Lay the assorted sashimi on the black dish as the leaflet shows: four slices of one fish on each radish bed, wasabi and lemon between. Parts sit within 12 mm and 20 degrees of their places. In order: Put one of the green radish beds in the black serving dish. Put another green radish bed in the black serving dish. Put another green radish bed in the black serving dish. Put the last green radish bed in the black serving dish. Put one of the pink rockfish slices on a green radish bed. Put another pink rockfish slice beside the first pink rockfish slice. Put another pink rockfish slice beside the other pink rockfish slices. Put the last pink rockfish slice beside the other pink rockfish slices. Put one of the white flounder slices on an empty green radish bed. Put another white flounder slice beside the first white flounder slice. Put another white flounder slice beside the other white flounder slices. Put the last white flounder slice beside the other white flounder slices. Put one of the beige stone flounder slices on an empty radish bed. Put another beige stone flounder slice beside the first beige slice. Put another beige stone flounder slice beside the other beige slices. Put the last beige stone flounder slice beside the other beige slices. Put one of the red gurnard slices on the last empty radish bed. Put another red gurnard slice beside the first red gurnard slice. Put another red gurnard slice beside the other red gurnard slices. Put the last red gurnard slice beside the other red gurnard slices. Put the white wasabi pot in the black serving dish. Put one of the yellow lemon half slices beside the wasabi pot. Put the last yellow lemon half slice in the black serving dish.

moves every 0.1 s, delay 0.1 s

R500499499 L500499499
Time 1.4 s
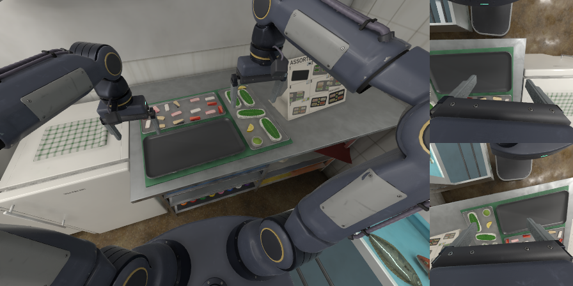C554 R528582341500600500402500481110e569537276 L440603329500600500402500481110e422536253

hold
B501500500
B502499501
L500500499 B503499502
B504499502
B505499502
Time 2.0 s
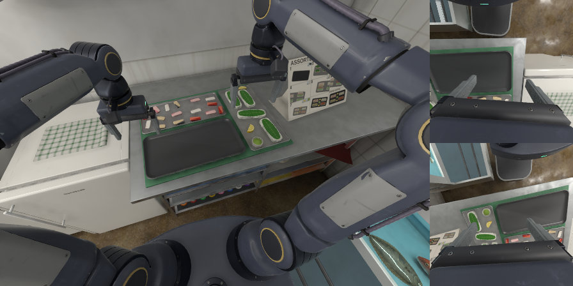C554 R528581341500600500402500481110e569537276 L440603329500600500402500481110e422536253

B506499503
B507498503
B508498504
B508498504
B509498504
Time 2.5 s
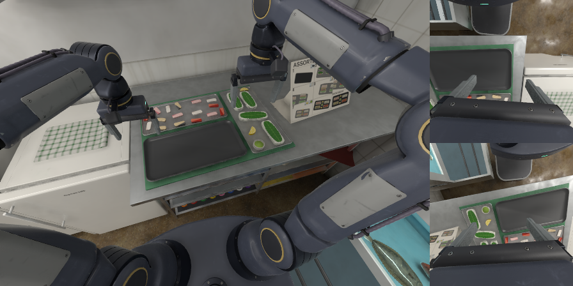C554 R528581341500600500402500481110e569537276 L440603329500600500402500481110e422536253

B509498504
B510498505
B510497505
B511497505
B511497505
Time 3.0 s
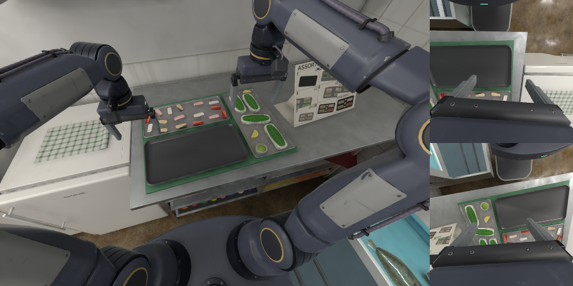C554 R528581341500600500402500481110e569537276 L440603329500600500402500481110e422536253

B511498505
B511498505
B511497505
B510497505
B510497505
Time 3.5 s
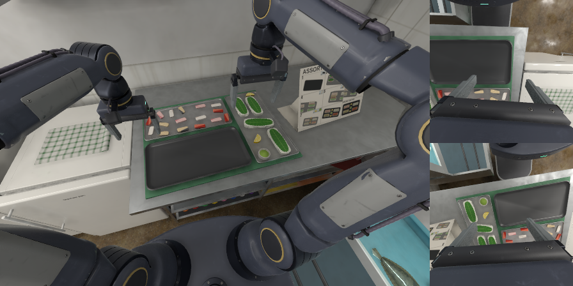C554 R528581341500600500402500481110e569537276 L440603329500600500402500481110e422536253

B510498505
B509498505
B508498504
B508498503
B507498503
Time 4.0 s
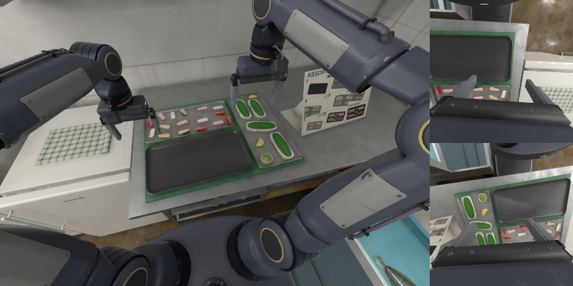C554 R528581341500600500402500481110e569537276 L440603329500600500402500481110e422536253

R500500499 B507499503
B506499503
B505499502
B503499502
B502499501
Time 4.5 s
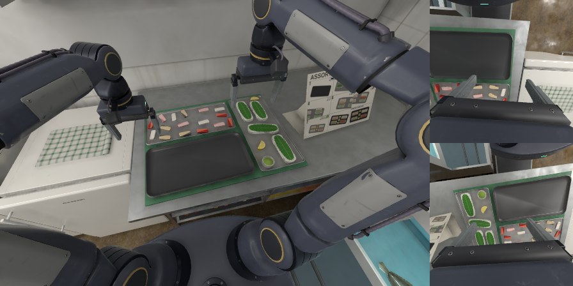C554 R528582341500600500402500481110e569537276 L440603329500600500402500481110e422536253

hold
hold
hold
hold
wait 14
R506507500500500500461 L494499496
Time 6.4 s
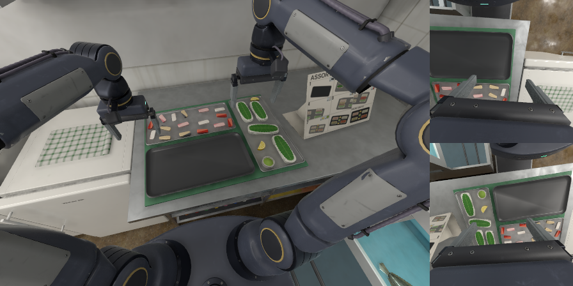C554 R528582341500600500402500481110e569537276 L440603329500600500402500481110e422536253

R514517502 L486499491
R526534505500499500500 L473500483
R536548508 L463499478
R543556510500499500500 L457499475
R544556510501499500500 L457499475
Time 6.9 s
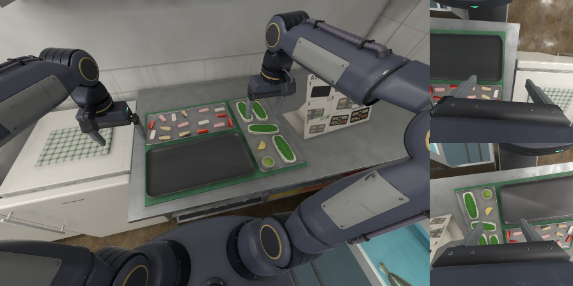C554 R543601345500600499402500480071e572537273 L425603321500600500402500481110e418536243

R543555510501498500500 L457500475
R544557510 L456500474
R543556510 L457499474
R543557510500499500500 L456499474
R543556510500498500500 L456499474
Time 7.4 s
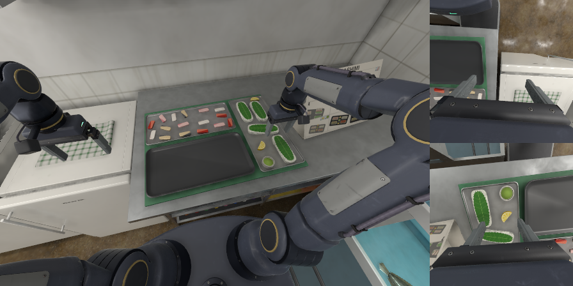C554 R565631351499600499403499477071e574539281 L402603308500600500402500481110e417536232

R541552510 L459499476
R532540507501499499500 L469499481
R519524504 L481500488
R509511502 L490500493
hold
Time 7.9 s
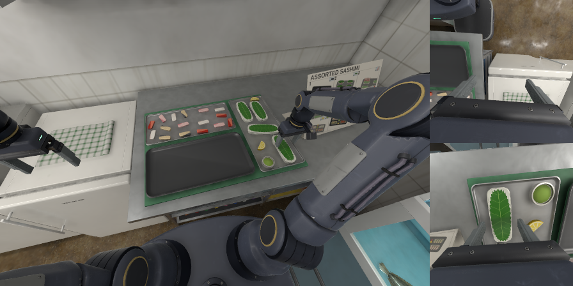C554 R579650354500600499403500476071e577545291 L388603300500600500402500481110e418536228

L500499499
hold
hold
R500499499
L500499498
R500498498
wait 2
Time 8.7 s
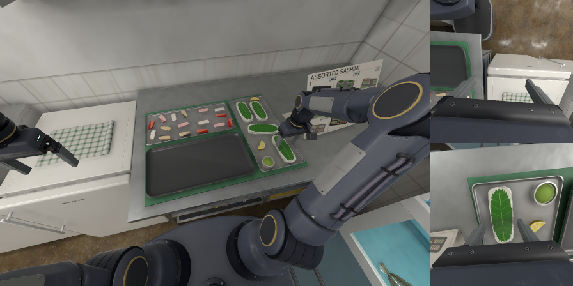C554 R579649354500600500403500476071e577544290 L388603300500600500402500481110e418536228

hold
R499509500
R499517500
R500520499
R500516499
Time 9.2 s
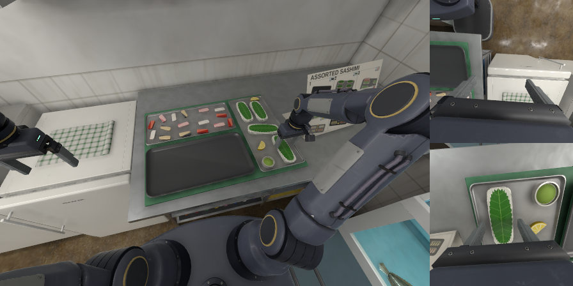C554 R579654354500600500403500476071e577546294 L388603300500600500402500481110e418536228

R500511499
R500507499500500500478
R501503499
hold
hold
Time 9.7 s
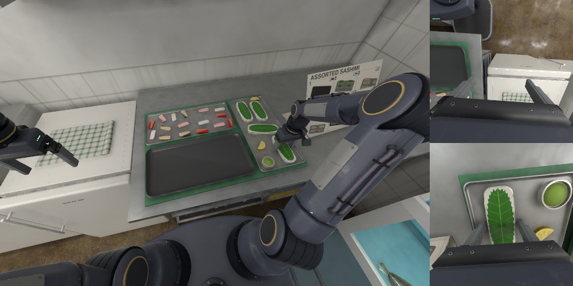C554 R579659354500600500403500476071e578548296 L388603300500600500402500481110e418536228

hold
hold
hold
hold
R500491499501500500497
R498483498501501500500
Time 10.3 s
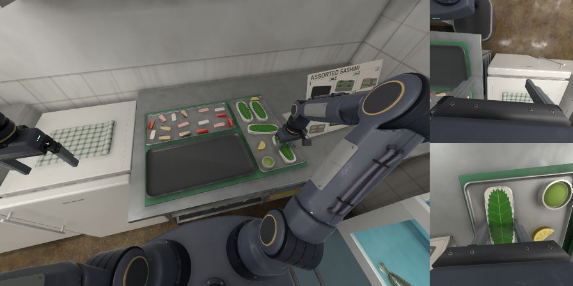C554 R579658354500600500403500476051e578547295 L388603300500600500402500481110e418536228

R490476496500506500500
R480476493500514500500
R461481487500527500500
R444488480500539500500
R435493477500544500500
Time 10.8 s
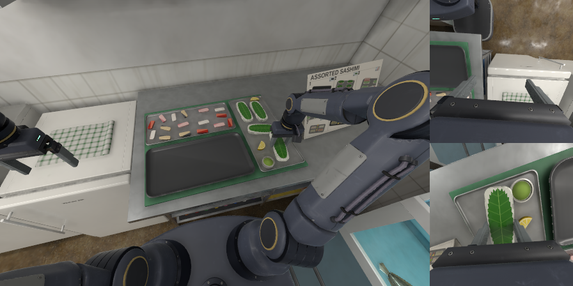C554 R567648350500600500400500504051e574542289 L388603300500600500402500481110e418536228

R434496476500546501500
R435499477500546501500
R435501477500546500500
R435505477500546500500
R438507478500544501500e474500513
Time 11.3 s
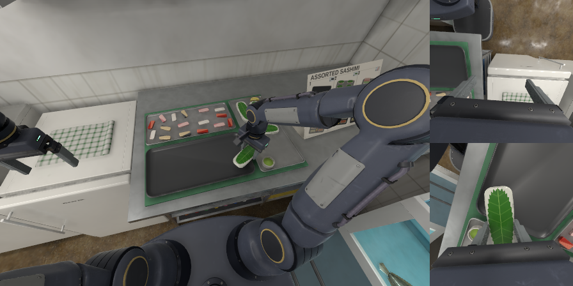C554 R529648338501600500442500582051e562538288 L388603300500600500402500481110e418536228

R452507482500535501500e478501512
R469506488500523501500
R487503494500511501500
R496501498
hold
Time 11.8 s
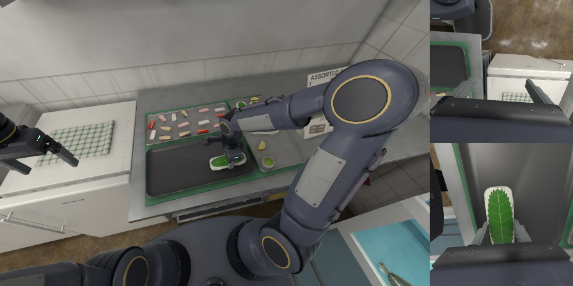C554 R514651332500600500476500597051e554538292 L388603300500600500402500481110e418536228

hold
hold
hold
R501499500
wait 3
R503506499
R503513499500501500500
R503515499
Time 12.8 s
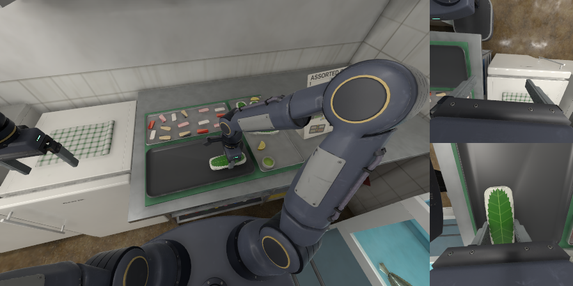C554 R515652333500600500476500597051e554539293 L388603300500600500402500481110e418536228

R501512499
R501508499
R501505499500500500514
R501503499
hold
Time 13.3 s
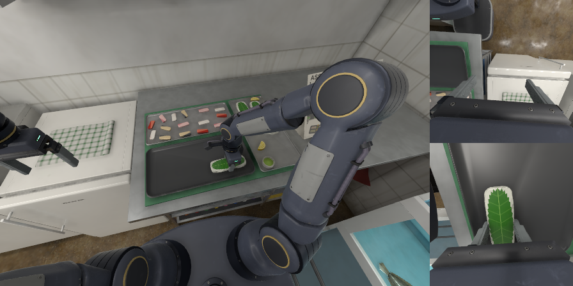C554 R515658333500600500476500597052e552540296 L388603300500600500402500481110e418536228

hold
hold
hold
R500491500
R501482501500500500506
R507476506
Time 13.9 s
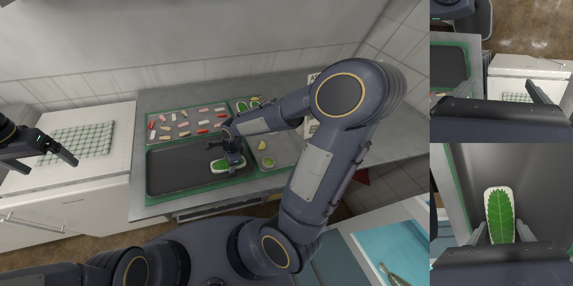C554 R515657333500600500476500597065e552540295 L388603300500600500402500481110e418536228

R515476515500502500500
R529480531500505500500
R542486545500507500500
R548492551500507500500
R548497551501507500500
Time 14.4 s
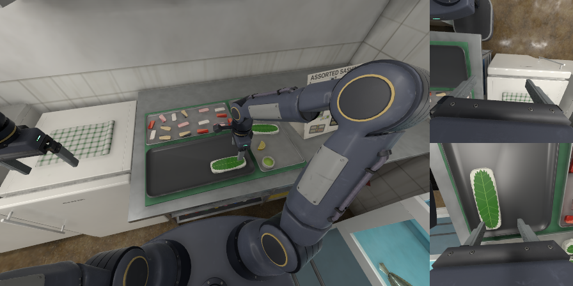C554 R528646348500600500483500599071e559540294 L388603300500600500402500481110e418536228

R548501552501507500500
R547503551501507500500
R549506553500507500500
R547508550500506500500
R535508537501505500500
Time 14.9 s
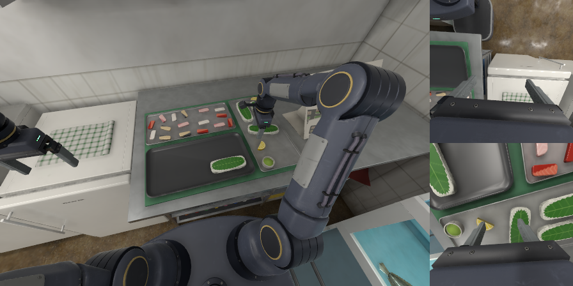C554 R554647375499600499496501600071e562551310 L388603300500600500402500481110e418536228

R522505523
R509502509501502500500
hold
hold
hold
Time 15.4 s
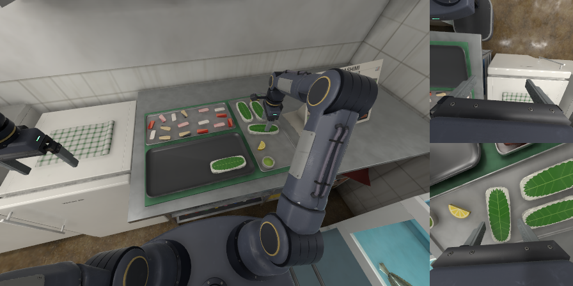C554 R562649384499600500500500600071e563555314 L388603300500600500402500481110e418536228

hold
hold
R499499499
hold
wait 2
R500508498
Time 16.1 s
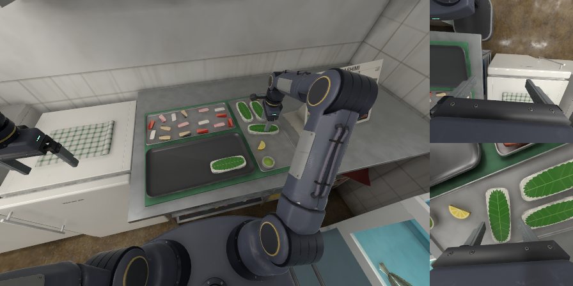C554 R561649384499600500500500600071e563555314 L388603300500600500402500481110e418536228

R501517498500500499500
R501520498
R500516499
R500511499
R500507499500500500478
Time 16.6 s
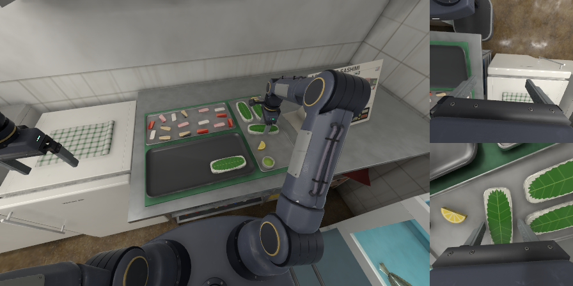C554 R561657384500600500500500600071e563557317 L388603300500600500402500481110e418536228

hold
hold
hold
hold
hold
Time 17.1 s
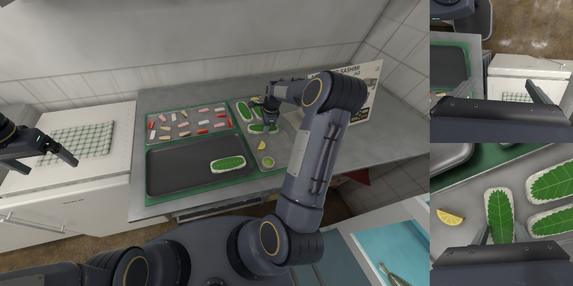C554 R561658384500600500500500600051e562558317 L388603300500600500402500481110e418536228

hold
R500499499500500500497
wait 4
R501491499
R499482498e504494493
R493476496501499500500
R484476491500498500500
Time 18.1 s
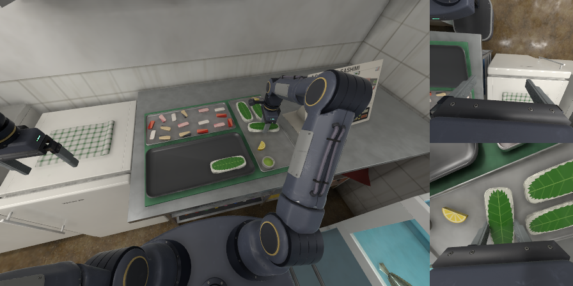C554 R560653383500600500500500600051e563555314 L388603300500600500402500481110e418536228

R467481483500495500500
R454487475500494500500
R447492471500493500500
R446496471500493500500
R445499471500492500500
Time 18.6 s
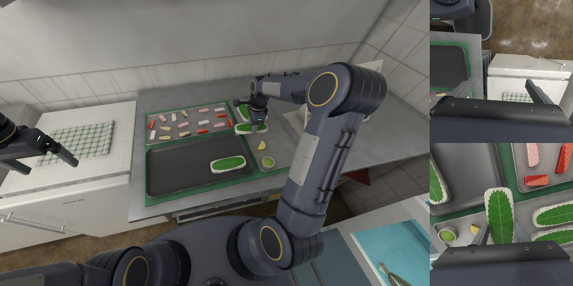C554 R537647371501600501489499599051e556547307 L388603300500600500402500481110e418536228

R447501472499492500500
R448504472499493501500
R450507473500493501500
R461507479500494500500
R476506487500497500500
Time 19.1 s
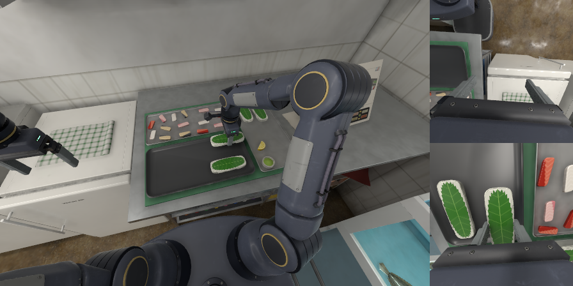C554 R511649358501600500476500597051e547545305 L388603300500600500402500481110e418536228

R489503493
hold
hold
hold
hold
hold
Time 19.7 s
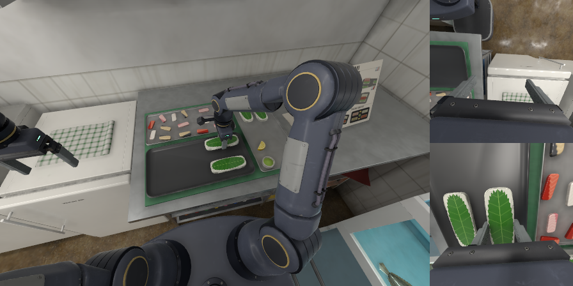C554 R508650357500600500476500597051e545545305 L388603300500600500402500481110e418536228

R502500500
hold
hold
hold
R500506499
R500512499
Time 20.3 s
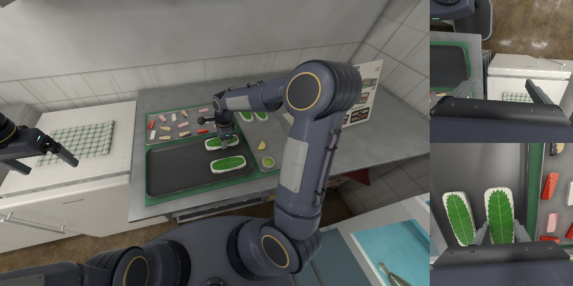C554 R508651357500600500476500597051e545546306 L388603300500600500402500481110e418536228

R501515499
R501512499
R500508499
R500505499500499500514
Re503503504
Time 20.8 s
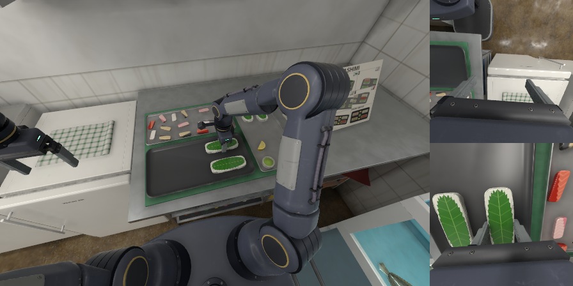C554 R508657357500600500475500597051e543547308 L388603300500600500402500481110e418536228

hold
hold
hold
hold
hold
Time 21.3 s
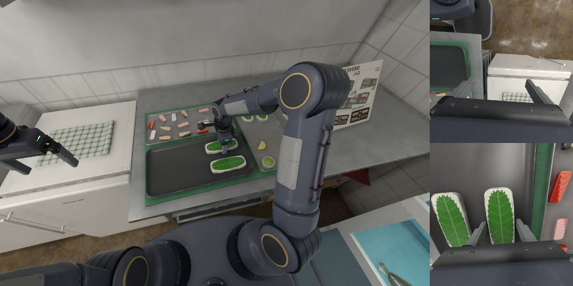C554 R508657357500600500475500597065e544548309 L388603300500600500402500481110e418536228

hold
R501491499
R502483500500500500505
R507477506500495501500
R514476515501488501500
R528480530503478500500
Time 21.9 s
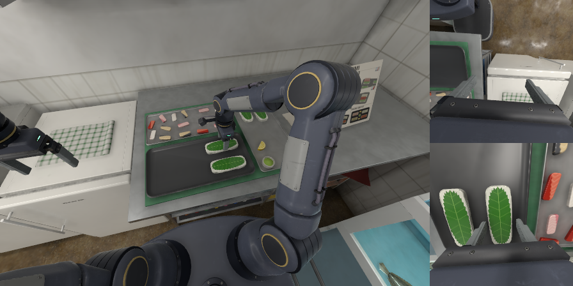C554 R511649360500600501467499594066e548546306 L388603300500600500402500481110e418536228

R539487542504468500500
R545493548504464500500
R546496549504462499500
R545499549505462499500
R545500549505462498500
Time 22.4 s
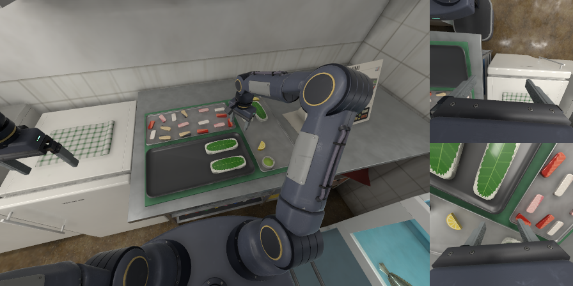C554 R533645384498600507418494556070e560553313 L388603300500600500402500481110e418536228

R545502549505462497500
R546504550506461497500
R546506549506462497500
R543506545506465496500
R534506536505472496500
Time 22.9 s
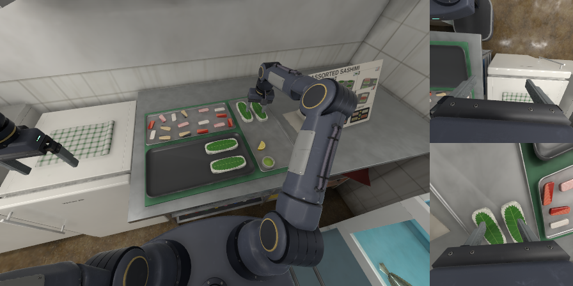C554 R557648410496599514400497492070e568571326 L388603300500600500402500481110e418536228

R520505523504482497500
R508502510
R502500502501498499500
hold
hold
hold
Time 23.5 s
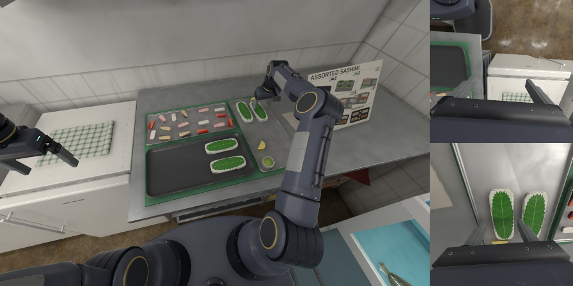C554 R562649416496599516403500476070e569577329 L388603300500600500402500481110e418536228

hold
R499499499
hold
R499499499
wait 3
R500507498500499501500
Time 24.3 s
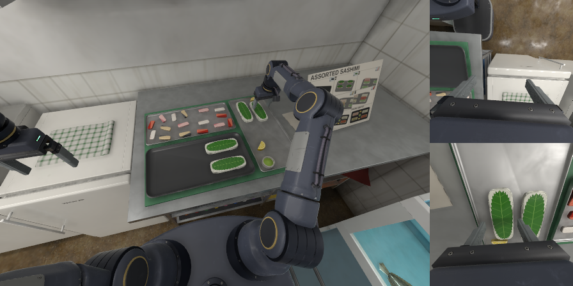C554 R562649416496599517403500476070e569577329 L388603300500600500402500481110e418536228

R500516498
R500519498
R500516499
R500511499
R500507499501500500479
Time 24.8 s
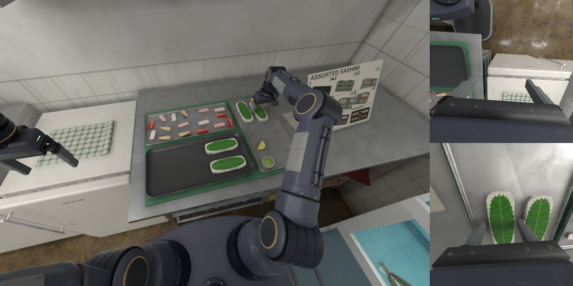C554 R562656416495599516403499476070e570579330 L388603300500600500402500481110e418536228

hold
R500500499500500500500
R500499499
hold
hold
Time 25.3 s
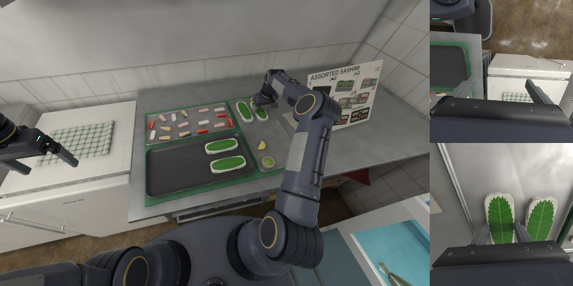C554 R562658416495599517403499476051e570580330 L388603300500600500402500481110e418536228

hold
R500499499500500500497
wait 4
R500491499
R499483498500499500500
R492476494500496500500
R482477486499493499500
R465483475499486499500e498477487
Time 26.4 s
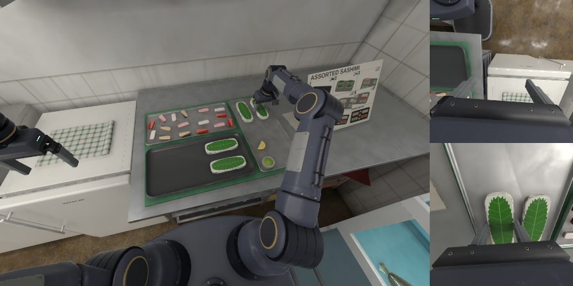C554 R559651414495599516404499472051e569575328 L388603300500600500402500481110e418536228

R449489464499479499500e497474484
R442493459498476499500e493477486
R440494458498475499500
R441496459498475499500
R440497458498475499500
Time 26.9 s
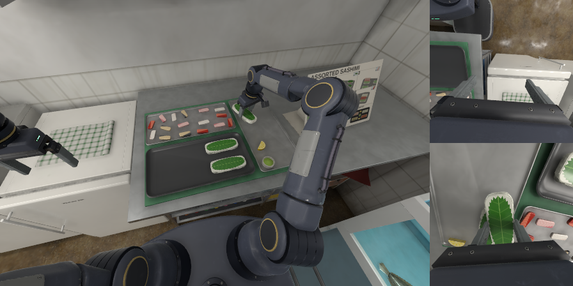C554 R532647396492599511422501437051e565562320 L388603300500600500402500481110e418536228

R442497459499475500500
R442497459499475501500
R440499458499475501500
R441501459499475501500
R441501458499475501500e480503506
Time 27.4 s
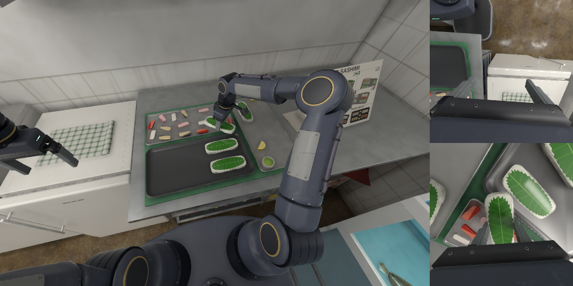C554 R501646375489599505458500409051e557558319 L388603300500600500402500481110e418536228

R441501458499475501500
R441502459500476502500
R443503460500476502500 L501499499
R442504459500476503500
R444505461500477503500
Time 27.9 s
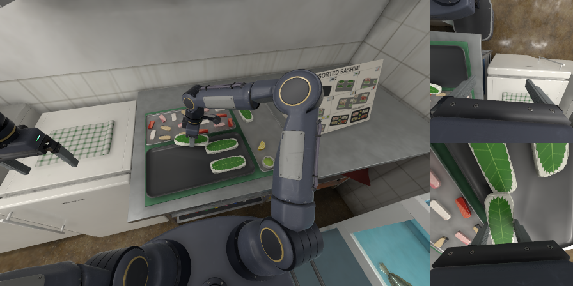C554 R470648353486599498502498400051e542561323 L388603300500600500402500481110e418536228

R459505470501482502500
R474504480501488502500
R489501492
hold
R501499499
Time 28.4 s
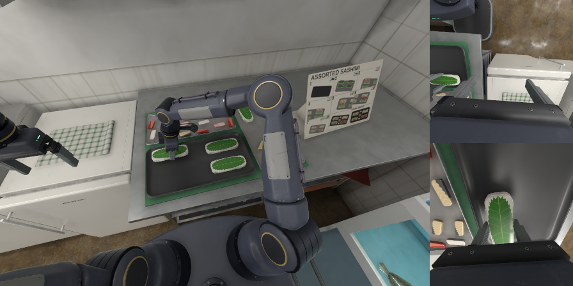C554 R453650342484599496525500403051e533564324 L388603300500600500402500481110e419536228

hold
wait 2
R502499500
R503499500
hold
hold
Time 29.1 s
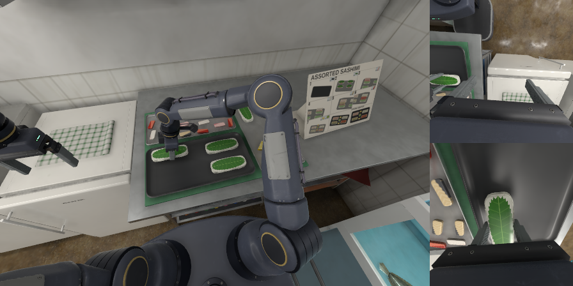C554 R454650342483598495524500403051e534564324 L388603300500600500402500481110e418536228

hold
R500506499
R499513499500501500500
R499516499
R500513499
R501508499
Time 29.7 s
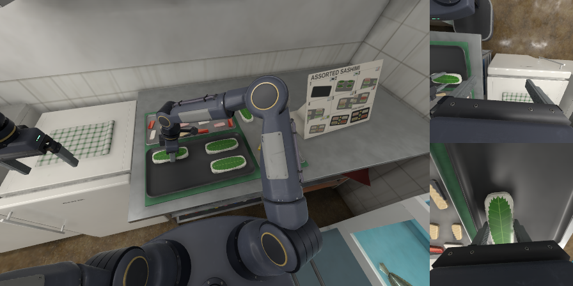C554 R453655342483599495524499403051e532566325 L388603300500600500402500481110e419536228

R501505499500500500514
hold
hold
hold
hold
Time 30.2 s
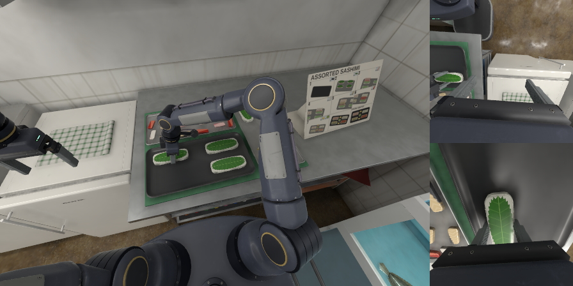C554 R453657342484599495524499403061e531567326 L388603300500600500402500481110e418536228

hold
hold
hold
R501491500e504499501
R503483501500501500506
R509477506500504500500
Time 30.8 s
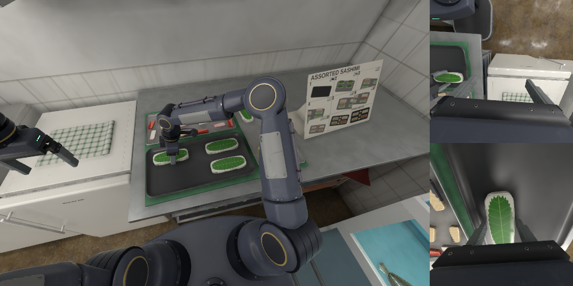C554 R453654343483599496523499403065e533566326 L388603300500600500402500481110e418536228

R518476513500509499500
R533480527500517498500
R547488539500523498500
R556493546500527498500
R556496545500528498500
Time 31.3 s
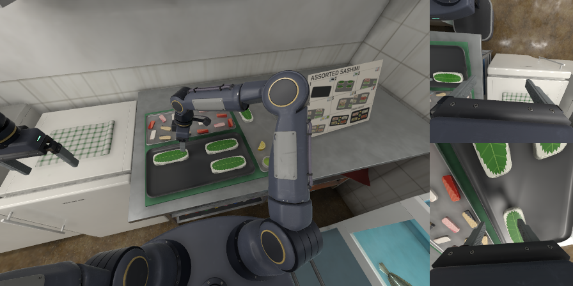C554 R472646358486599501491499400071e544560322 L388603300500600500402500481110e418536228

R555497544500528498500
R555498545500528498500
R556499546501528499500e519505502
R555500545501528499500e517508504
R556501545501528499500
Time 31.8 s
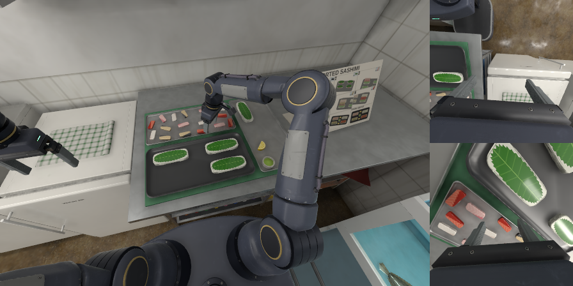C554 R501645382490599507443500418071e555561322 L388603300500600500402500481110e418536228

R554502545502528500500
R555503546502528501500
R554503545502528501500
R556505545503528501500
R552505542503526501500
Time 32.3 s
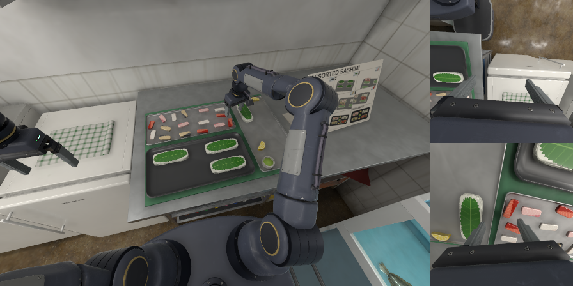C554 R527647404494599513412501452071e559567326 L388603300500600500402500481110e418536228

R541505533502520501500
R523503520502512501500
R511501509501506500500
R503500502
hold
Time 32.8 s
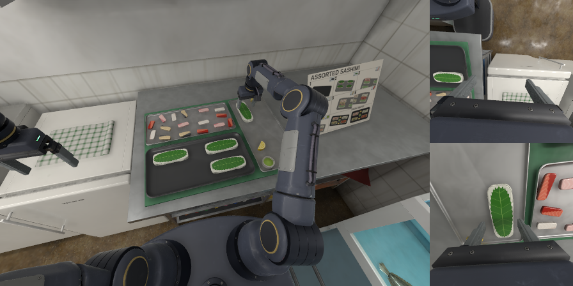C554 R542649417496599517403500477071e560576331 L388603300500600500402500481110e418536227

hold
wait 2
R499498499
hold
R499499498
hold
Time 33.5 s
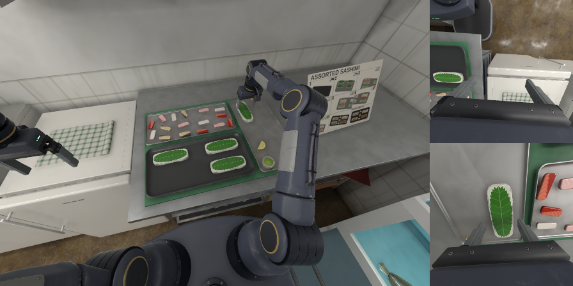C554 R541649417496599517403500477071e560576331 L388603300500600500402500481110e418536228

hold
hold
R500508500
R500516500501499501500
R501519499
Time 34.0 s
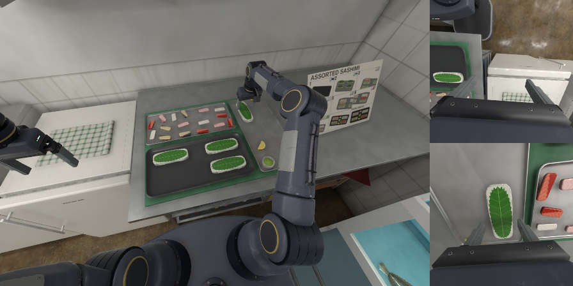C554 R541652417496598517403500476071e560577332 L388603300500600500402500481110e418536228

R501516499500500500500
R501512499
R500507499500500500478
hold
hold
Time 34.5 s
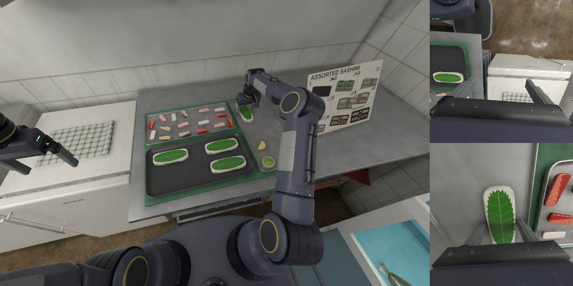C554 R541658416496598517403500476071e560579333 L388603300500600500402500481110e418536227

hold
hold
hold
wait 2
R501492499500500500497
R500483498
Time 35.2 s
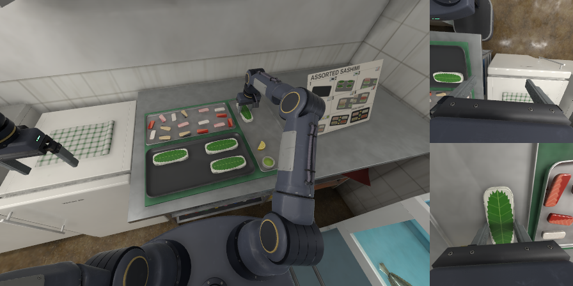C554 R541657416496598517403500476051e560579332 L388603300500600500402500481110e418536227

R494477492500497500500
R486477483500492499500
R472482466499485499500e504474484
R460489452498479499500
R455493446498476499500
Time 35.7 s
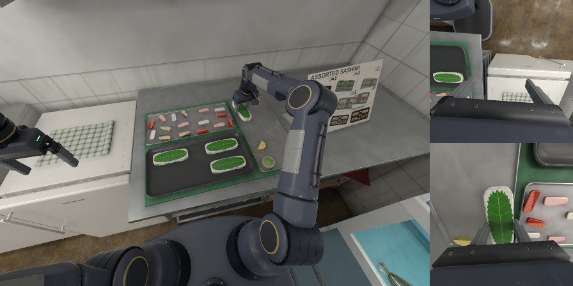C554 R530648404494599515410501457051e561567325 L388603300500600500402500481110e418536228

R454494444498475499500
R453495443498474499500
R455497445498475499500
R454498445499475500500
R454498444499475500500
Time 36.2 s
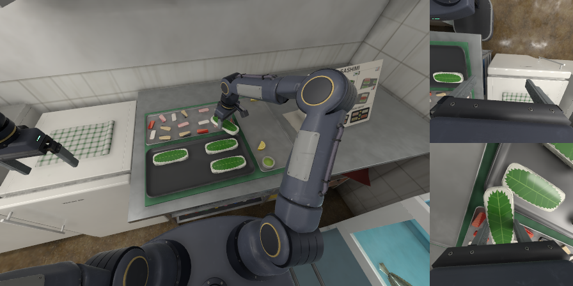C554 R506646375491599509438501422051e559556316 L388603300500600500402500481110e418536228

R454499444499475501500
R454500445499475501500e490496498
R455501446499475501500
R455502445499475501500
R455502445499475502500
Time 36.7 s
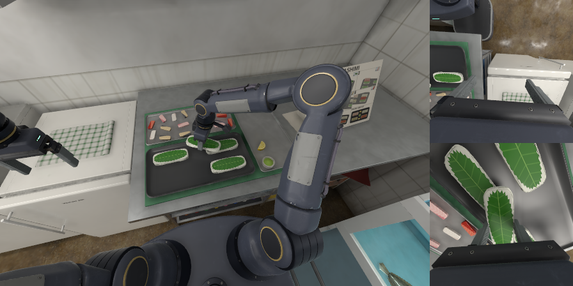C554 R482647347487599503479500402051e552553315 L388603300500600500402500481110e418536228

R455503445499476502500
R456504445500476503500
R458505448500477503500
R467505458500482502500
R480503475500489502500
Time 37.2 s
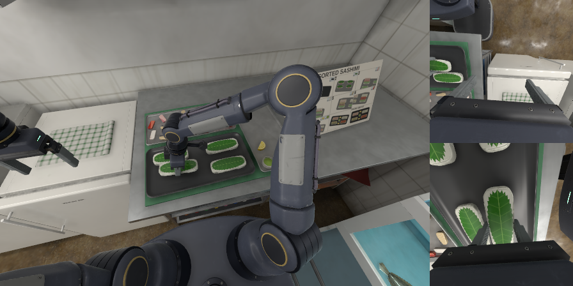C554 R460650321484599496520500402051e538555316 L388603300500600500402500481110e419536228

R492501489500495501500
R498500496
hold
R501499500500500501500
hold
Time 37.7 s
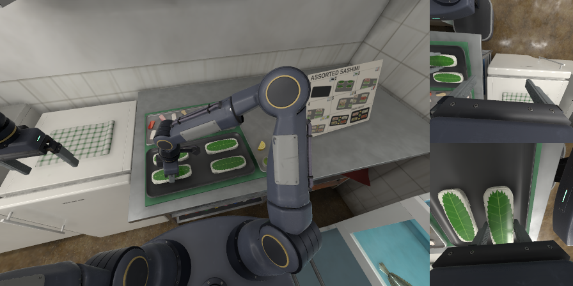C554 R457650318483598495525500403051e536555317 L388603300500600500402500481110e418536228

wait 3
R502499499
hold
R502500500
hold
hold
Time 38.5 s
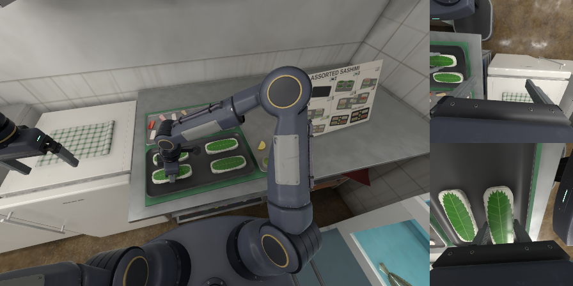C554 R457650318483598495525500403051e536555317 L388603300500600500402500481110e418536228

R501499499
R501502499
R500509498
R499514498501501499500
R499513498
R500510498500500500500
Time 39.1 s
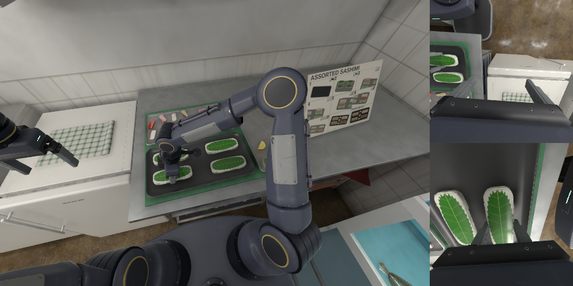C554 R457655318484599496524500403051e533556317 L388603300500600500402500481110e418536228

R502507499
R502504500500500500514
hold
hold
hold
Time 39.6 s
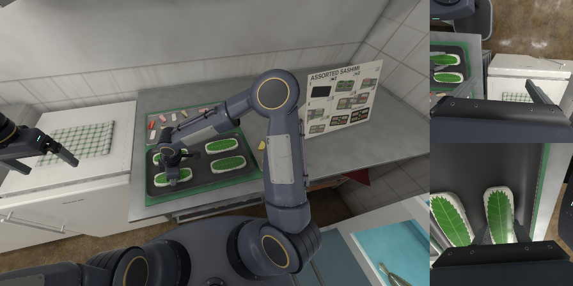C554 R457657318484599496524500403051e532557318 L388603300500600500402500481110e418536228

hold
hold
hold
hold
R501491499
R501481499e509496497
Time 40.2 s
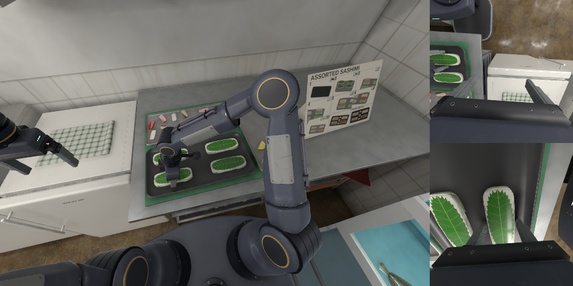C554 R457657318484599496524500403065e532557318 L388603300500600500402500481110e418536228

R501470499
R501465499
R501466499
R501473499
R501484500
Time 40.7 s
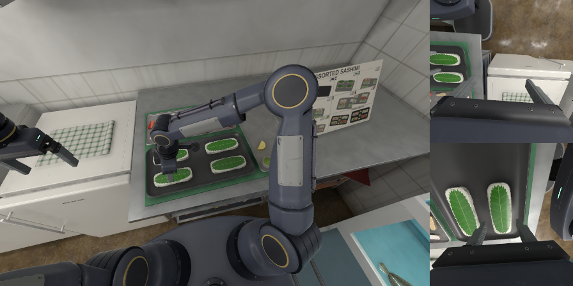C554 R457642318484599496524500403065e538552314 L388603300500600500402500481110e418536228

hold
hold
hold
B500503502
B499510508
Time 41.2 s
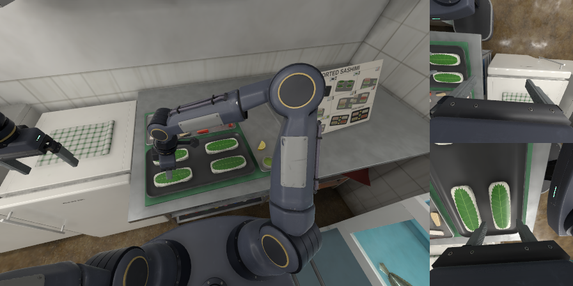C554 R457639318483599496524500403065e538552313 L388603300500600500402500481110e418536228

B499515512
B499512509
hold
hold
R504499500
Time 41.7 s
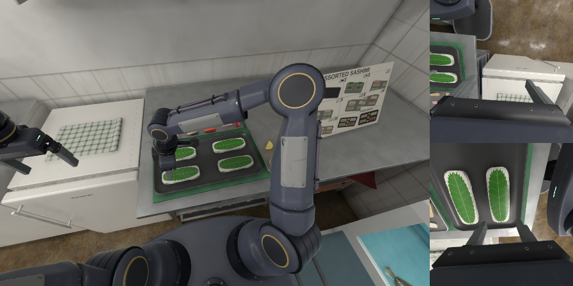C554 R457639318484599496524500403065e539552313 L388603300500600500402500481110e419536228

hold
hold
hold
hold
R500499508501503500470
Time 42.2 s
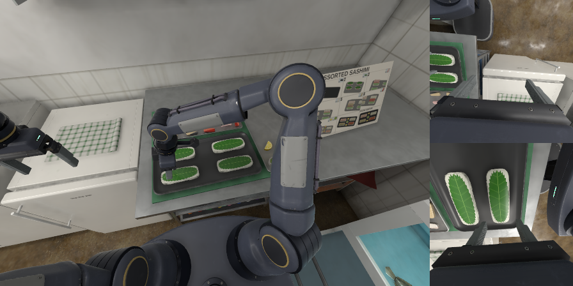C554 R457639318484599496524500403065e539552313 L388603300500600500402500481110e418536228

R497498519501508501500
R493499536502515501500
R491500553503522502500
R489502561504525503500
R489503562504526504500
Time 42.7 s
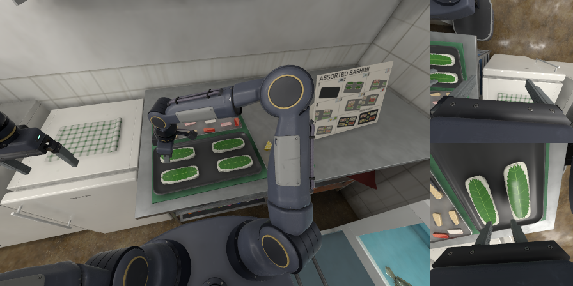C554 R453639339481598505495504400035e534555316 L388603300500600500402500481110e418536228

R489505562504526504500
R489506563504526505500
R488507563504525506500
R488507563504525507500e480525515
R489509562504525508500e480528515
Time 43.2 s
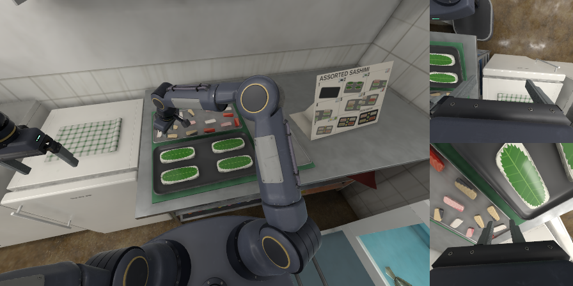C554 R447642368479596518455507411035e526562321 L388603300500600500402500481110e418536228

R489511562504524509500e478531514
R488512563504524509500e475538514
R489512559504523509500
R493510544503517508500
R496507528503510505500
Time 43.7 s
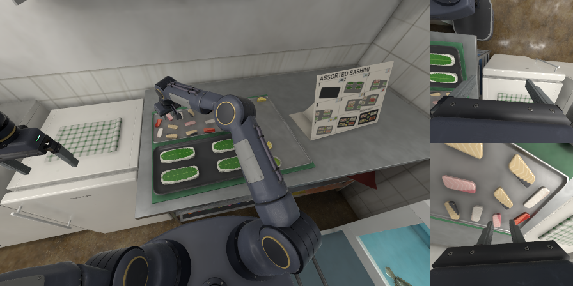C554 R441649400476591533421502438035e514580328 L388603300500600500402500481110e419536227

R498503513502505503500
hold
hold
hold
R502506499
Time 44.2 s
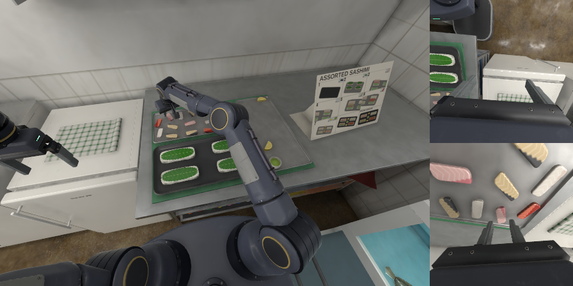C554 R440650405475590536418500443035e510586329 L388603300500600500402500481110e419536228

R503512498500501500500
R503515498
R502512498
R501509499
R501505499500500500484
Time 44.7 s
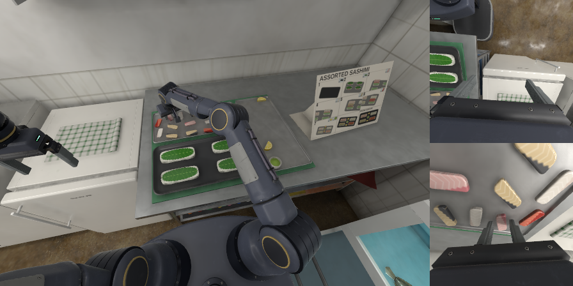C554 R441657405476590536417500444035e511588330 L388603300500600500402500481110e419536228

hold
hold
hold
R501499499
hold
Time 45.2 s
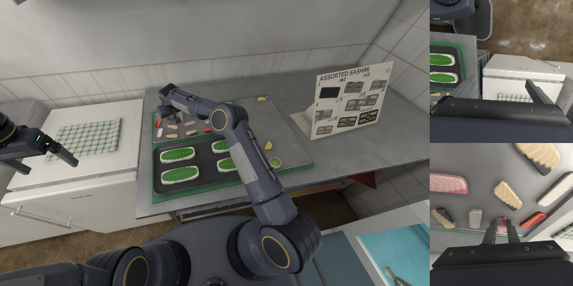C554 R441657404476590536417500444021e510588330 L388603300500600500402500481110e419536228

R501499499501500500497
hold
hold
hold
R502491499
R502482498500501500500
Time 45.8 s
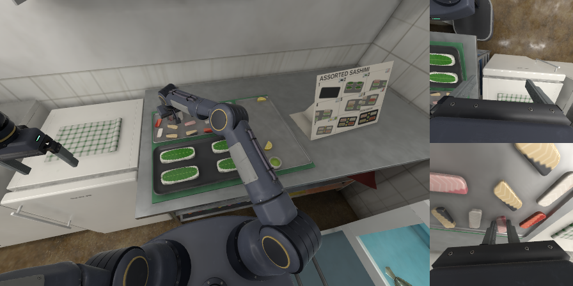C554 R441657404476590537417501444021e511587330 L388603300500600500402500481110e419536227

R502475490500502500500
R503474479499505500500
R504476459499509500500
R506480442499513500500
R508487433499515499500
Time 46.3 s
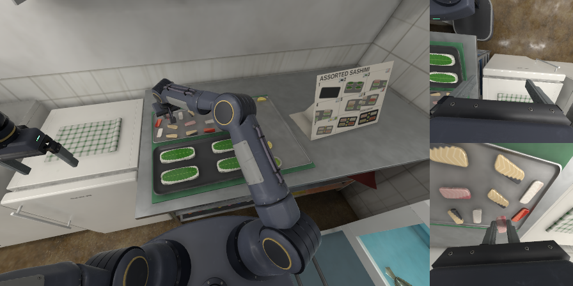C554 R442645389480590539411500455021e514569321 L388603300500600500402500481110e419536227

R509494433499515499500
R508499433500515500500e497467464
R508502434500515500500
R508505432500516500500
R507507434500515500500
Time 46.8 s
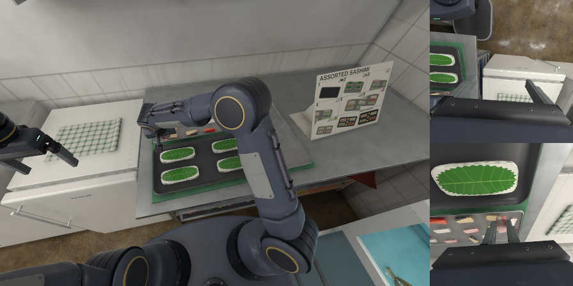C554 R445644355492590543402500481021e511551301 L388603300500600500402500481110e418536228

R506507449501511500500
R504506470501507499500
R503504486500504499500
hold
R501499498
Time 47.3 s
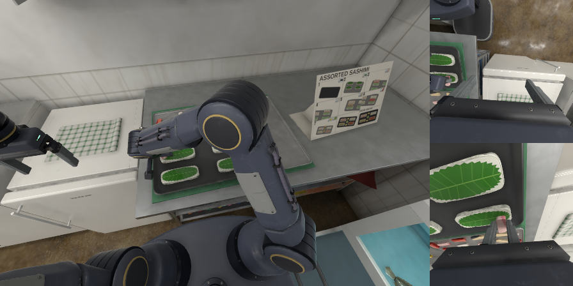C554 R447647340498590544400501493021e508548292 L388603300500600500402500481110e419536228

hold
hold
hold
R500507500500499501500
R500514500499498501500
R501515500
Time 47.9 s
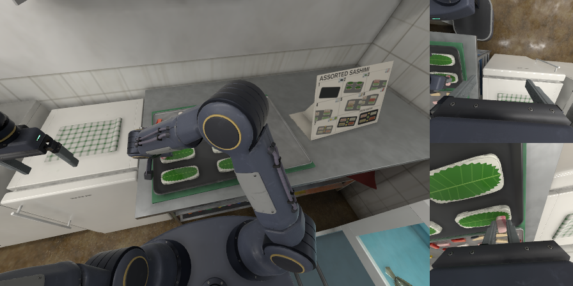C554 R447649340497590544400500492021e507549293 L388603300500600500402500481110e419537228

R501510499500500501514
hold
R501500499
hold
hold
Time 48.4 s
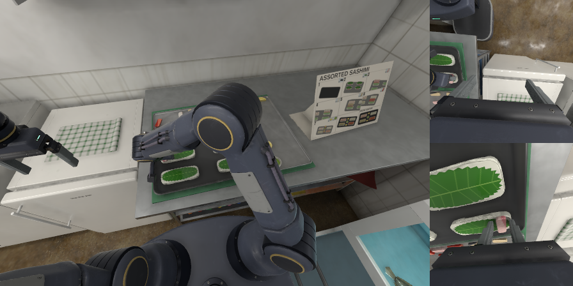C554 R447653340496590543400499492035e505549293 L388603300500600500402500481110e419536228

hold
R501491499
R501484500500499500535
R503483506499498500500
R507488514498498499500
R512493527496496498500
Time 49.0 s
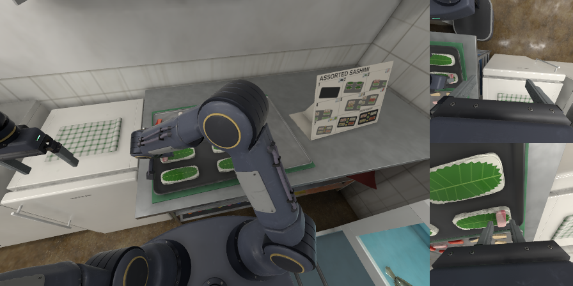C554 R447647342495590542401500490035e510548295 L388603300500600500402500481110e419536228

R516495539494493498500
R519496546493491498500
R519498546493491498500
R519500545494491498500
R519501544494491498500
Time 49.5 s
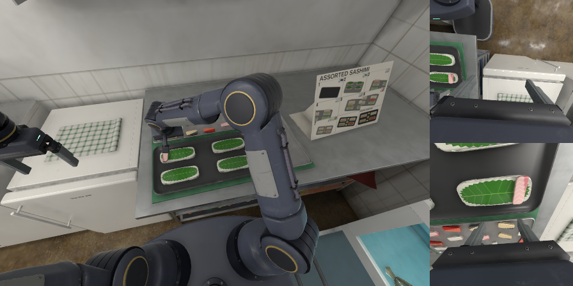C554 R455646363494595531403502477070e520554311 L388603300500600500402500481110e418536228

R519503546494490498500
R519505545494490499500
R519507545494490499500
R518508544494491499500
R513507532496493499500
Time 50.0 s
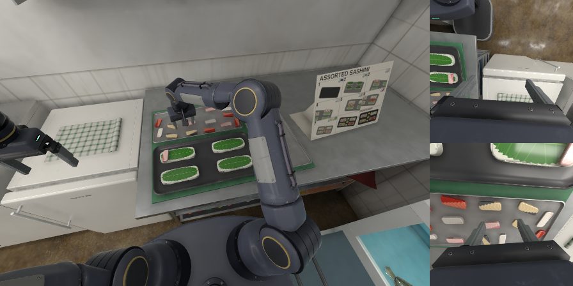C554 R464648385493598520408501461070e524566323 L388603300500600500402500481110e418536228

R509505520498496500500
R504502509500498500500
hold
hold
R501499499
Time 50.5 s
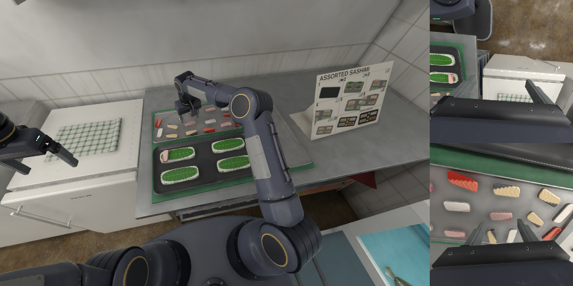C554 R468651395492599515411500455070e524574329 L388603300500600500402500481110e418536227

R501500499
R501506499
R501513499500501500500
R502515499
R501512499
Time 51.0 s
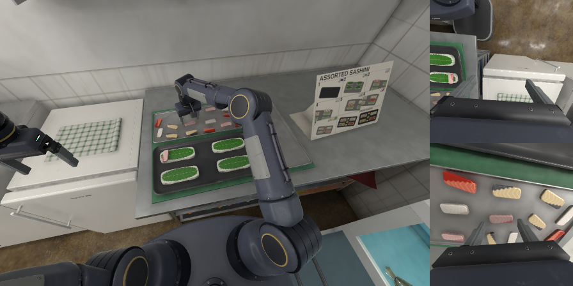C554 R468655395492598516410500456070e524576330 L388603300500600500402500481110e418536228

R501509499
R501506499500500500480
hold
R501500499
hold
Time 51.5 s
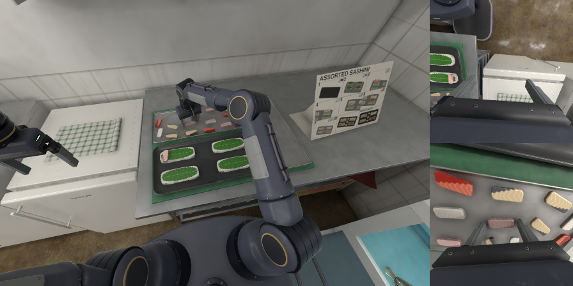C554 R468658394493599515410500456056e523577330 L388603300500600500402500481110e418536228

hold
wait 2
R501499499500500501496
Re503502502
hold
hold
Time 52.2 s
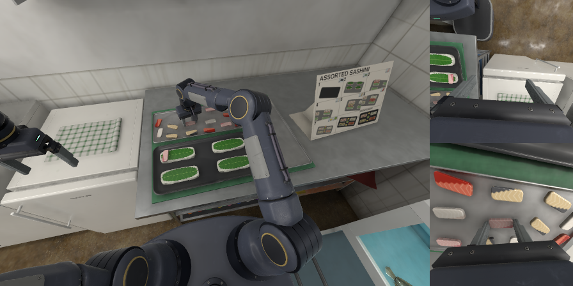C554 R468658394492598515410500456053e524577331 L388603300500600500402500481110e418537228

hold
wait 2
R501491499
R501483498500499500500
R499476490500494499500
R496475479499486499500
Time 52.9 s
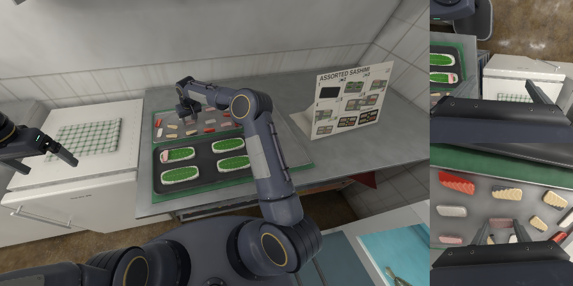C554 R468654394492598515411500454052e525574329 L388603300500600500402500481110e418537227

R490475460499472499500
R486479442498460498500
R483487432498453499500
R483495431498452500500e515487494
R484503432499452501500e513493498
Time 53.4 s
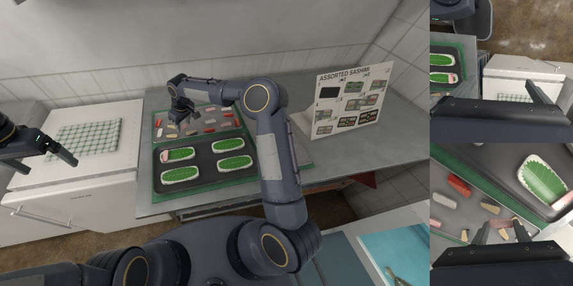C554 R461644369487599507454500411052e532563323 L388603300500600500402500481110e418536228

R484507435500454502500e509497499
R488508450500465503500
R493507467500478502500
R498504485500490501500
hold
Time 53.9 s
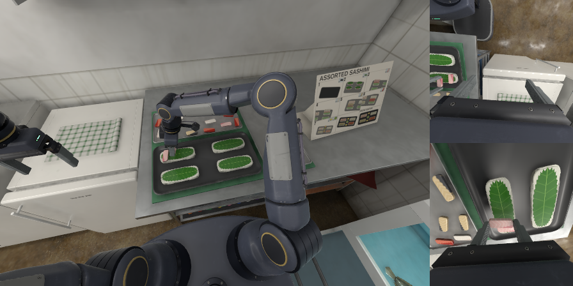C554 R454647344483598498514500401052e535562323 L388603300500600500402500481110e418536228

hold
hold
R499507499499499500500
R498514499499498500500
R499515499
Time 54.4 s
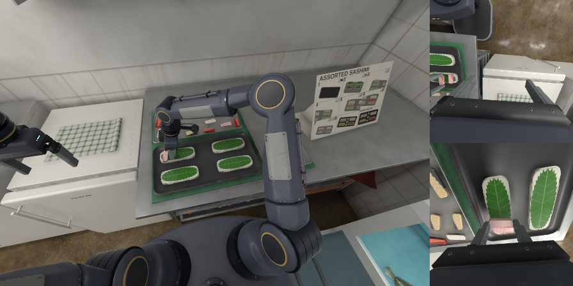C554 R454650343483598496516499401052e534563323 L388603300500600500402500481110e418536228

R501509499501499500514
R502504499
hold
hold
hold
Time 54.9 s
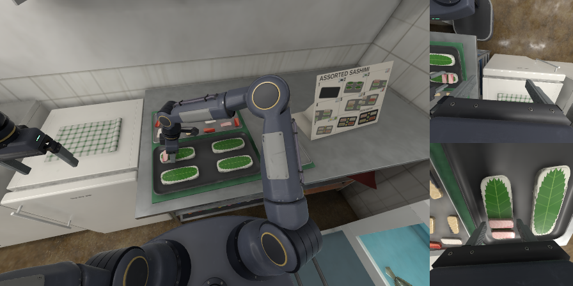C554 R454653343483599497518500402066e533565325 L388603300500600500402500481110e418536228

hold
R501491499
R501483500500501501504
R504482506500504500500
R510487516500509499500
R518491533501518499500
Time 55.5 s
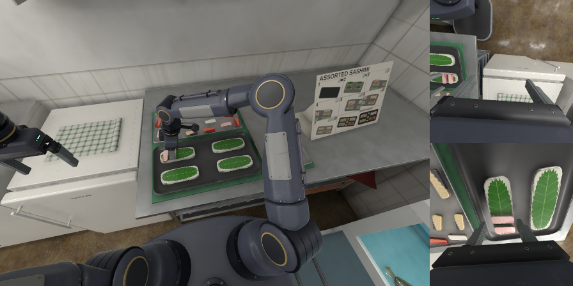C554 R455647346483599498511500401070e535562323 L388603300500600500402500481110e418537228

R526494547502526499500
R530496554502530499500
R531497556503531500500
R530498555503531501500
R530499555503530502500
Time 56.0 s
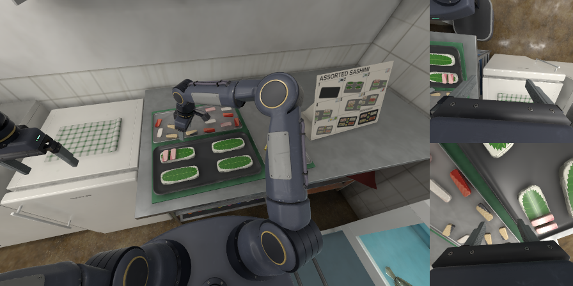C554 R470645374486599510460503408070e538563324 L388603300500600500402500481110e418536228

R529501553503529502500
R529503554504530503500
R530504555504530504500e500518513
R529504554504529504500e499522514
R530506555504530505500
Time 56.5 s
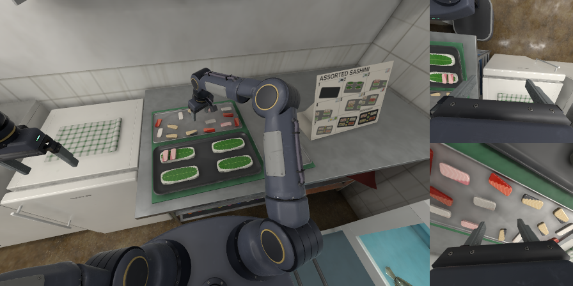C554 R485647402489597522419504442070e538571329 L388603300500600500402500481110e418536228

R528507552504528505500
R522506540504521504500
R514505525503513503500
R506502510502506502500
hold
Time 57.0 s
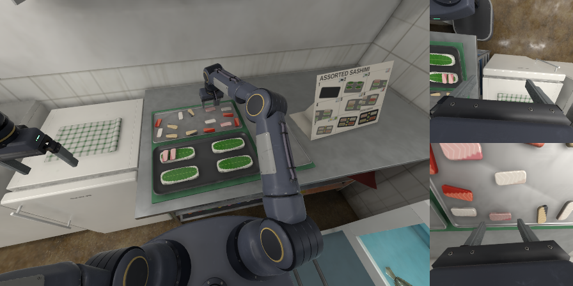C554 R494650420491595529404500471070e536580334 L388603300500600500402500481110e418537227

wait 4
R500499499
hold
R500499499
hold
hold
R501506498
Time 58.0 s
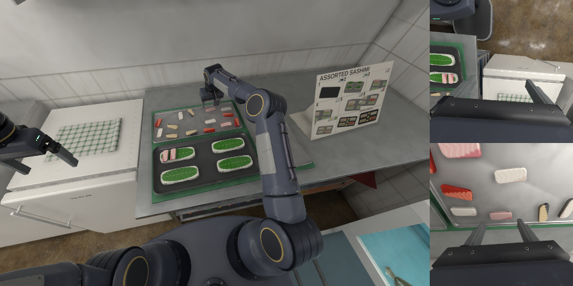C554 R494650420491595530404500472070e536580334 L388603300500600500402500481110e418536227

R501513498500499499500
R501516499
R501513499
R501509499
R501506499500500500480
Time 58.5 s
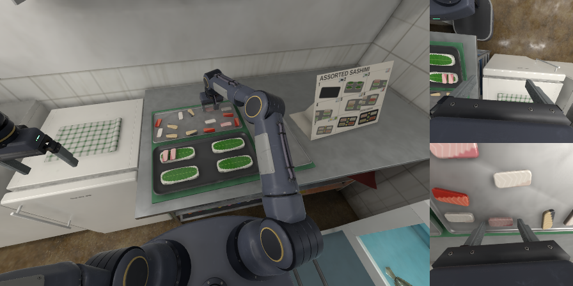C554 R494657420491595530404501471070e536582335 L388603300500600500402500481110e418536227

hold
hold
hold
hold
hold
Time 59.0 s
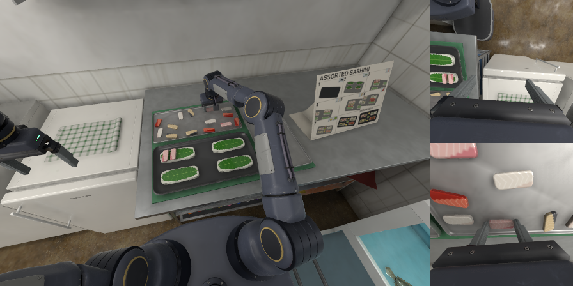C554 R494658420492595530404501471053e535583336 L388603300500600500402500481110e418537227

hold
hold
R501491499500500500496
R500482497500499500500
R497476490499495500500
R493475480498490499500
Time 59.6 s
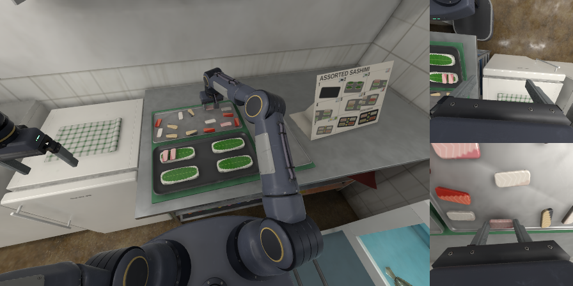C554 R494652419491595529405501468053e536580334 L388603300500600500402500481110e418536227

R485477462497480498500
R478481445496471497500
R475487436496466498500
R475493435497465499500
R476497436497465500500e516485490
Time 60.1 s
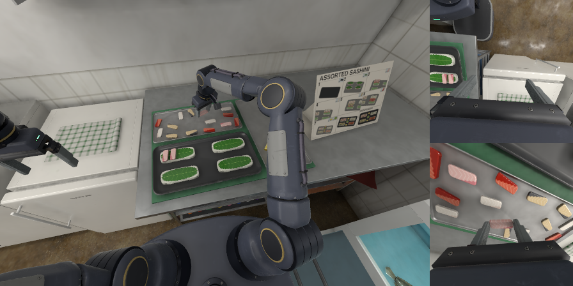C554 R482644392483597518432501426052e543565326 L388603300500600500402500481110e418536228

R475499436498465500500e514490492
R475502436498465501500
R474503434499465503500
R475505436500466505500
R476506438500467505500
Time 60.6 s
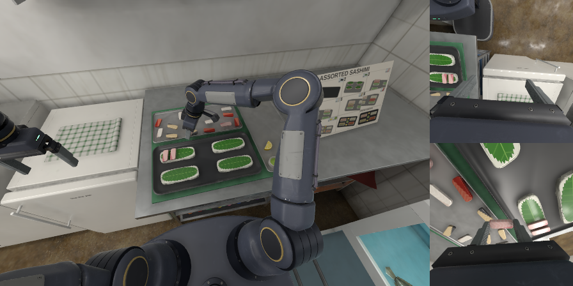C554 R469645359473596503488500401052e549560322 L388602300500600500402500481110e418536228

R482507452500474504500
R488505469500483503500
R495503486500493502500
hold
hold
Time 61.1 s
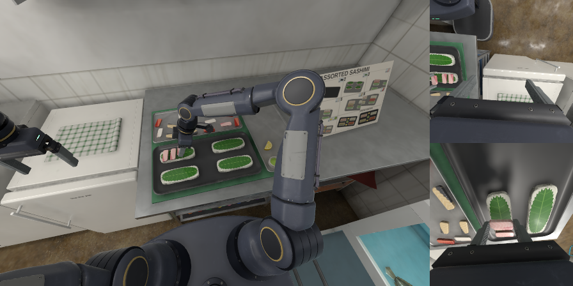C554 R463647345469595495515500401052e549561322 L388603300500600500402500481110e418536228

R501499500500500500500
R501500499
R500507499500499500500
R500514500
R500514500
R500508500501500500515
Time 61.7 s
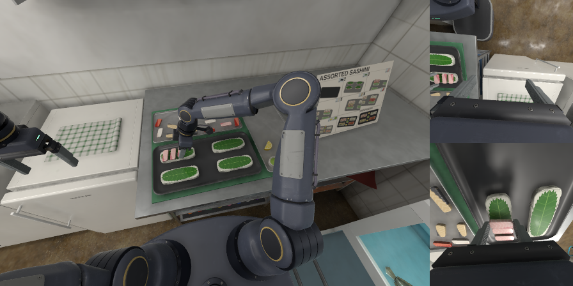C554 R463652345470595495516500401052e548563324 L388603300500600500402500481110e418536228

R501504499
hold
hold
hold
hold
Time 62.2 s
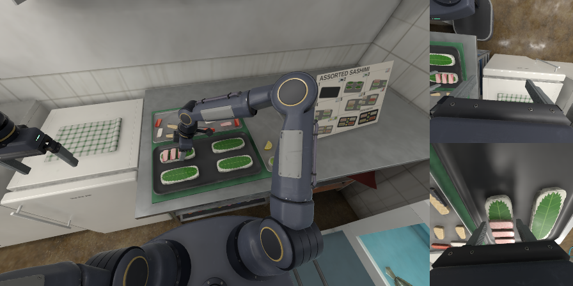C554 R463653345470595495516500401067e547563324 L388603300500600500402500481110e418536228

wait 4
R501499500
hold
hold
hold
R501491499
R502484500499501500500
R508483506499505499500
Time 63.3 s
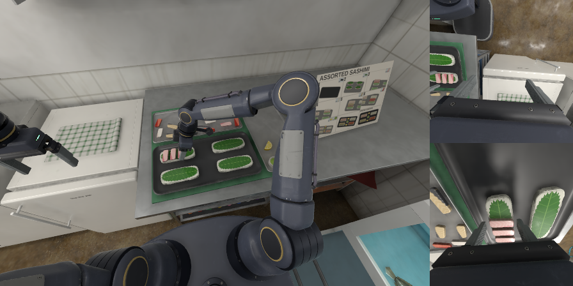C554 R463650345470595495516500401067e548562323 L388603300500600500402500481110e418536228

R517488515497510497500
R532492528495521494500
R546494542493531491500
R553496548493536490500e509500500
R553500549494537490500e506504503
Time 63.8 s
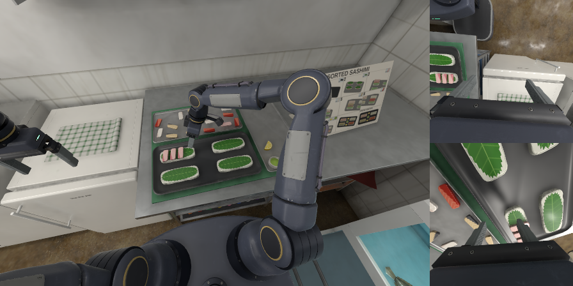C554 R481645362479598497474491404067e552560321 L388603300500600500402500481110e418536228

R553503548496538490500e501506505
R553505548497538490500e498508507
R553507549498539490500e496512511
R550509546499536491500
R538509534500527493500
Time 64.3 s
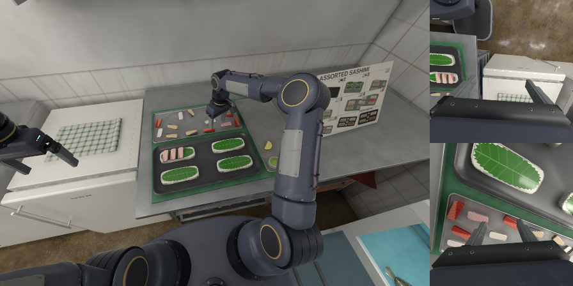C554 R508649387495600499418495443067e552565326 L388603300500600500402500481110e418536228

R525507522501518495500
R511503509501508498500
hold
hold
hold
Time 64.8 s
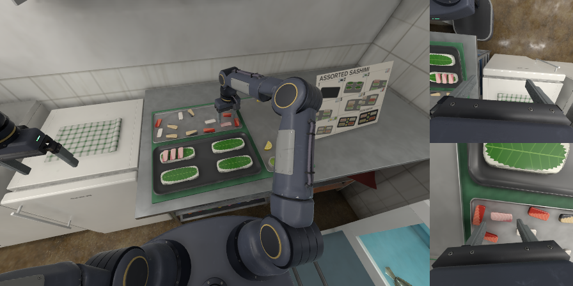C554 R514651393499600500409499458067e551568328 L388603300500600500402500481110e418536228

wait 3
R499500499
hold
R500499499
hold
R501500499
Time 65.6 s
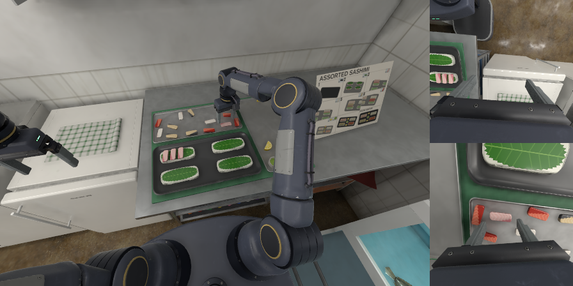C554 R514651393499600500409499457067e551568328 L388603300500600500402500481110e418536228

R501507499500500499500
R502513499
R501515499
R501512499500501500500
R501508499
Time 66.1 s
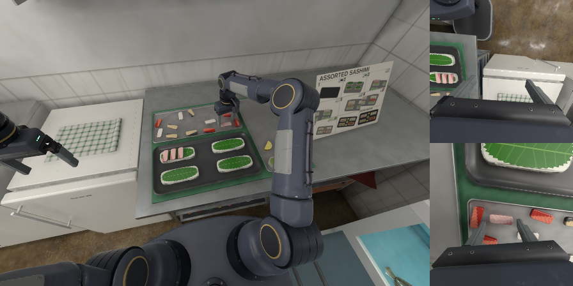C554 R514656393500600500409500458067e550570329 L388603300500600500402500481110e418536228

R501505499500500500483
R500502499
hold
hold
hold
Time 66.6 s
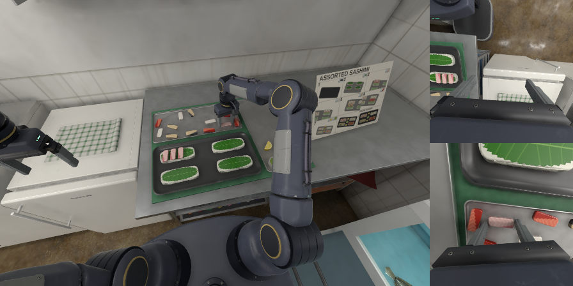C554 R514658393500600500409500458056e550571330 L388603300500600500402500481110e418536228

hold
R501500499500500500496
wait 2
R500491499
R499483498500499500500
R494476493501495500500
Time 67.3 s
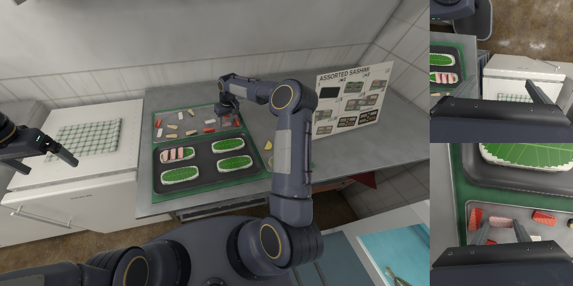C554 R514656393500600500409500458052e550570329 L388603300500600500402500481110e418536227

R487475485500488500500
R474476471500475500500
R462480458500465500500
R455487451500459500500
R456494452499459500500
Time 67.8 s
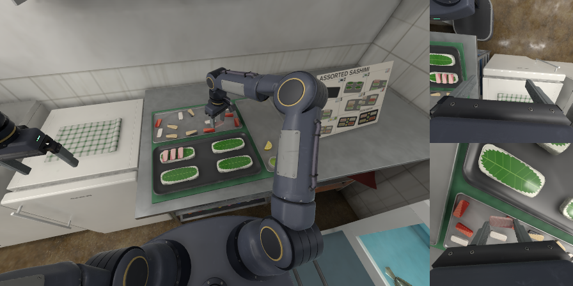C554 R501645379500600501434501425052e549561323 L388603300500600500402500481110e418536228

R456499452499459500500e491496496
R455501451500458500500
R455504451500459500500
R457506454500461500500
R468507464499470501500
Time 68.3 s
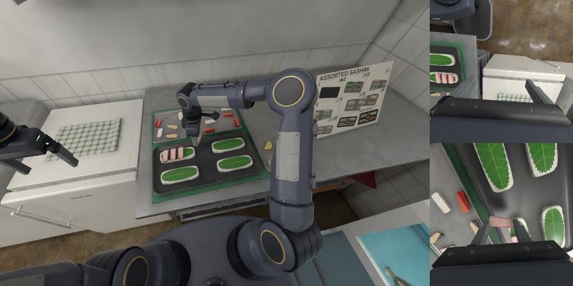C554 R475646352501600501510501400052e541558320 L388603300500600500402500481110e418536228

R480506477499481501500
R492503489500492501500
R498501496500497500500
hold
hold
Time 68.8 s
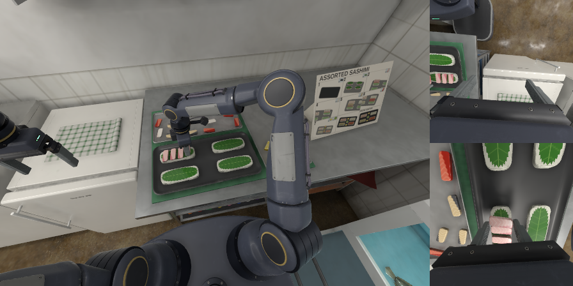C554 R470648346500600500528500404052e538559321 L388603300500600500402500481110e418536228

hold
hold
R502499499
hold
R502499500
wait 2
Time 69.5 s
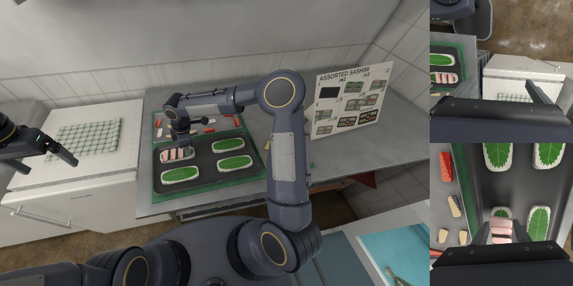C554 R470648347500600500527500404052e538559321 L388603300500600500402500481110e418536228

R501500499
R500504499
R499511498500499500500
R498514498
R499512499500499501500
R501507499500499501514
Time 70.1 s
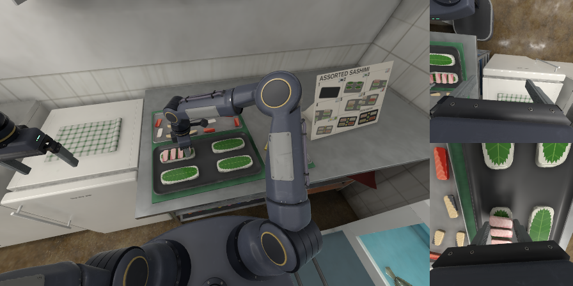C554 R469651346500600500528500404052e537561322 L388603300500600500402500481110e418536228

hold
hold
hold
hold
hold
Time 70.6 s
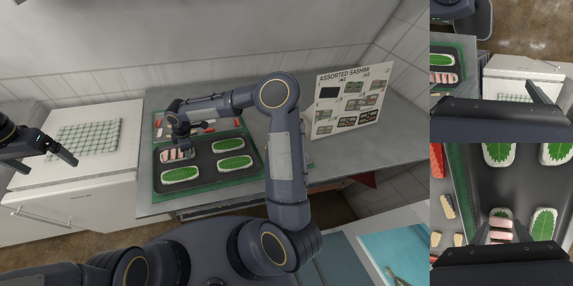C554 R469653346500600500529500404066e537562323 L388603300500600500402500481110e418536228

hold
hold
R500491500
R500483501501499500468
R498481508502495500500
R496486517504487500500
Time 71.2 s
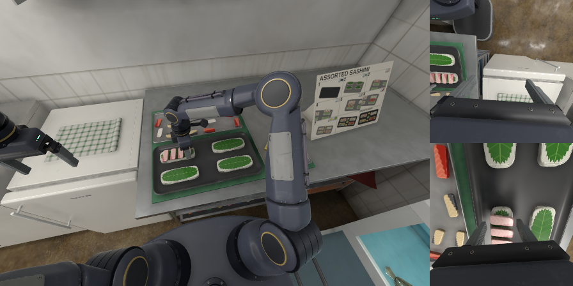C554 R469649347500600501530501405065e537560322 L388603300500600500402500481110e418536228

R492490536508474500500
R488493553511463499500
R486497561513458498500
R485499561514457496500e488526516
R485501562516456494500e485529516
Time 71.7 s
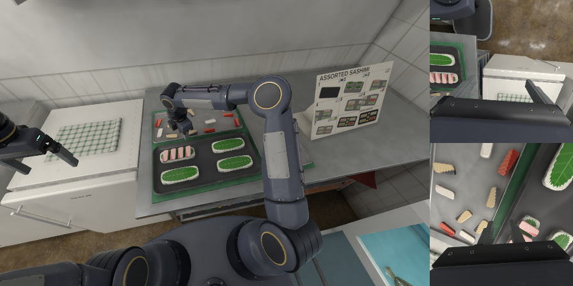C554 R463645371497599516577513437034e532569328 L388603300500600500402500481110e418536228

R485504562516457492500
R485507562517458490500
R485508561517460490500
R489508546514471492500
R494505528509483494500
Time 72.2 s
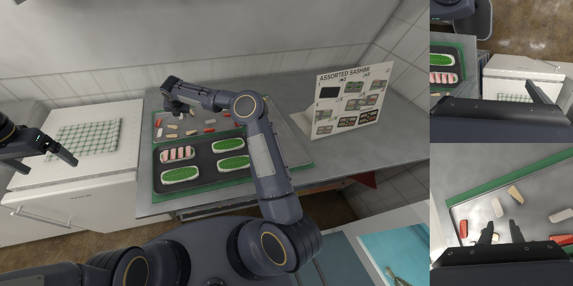C554 R456649402492592538599505509034e522585333 L388603300500600500402500481110e419536227

R497502513505492497500
hold
hold
hold
R501506499
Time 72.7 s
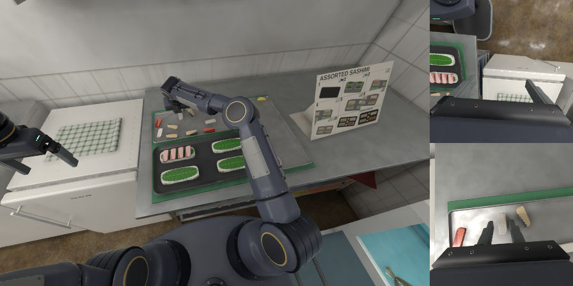C554 R454650408491590543598500519034e520587334 L388603300500600500402500481110e419537227

R501513498501499501500
R502516498
R502513499500500500500
R501509499
R500505499500500500485
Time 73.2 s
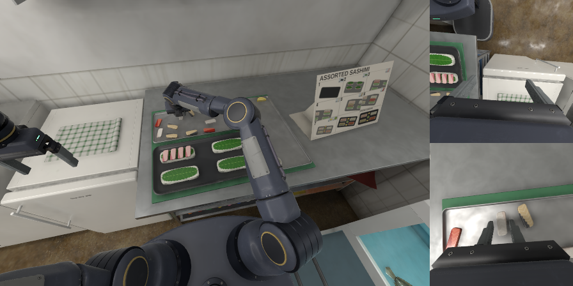C554 R454656407491590543598500520034e520589335 L388603300500600500402500481110e418537228

R501502499
hold
hold
hold
hold
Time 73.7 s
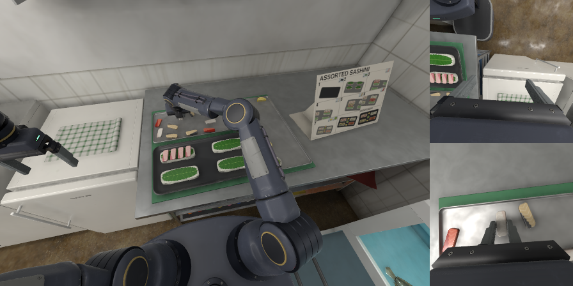C554 R454657407491590543598500520022e521589335 L388603300500600500402500481110e419537228

hold
R501498499500500500497
hold
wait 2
R501491499
R502483499500501501500
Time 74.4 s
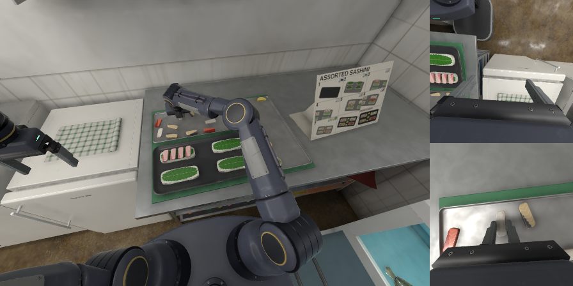C554 R454657407491590543598500520021e520589334 L388603300500600500402500481110e419536227

R504476496498505502500
R509475491495512504500
R516478484490524509500e513487499
R523485478486535512500e519487500
R527490474484543513500e520486499
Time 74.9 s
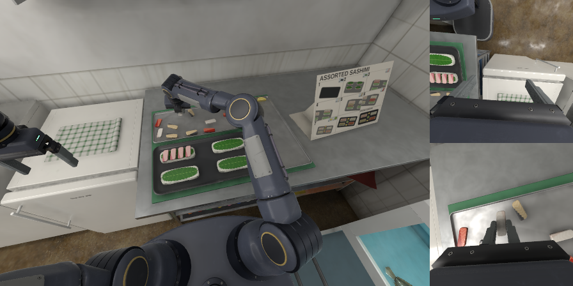C554 R459646403492593536599510495021e526582333 L388603300500600500402500481110e419536228

R526493473484546512500e518487498
R526496473484547509500
R525497473484546507500
R526498473485547505500
R526498473486547503500
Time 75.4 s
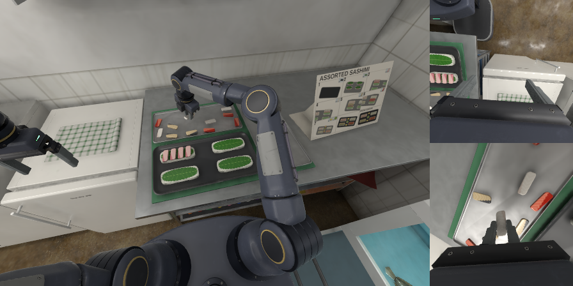C554 R471643389496599514559514421021e535574331 L388603300500600500402500481110e418536228

R526499473486547501500
R526499473486546499500
R526500473486546496500e513493497
R526501473486546494500
R526502474487546492500
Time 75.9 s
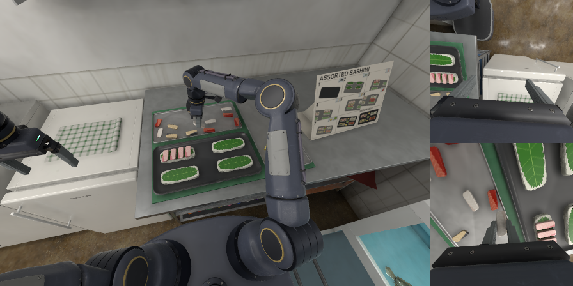C554 R484643375500600491478491403021e542569329 L388603300500600500402500481110e418536228

R525502474488546490500
R526502473488547488500
R526503473487547486500
R525504474487544484500
R524505475488540484500
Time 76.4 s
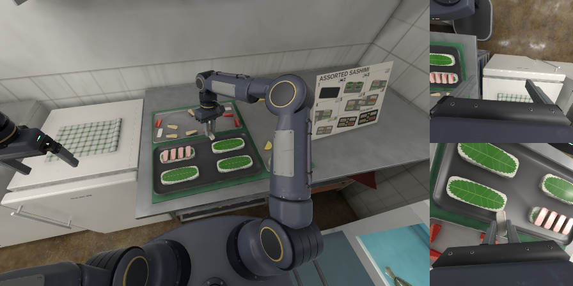C554 R496645363502595470416486448021e546565326 L388603300500600500402500481110e418536228

R518504480491530487500
R512503487494518491500
R505501494497508495500
hold
R501500499
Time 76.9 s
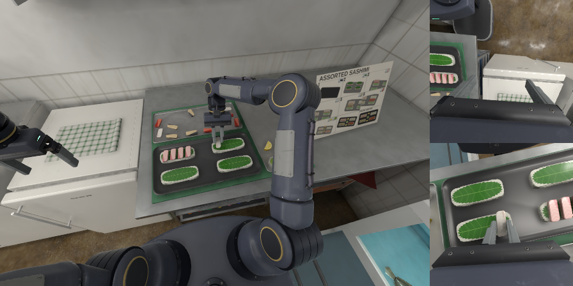C554 R504647355504589455400501493021e547564325 L388603300500600500402500481110e418536228

hold
R501501499
R501507498501500501500
R501513497e504505503
R501513498501500501500
R501510499501500500514
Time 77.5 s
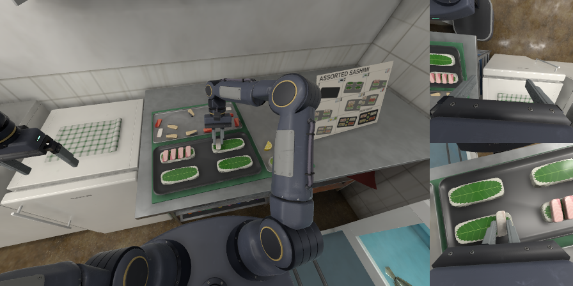C554 R504651354503590456400500493021e548565326 L388603300500600500402500481110e418537228

R501504499500500500500
hold
hold
hold
hold
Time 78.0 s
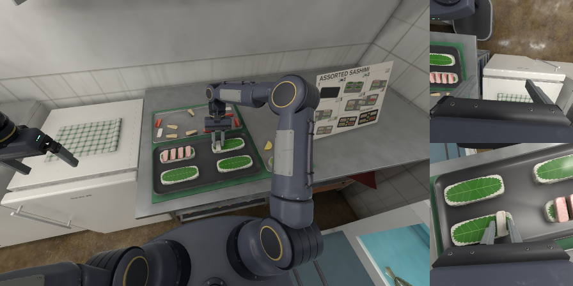C554 R504653354503590456400500493035e548565326 L388603300500600500402500481110e418536228

hold
hold
R500491499
R499484499501501500536
R492484502502505499500
R483489505504511498500
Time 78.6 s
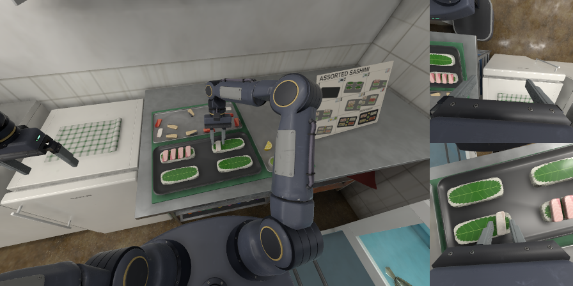C554 R503648355502590457400500496039e547563325 L388603300500600500402500481110e418536228

R465493511507522496500
R449494516509533494500
R441496518509539494500
R440498518509540496500
R441500518507541498500
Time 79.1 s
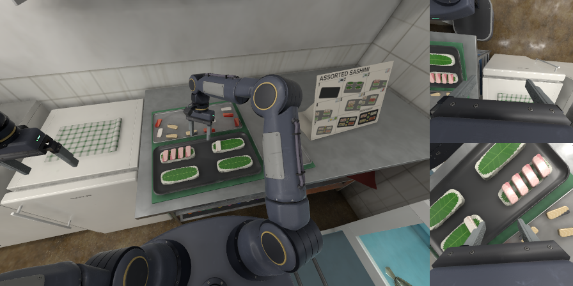C554 R478646363491596473414506550071e533564324 L388603300500600500402500481110e418536228

R439501519506542499500
R440503519505542501500
R440505519504542502500
R441507519502542504500e464523499
R443508518501540506500
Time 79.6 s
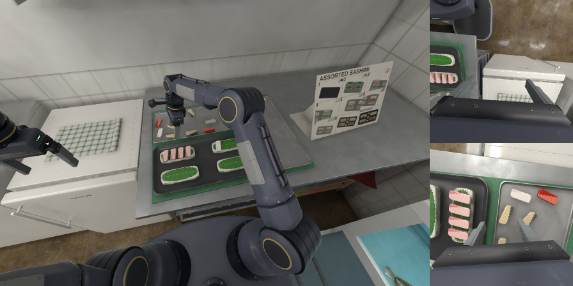C554 R446648373477597492472501596071e512572323 L388603300500600500402500481110e419536228

R457507513501531506500
R474505508501519504500
R488503504501509503500
hold
hold
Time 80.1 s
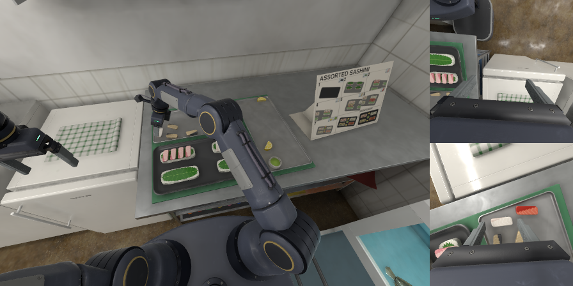C554 R432650378469595501504500600071e504578322 L388603300500600500402500481110e419536228

R502499500500500500500
hold
hold
R502507499
R503513499
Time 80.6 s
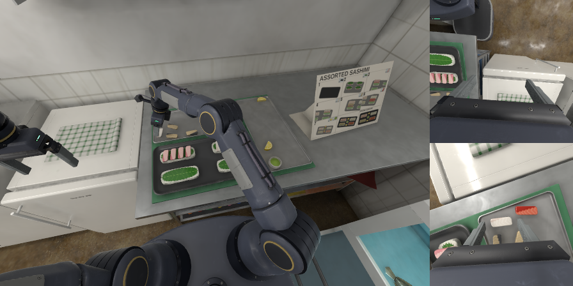C554 R432651378469595501504500600071e504578322 L388603300500600500402500481110e419537228

R503516499
R502512499
R501509499
R501505499501500500480
hold
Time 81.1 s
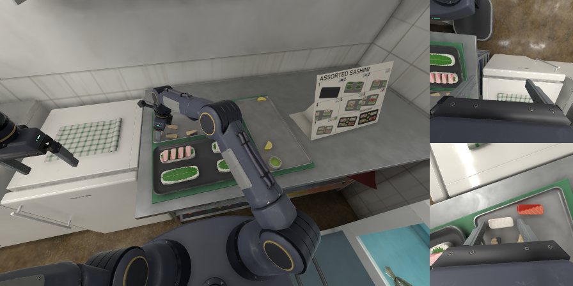C554 R433658378470595501504500600071e504580323 L388603300500600500402500481110e419536228

hold
hold
hold
hold
hold
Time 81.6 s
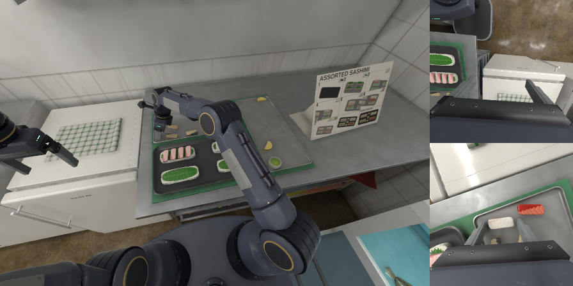C554 R433658378470595502504499600058e504580323 L388603300500600500402500481110e419536228

hold
hold
hold
R501500499500500501496
hold
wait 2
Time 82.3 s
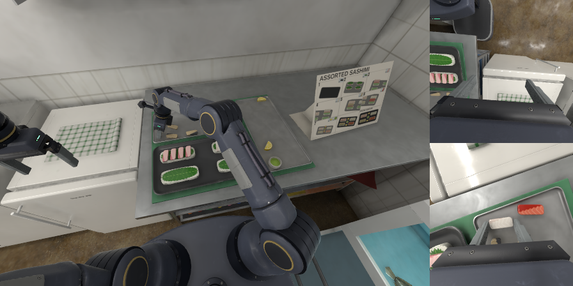C554 R433658378469595502504499600054e504580323 L388603300500600500402500481110e419537228

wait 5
R501491499
R503483499
R510475497500499500500
R521475494
R541476489500499500500
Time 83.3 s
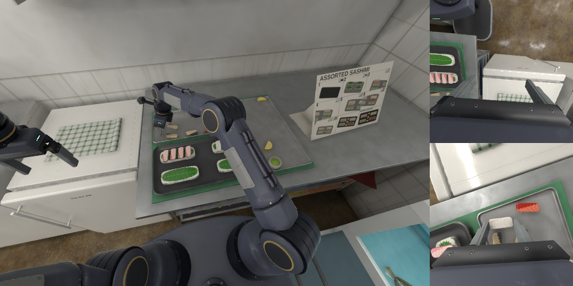C554 R437650377469595502504499600054e508573321 L388603300500600500402500481110e419536228

R559480485500499500500
R568487482499498500500
R569493481
R567498481499498499500
R567499482500498499500e549478485
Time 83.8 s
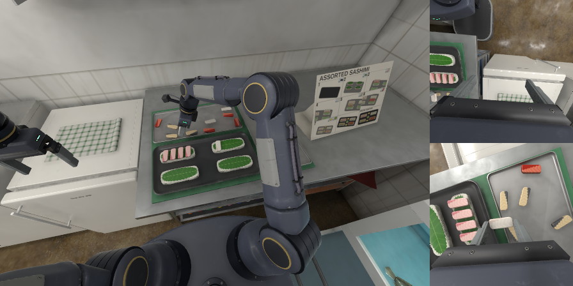C554 R469644368469595501501500600054e533553314 L388603300500600500402500481110e418536228

R567501482500498500500
R569503482500498500500
R569505481499498500500
R564506482499498499500
R550506486
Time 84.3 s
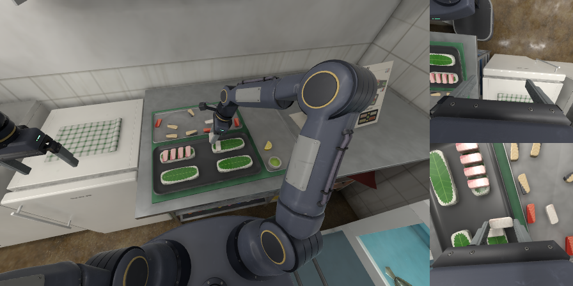C554 R504646358469595500497500600054e556545304 L388603300500600500402500481110e418536228

R532505491
R514503496500499500500
R504501499
R500500499500500500500
hold
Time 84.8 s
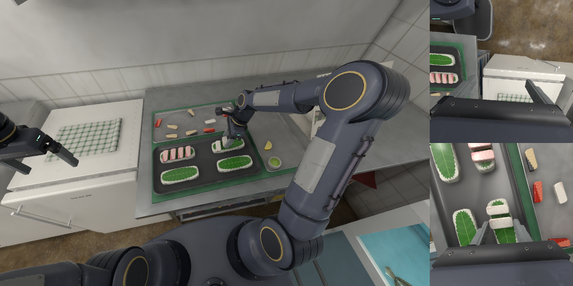C554 R512647356469595499497500600054e560545302 L388603300500600500402500481110e418536228

R500500499
R500507500
R499513500500499500500
R499513499
R500509499500500500514
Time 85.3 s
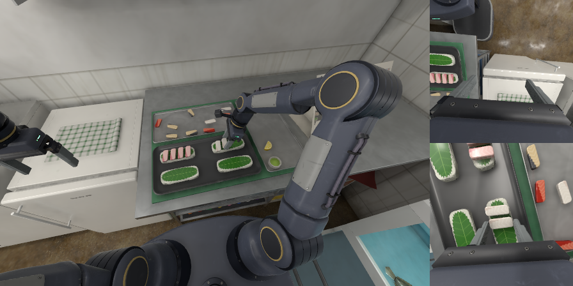C554 R512652356469595499496500600054e559546304 L388603300500600500402500481110e418536228

R501504499500500500500
R501501499
hold
hold
hold
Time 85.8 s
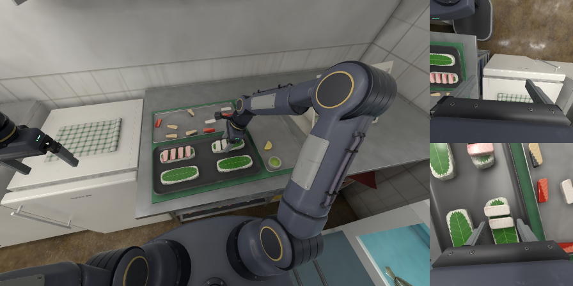C554 R512653356469595499496500600068e559547305 L388603300500600500402500481110e418536228

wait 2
R500491499
R500483501500500500467
R501482508501500499500
R502488519502499497500
R503492539503499495500
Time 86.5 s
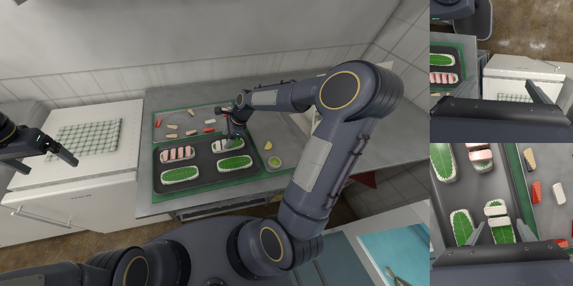C554 R512647361471596500495499600056e558546304 L388603300500600500402500481110e418536228

R504495556504498493500
R505498566505498492500
R505500567506498491500e479530536
R506502566506497491500
R506504565506497491500
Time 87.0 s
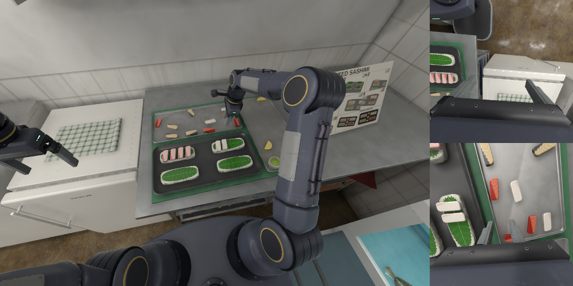C554 R514646393485599507491492599035e548558320 L388603300500600500402500481110e418536228

R506507560505497492500
R504508554505498493500
R504508546504498494500
R503507535503498495500
R503506521503499497500
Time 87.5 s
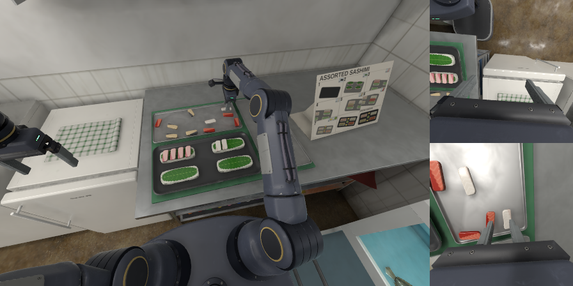C554 R517650419497599512485488598035e536584336 L388603300500600500402500481110e418536227

R502502508
hold
R500499499
hold
R500502499
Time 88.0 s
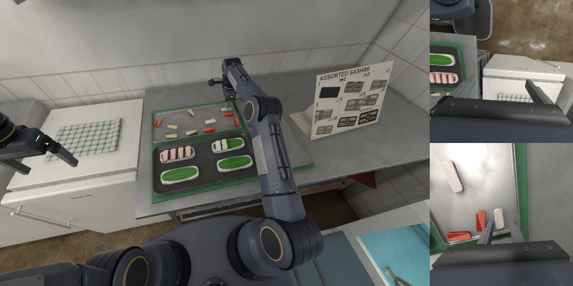C554 R517651422498599514485486598035e536586337 L388603300500600500402500481110e418537227

R500509499
R501514499
R501513499
R501510499
R501507499
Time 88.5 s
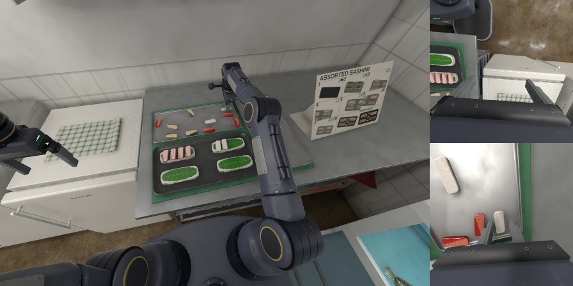C554 R517656422498599514485486598035e536588337 L388603300500600500402500481110e418536227

R501504499500501500485
hold
R500500498500500500500
hold
hold
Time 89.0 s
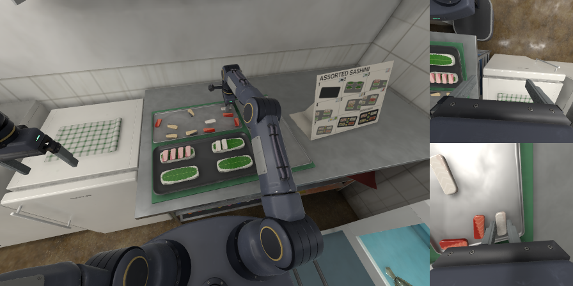C554 R517658422498599514485486598023e536588338 L388603300500600500402500481110e418536227

R501499499500500500495
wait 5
R500499498
hold
hold
hold
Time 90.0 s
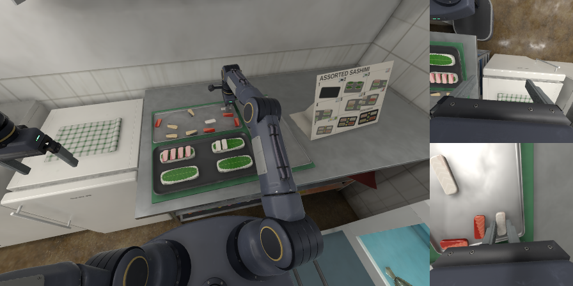C554 R517658421498599514485486598021e536588337 L388603300500600500402500481110e418536227

R500491499
R501483498500499500500
R501476490500494500500
R502474480499487499500
R502476465498478499500
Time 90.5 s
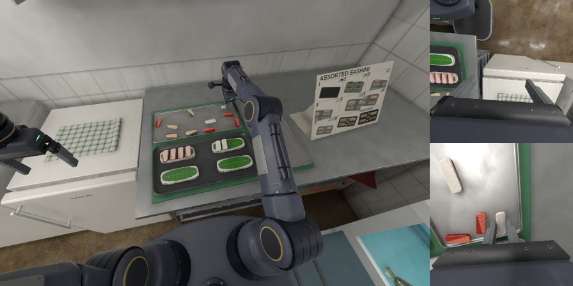C554 R517651419497599514479486597021e537580334 L388603300500600500402500481110e418536227

R503483454498470499500
R504487445498464499500
R505492439498460500500
R505497436498458500500e534467469
R505500434498456501500
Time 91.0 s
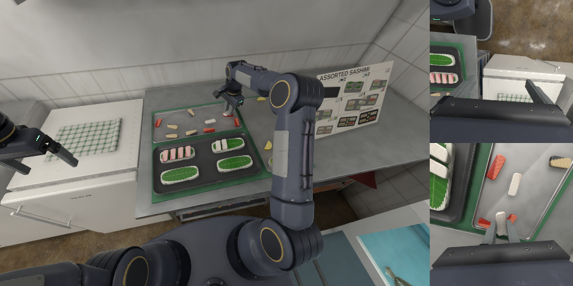C554 R518644393492599508428489568021e552556318 L388603300500600500402500481110e418536228

R504503434499456501500
R505506434500456502500
R504508443500462502500
R503507461499474502500
R502505478499485501500
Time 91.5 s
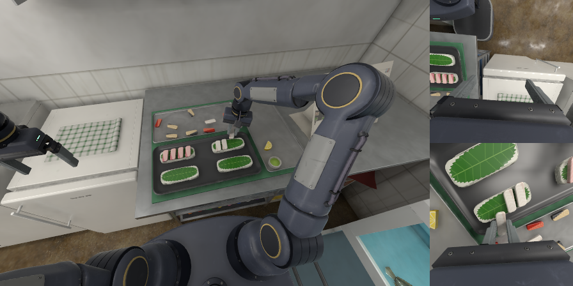C554 R520646362487599501401487502021e564548305 L388603300500600500402500481110e418536228

R501502491
hold
hold
R501507500500499500500
R502514499500498500500
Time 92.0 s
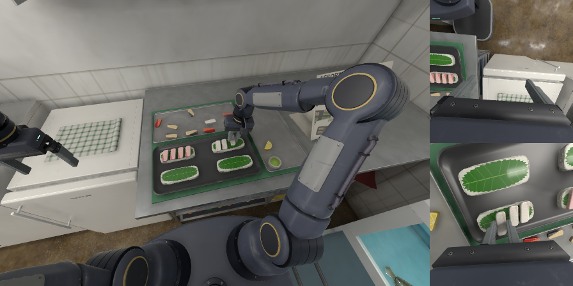C554 R520647358486599499401486493021e565548304 L388603300500600500402500481110e418536228

R502514499
R501509499500500500510
R501504499500500500506
hold
hold
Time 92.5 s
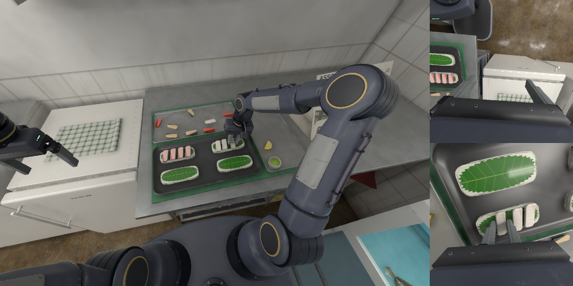C554 R521653358486599498401486492031e565549307 L388603300500600500402500481110e418536228

hold
hold
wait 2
R500491499
R499484500501500500540
R495483506501499500540
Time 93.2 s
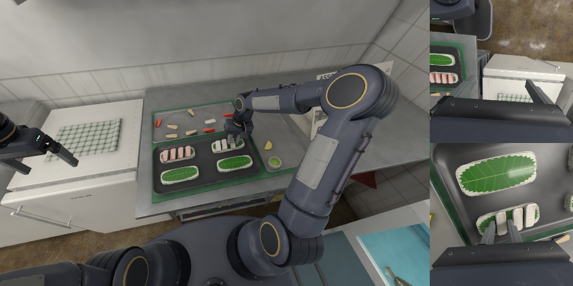C554 R520651358486599498401486492027e565548305 L388603300500600500402500481110e418536228

R490487515501497499540
R481492529501493497540
R471495543501490495540
R466499549501489495500
R467503549502490495500
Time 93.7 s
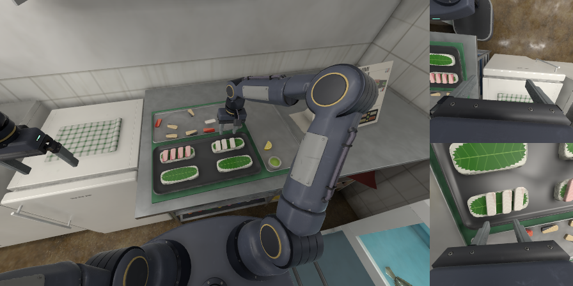C554 R511646373491600499402491481066e554556317 L388603300500600500402500481110e418536228

R467507549502490495500
R468510547502490495500
R475510536502492497500
R485508522501495498500
R494504510
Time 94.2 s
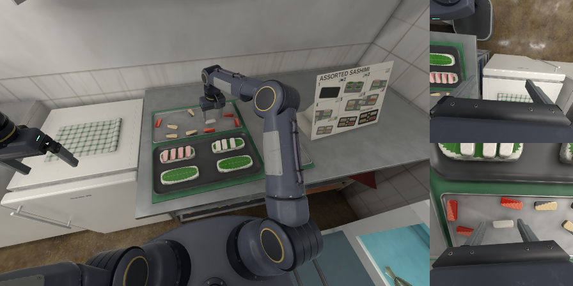C554 R496650395499600500406499465070e536574331 L388603300500600500402500481110e419536227

R499501503501499500500
hold
hold
R501507499500500499500
R502514500
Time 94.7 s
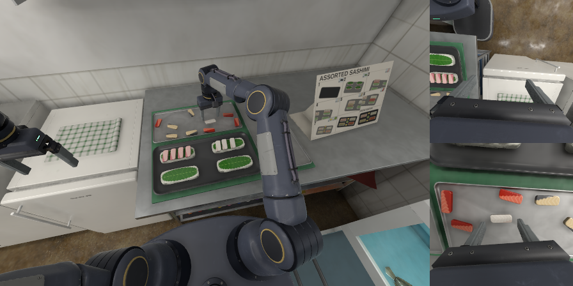C554 R494651397499600500407500463070e535575332 L388603300500600500402500481110e418536228

R501516499
R501513499
R501509499
R501505499500499500480
R501502499
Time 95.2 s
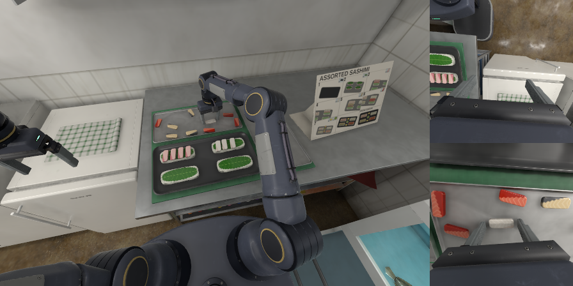C554 R495658397500600500407500463070e535578333 L388603300500600500402500481110e418536228

hold
hold
hold
hold
hold
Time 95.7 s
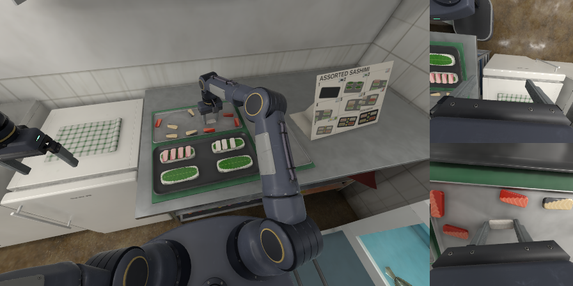C554 R495658397500600500407500463053e535578333 L388603300500600500402500481110e418536227

hold
R500491499500500500497
R501483498500499500500e504496498
R506476493500493500500
R515475485500485500500
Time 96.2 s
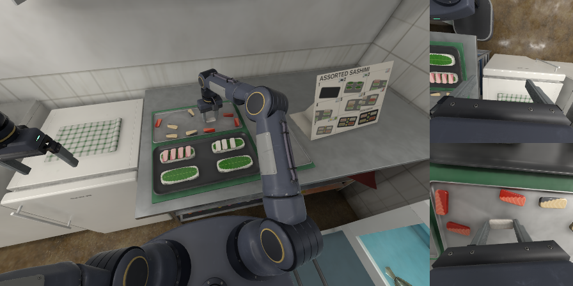C554 R495653396500600500409500459053e537575332 L388603300500600500402500481110e418536227

R528475471500471501500
R539479458500458501500
R544487451500451500500
R544496450500449500500
R544503451499449500500
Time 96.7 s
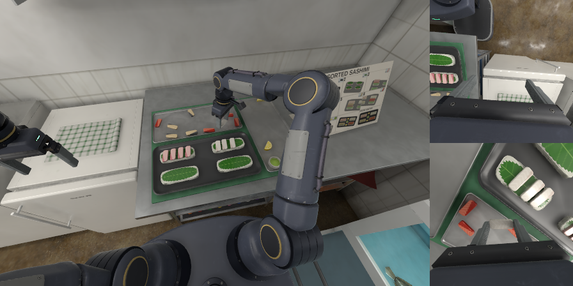C554 R514645376500600501459501409053e559557318 L388603300500600500402500481110e418536228

R542507453499452500500
R533508463499462500500
R520506477500477500500
R509504489500489499500
R503501496
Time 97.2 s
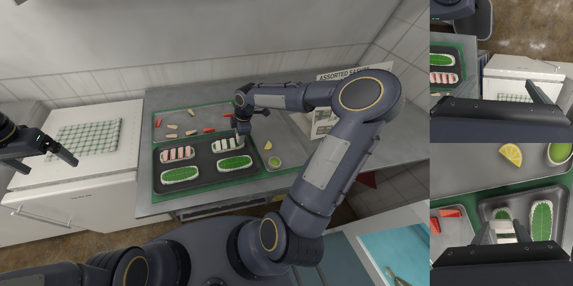C554 R528648360500600501515501401053e572552307 L388603300500600500402500481110e418536228

R501500499499500500500
hold
hold
R499507499500499500500
R498513498
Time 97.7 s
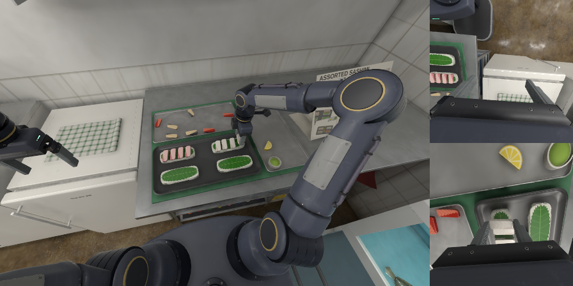C554 R528649360500600500516500401053e572552308 L388603300500600500402500481110e418536228

R499513498500499500500
R500509499501499500514e502505505
hold
hold
hold
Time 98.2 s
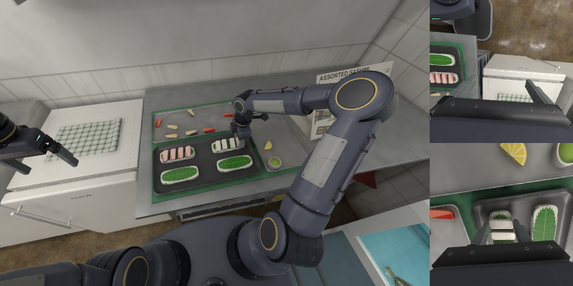C554 R527653360500600500517500402053e572554310 L388603300500600500402500481110e418536228

hold
hold
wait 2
R500491499
R499484500500501500468
R493483505501504501500
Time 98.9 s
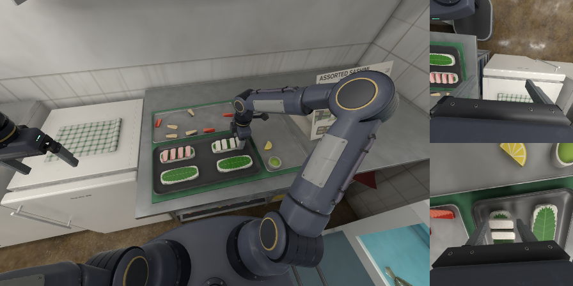C554 R527651360500600500517500401067e572553308 L388603300500600500402500481110e418536228

R485486513503509502500
R470490527505518503500
R457494539507526505500
R450497545508531508500
R450498545508531509500
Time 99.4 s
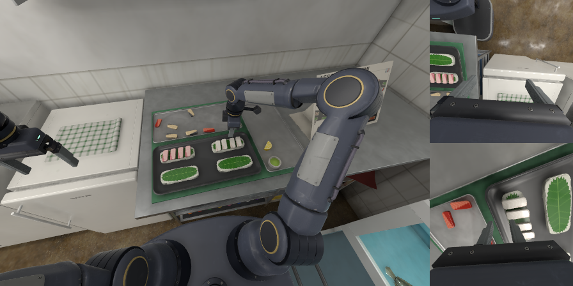C554 R515646371496600507492507401035e565555314 L388603300500600500402500481110e418536228

R449499545508531510500
R449500546507531511500
R450503545507530512500
R450505545506530513500
R449506546506529514500
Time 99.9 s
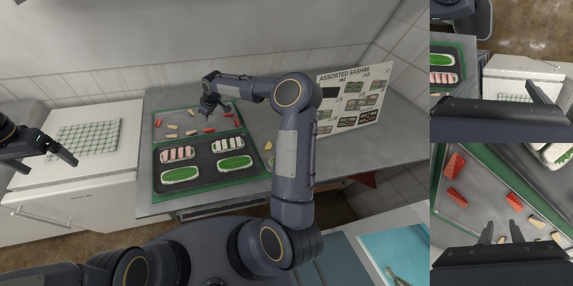C554 R487647397487596526435511425035e541567327 L388603300500600500402500481110e418536228

R452507545506527515500
R464507534505520512500
R478505520504512508500
R491502509502506504500
R497500503
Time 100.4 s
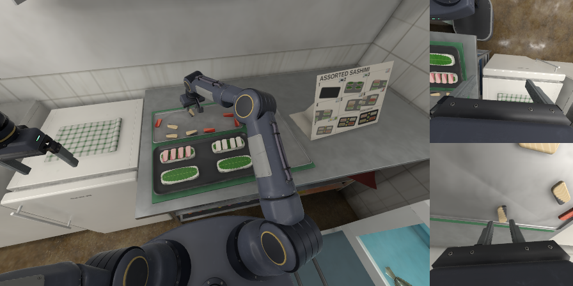C554 R468650415480590538411500454035e526579332 L388603300500600500402500481110e419536227

hold
R501500499
R502501499501500500500
R502506499
R502513499e502507504
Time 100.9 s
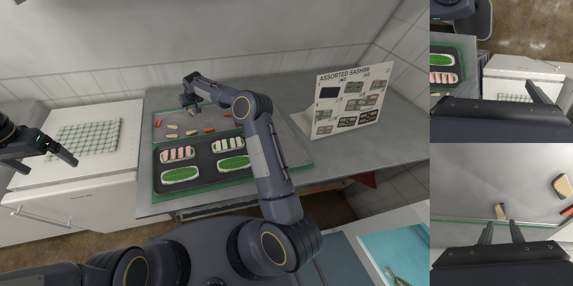C554 R467651415480590539411500455035e526579332 L388603300500600500402500481110e418536228

R502515499
R501513499
R501508499
R501505499501500500485
R502502499
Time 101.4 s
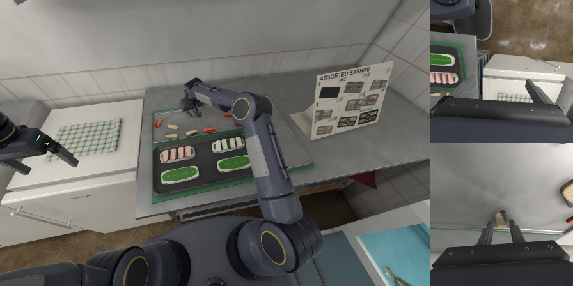C554 R467657415480590539411500455035e526581333 L388603300500600500402500481110e418536227

R501500499
hold
hold
R501499499500500500496
hold
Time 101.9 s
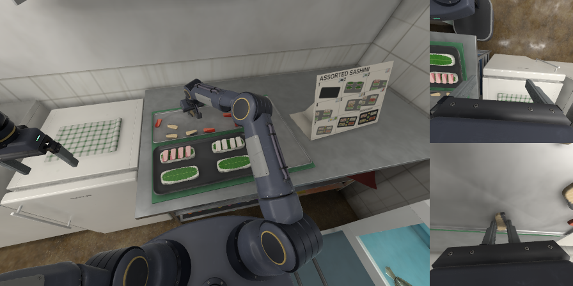C554 R468658415480590540411500455021e526581333 L388603300500600500402500481110e418536227

hold
R501491499
R501483498
R499475491500501500500
R498475480499502500500
R495477463499504500500
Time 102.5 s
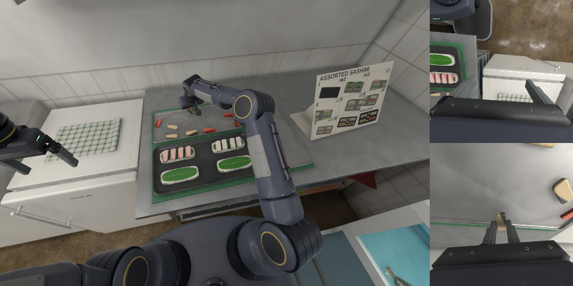C554 R467649411481590540410500456021e527575330 L388603300500600500402500481110e418536227

R493483448500506500500
R491489440500507500500
R492493438499507500500
R492496439499507500500e493471470
R492497440499507500500e491475470
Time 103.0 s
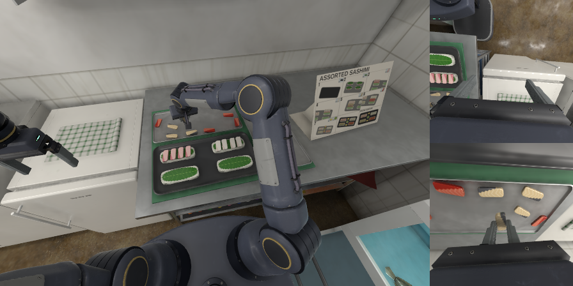C554 R462644382485590541406500467021e525555314 L388603300500600500402500481110e418536228

R492498439500508499500e489478468
R491499438500508499500e487480467
R492501439500507500500
R492501440499507500500
R492502438499507500500
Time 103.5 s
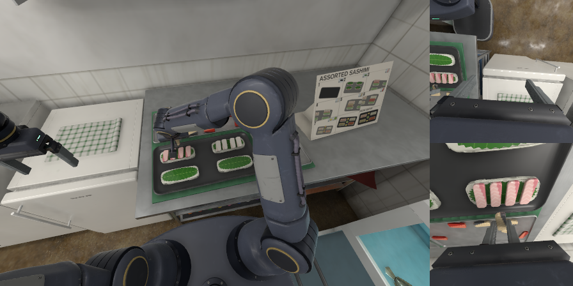C554 R458644354490590543402500478021e521546300 L388603300500600500402500481110e418536228

R491503439500508500500
R492505440500508500500
R492506441500507500500
R495505457500505500500
R497504472500503500500
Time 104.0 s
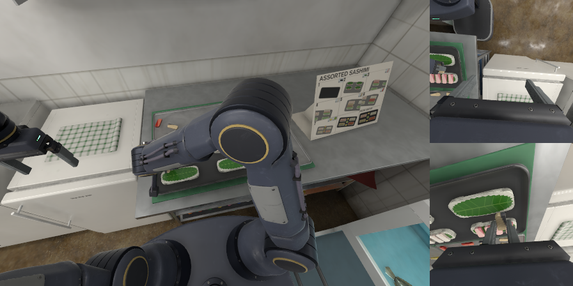C554 R453646322496590544400500492021e511541281 L388603300500600500402500481110e419536228

R499502487
R500501495
hold
hold
R501507499500499500500
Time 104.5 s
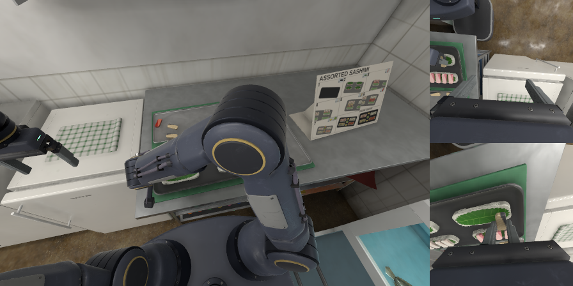C554 R452647318497590544400500493021e510542279 L388603300500600500402500481110e419536228

R501513499
R501513499500499500500
R501508499500499501514
R502504499
R501501499500500500500
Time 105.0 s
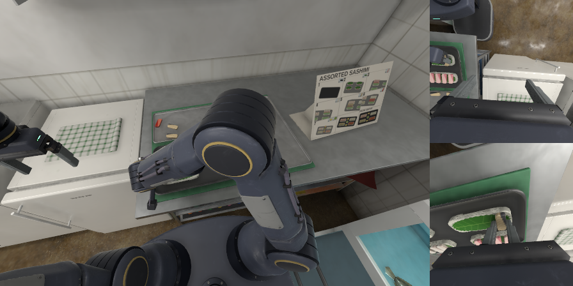C554 R452653318496590544400500491021e507543280 L388603300500600500402500481110e419536228

hold
hold
hold
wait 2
R501491500
R501484501500500500535
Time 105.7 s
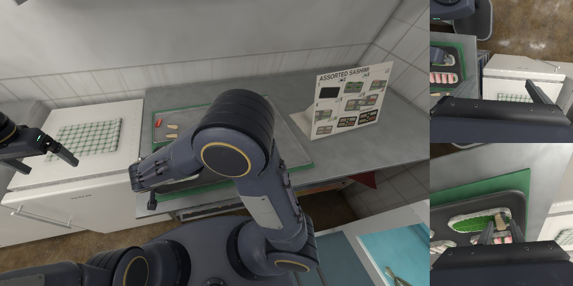C554 R452652318496590544400500492035e508543280 L388603300500600500402500481110e419536228

R501484506498500500500
R500489514496501500500
R499493528493502500500
R497495539491502500500
R498497547489502500500
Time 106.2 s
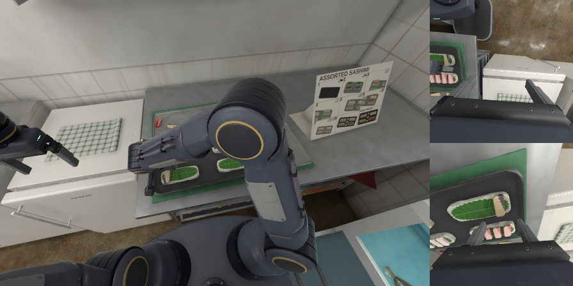C554 R451646329497594535400500494070e512544289 L388603300500600500402500481110e419536228

R497498547489503500500
R497500547489503500500
R497501547489503500500e500528540
R498503546489503500500
R498505546490503500500
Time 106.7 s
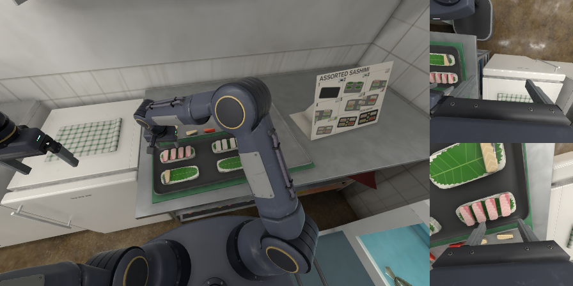C554 R449646354499599515400500499070e512557310 L388603300500600500402500481110e419536228

R497507546490503500500
R497508544491503500500
R498507533493502500500
R499505520496501500500
R500502509
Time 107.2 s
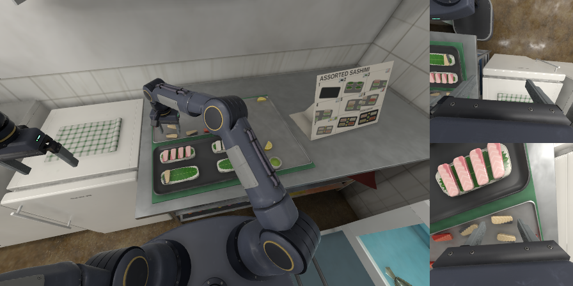C554 R448650372500600500400500503070e507575321 L388603300500600500402500481110e419536227

hold
R501499500
hold
R501500500
R501506500500501501500
R501513500
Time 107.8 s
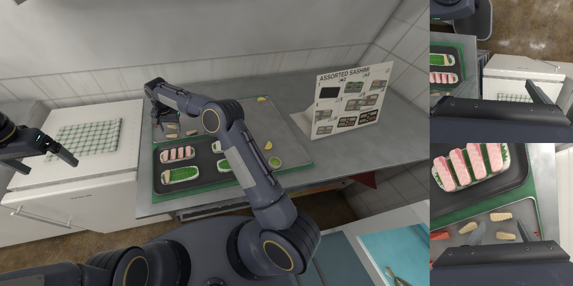C554 R448652374500600500400500504070e505579323 L388603300500600500402500481110e419536228

R501515499
R501512499
R501508499
R501506499500500500480
hold
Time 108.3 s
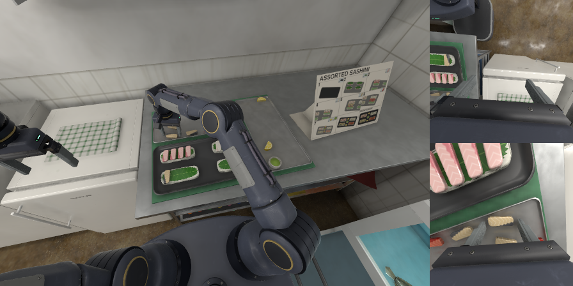C554 R448658374500600500400500504070e505580324 L388603300500600500402500481110e419536228

R501500500
hold
hold
hold
hold
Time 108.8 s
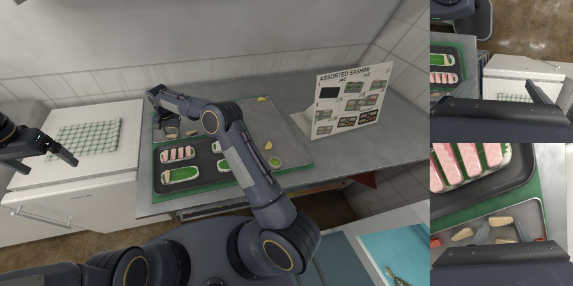C554 R448658375500600500400500504053e505581324 L388603300500600500402500481110e419537228

hold
R501491499500500500496
R502482498500499500500
R503475492500494500500
R504474484500487500500
R507477471500475500500
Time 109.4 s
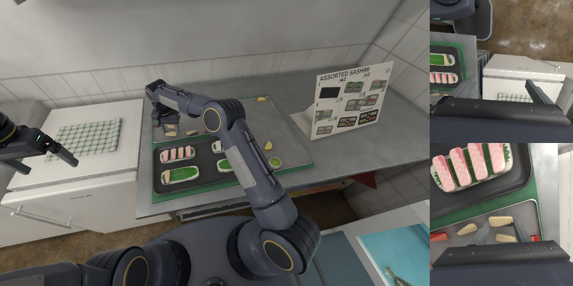C554 R448650372500600500400500495053e507575322 L388603300500600500402500481110e419536228

R510482460500464500500
R511487453500458500500e527469490
R511492452500457500500
R511497452499457500500
R510499453499458500500
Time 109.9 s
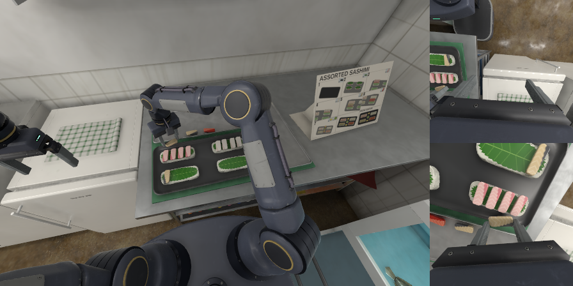C554 R453644349500600500428500431052e520560316 L388603300500600500402500481110e418536228

R511501452499457500500
R511502453500458500500
R511505453500458500500
R510506454500459500500
R508506466499470500500
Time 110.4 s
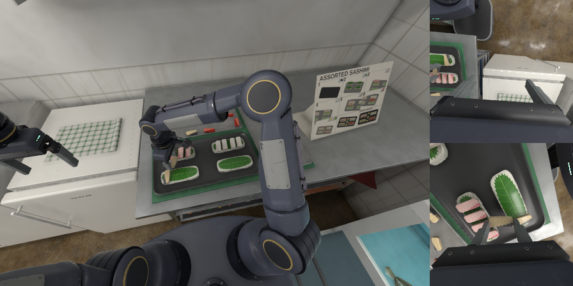C554 R458646325500600500497500400052e527553313 L388603300500600500402500481110e418536228

R506505478499480500500
R503503490500491500500
hold
R501499499500500500500
hold
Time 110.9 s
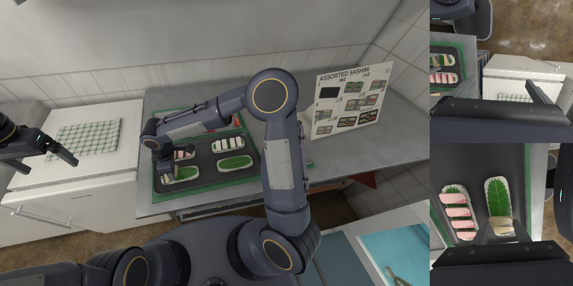C554 R459648319500600500515500401052e528553313 L388603300500600500402500481110e418536228

R501501499
R500507499500499500500
R499513499500498500500
R500513499
R501509498500499500515
R501504499
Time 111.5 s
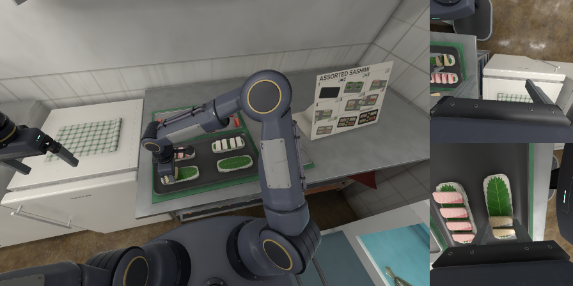C554 R458653319500600499517499401052e526555314 L388603300500600500402500481110e419536228

hold
hold
hold
hold
hold
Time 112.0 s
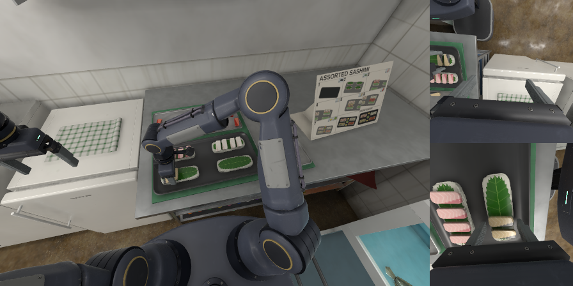C554 R458653319500600499517499402067e526555314 L388603300500600500402500481110e418536228

hold
R501491499
R501483500501501500500e507496498
R503482507501506500503
R506486518500513500500
R509490536500525500500
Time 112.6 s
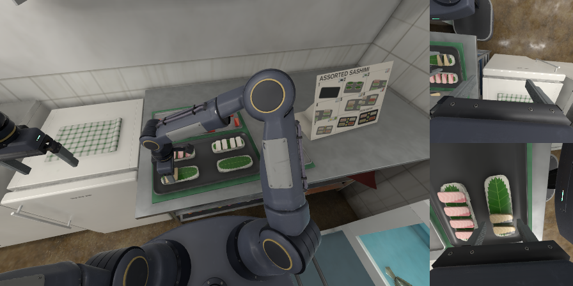C554 R458648320500600500514500401067e528554314 L388603300500600500402500481110e418536228

R512494551500535500500
R514498558500540500500
R515500560500541500500
R515502561501542500500
R515505561501543500500
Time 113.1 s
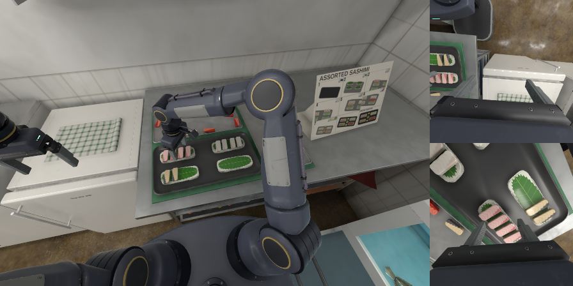C554 R465646349500600499448500414070e529558318 L388603300500600500402500481110e418536228

R514507560501542500500
R514509556501539500500
R511509543501530500500
R507507527501519500500
R504503512500509500500
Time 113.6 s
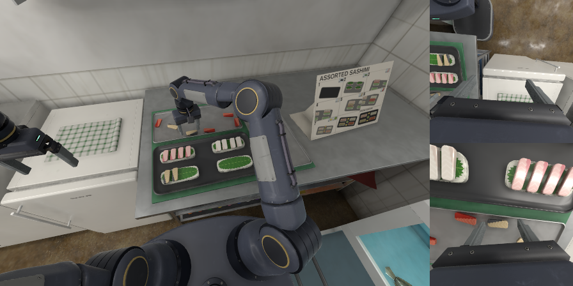C554 R471650376500600500407500464070e524567324 L388603300500600500402500481110e418536227

hold
hold
hold
R500506499501499500500
R500513499501499501500
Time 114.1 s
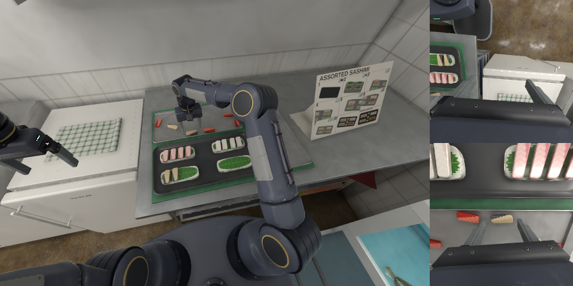C554 R472651378500600500405500469070e524568325 L388603300500600500402500481110e418536228

R500516499
R501513500
R501509499
R501505499500500500480
hold
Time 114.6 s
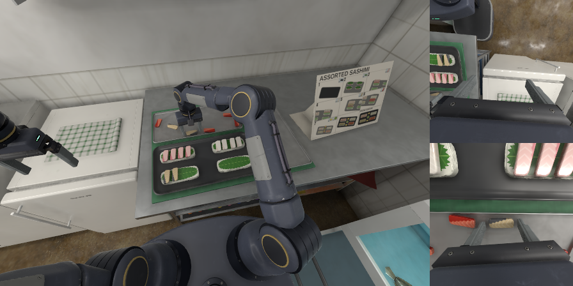C554 R472658378500600500405500468070e524571327 L388603300500600500402500481110e418536228

hold
hold
hold
hold
hold
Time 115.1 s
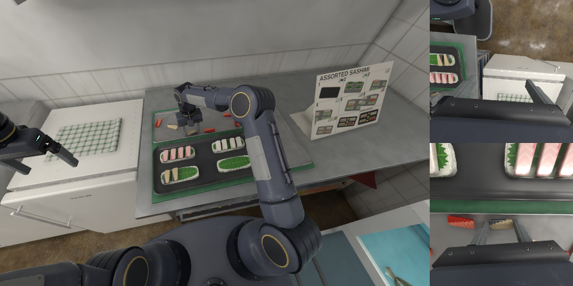C554 R472658378500600500405500468053e524571327 L388603300500600500402500481110e418536228

R501499499501500500496
hold
hold
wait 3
R501491499
R501483498500501500500
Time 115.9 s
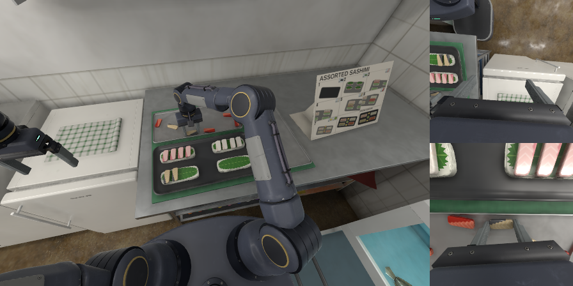C554 R472658378500600501405500468053e524570326 L388603300500600500402500481110e418536228

R500476491500507500500e505489494
R500475481500515500500
R499476464500530500500
R498480450500543500500
R497487441500550500500
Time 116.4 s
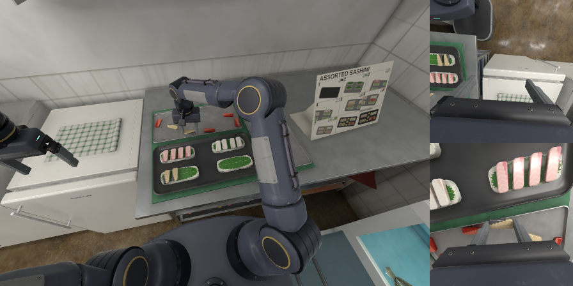C554 R470646364500600501400500508053e526557316 L388603300500600500402500481110e418536228

R498493440499551500500
R498499440499552500500
R498502442500551500500
R498505441500552500500
R498506444500549500500
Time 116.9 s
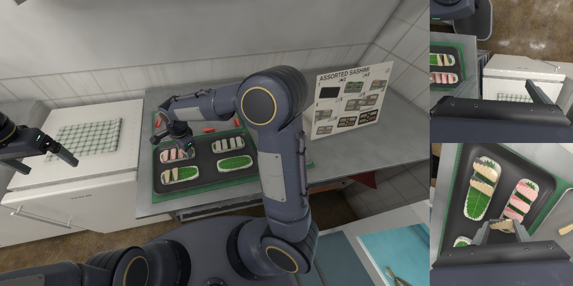C554 R469645334501600501448500585053e523544297 L388603300500600500402500481110e418536228

R499506457500537500500
R500505473500523500500
R501503487499512500500
R501501496
hold
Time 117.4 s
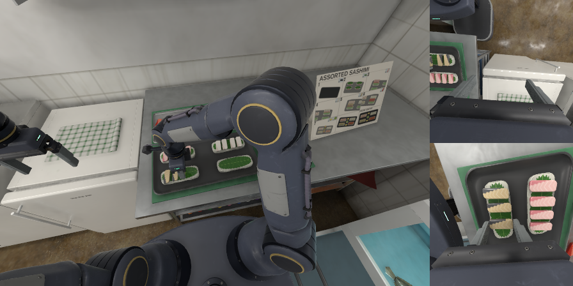C554 R468648321501600500484501599053e520541289 L388603300500600500402500481110e418536228

hold
R501506499501500501500
R502513499501500502500
R502514499
R502510500500500501514
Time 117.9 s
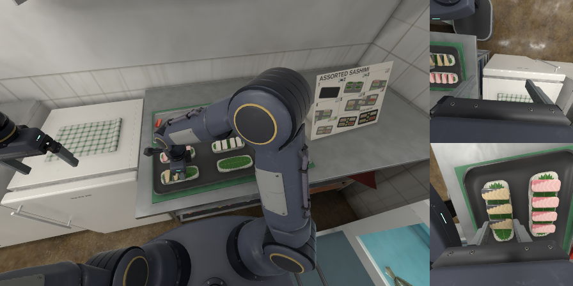C554 R468652321500600500484500599053e519542290 L388603300500600500402500481110e418536228

hold
R501501499
hold
hold
hold
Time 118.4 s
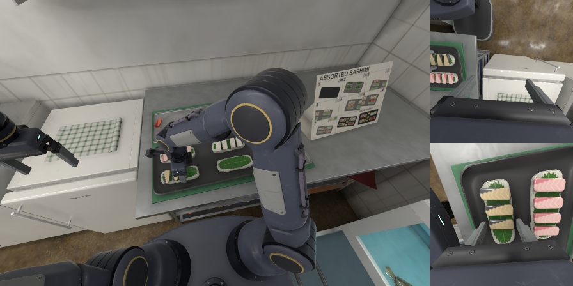C554 R468653321499600500484500599067e518542290 L388603300500600500402500481110e418536228

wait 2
R501491499
R500483501501499500503
R498481509502495499500
R495486521503490499500
R488491541505481498500
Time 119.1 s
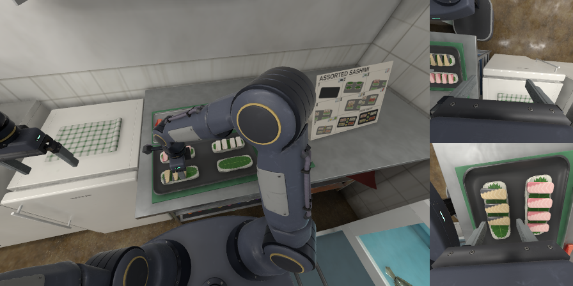C554 R467647325500600503477497597070e520541290 L388603300500600500402500481110e418536228

R482494559507472496500e485520529
R479497568508467494500
R478499570508466494500
R478502568507466493500
R479504569508466492500
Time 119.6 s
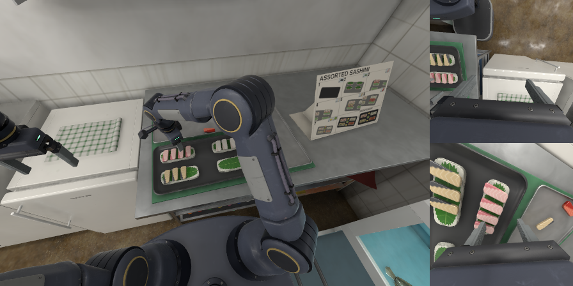C554 R456646359505599516428492569070e510555306 L388603300500600500402500481110e419536228

R478507570508467491500
R480508565507470491500
R485508549505477493500
R491507531504485495500
R496503514503493498500
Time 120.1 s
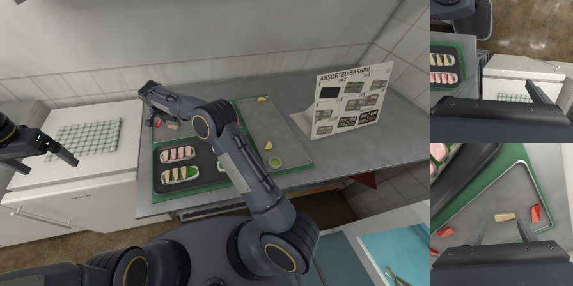C554 R447650388508596528404500529070e499578318 L388603300500600500402500481110e419536227

R499500504
hold
hold
R500507499
R500514499500499500500
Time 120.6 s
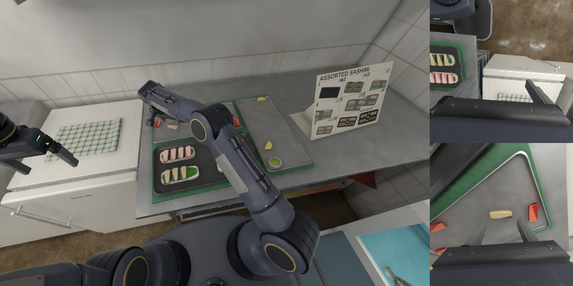C554 R446651389508595530404500527070e498580319 L388603300500600500402500481110e419536228

R501516499
R501512500
R501509499
R501506499501500500481
hold
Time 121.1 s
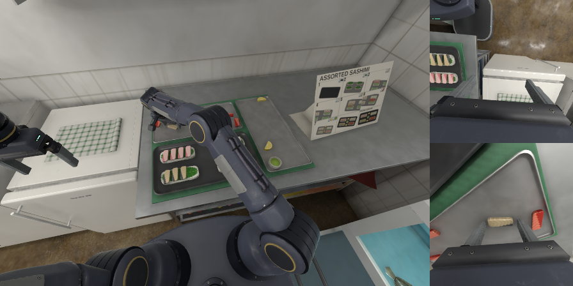C554 R446658389508595530403500526070e497582319 L388603300500600500402500481110e419536228

hold
hold
hold
hold
hold
R501499499500500500496
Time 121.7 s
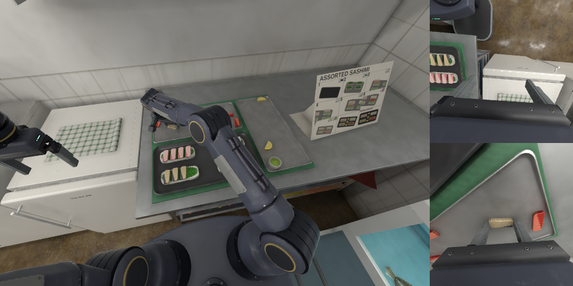C554 R446658389508595530403500526053e497582319 L388603300500600500402500481110e419537228

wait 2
R501491499
R502482498
R505475492498494500500
R509476482496486499500
R515478468494474498500
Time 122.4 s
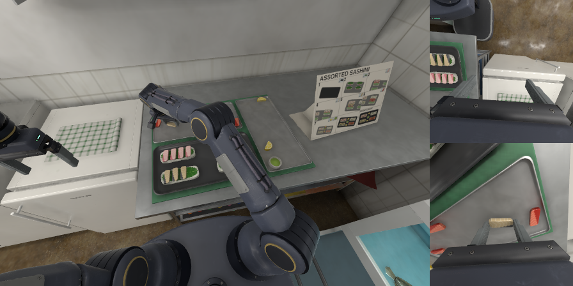C554 R447651387507595529402501521052e499578318 L388603300500600500402500481110e419537228

R520481455492463498500e544455494
R524487448492456498500e552460495
R526492445492452499500
R526497443494451500500
R526499443495451502500
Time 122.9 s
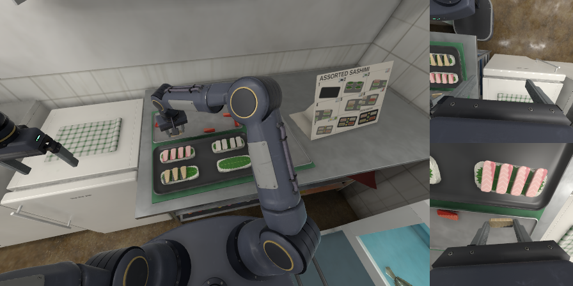C554 R459644360491598516418501443052e526555314 L388603300500600500402500481110e418536228

R527501442497450504500
R527502442499450506500
R526504443501452507500
R525506445502453508500
R520507456502462507500
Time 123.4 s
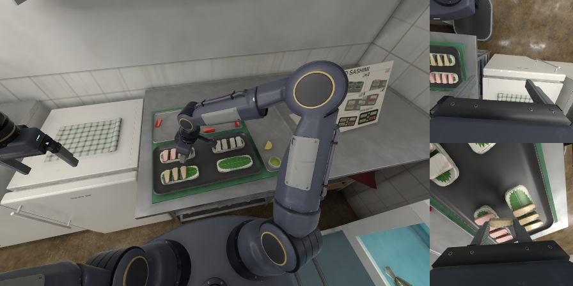C554 R472645330473596500492498400052e551549310 L388603300500600500402500481110e418536228

R513506471502476505500
R506504484501488503500
hold
hold
hold
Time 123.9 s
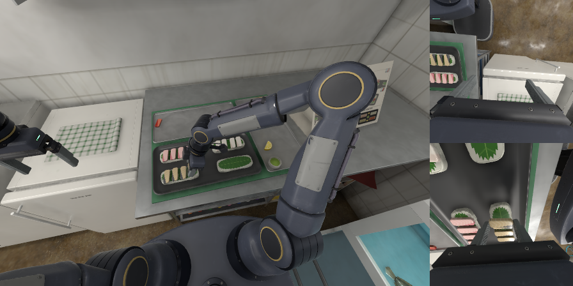C554 R475647322469595495515500401052e557549309 L388603300500600500402500481110e418536228

hold
hold
R501507500500499500500
R502514500500498500500
R502514500
R501509499500499500514
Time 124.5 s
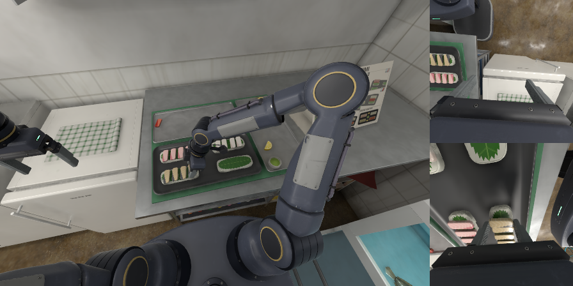C554 R475652323469595495517500401052e556551311 L388603300500600500402500481110e418536228

hold
R501501499
hold
hold
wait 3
R500491499
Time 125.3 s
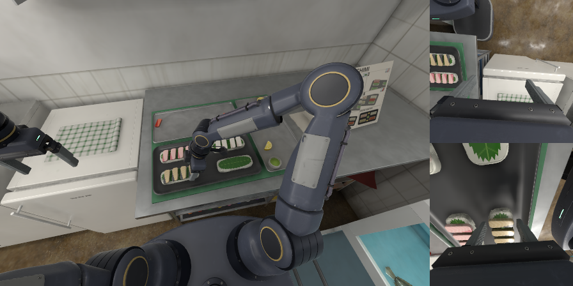C554 R475653323469595494517500402066e555551312 L388603300500600500402500481110e418536228

R501483501500500500468
R505483508500501500500
R510488518500502499500
R519492537500503498500e514507505
R526494553500504497500e516512510
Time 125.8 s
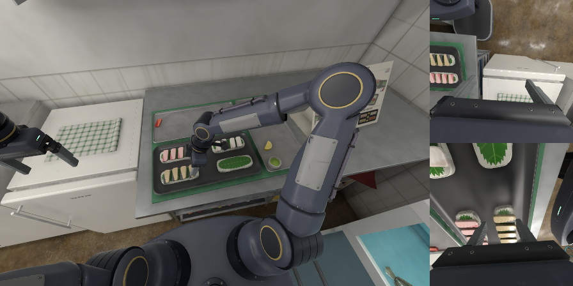C554 R478647328470595495516499401049e560551311 L388603300500600500402500481110e418536228

R531497562500505497500
R531498561501504497500
R531499561501504497500
R531500561501505497500
R531502562501505497500
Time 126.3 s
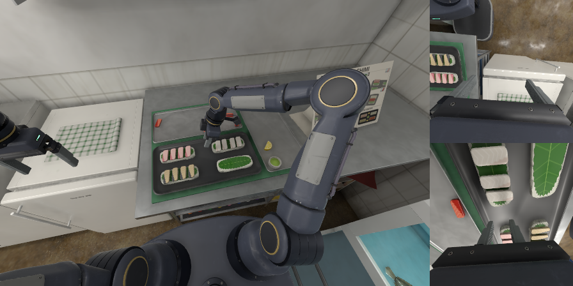C554 R494645360475597497508499400034e565559318 L388603300500600500402500481110e418536228

R531503563501505497500
R531504562501505497500
R530505561501505497500
R530506562501505497500
R528507558501505497500
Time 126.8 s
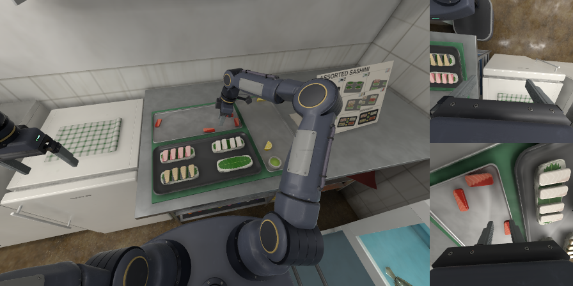C554 R510648393480598499499499400034e561574330 L388603300500600500402500481110e418536228

R522507544501504498500
R513505527501502499500
R506502512
hold
hold
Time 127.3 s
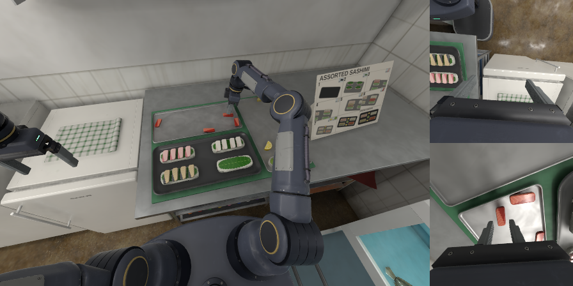C554 R518650410482598500495499400034e556584336 L388603300500600500402500481110e418536227

hold
hold
R500499500
R499499500
hold
hold
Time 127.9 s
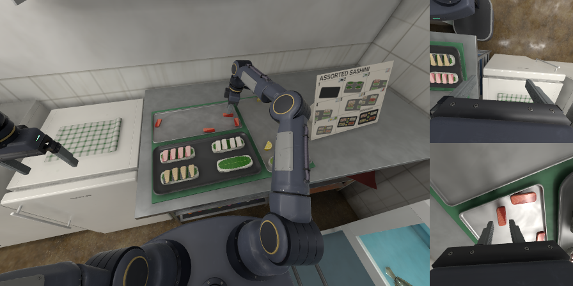C554 R518650410482598501494500400034e555584336 L388603300500600500402500481110e418537227

hold
R501506499
R501513499501501499500
R501516498
R501513498500500500500
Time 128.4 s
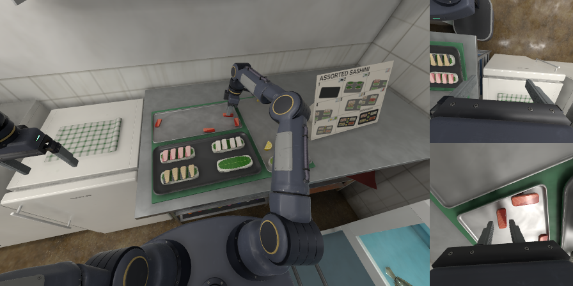C554 R518655410483599502494501400034e556585336 L388603300500600500402500481110e418536227

R501509499
R500505499500500500485
R500502499
hold
hold
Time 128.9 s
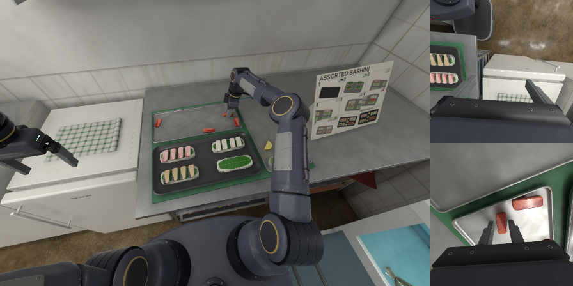C554 R518658410483599501494500400023e556586337 L388603300500600500402500481110e418537227

hold
hold
R500491499500500500497
R500482498
R500475491500504500500
R499475482500509499500
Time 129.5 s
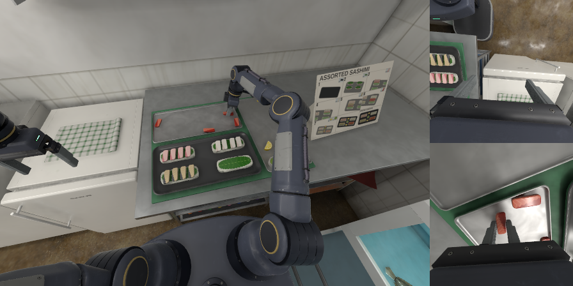C554 R518653409483599501493500400021e556583335 L388603300500600500402500481110e418537227

R497477466499517499500e517463478
R495482451499525498500e519455470
R495488443499529498500
R494493440499530498500
R494497442499530499500
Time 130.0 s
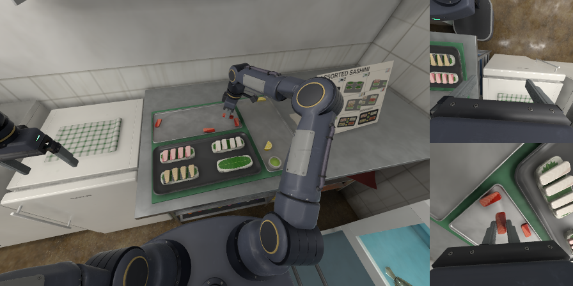C554 R516644388488599507456500410021e564560319 L388603300500600500402500481110e418536228

R494498442499530499500
R495499443500530500500
R495500442500530500500
R494502442500530500500
R494503443501529500500
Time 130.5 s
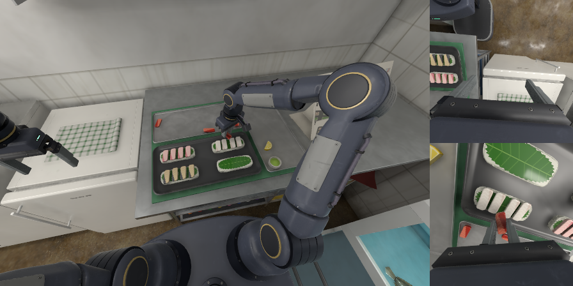C554 R512644358494599512416501446021e562544301 L388603300500600500402500481110e418536228

R494505442502530501500
R495506445502529501500
R496506458501522501500
R498504473500514501500
R500502488500507501500
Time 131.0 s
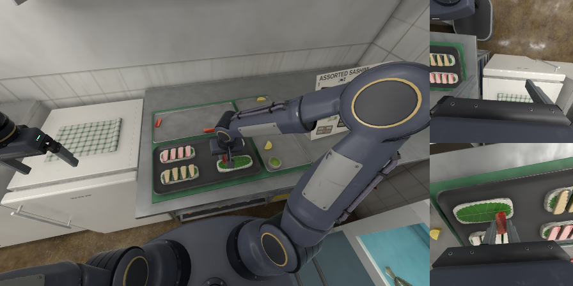C554 R509647333499599517401501490021e559538289 L388603300500600500402500481110e418536228

R500500496
hold
hold
R501508498500499500500
R501515498500498500500
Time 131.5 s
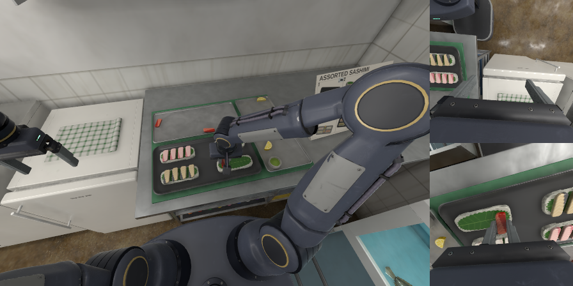C554 R509649331499599517400500493021e558538289 L388603300500600500402500481110e418536228

R500514499
R500509499500499500515
hold
hold
hold
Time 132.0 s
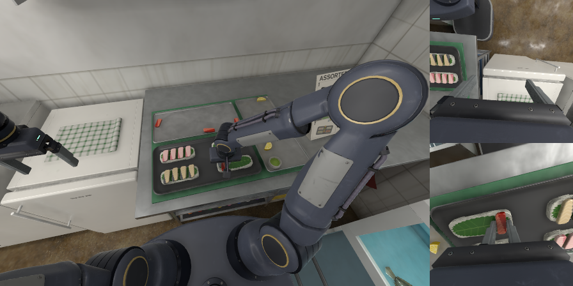C554 R509653330499599517400501491036e556539292 L388603300500600500402500481110e418536228

R501500499
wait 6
R502500499
hold
hold
hold
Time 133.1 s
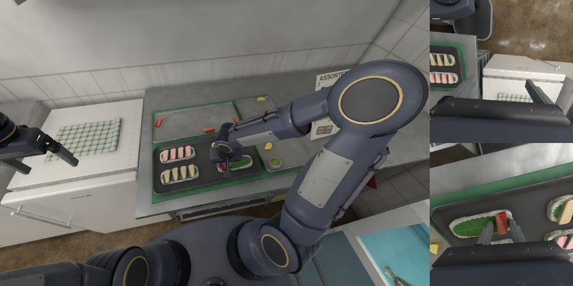C554 R509653330499599517400501491036e556539292 L388603300500600500402500481110e418536228

R500491499
R499483500500500501533
R494482505500497501500
R485486512500493502500
R469491524500485504500
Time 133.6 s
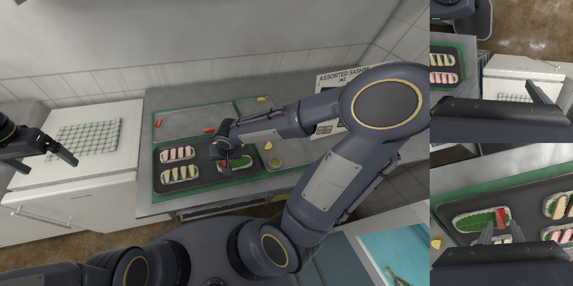C554 R507648332498599517401500488045e558538291 L388603300500600500402500481110e418536228

R456494534500479506500e490514533
R450496538501476507500e488519539
R449497539503475508500e487522539
R449497539504475508500e486525538
R448498540505475508500e485529539
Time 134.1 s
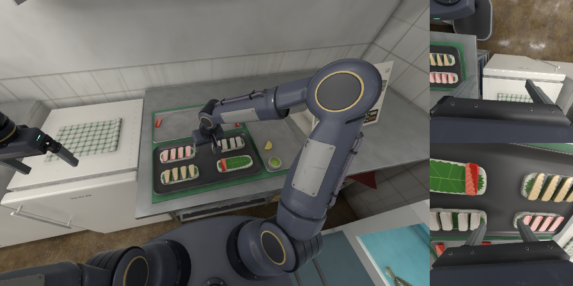C554 R484645350481597514413490451069e551548309 L388603300500600500402500481110e418537228

R448500540506476509500
R447501540507476509500
R449501540508477509500
R449502539509477510500
R448503540511477510500
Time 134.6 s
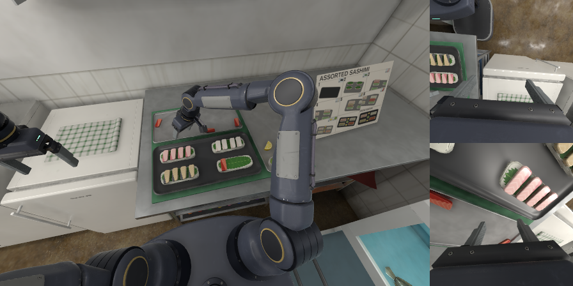C554 R457646371461591512444486418069e542568328 L388603300500600500402500481110e418536228

R448504540511479510500
R447504540512480511500
R451506538511482511500
R463506528509487509500
R477504517506492506500
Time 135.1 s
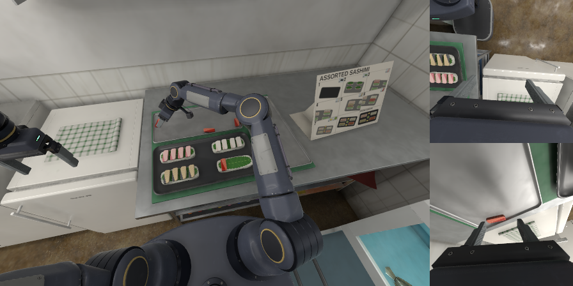C554 R431649392441581509479496402069e524594337 L388603300500600500402500481110e419536227

R489500507
R497500502
R500499500501500501500
hold
hold
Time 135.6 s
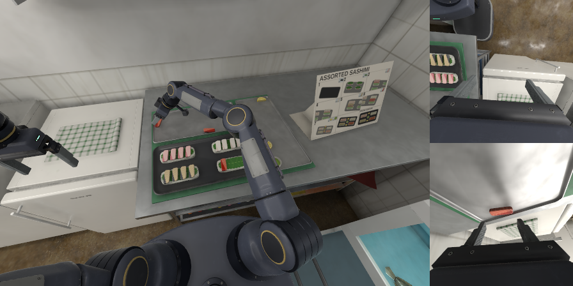C554 R426650395438578510484499401069e521597337 L388603300500600500402500481110e419536227

R501506499
R502513498501501500500
R502516498
R502511499
R501508500
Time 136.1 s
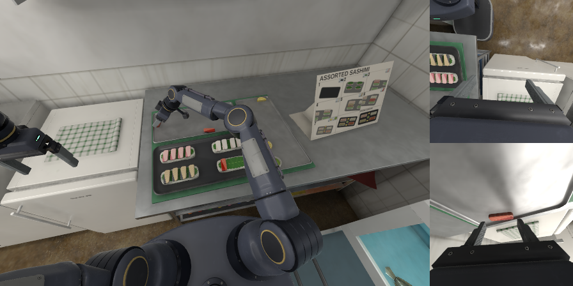C554 R426655395438578511483500402069e522599338 L388603300500600500402500481110e419536227

R501505499500500500482
R501503499
hold
R501499499
hold
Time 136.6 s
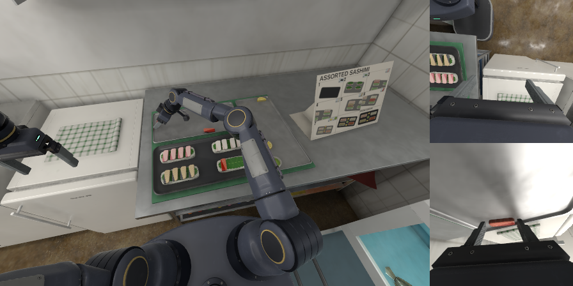C554 R426657395438578511483500401057e521600338 L388603300500600500402500481110e419537227

hold
hold
R501499499500500500496
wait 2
R501491499
R503482498
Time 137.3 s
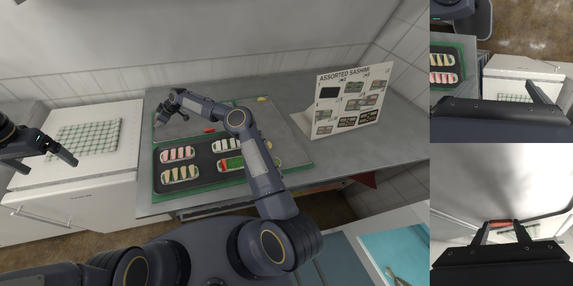C554 R426657395438578511483500401053e521599338 L388603300500600500402500481110e419536227

R509475494500499500500
R518475488
R534477478500498501500e547472502
R548483467500497500500e563468498
R556488462500496500500
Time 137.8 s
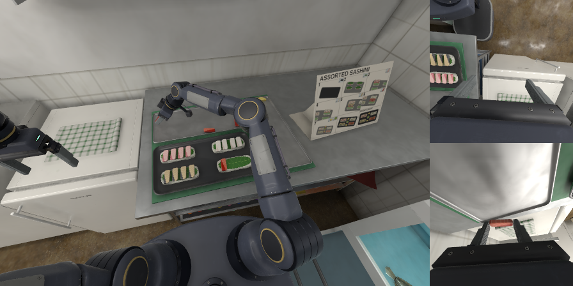C554 R434646390438578510484500401053e533589337 L388603300500600500402500481110e419536227

R558493460500496500500
R557496460499496500500
R557497460499495500500
R558498459499495500500
R558499459499496500500
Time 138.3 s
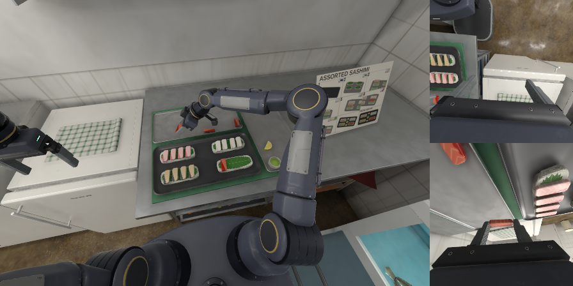C554 R465643368437578506491501400053e570573326 L388603300500600500402500481110e418536228

R557500459499496500500
R558501459500496500500
R557502460500496500500
R558503460499496500500e547499455
R557505460499495500500e545503453
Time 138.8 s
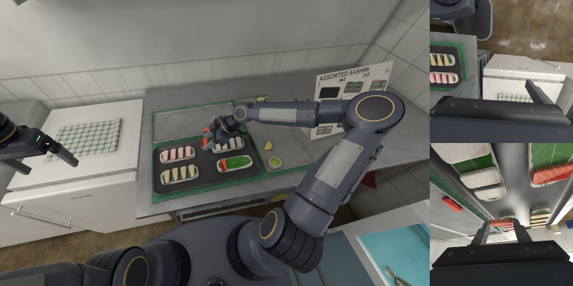C554 R495644347437578502497501400053e596567305 L388603300500600500402500481110e418537228

R554506462500495500500
R542505470
R528504480500498501500
R512502490
hold
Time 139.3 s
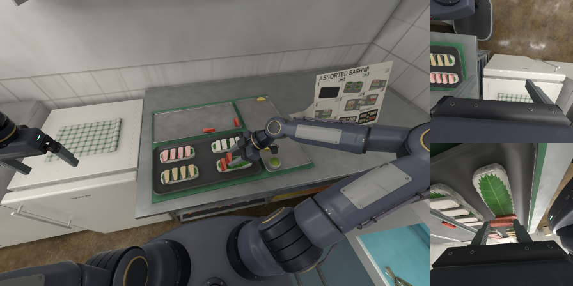C554 R517646332437577499503500400053e608568287 L388603300500600500402500481110e418536228

hold
R501499500
hold
R501500499500499500500
R501502500500493499500
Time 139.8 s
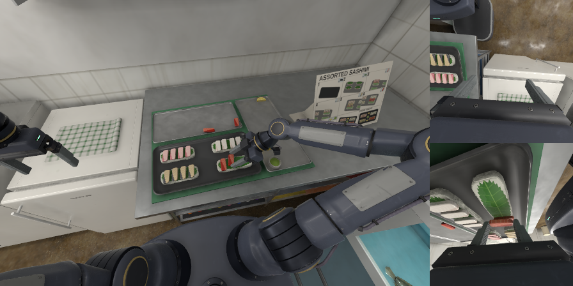C554 R517647332437577498503500400053e609569287 L388603300500600500402500481110e418536228

R503504501500486499500
R502508501500488500500
R501511499500495500500
R500510498
R500507499500500500514
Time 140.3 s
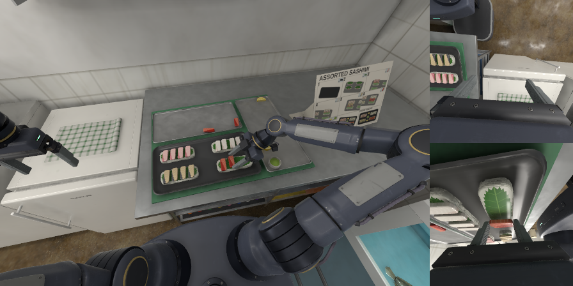C554 R518651332438578489518500402053e610575293 L388603300500600500402500481110e418536228

R500504500
hold
hold
hold
hold
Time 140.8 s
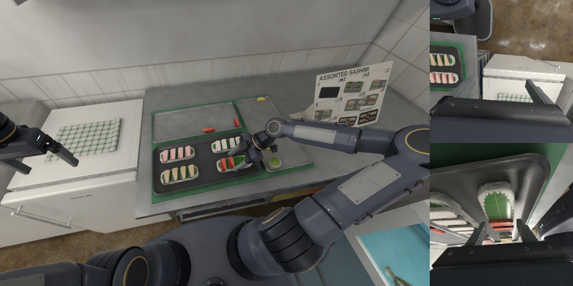C554 R518652333438578489518500402067e610576294 L388603300500600500402500481110e418536228

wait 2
R500491499
R500484499500501499503
R498484504498504497500
R493489512495508493500
R487494525490517487500
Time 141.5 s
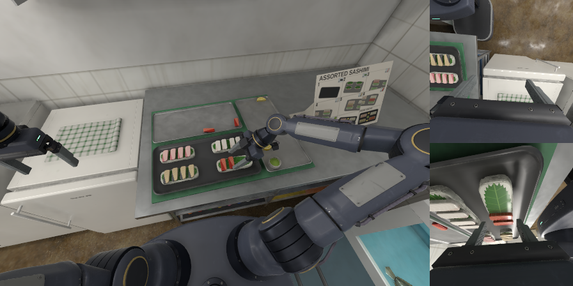C554 R517647334440579490513497401067e606570294 L388603300500600500402500481110e418536228

R482496536487526482500
R479497541486532480500
R478497542486536480500e448487536
R478499542487539481500e449495535
R479502542489540481500e447499533
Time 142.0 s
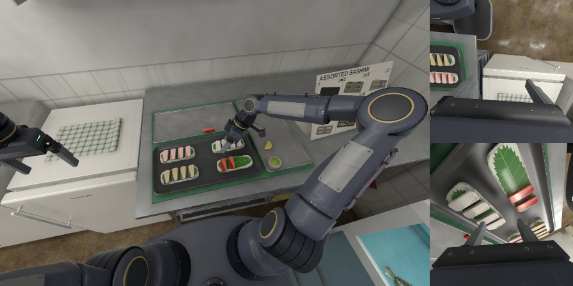C554 R507646354464593493458477412070e581561312 L388603300500600500402500481110e418536228

R479504541492540482500e446503530
R479505541495541483500e444507527
R479507541497541484500e443512525
R480509539499539485500e443517523
R485508530500529488500e455517517
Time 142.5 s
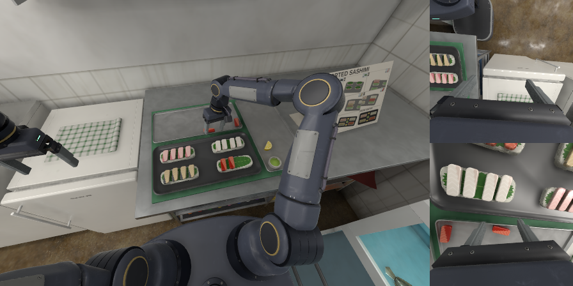C554 R498648374488599497409488461070e557564324 L388603300500600500402500481110e418536228

R491506519501518492500
R497503508501509497500
hold
R501500499
hold
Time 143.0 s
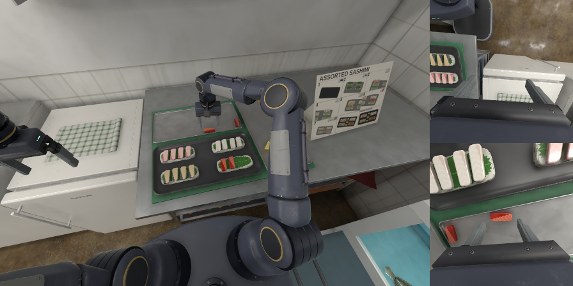C554 R493651383500600499400500491070e544569329 L388603300500600500402500481110e418536228

R500501499
R501507500
R501514500501499500500
R501516500
R501513499
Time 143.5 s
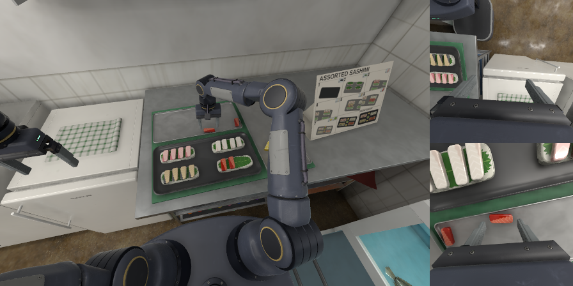C554 R493655383500600500401500490070e544570330 L388603300500600500402500481110e418536228

R501510499
R501506499500500500481
R500502499
R500500499
hold
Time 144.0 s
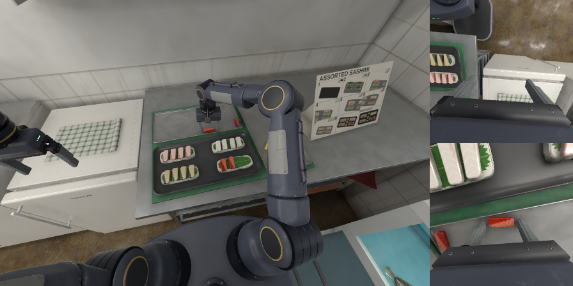C554 R493659383500600500401500490056e543572330 L388603300500600500402500481110e418536228

hold
hold
hold
R501499499500500501496
hold
hold
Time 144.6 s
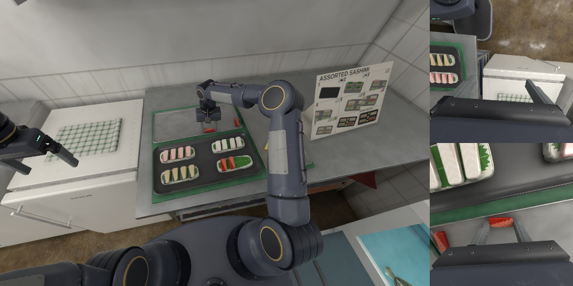C554 R493659383500600500401500490053e544572330 L388603300500600500402500481110e418536228

R501491499
R501482498500501500500
R505476493501506500500
R511475484500514499500
R521477469500526500500
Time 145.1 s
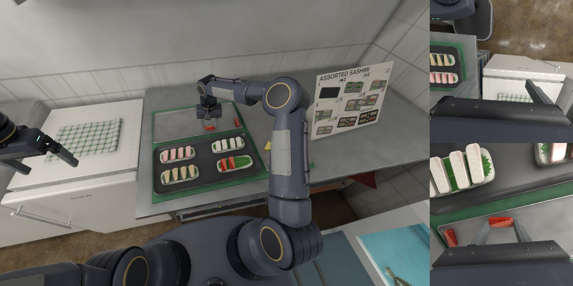C554 R495650380500600501400500499052e546565326 L388603300500600500402500481110e418536228

R530480456500537500500
R536487449500544500500e527463461
R536494449499545500500
R537499449499545500500
R534501449499544500500
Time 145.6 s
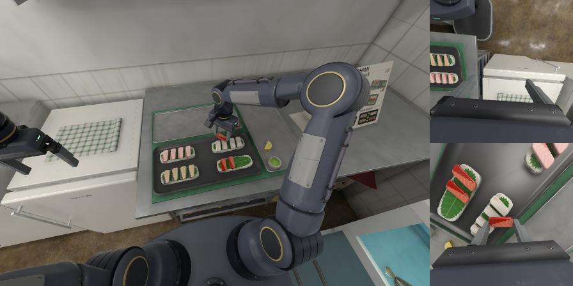C554 R512645356500600501427500568052e558547306 L388603300500600500402500481110e418536228

R534504449499544500500
R534507451500543500500
R526507463500533500500
R517506476500521500500
R507503489499510500500
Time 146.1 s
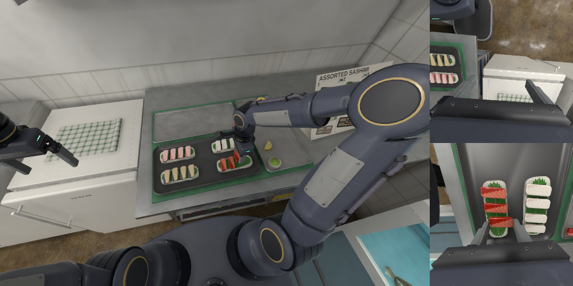C554 R526648335500600501482500598052e564539289 L388603300500600500402500481110e418536228

hold
hold
hold
R502507499501498500500
R502513499501497500500
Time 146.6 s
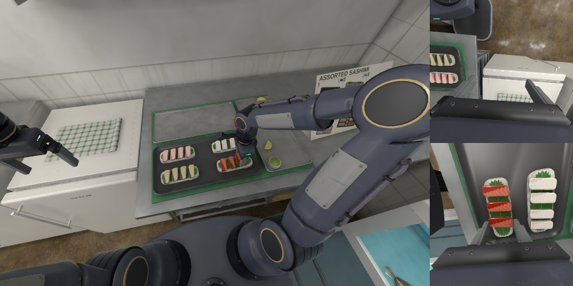C554 R527649334500600500484500599052e564539289 L388603300500600500402500481110e418536228

R501513499
R500509500500499500514
hold
R501501499
hold
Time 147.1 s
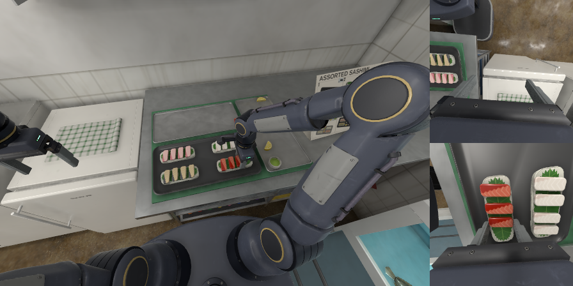C554 R527654334500600500482500598058e563540292 L388603300500600500402500481110e418536228

hold
hold
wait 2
R500491499
R500483501
R501482508
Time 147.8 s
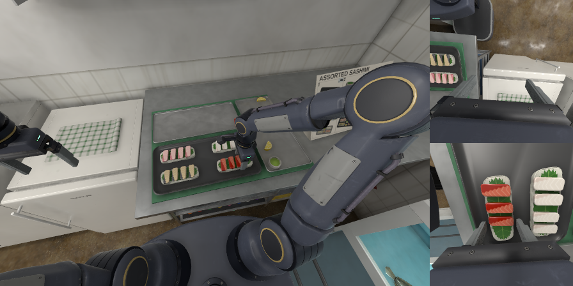C554 R527651334500600500482500598066e563540291 L388603300500600500402500481110e418536228

R501486518
R502491537
R502494554500499500500e495514532
R502498563
R503500564
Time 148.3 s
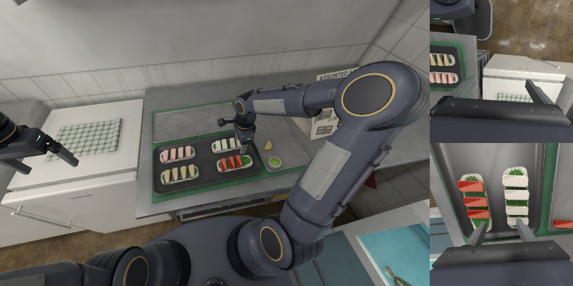C554 R527646356500600500481500598066e562544300 L388603300500600500402500481110e418536228

R502502563
R502504563501499500500
R502507562
R502509559501499501500
R502509546
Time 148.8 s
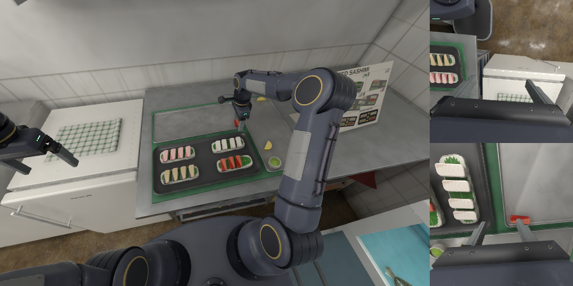C554 R529649389500600500480500598066e555560321 L388603300500600500402500481110e418536228

R502507528
R501503512
hold
hold
hold
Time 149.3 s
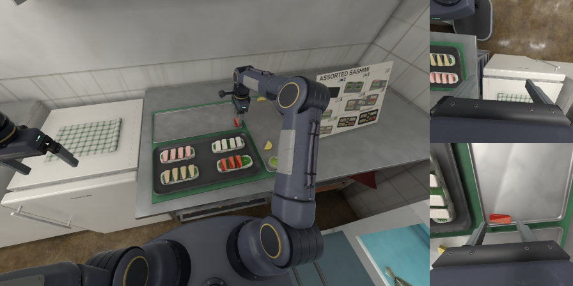C554 R529651396499600500479500598066e553566326 L388603300500600500402500481110e418537228

R500507499500500499500
R500515499
R500516499
R501510500
R500504501
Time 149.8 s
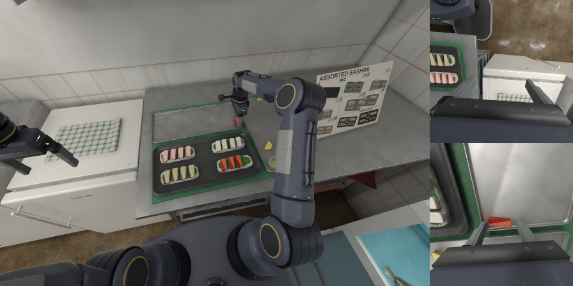C554 R529657397500600500480500598066e552568328 L388603300500600500402500481110e418536228

R500501503
R499500504
R499500503
R500502500
R501503498500499500484e504504502
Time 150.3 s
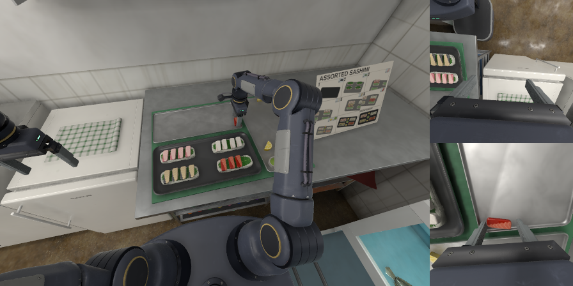C554 R528657398500600500479500598066e552570329 L388603300500600500402500481110e418536228

R501503498
R501501499500500500500
hold
R500499499
hold
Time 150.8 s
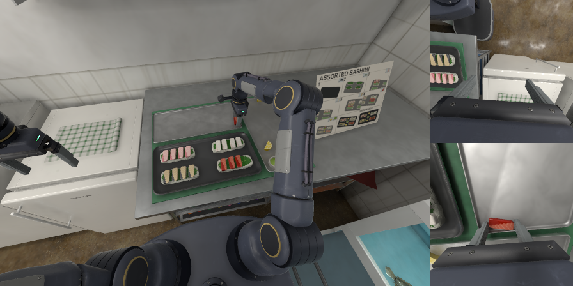C554 R529658398500600500479500598054e553571329 L388603300500600500402500481110e418536228

hold
R500499499500500500496
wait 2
R501491499
R501483498
R501476491
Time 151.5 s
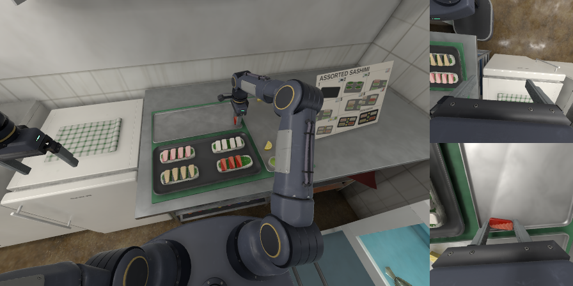C554 R529656398501600500479500598052e553570329 L388603300500600500402500481110e418536227

R502475480
R504476461500499500500
R505481444500498500500
R505487436500498500500
R505493435499498500500
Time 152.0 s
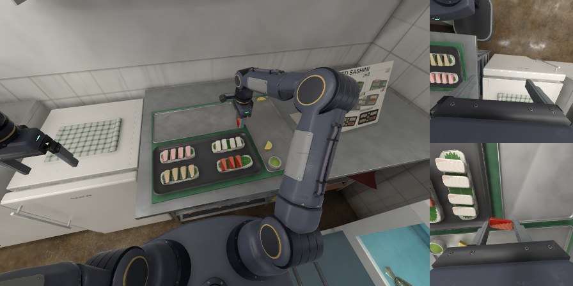C554 R530645377501600501477499597052e559552312 L388603300500600500402500481110e418536228

R506499435499498500500
R506502436499498500500
R506505435499498500500
R505507439499498500500
R504507453
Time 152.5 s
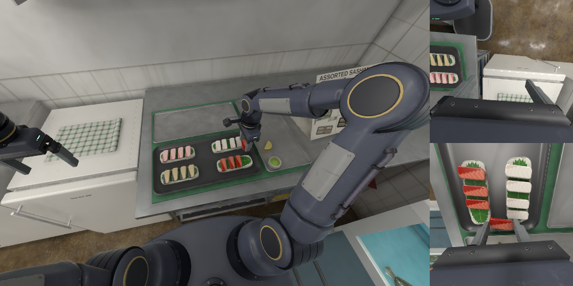C554 R533646344501600500473500596052e566540291 L388603300500600500402500481110e418536228

R503506469
R502503485
hold
hold
hold
R500507500500497501500
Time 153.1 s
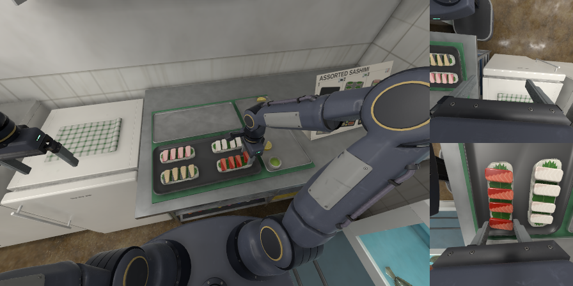C554 R533648336501600500473501596052e567539286 L388603300500600500402500481110e418536228

R500514500501495501500e502505511
R501514499
R501510499500499500514
hold
hold
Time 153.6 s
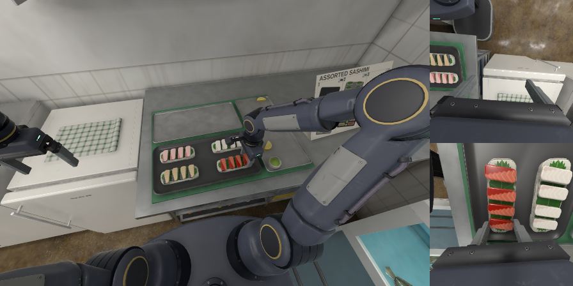C554 R533653336500600500468500595054e567541291 L388603300500600500402500481110e418536228

hold
hold
hold
R500492499
R502484499
R510481500501498500497
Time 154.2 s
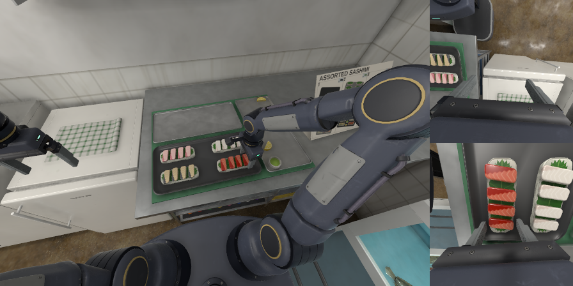C554 R533652336500600500469500595066e567540290 L388603300500600500402500481110e418536228

R522483502500497500500
R541488505500495500500
R559493507500492500500
R569500507500490500500
R567506507500491500500
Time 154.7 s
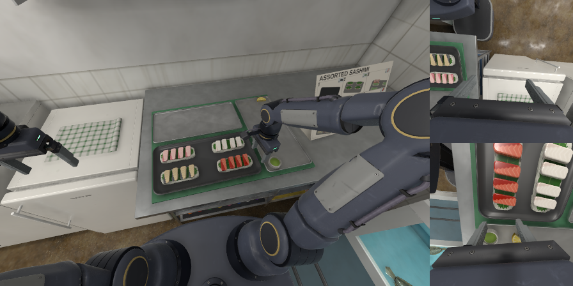C554 R553645339500600500459500591063e573539279 L388603300500600500402500481110e418536228

R549508505500493500500
R532508503500495500500
R514505501
hold
hold
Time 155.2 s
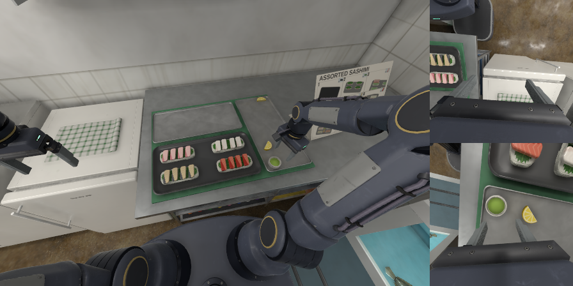C554 R572649341499600500451500587063e575540281 L388603300500600500402500481110e418536228

R500499499
hold
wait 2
R499499499
hold
hold
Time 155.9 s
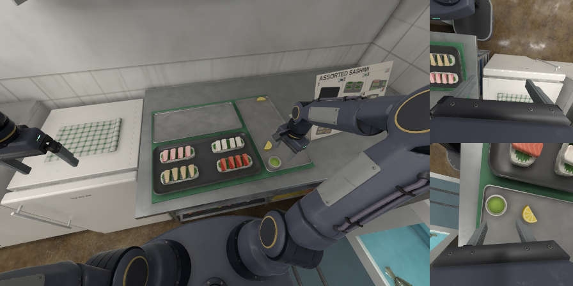C554 R571649341499600500451500587063e575540281 L388603300500600500402500481110e418536228

hold
R493501493500498499500
R487502487500497499500
R483502484501497500500
R485503485501497500500
R491508490
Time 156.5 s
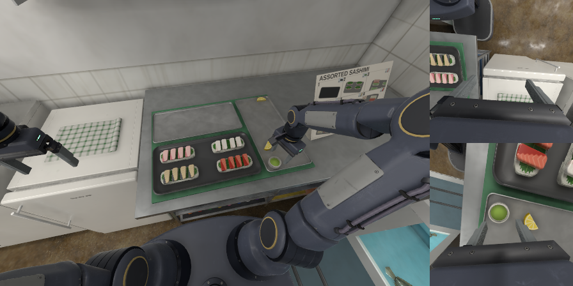C554 R566650336500600501448499585063e574539277 L388603300500600500402500481110e418536228

R497513496
R500514499
R500512499
R500508499
R501505499500500500485
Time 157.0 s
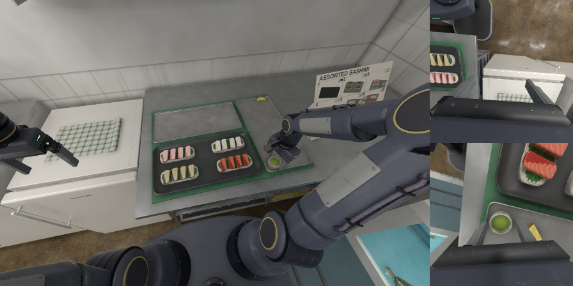C554 R564656334500600500447500585063e574540282 L388603300500600500402500481110e418536228

R501502499
hold
hold
hold
hold
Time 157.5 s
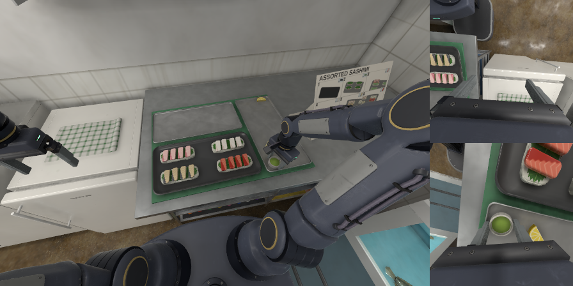C554 R565657334500600500447500585051e574540282 L388603300500600500402500481110e418536228

hold
R500499499500500500497
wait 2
R500491499
R499483499
R492476500
R481475500
R462477502
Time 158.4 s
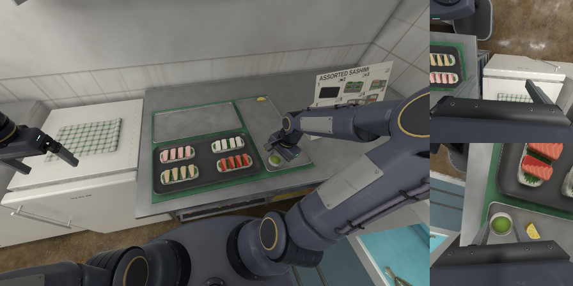C554 R562650335500600500447500585051e573538277 L388603300500600500402500481110e418536228

R447483502
R437489502
R436494502
R437497502
R438499503
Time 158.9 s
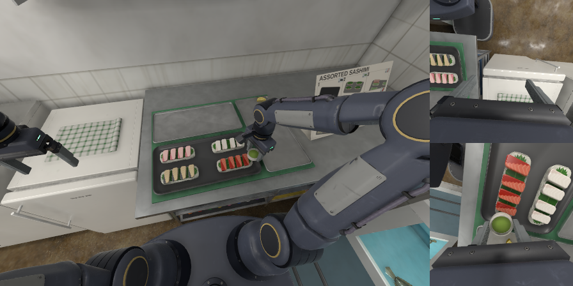C554 R533643336501600500447500585051e568539285 L388603300500600500402500481110e418536228

R437501503
R437503502e472509533
R438505502
R442506502
R454506502
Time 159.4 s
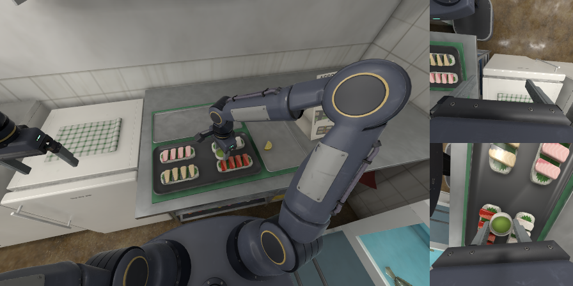C554 R500645338501600500447500585051e551543302 L388603300500600500402500481110e418536228

R473505501
R489503500
R498500500
hold
hold
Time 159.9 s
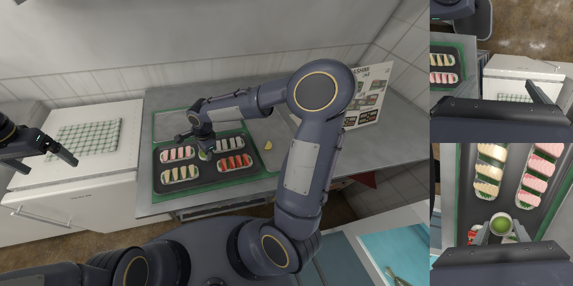C554 R490647339500600500447500585051e546545305 L388603300500600500402500481110e418536228

hold
hold
hold
R502500499
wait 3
R502507500
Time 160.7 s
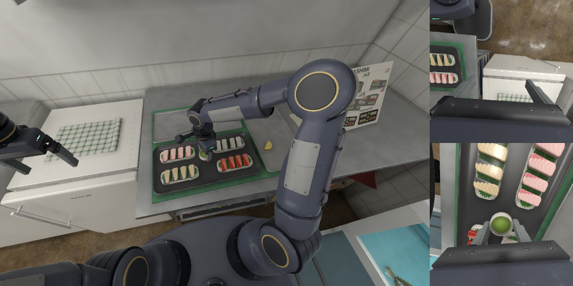C554 R490647339500600500447500585051e546545305 L388603300500600500402500481110e418536228

R503516501
R502519500
R501515499
R501511499
R501507499500500500514
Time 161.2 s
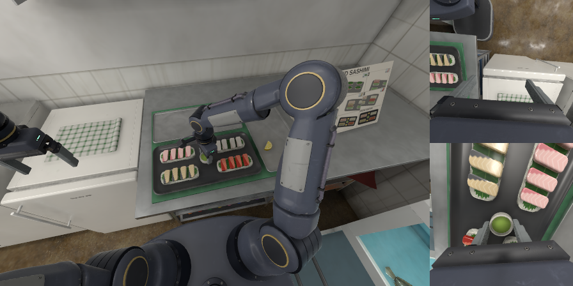C554 R490655339500600500447500585051e544547308 L388603300500600500402500481110e418536228

hold
R501500499
hold
hold
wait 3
R500491500
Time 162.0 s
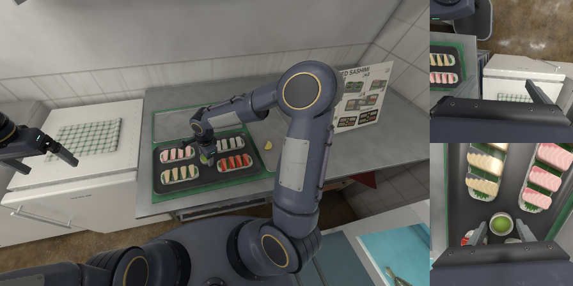C554 R491656339500600500447500585065e543548309 L388603300500600500402500481110e418536228

R501483501
R507478507501497501500
R514479516503493501500
R527484533505487501500e524500499
R537491548507481502500
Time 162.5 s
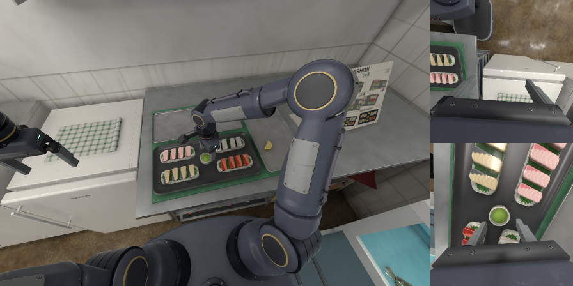C554 R494647344499600503441497581065e550546306 L388603300500600500402500481110e418536228

R544495556508479502500
R544496557509478501500
R543497555510478500500
R544498557510478499500
R543498556510478499500
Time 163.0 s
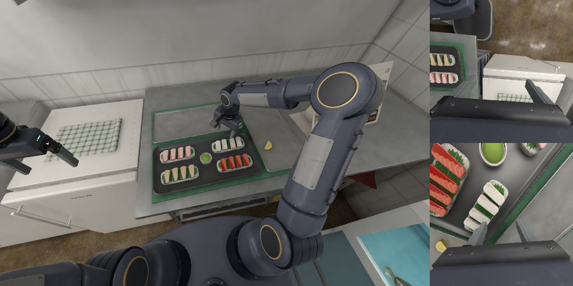C554 R516645373493598517415486552065e563551309 L388603300500600500402500481110e418536228

R543499557511478498500
R543500556511478497500e523524516
R542500556511478497500
R542501555511479496500
R543502556512480496500
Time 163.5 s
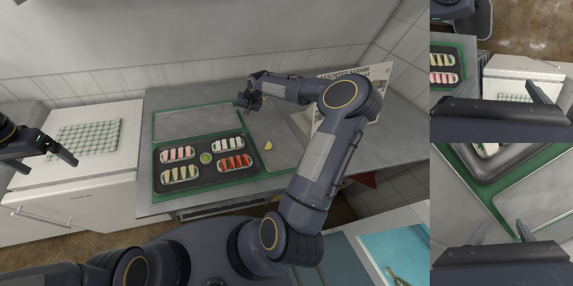C554 R539645403488594531402484512065e575564318 L388603300500600500402500481110e418536228

R542503557513480496500
R541503557513481495500
R539503554513483495500
R538504551512484495500
R530504540510488496500
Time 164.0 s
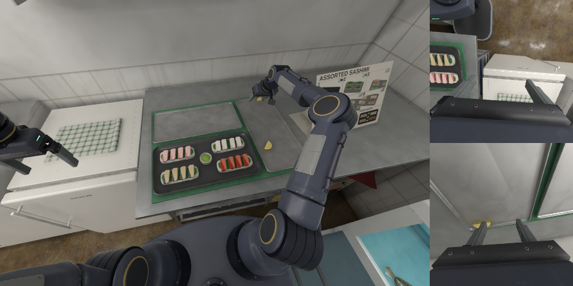C554 R561647432483588545403494476065e579587330 L388603300500600500402500481110e418536228

R519504527507492497500
R509501515505496498500
R502500506
hold
hold
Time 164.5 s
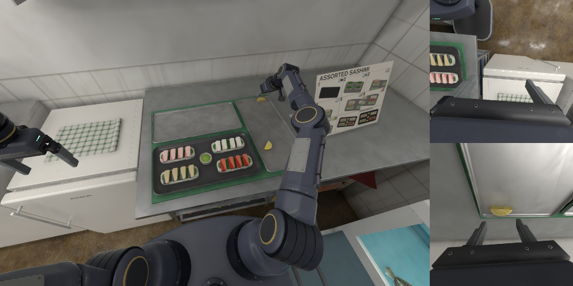C554 R569648443481584551406500466065e575596335 L388603300500600500402500481110e418536227

hold
hold
R499498498
R498498498
hold
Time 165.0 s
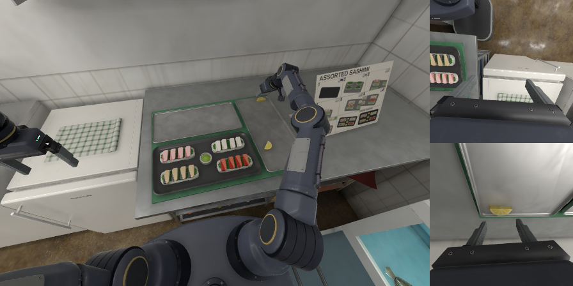C554 R568648443481584551406500466065e575596334 L388603300500600500402500481110e418536227

hold
hold
R500500499500505500500
R501501499500510500500
R501502499500512500500
R501504500500511500500
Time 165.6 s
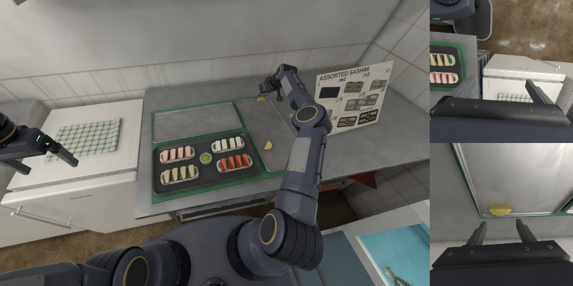C554 R569649443486584552403500475065e575593334 L388603300500600500402500481110e418536227

R501508500501507500500
R500513499
R501515498500501500500
R500514499
R500509499
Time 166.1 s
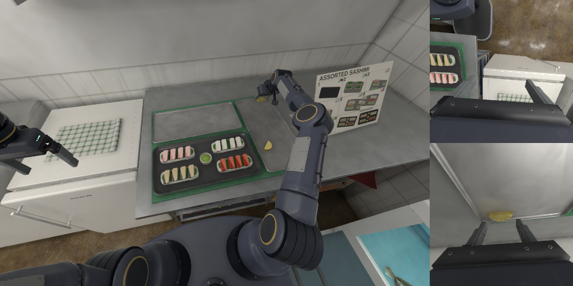C554 R569655443491584554401500483065e575594334 L388603300500600500402500481110e418536227

R500505499500500500484
R500502498
hold
hold
hold
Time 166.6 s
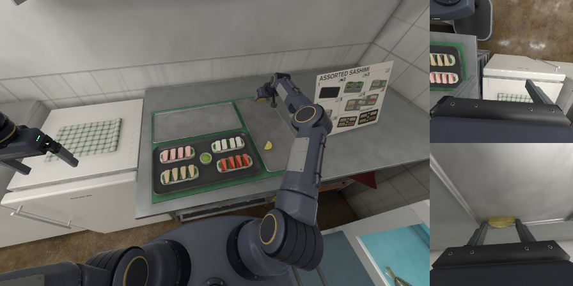C554 R569657443491584554401500483053e576595334 L388603300500600500402500481110e418536227

R499499499500500500495
hold
R500499499
hold
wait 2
R500491499
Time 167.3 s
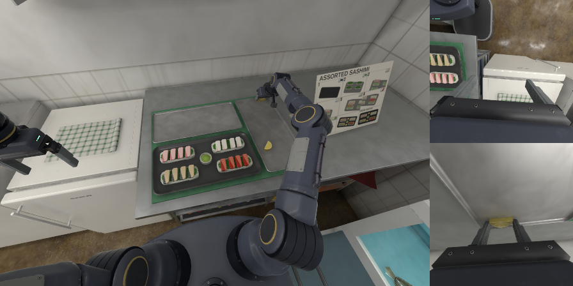C554 R569657443491584554401500483050e575595334 L388603300500600500402500481110e418536227

R499482498
R493475492
R486474484e508474488
R474478472500499500500e509463481
R463484460e506454475
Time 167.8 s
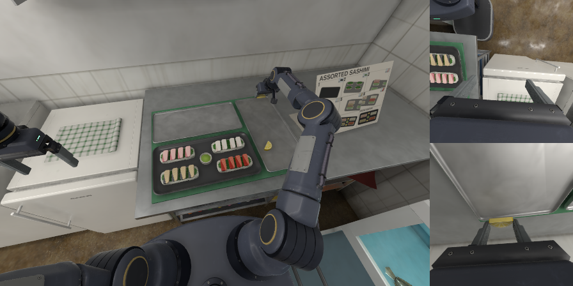C554 R565648439491584554401500483050e577588331 L388603300500600500402500481110e418536227

R456490453500499500500
R454493451
R455497452499498500500
R455498451
R455498451
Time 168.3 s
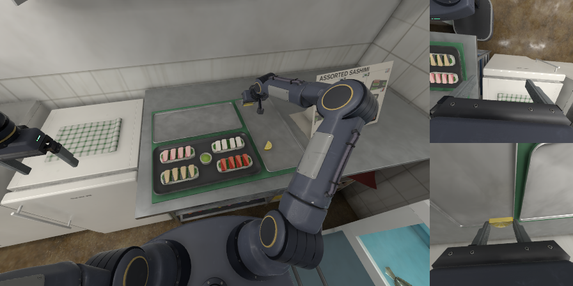C554 R539644413490584554402500481050e573561316 L388603300500600500402500481110e418536228

R454498451
R455499452500499500500e479478483
R455500453
R456501452499499500500
R454501451
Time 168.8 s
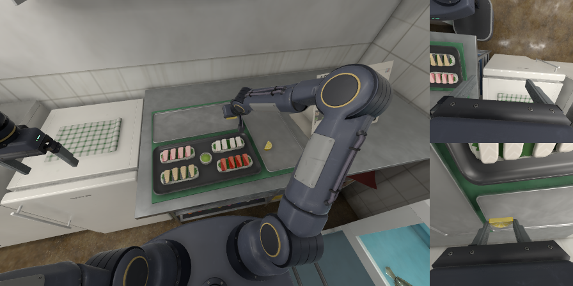C554 R515643388489584554402500480050e561548306 L388603300500600500402500481110e418536228

R455502452500499500500
R455504453
R455505452500499501500
R456506452
R467505464499499500500
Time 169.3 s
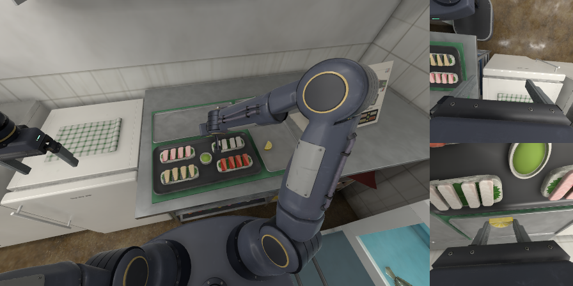C554 R491646363488583554402500478050e546542301 L388603300500600500402500481110e418536228

R479504476
R490502488
hold
hold
hold
hold
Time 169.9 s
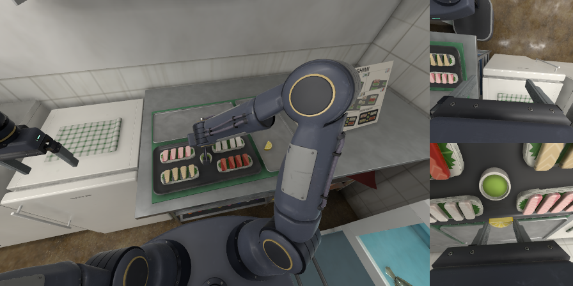C554 R485647357488584553403500477050e542542300 L388603300500600500402500481110e418536228

hold
R502500500
hold
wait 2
R502508498501500500500e497503506
R502517497e491506509
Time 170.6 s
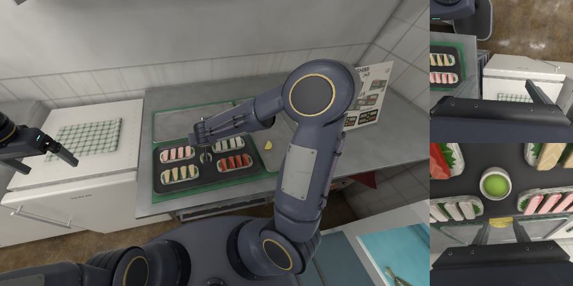C554 R486647357488584553403500477050e542543301 L388603300500600500402500481110e418536228

R501519498
R500516499
R501511499
R501507499500501500514
R501503499
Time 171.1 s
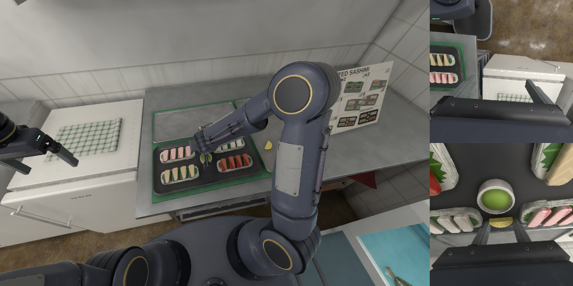C554 R486656357488584553403500477050e537545305 L388603300500600500402500481110e418536228

R501501499500500500500
hold
hold
R501499500
hold
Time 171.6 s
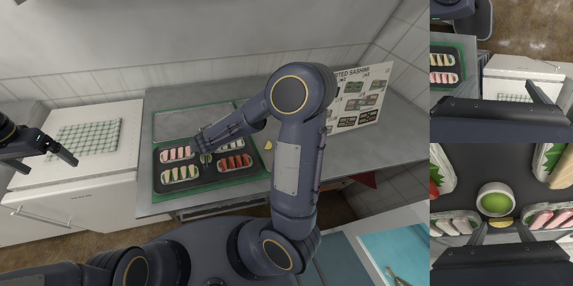C554 R486656357488584553402500478064e537546305 L388603300500600500402500481110e418536228

hold
hold
R501491499
R502482499500500500476
R510476499498502501500
R521476499495504502500
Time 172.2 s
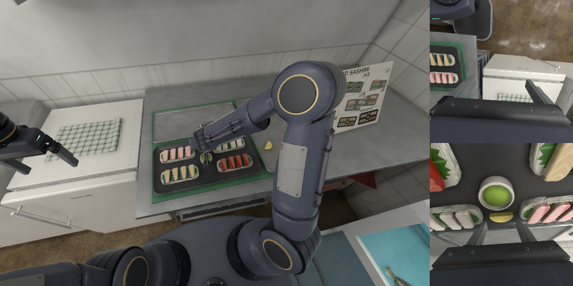C554 R487651357488584553402500479054e541543302 L388603300500600500402500481110e418536228

R540482500490509503500
R556490500486513504500
R564495500485515504500
R567497500484516503500
R565499500484517503500
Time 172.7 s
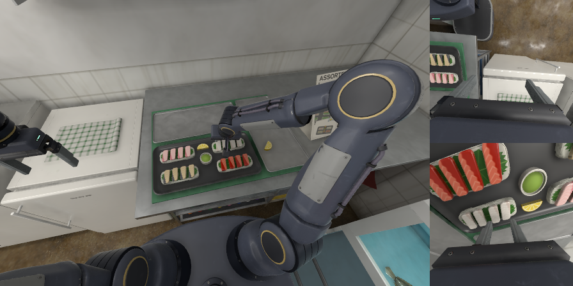C554 R515645357493594534400491502040e562541294 L388603300500600500402500481110e418536228

R565501500485518502500
R566503499486519501500
R566504499486519500500
R566506500486519499500
R562507500487518499500
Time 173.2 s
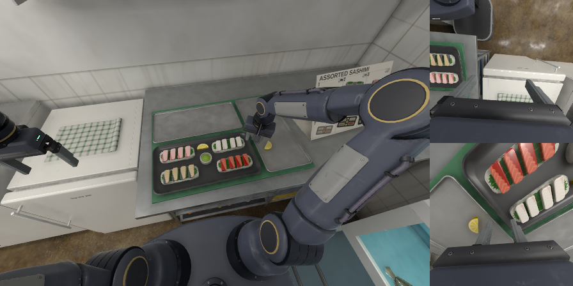C554 R549647357498599510408494538040e572543291 L388603300500600500402500481110e418536228

R546507499491513499500
R530505499494508498500
R514502499
hold
hold
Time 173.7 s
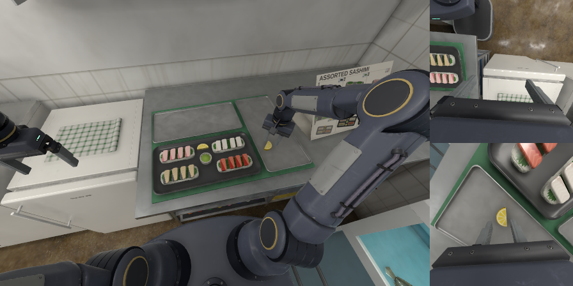C554 R563649357500600500414500550040e574545294 L388603300500600500402500481110e418536228

hold
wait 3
R499500499
hold
hold
hold
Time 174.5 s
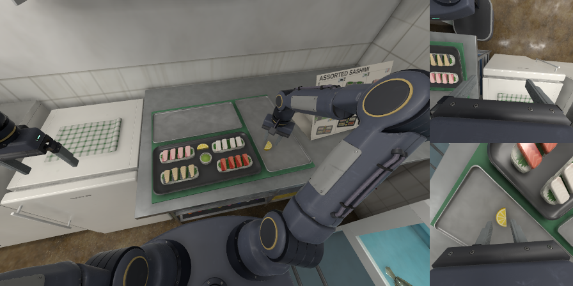C554 R563649357500600500413500550040e574545294 L388603300500600500402500481110e418536228

R501508499500501500500
R501516499500501501500e505507509
R500518499
R500515499
R500510499
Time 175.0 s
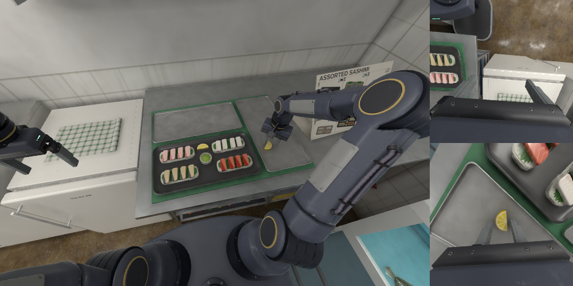C554 R563656357499600500414500551040e575547298 L388603300500600500402500481110e418536228

R500507499500500500483
hold
hold
hold
hold
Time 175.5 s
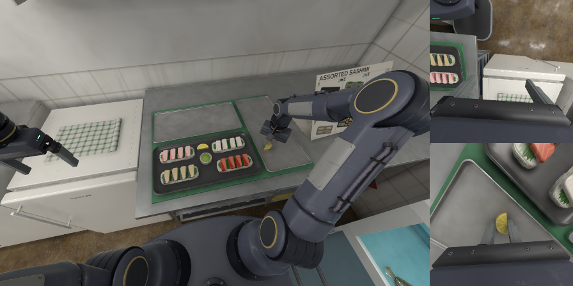C554 R563658357499600500414500551025e576548299 L388603300500600500402500481110e418536228

hold
R500491499
R499483498
R492476495500503500500
R482476490500506500500
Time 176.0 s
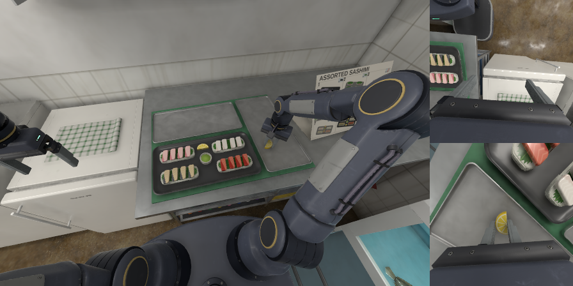C554 R562652356499600500415500552025e575546295 L388603300500600500402500481110e418536228

R465478481500512500500
R451482473500517500500
R443488469500519500500
R443494469500519500500
R443498469500520500500
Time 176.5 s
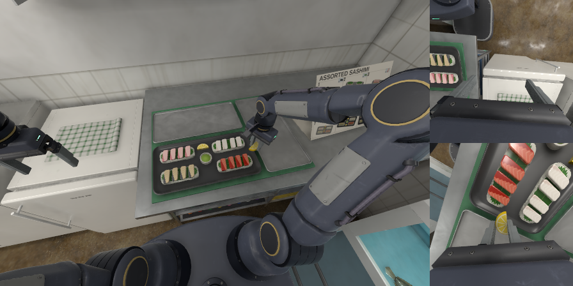C554 R537644344500600501433500574025e568540288 L388603300500600500402500481110e418536228

R442499468500520500500
R443501468499520501500
R442503468499520501500
R441505468500520501500
R446506471500519500500e470501513
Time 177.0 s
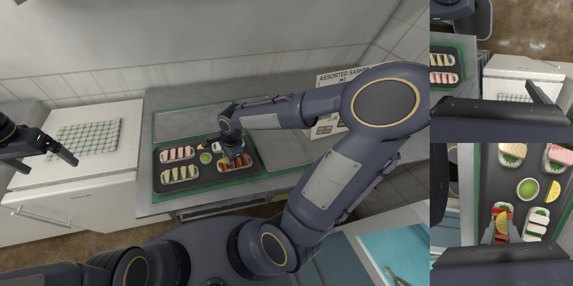C554 R507646328500600500463500593025e556539291 L388603300500600500402500481110e418536228

R458506476500515500500e474502512
R474505485500510501500
R489503493500505501500
R497501497
hold
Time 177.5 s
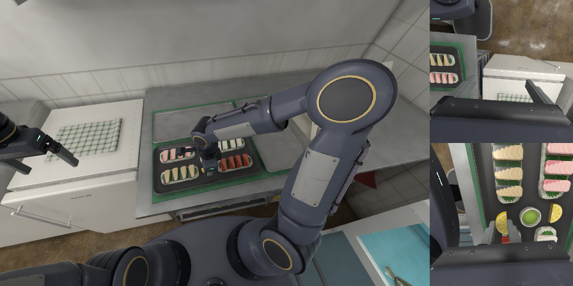C554 R494648321500600500478500598025e548539295 L388603300500600500402500481110e418536228

hold
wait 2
R502500500
hold
hold
R501499499
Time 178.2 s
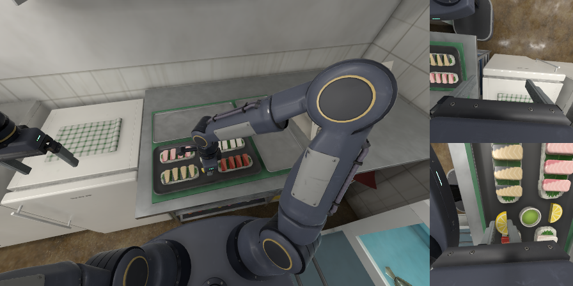C554 R494648321500600500478500598025e548539295 L388603300500600500402500481110e418536228

hold
R501501499
R501508499500499500500
R501516499500498500500
R501519499500498501500
R501516499
R501512499
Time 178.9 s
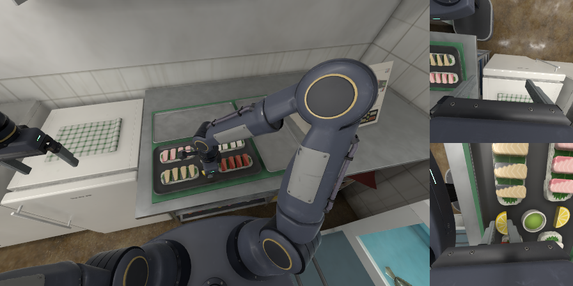C554 R494655321500600500476500597025e546541298 L388603300500600500402500481110e418536228

R501507499501500500514
R501503499
R501500499500500500500
hold
hold
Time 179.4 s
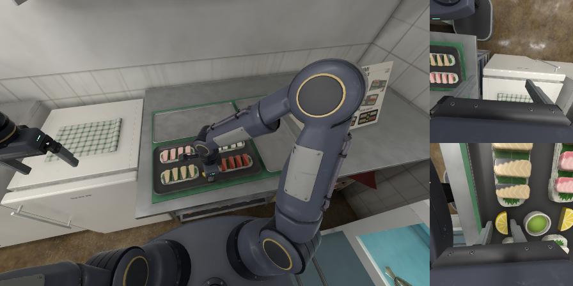C554 R494657321500600500476500597039e544542299 L388603300500600500402500481110e418536228

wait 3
R501491500
R501481500500499500500
R500471503500493500500
R499464508500484500540
R496455517500469500540
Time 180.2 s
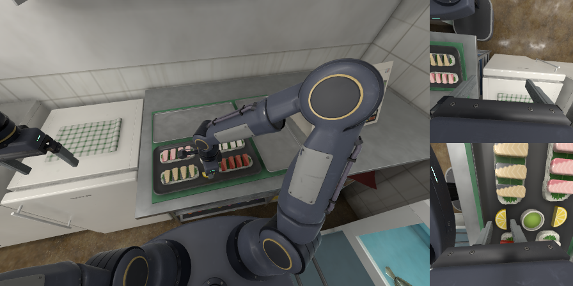C554 R494648322500600500469500595039e549539295 L388603300500600500402500481110e418536228

R495449523500456500540
R495446527500450500540
R495445528500448500540
R494446527500448499534
R494448526500450499500e500507513
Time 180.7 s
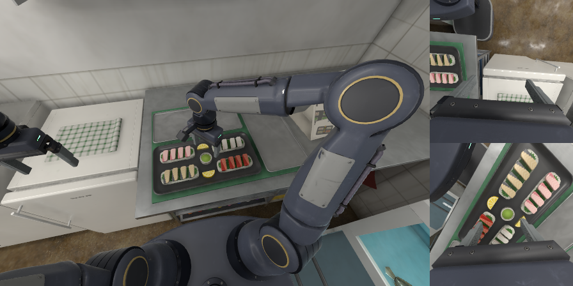C554 R491621335499600500410499543098e555540295 L388603300500600500402500481110e418536228

R496461520500462500500
R498476513500476500500
R500489506500488500500
R500496501
hold
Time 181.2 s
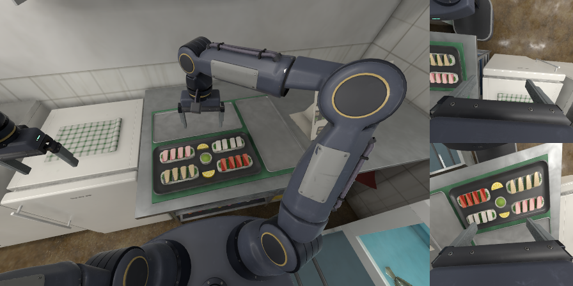C554 R490607343500600500400500495110e554542299 L388603300500600500402500481110e418536228

hold
hold
R501500499
hold
R501500499
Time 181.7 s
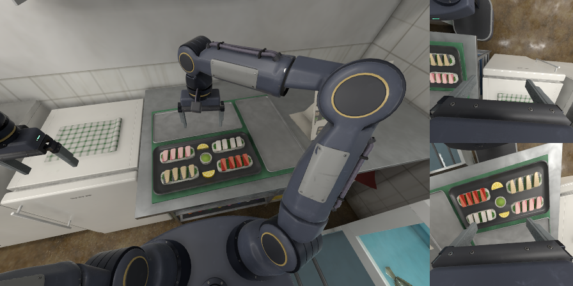C554 R490607343500600500400500495110e554542299 L388603300500600500402500481110e418536228

hold
hold
hold
hold
hold
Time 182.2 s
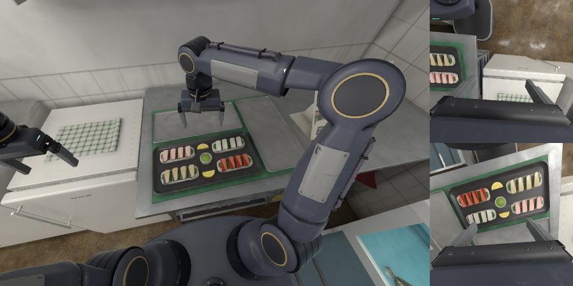C554 R490607343500600500400500495110e554542299 L388603300500600500402500481110e418536228

done
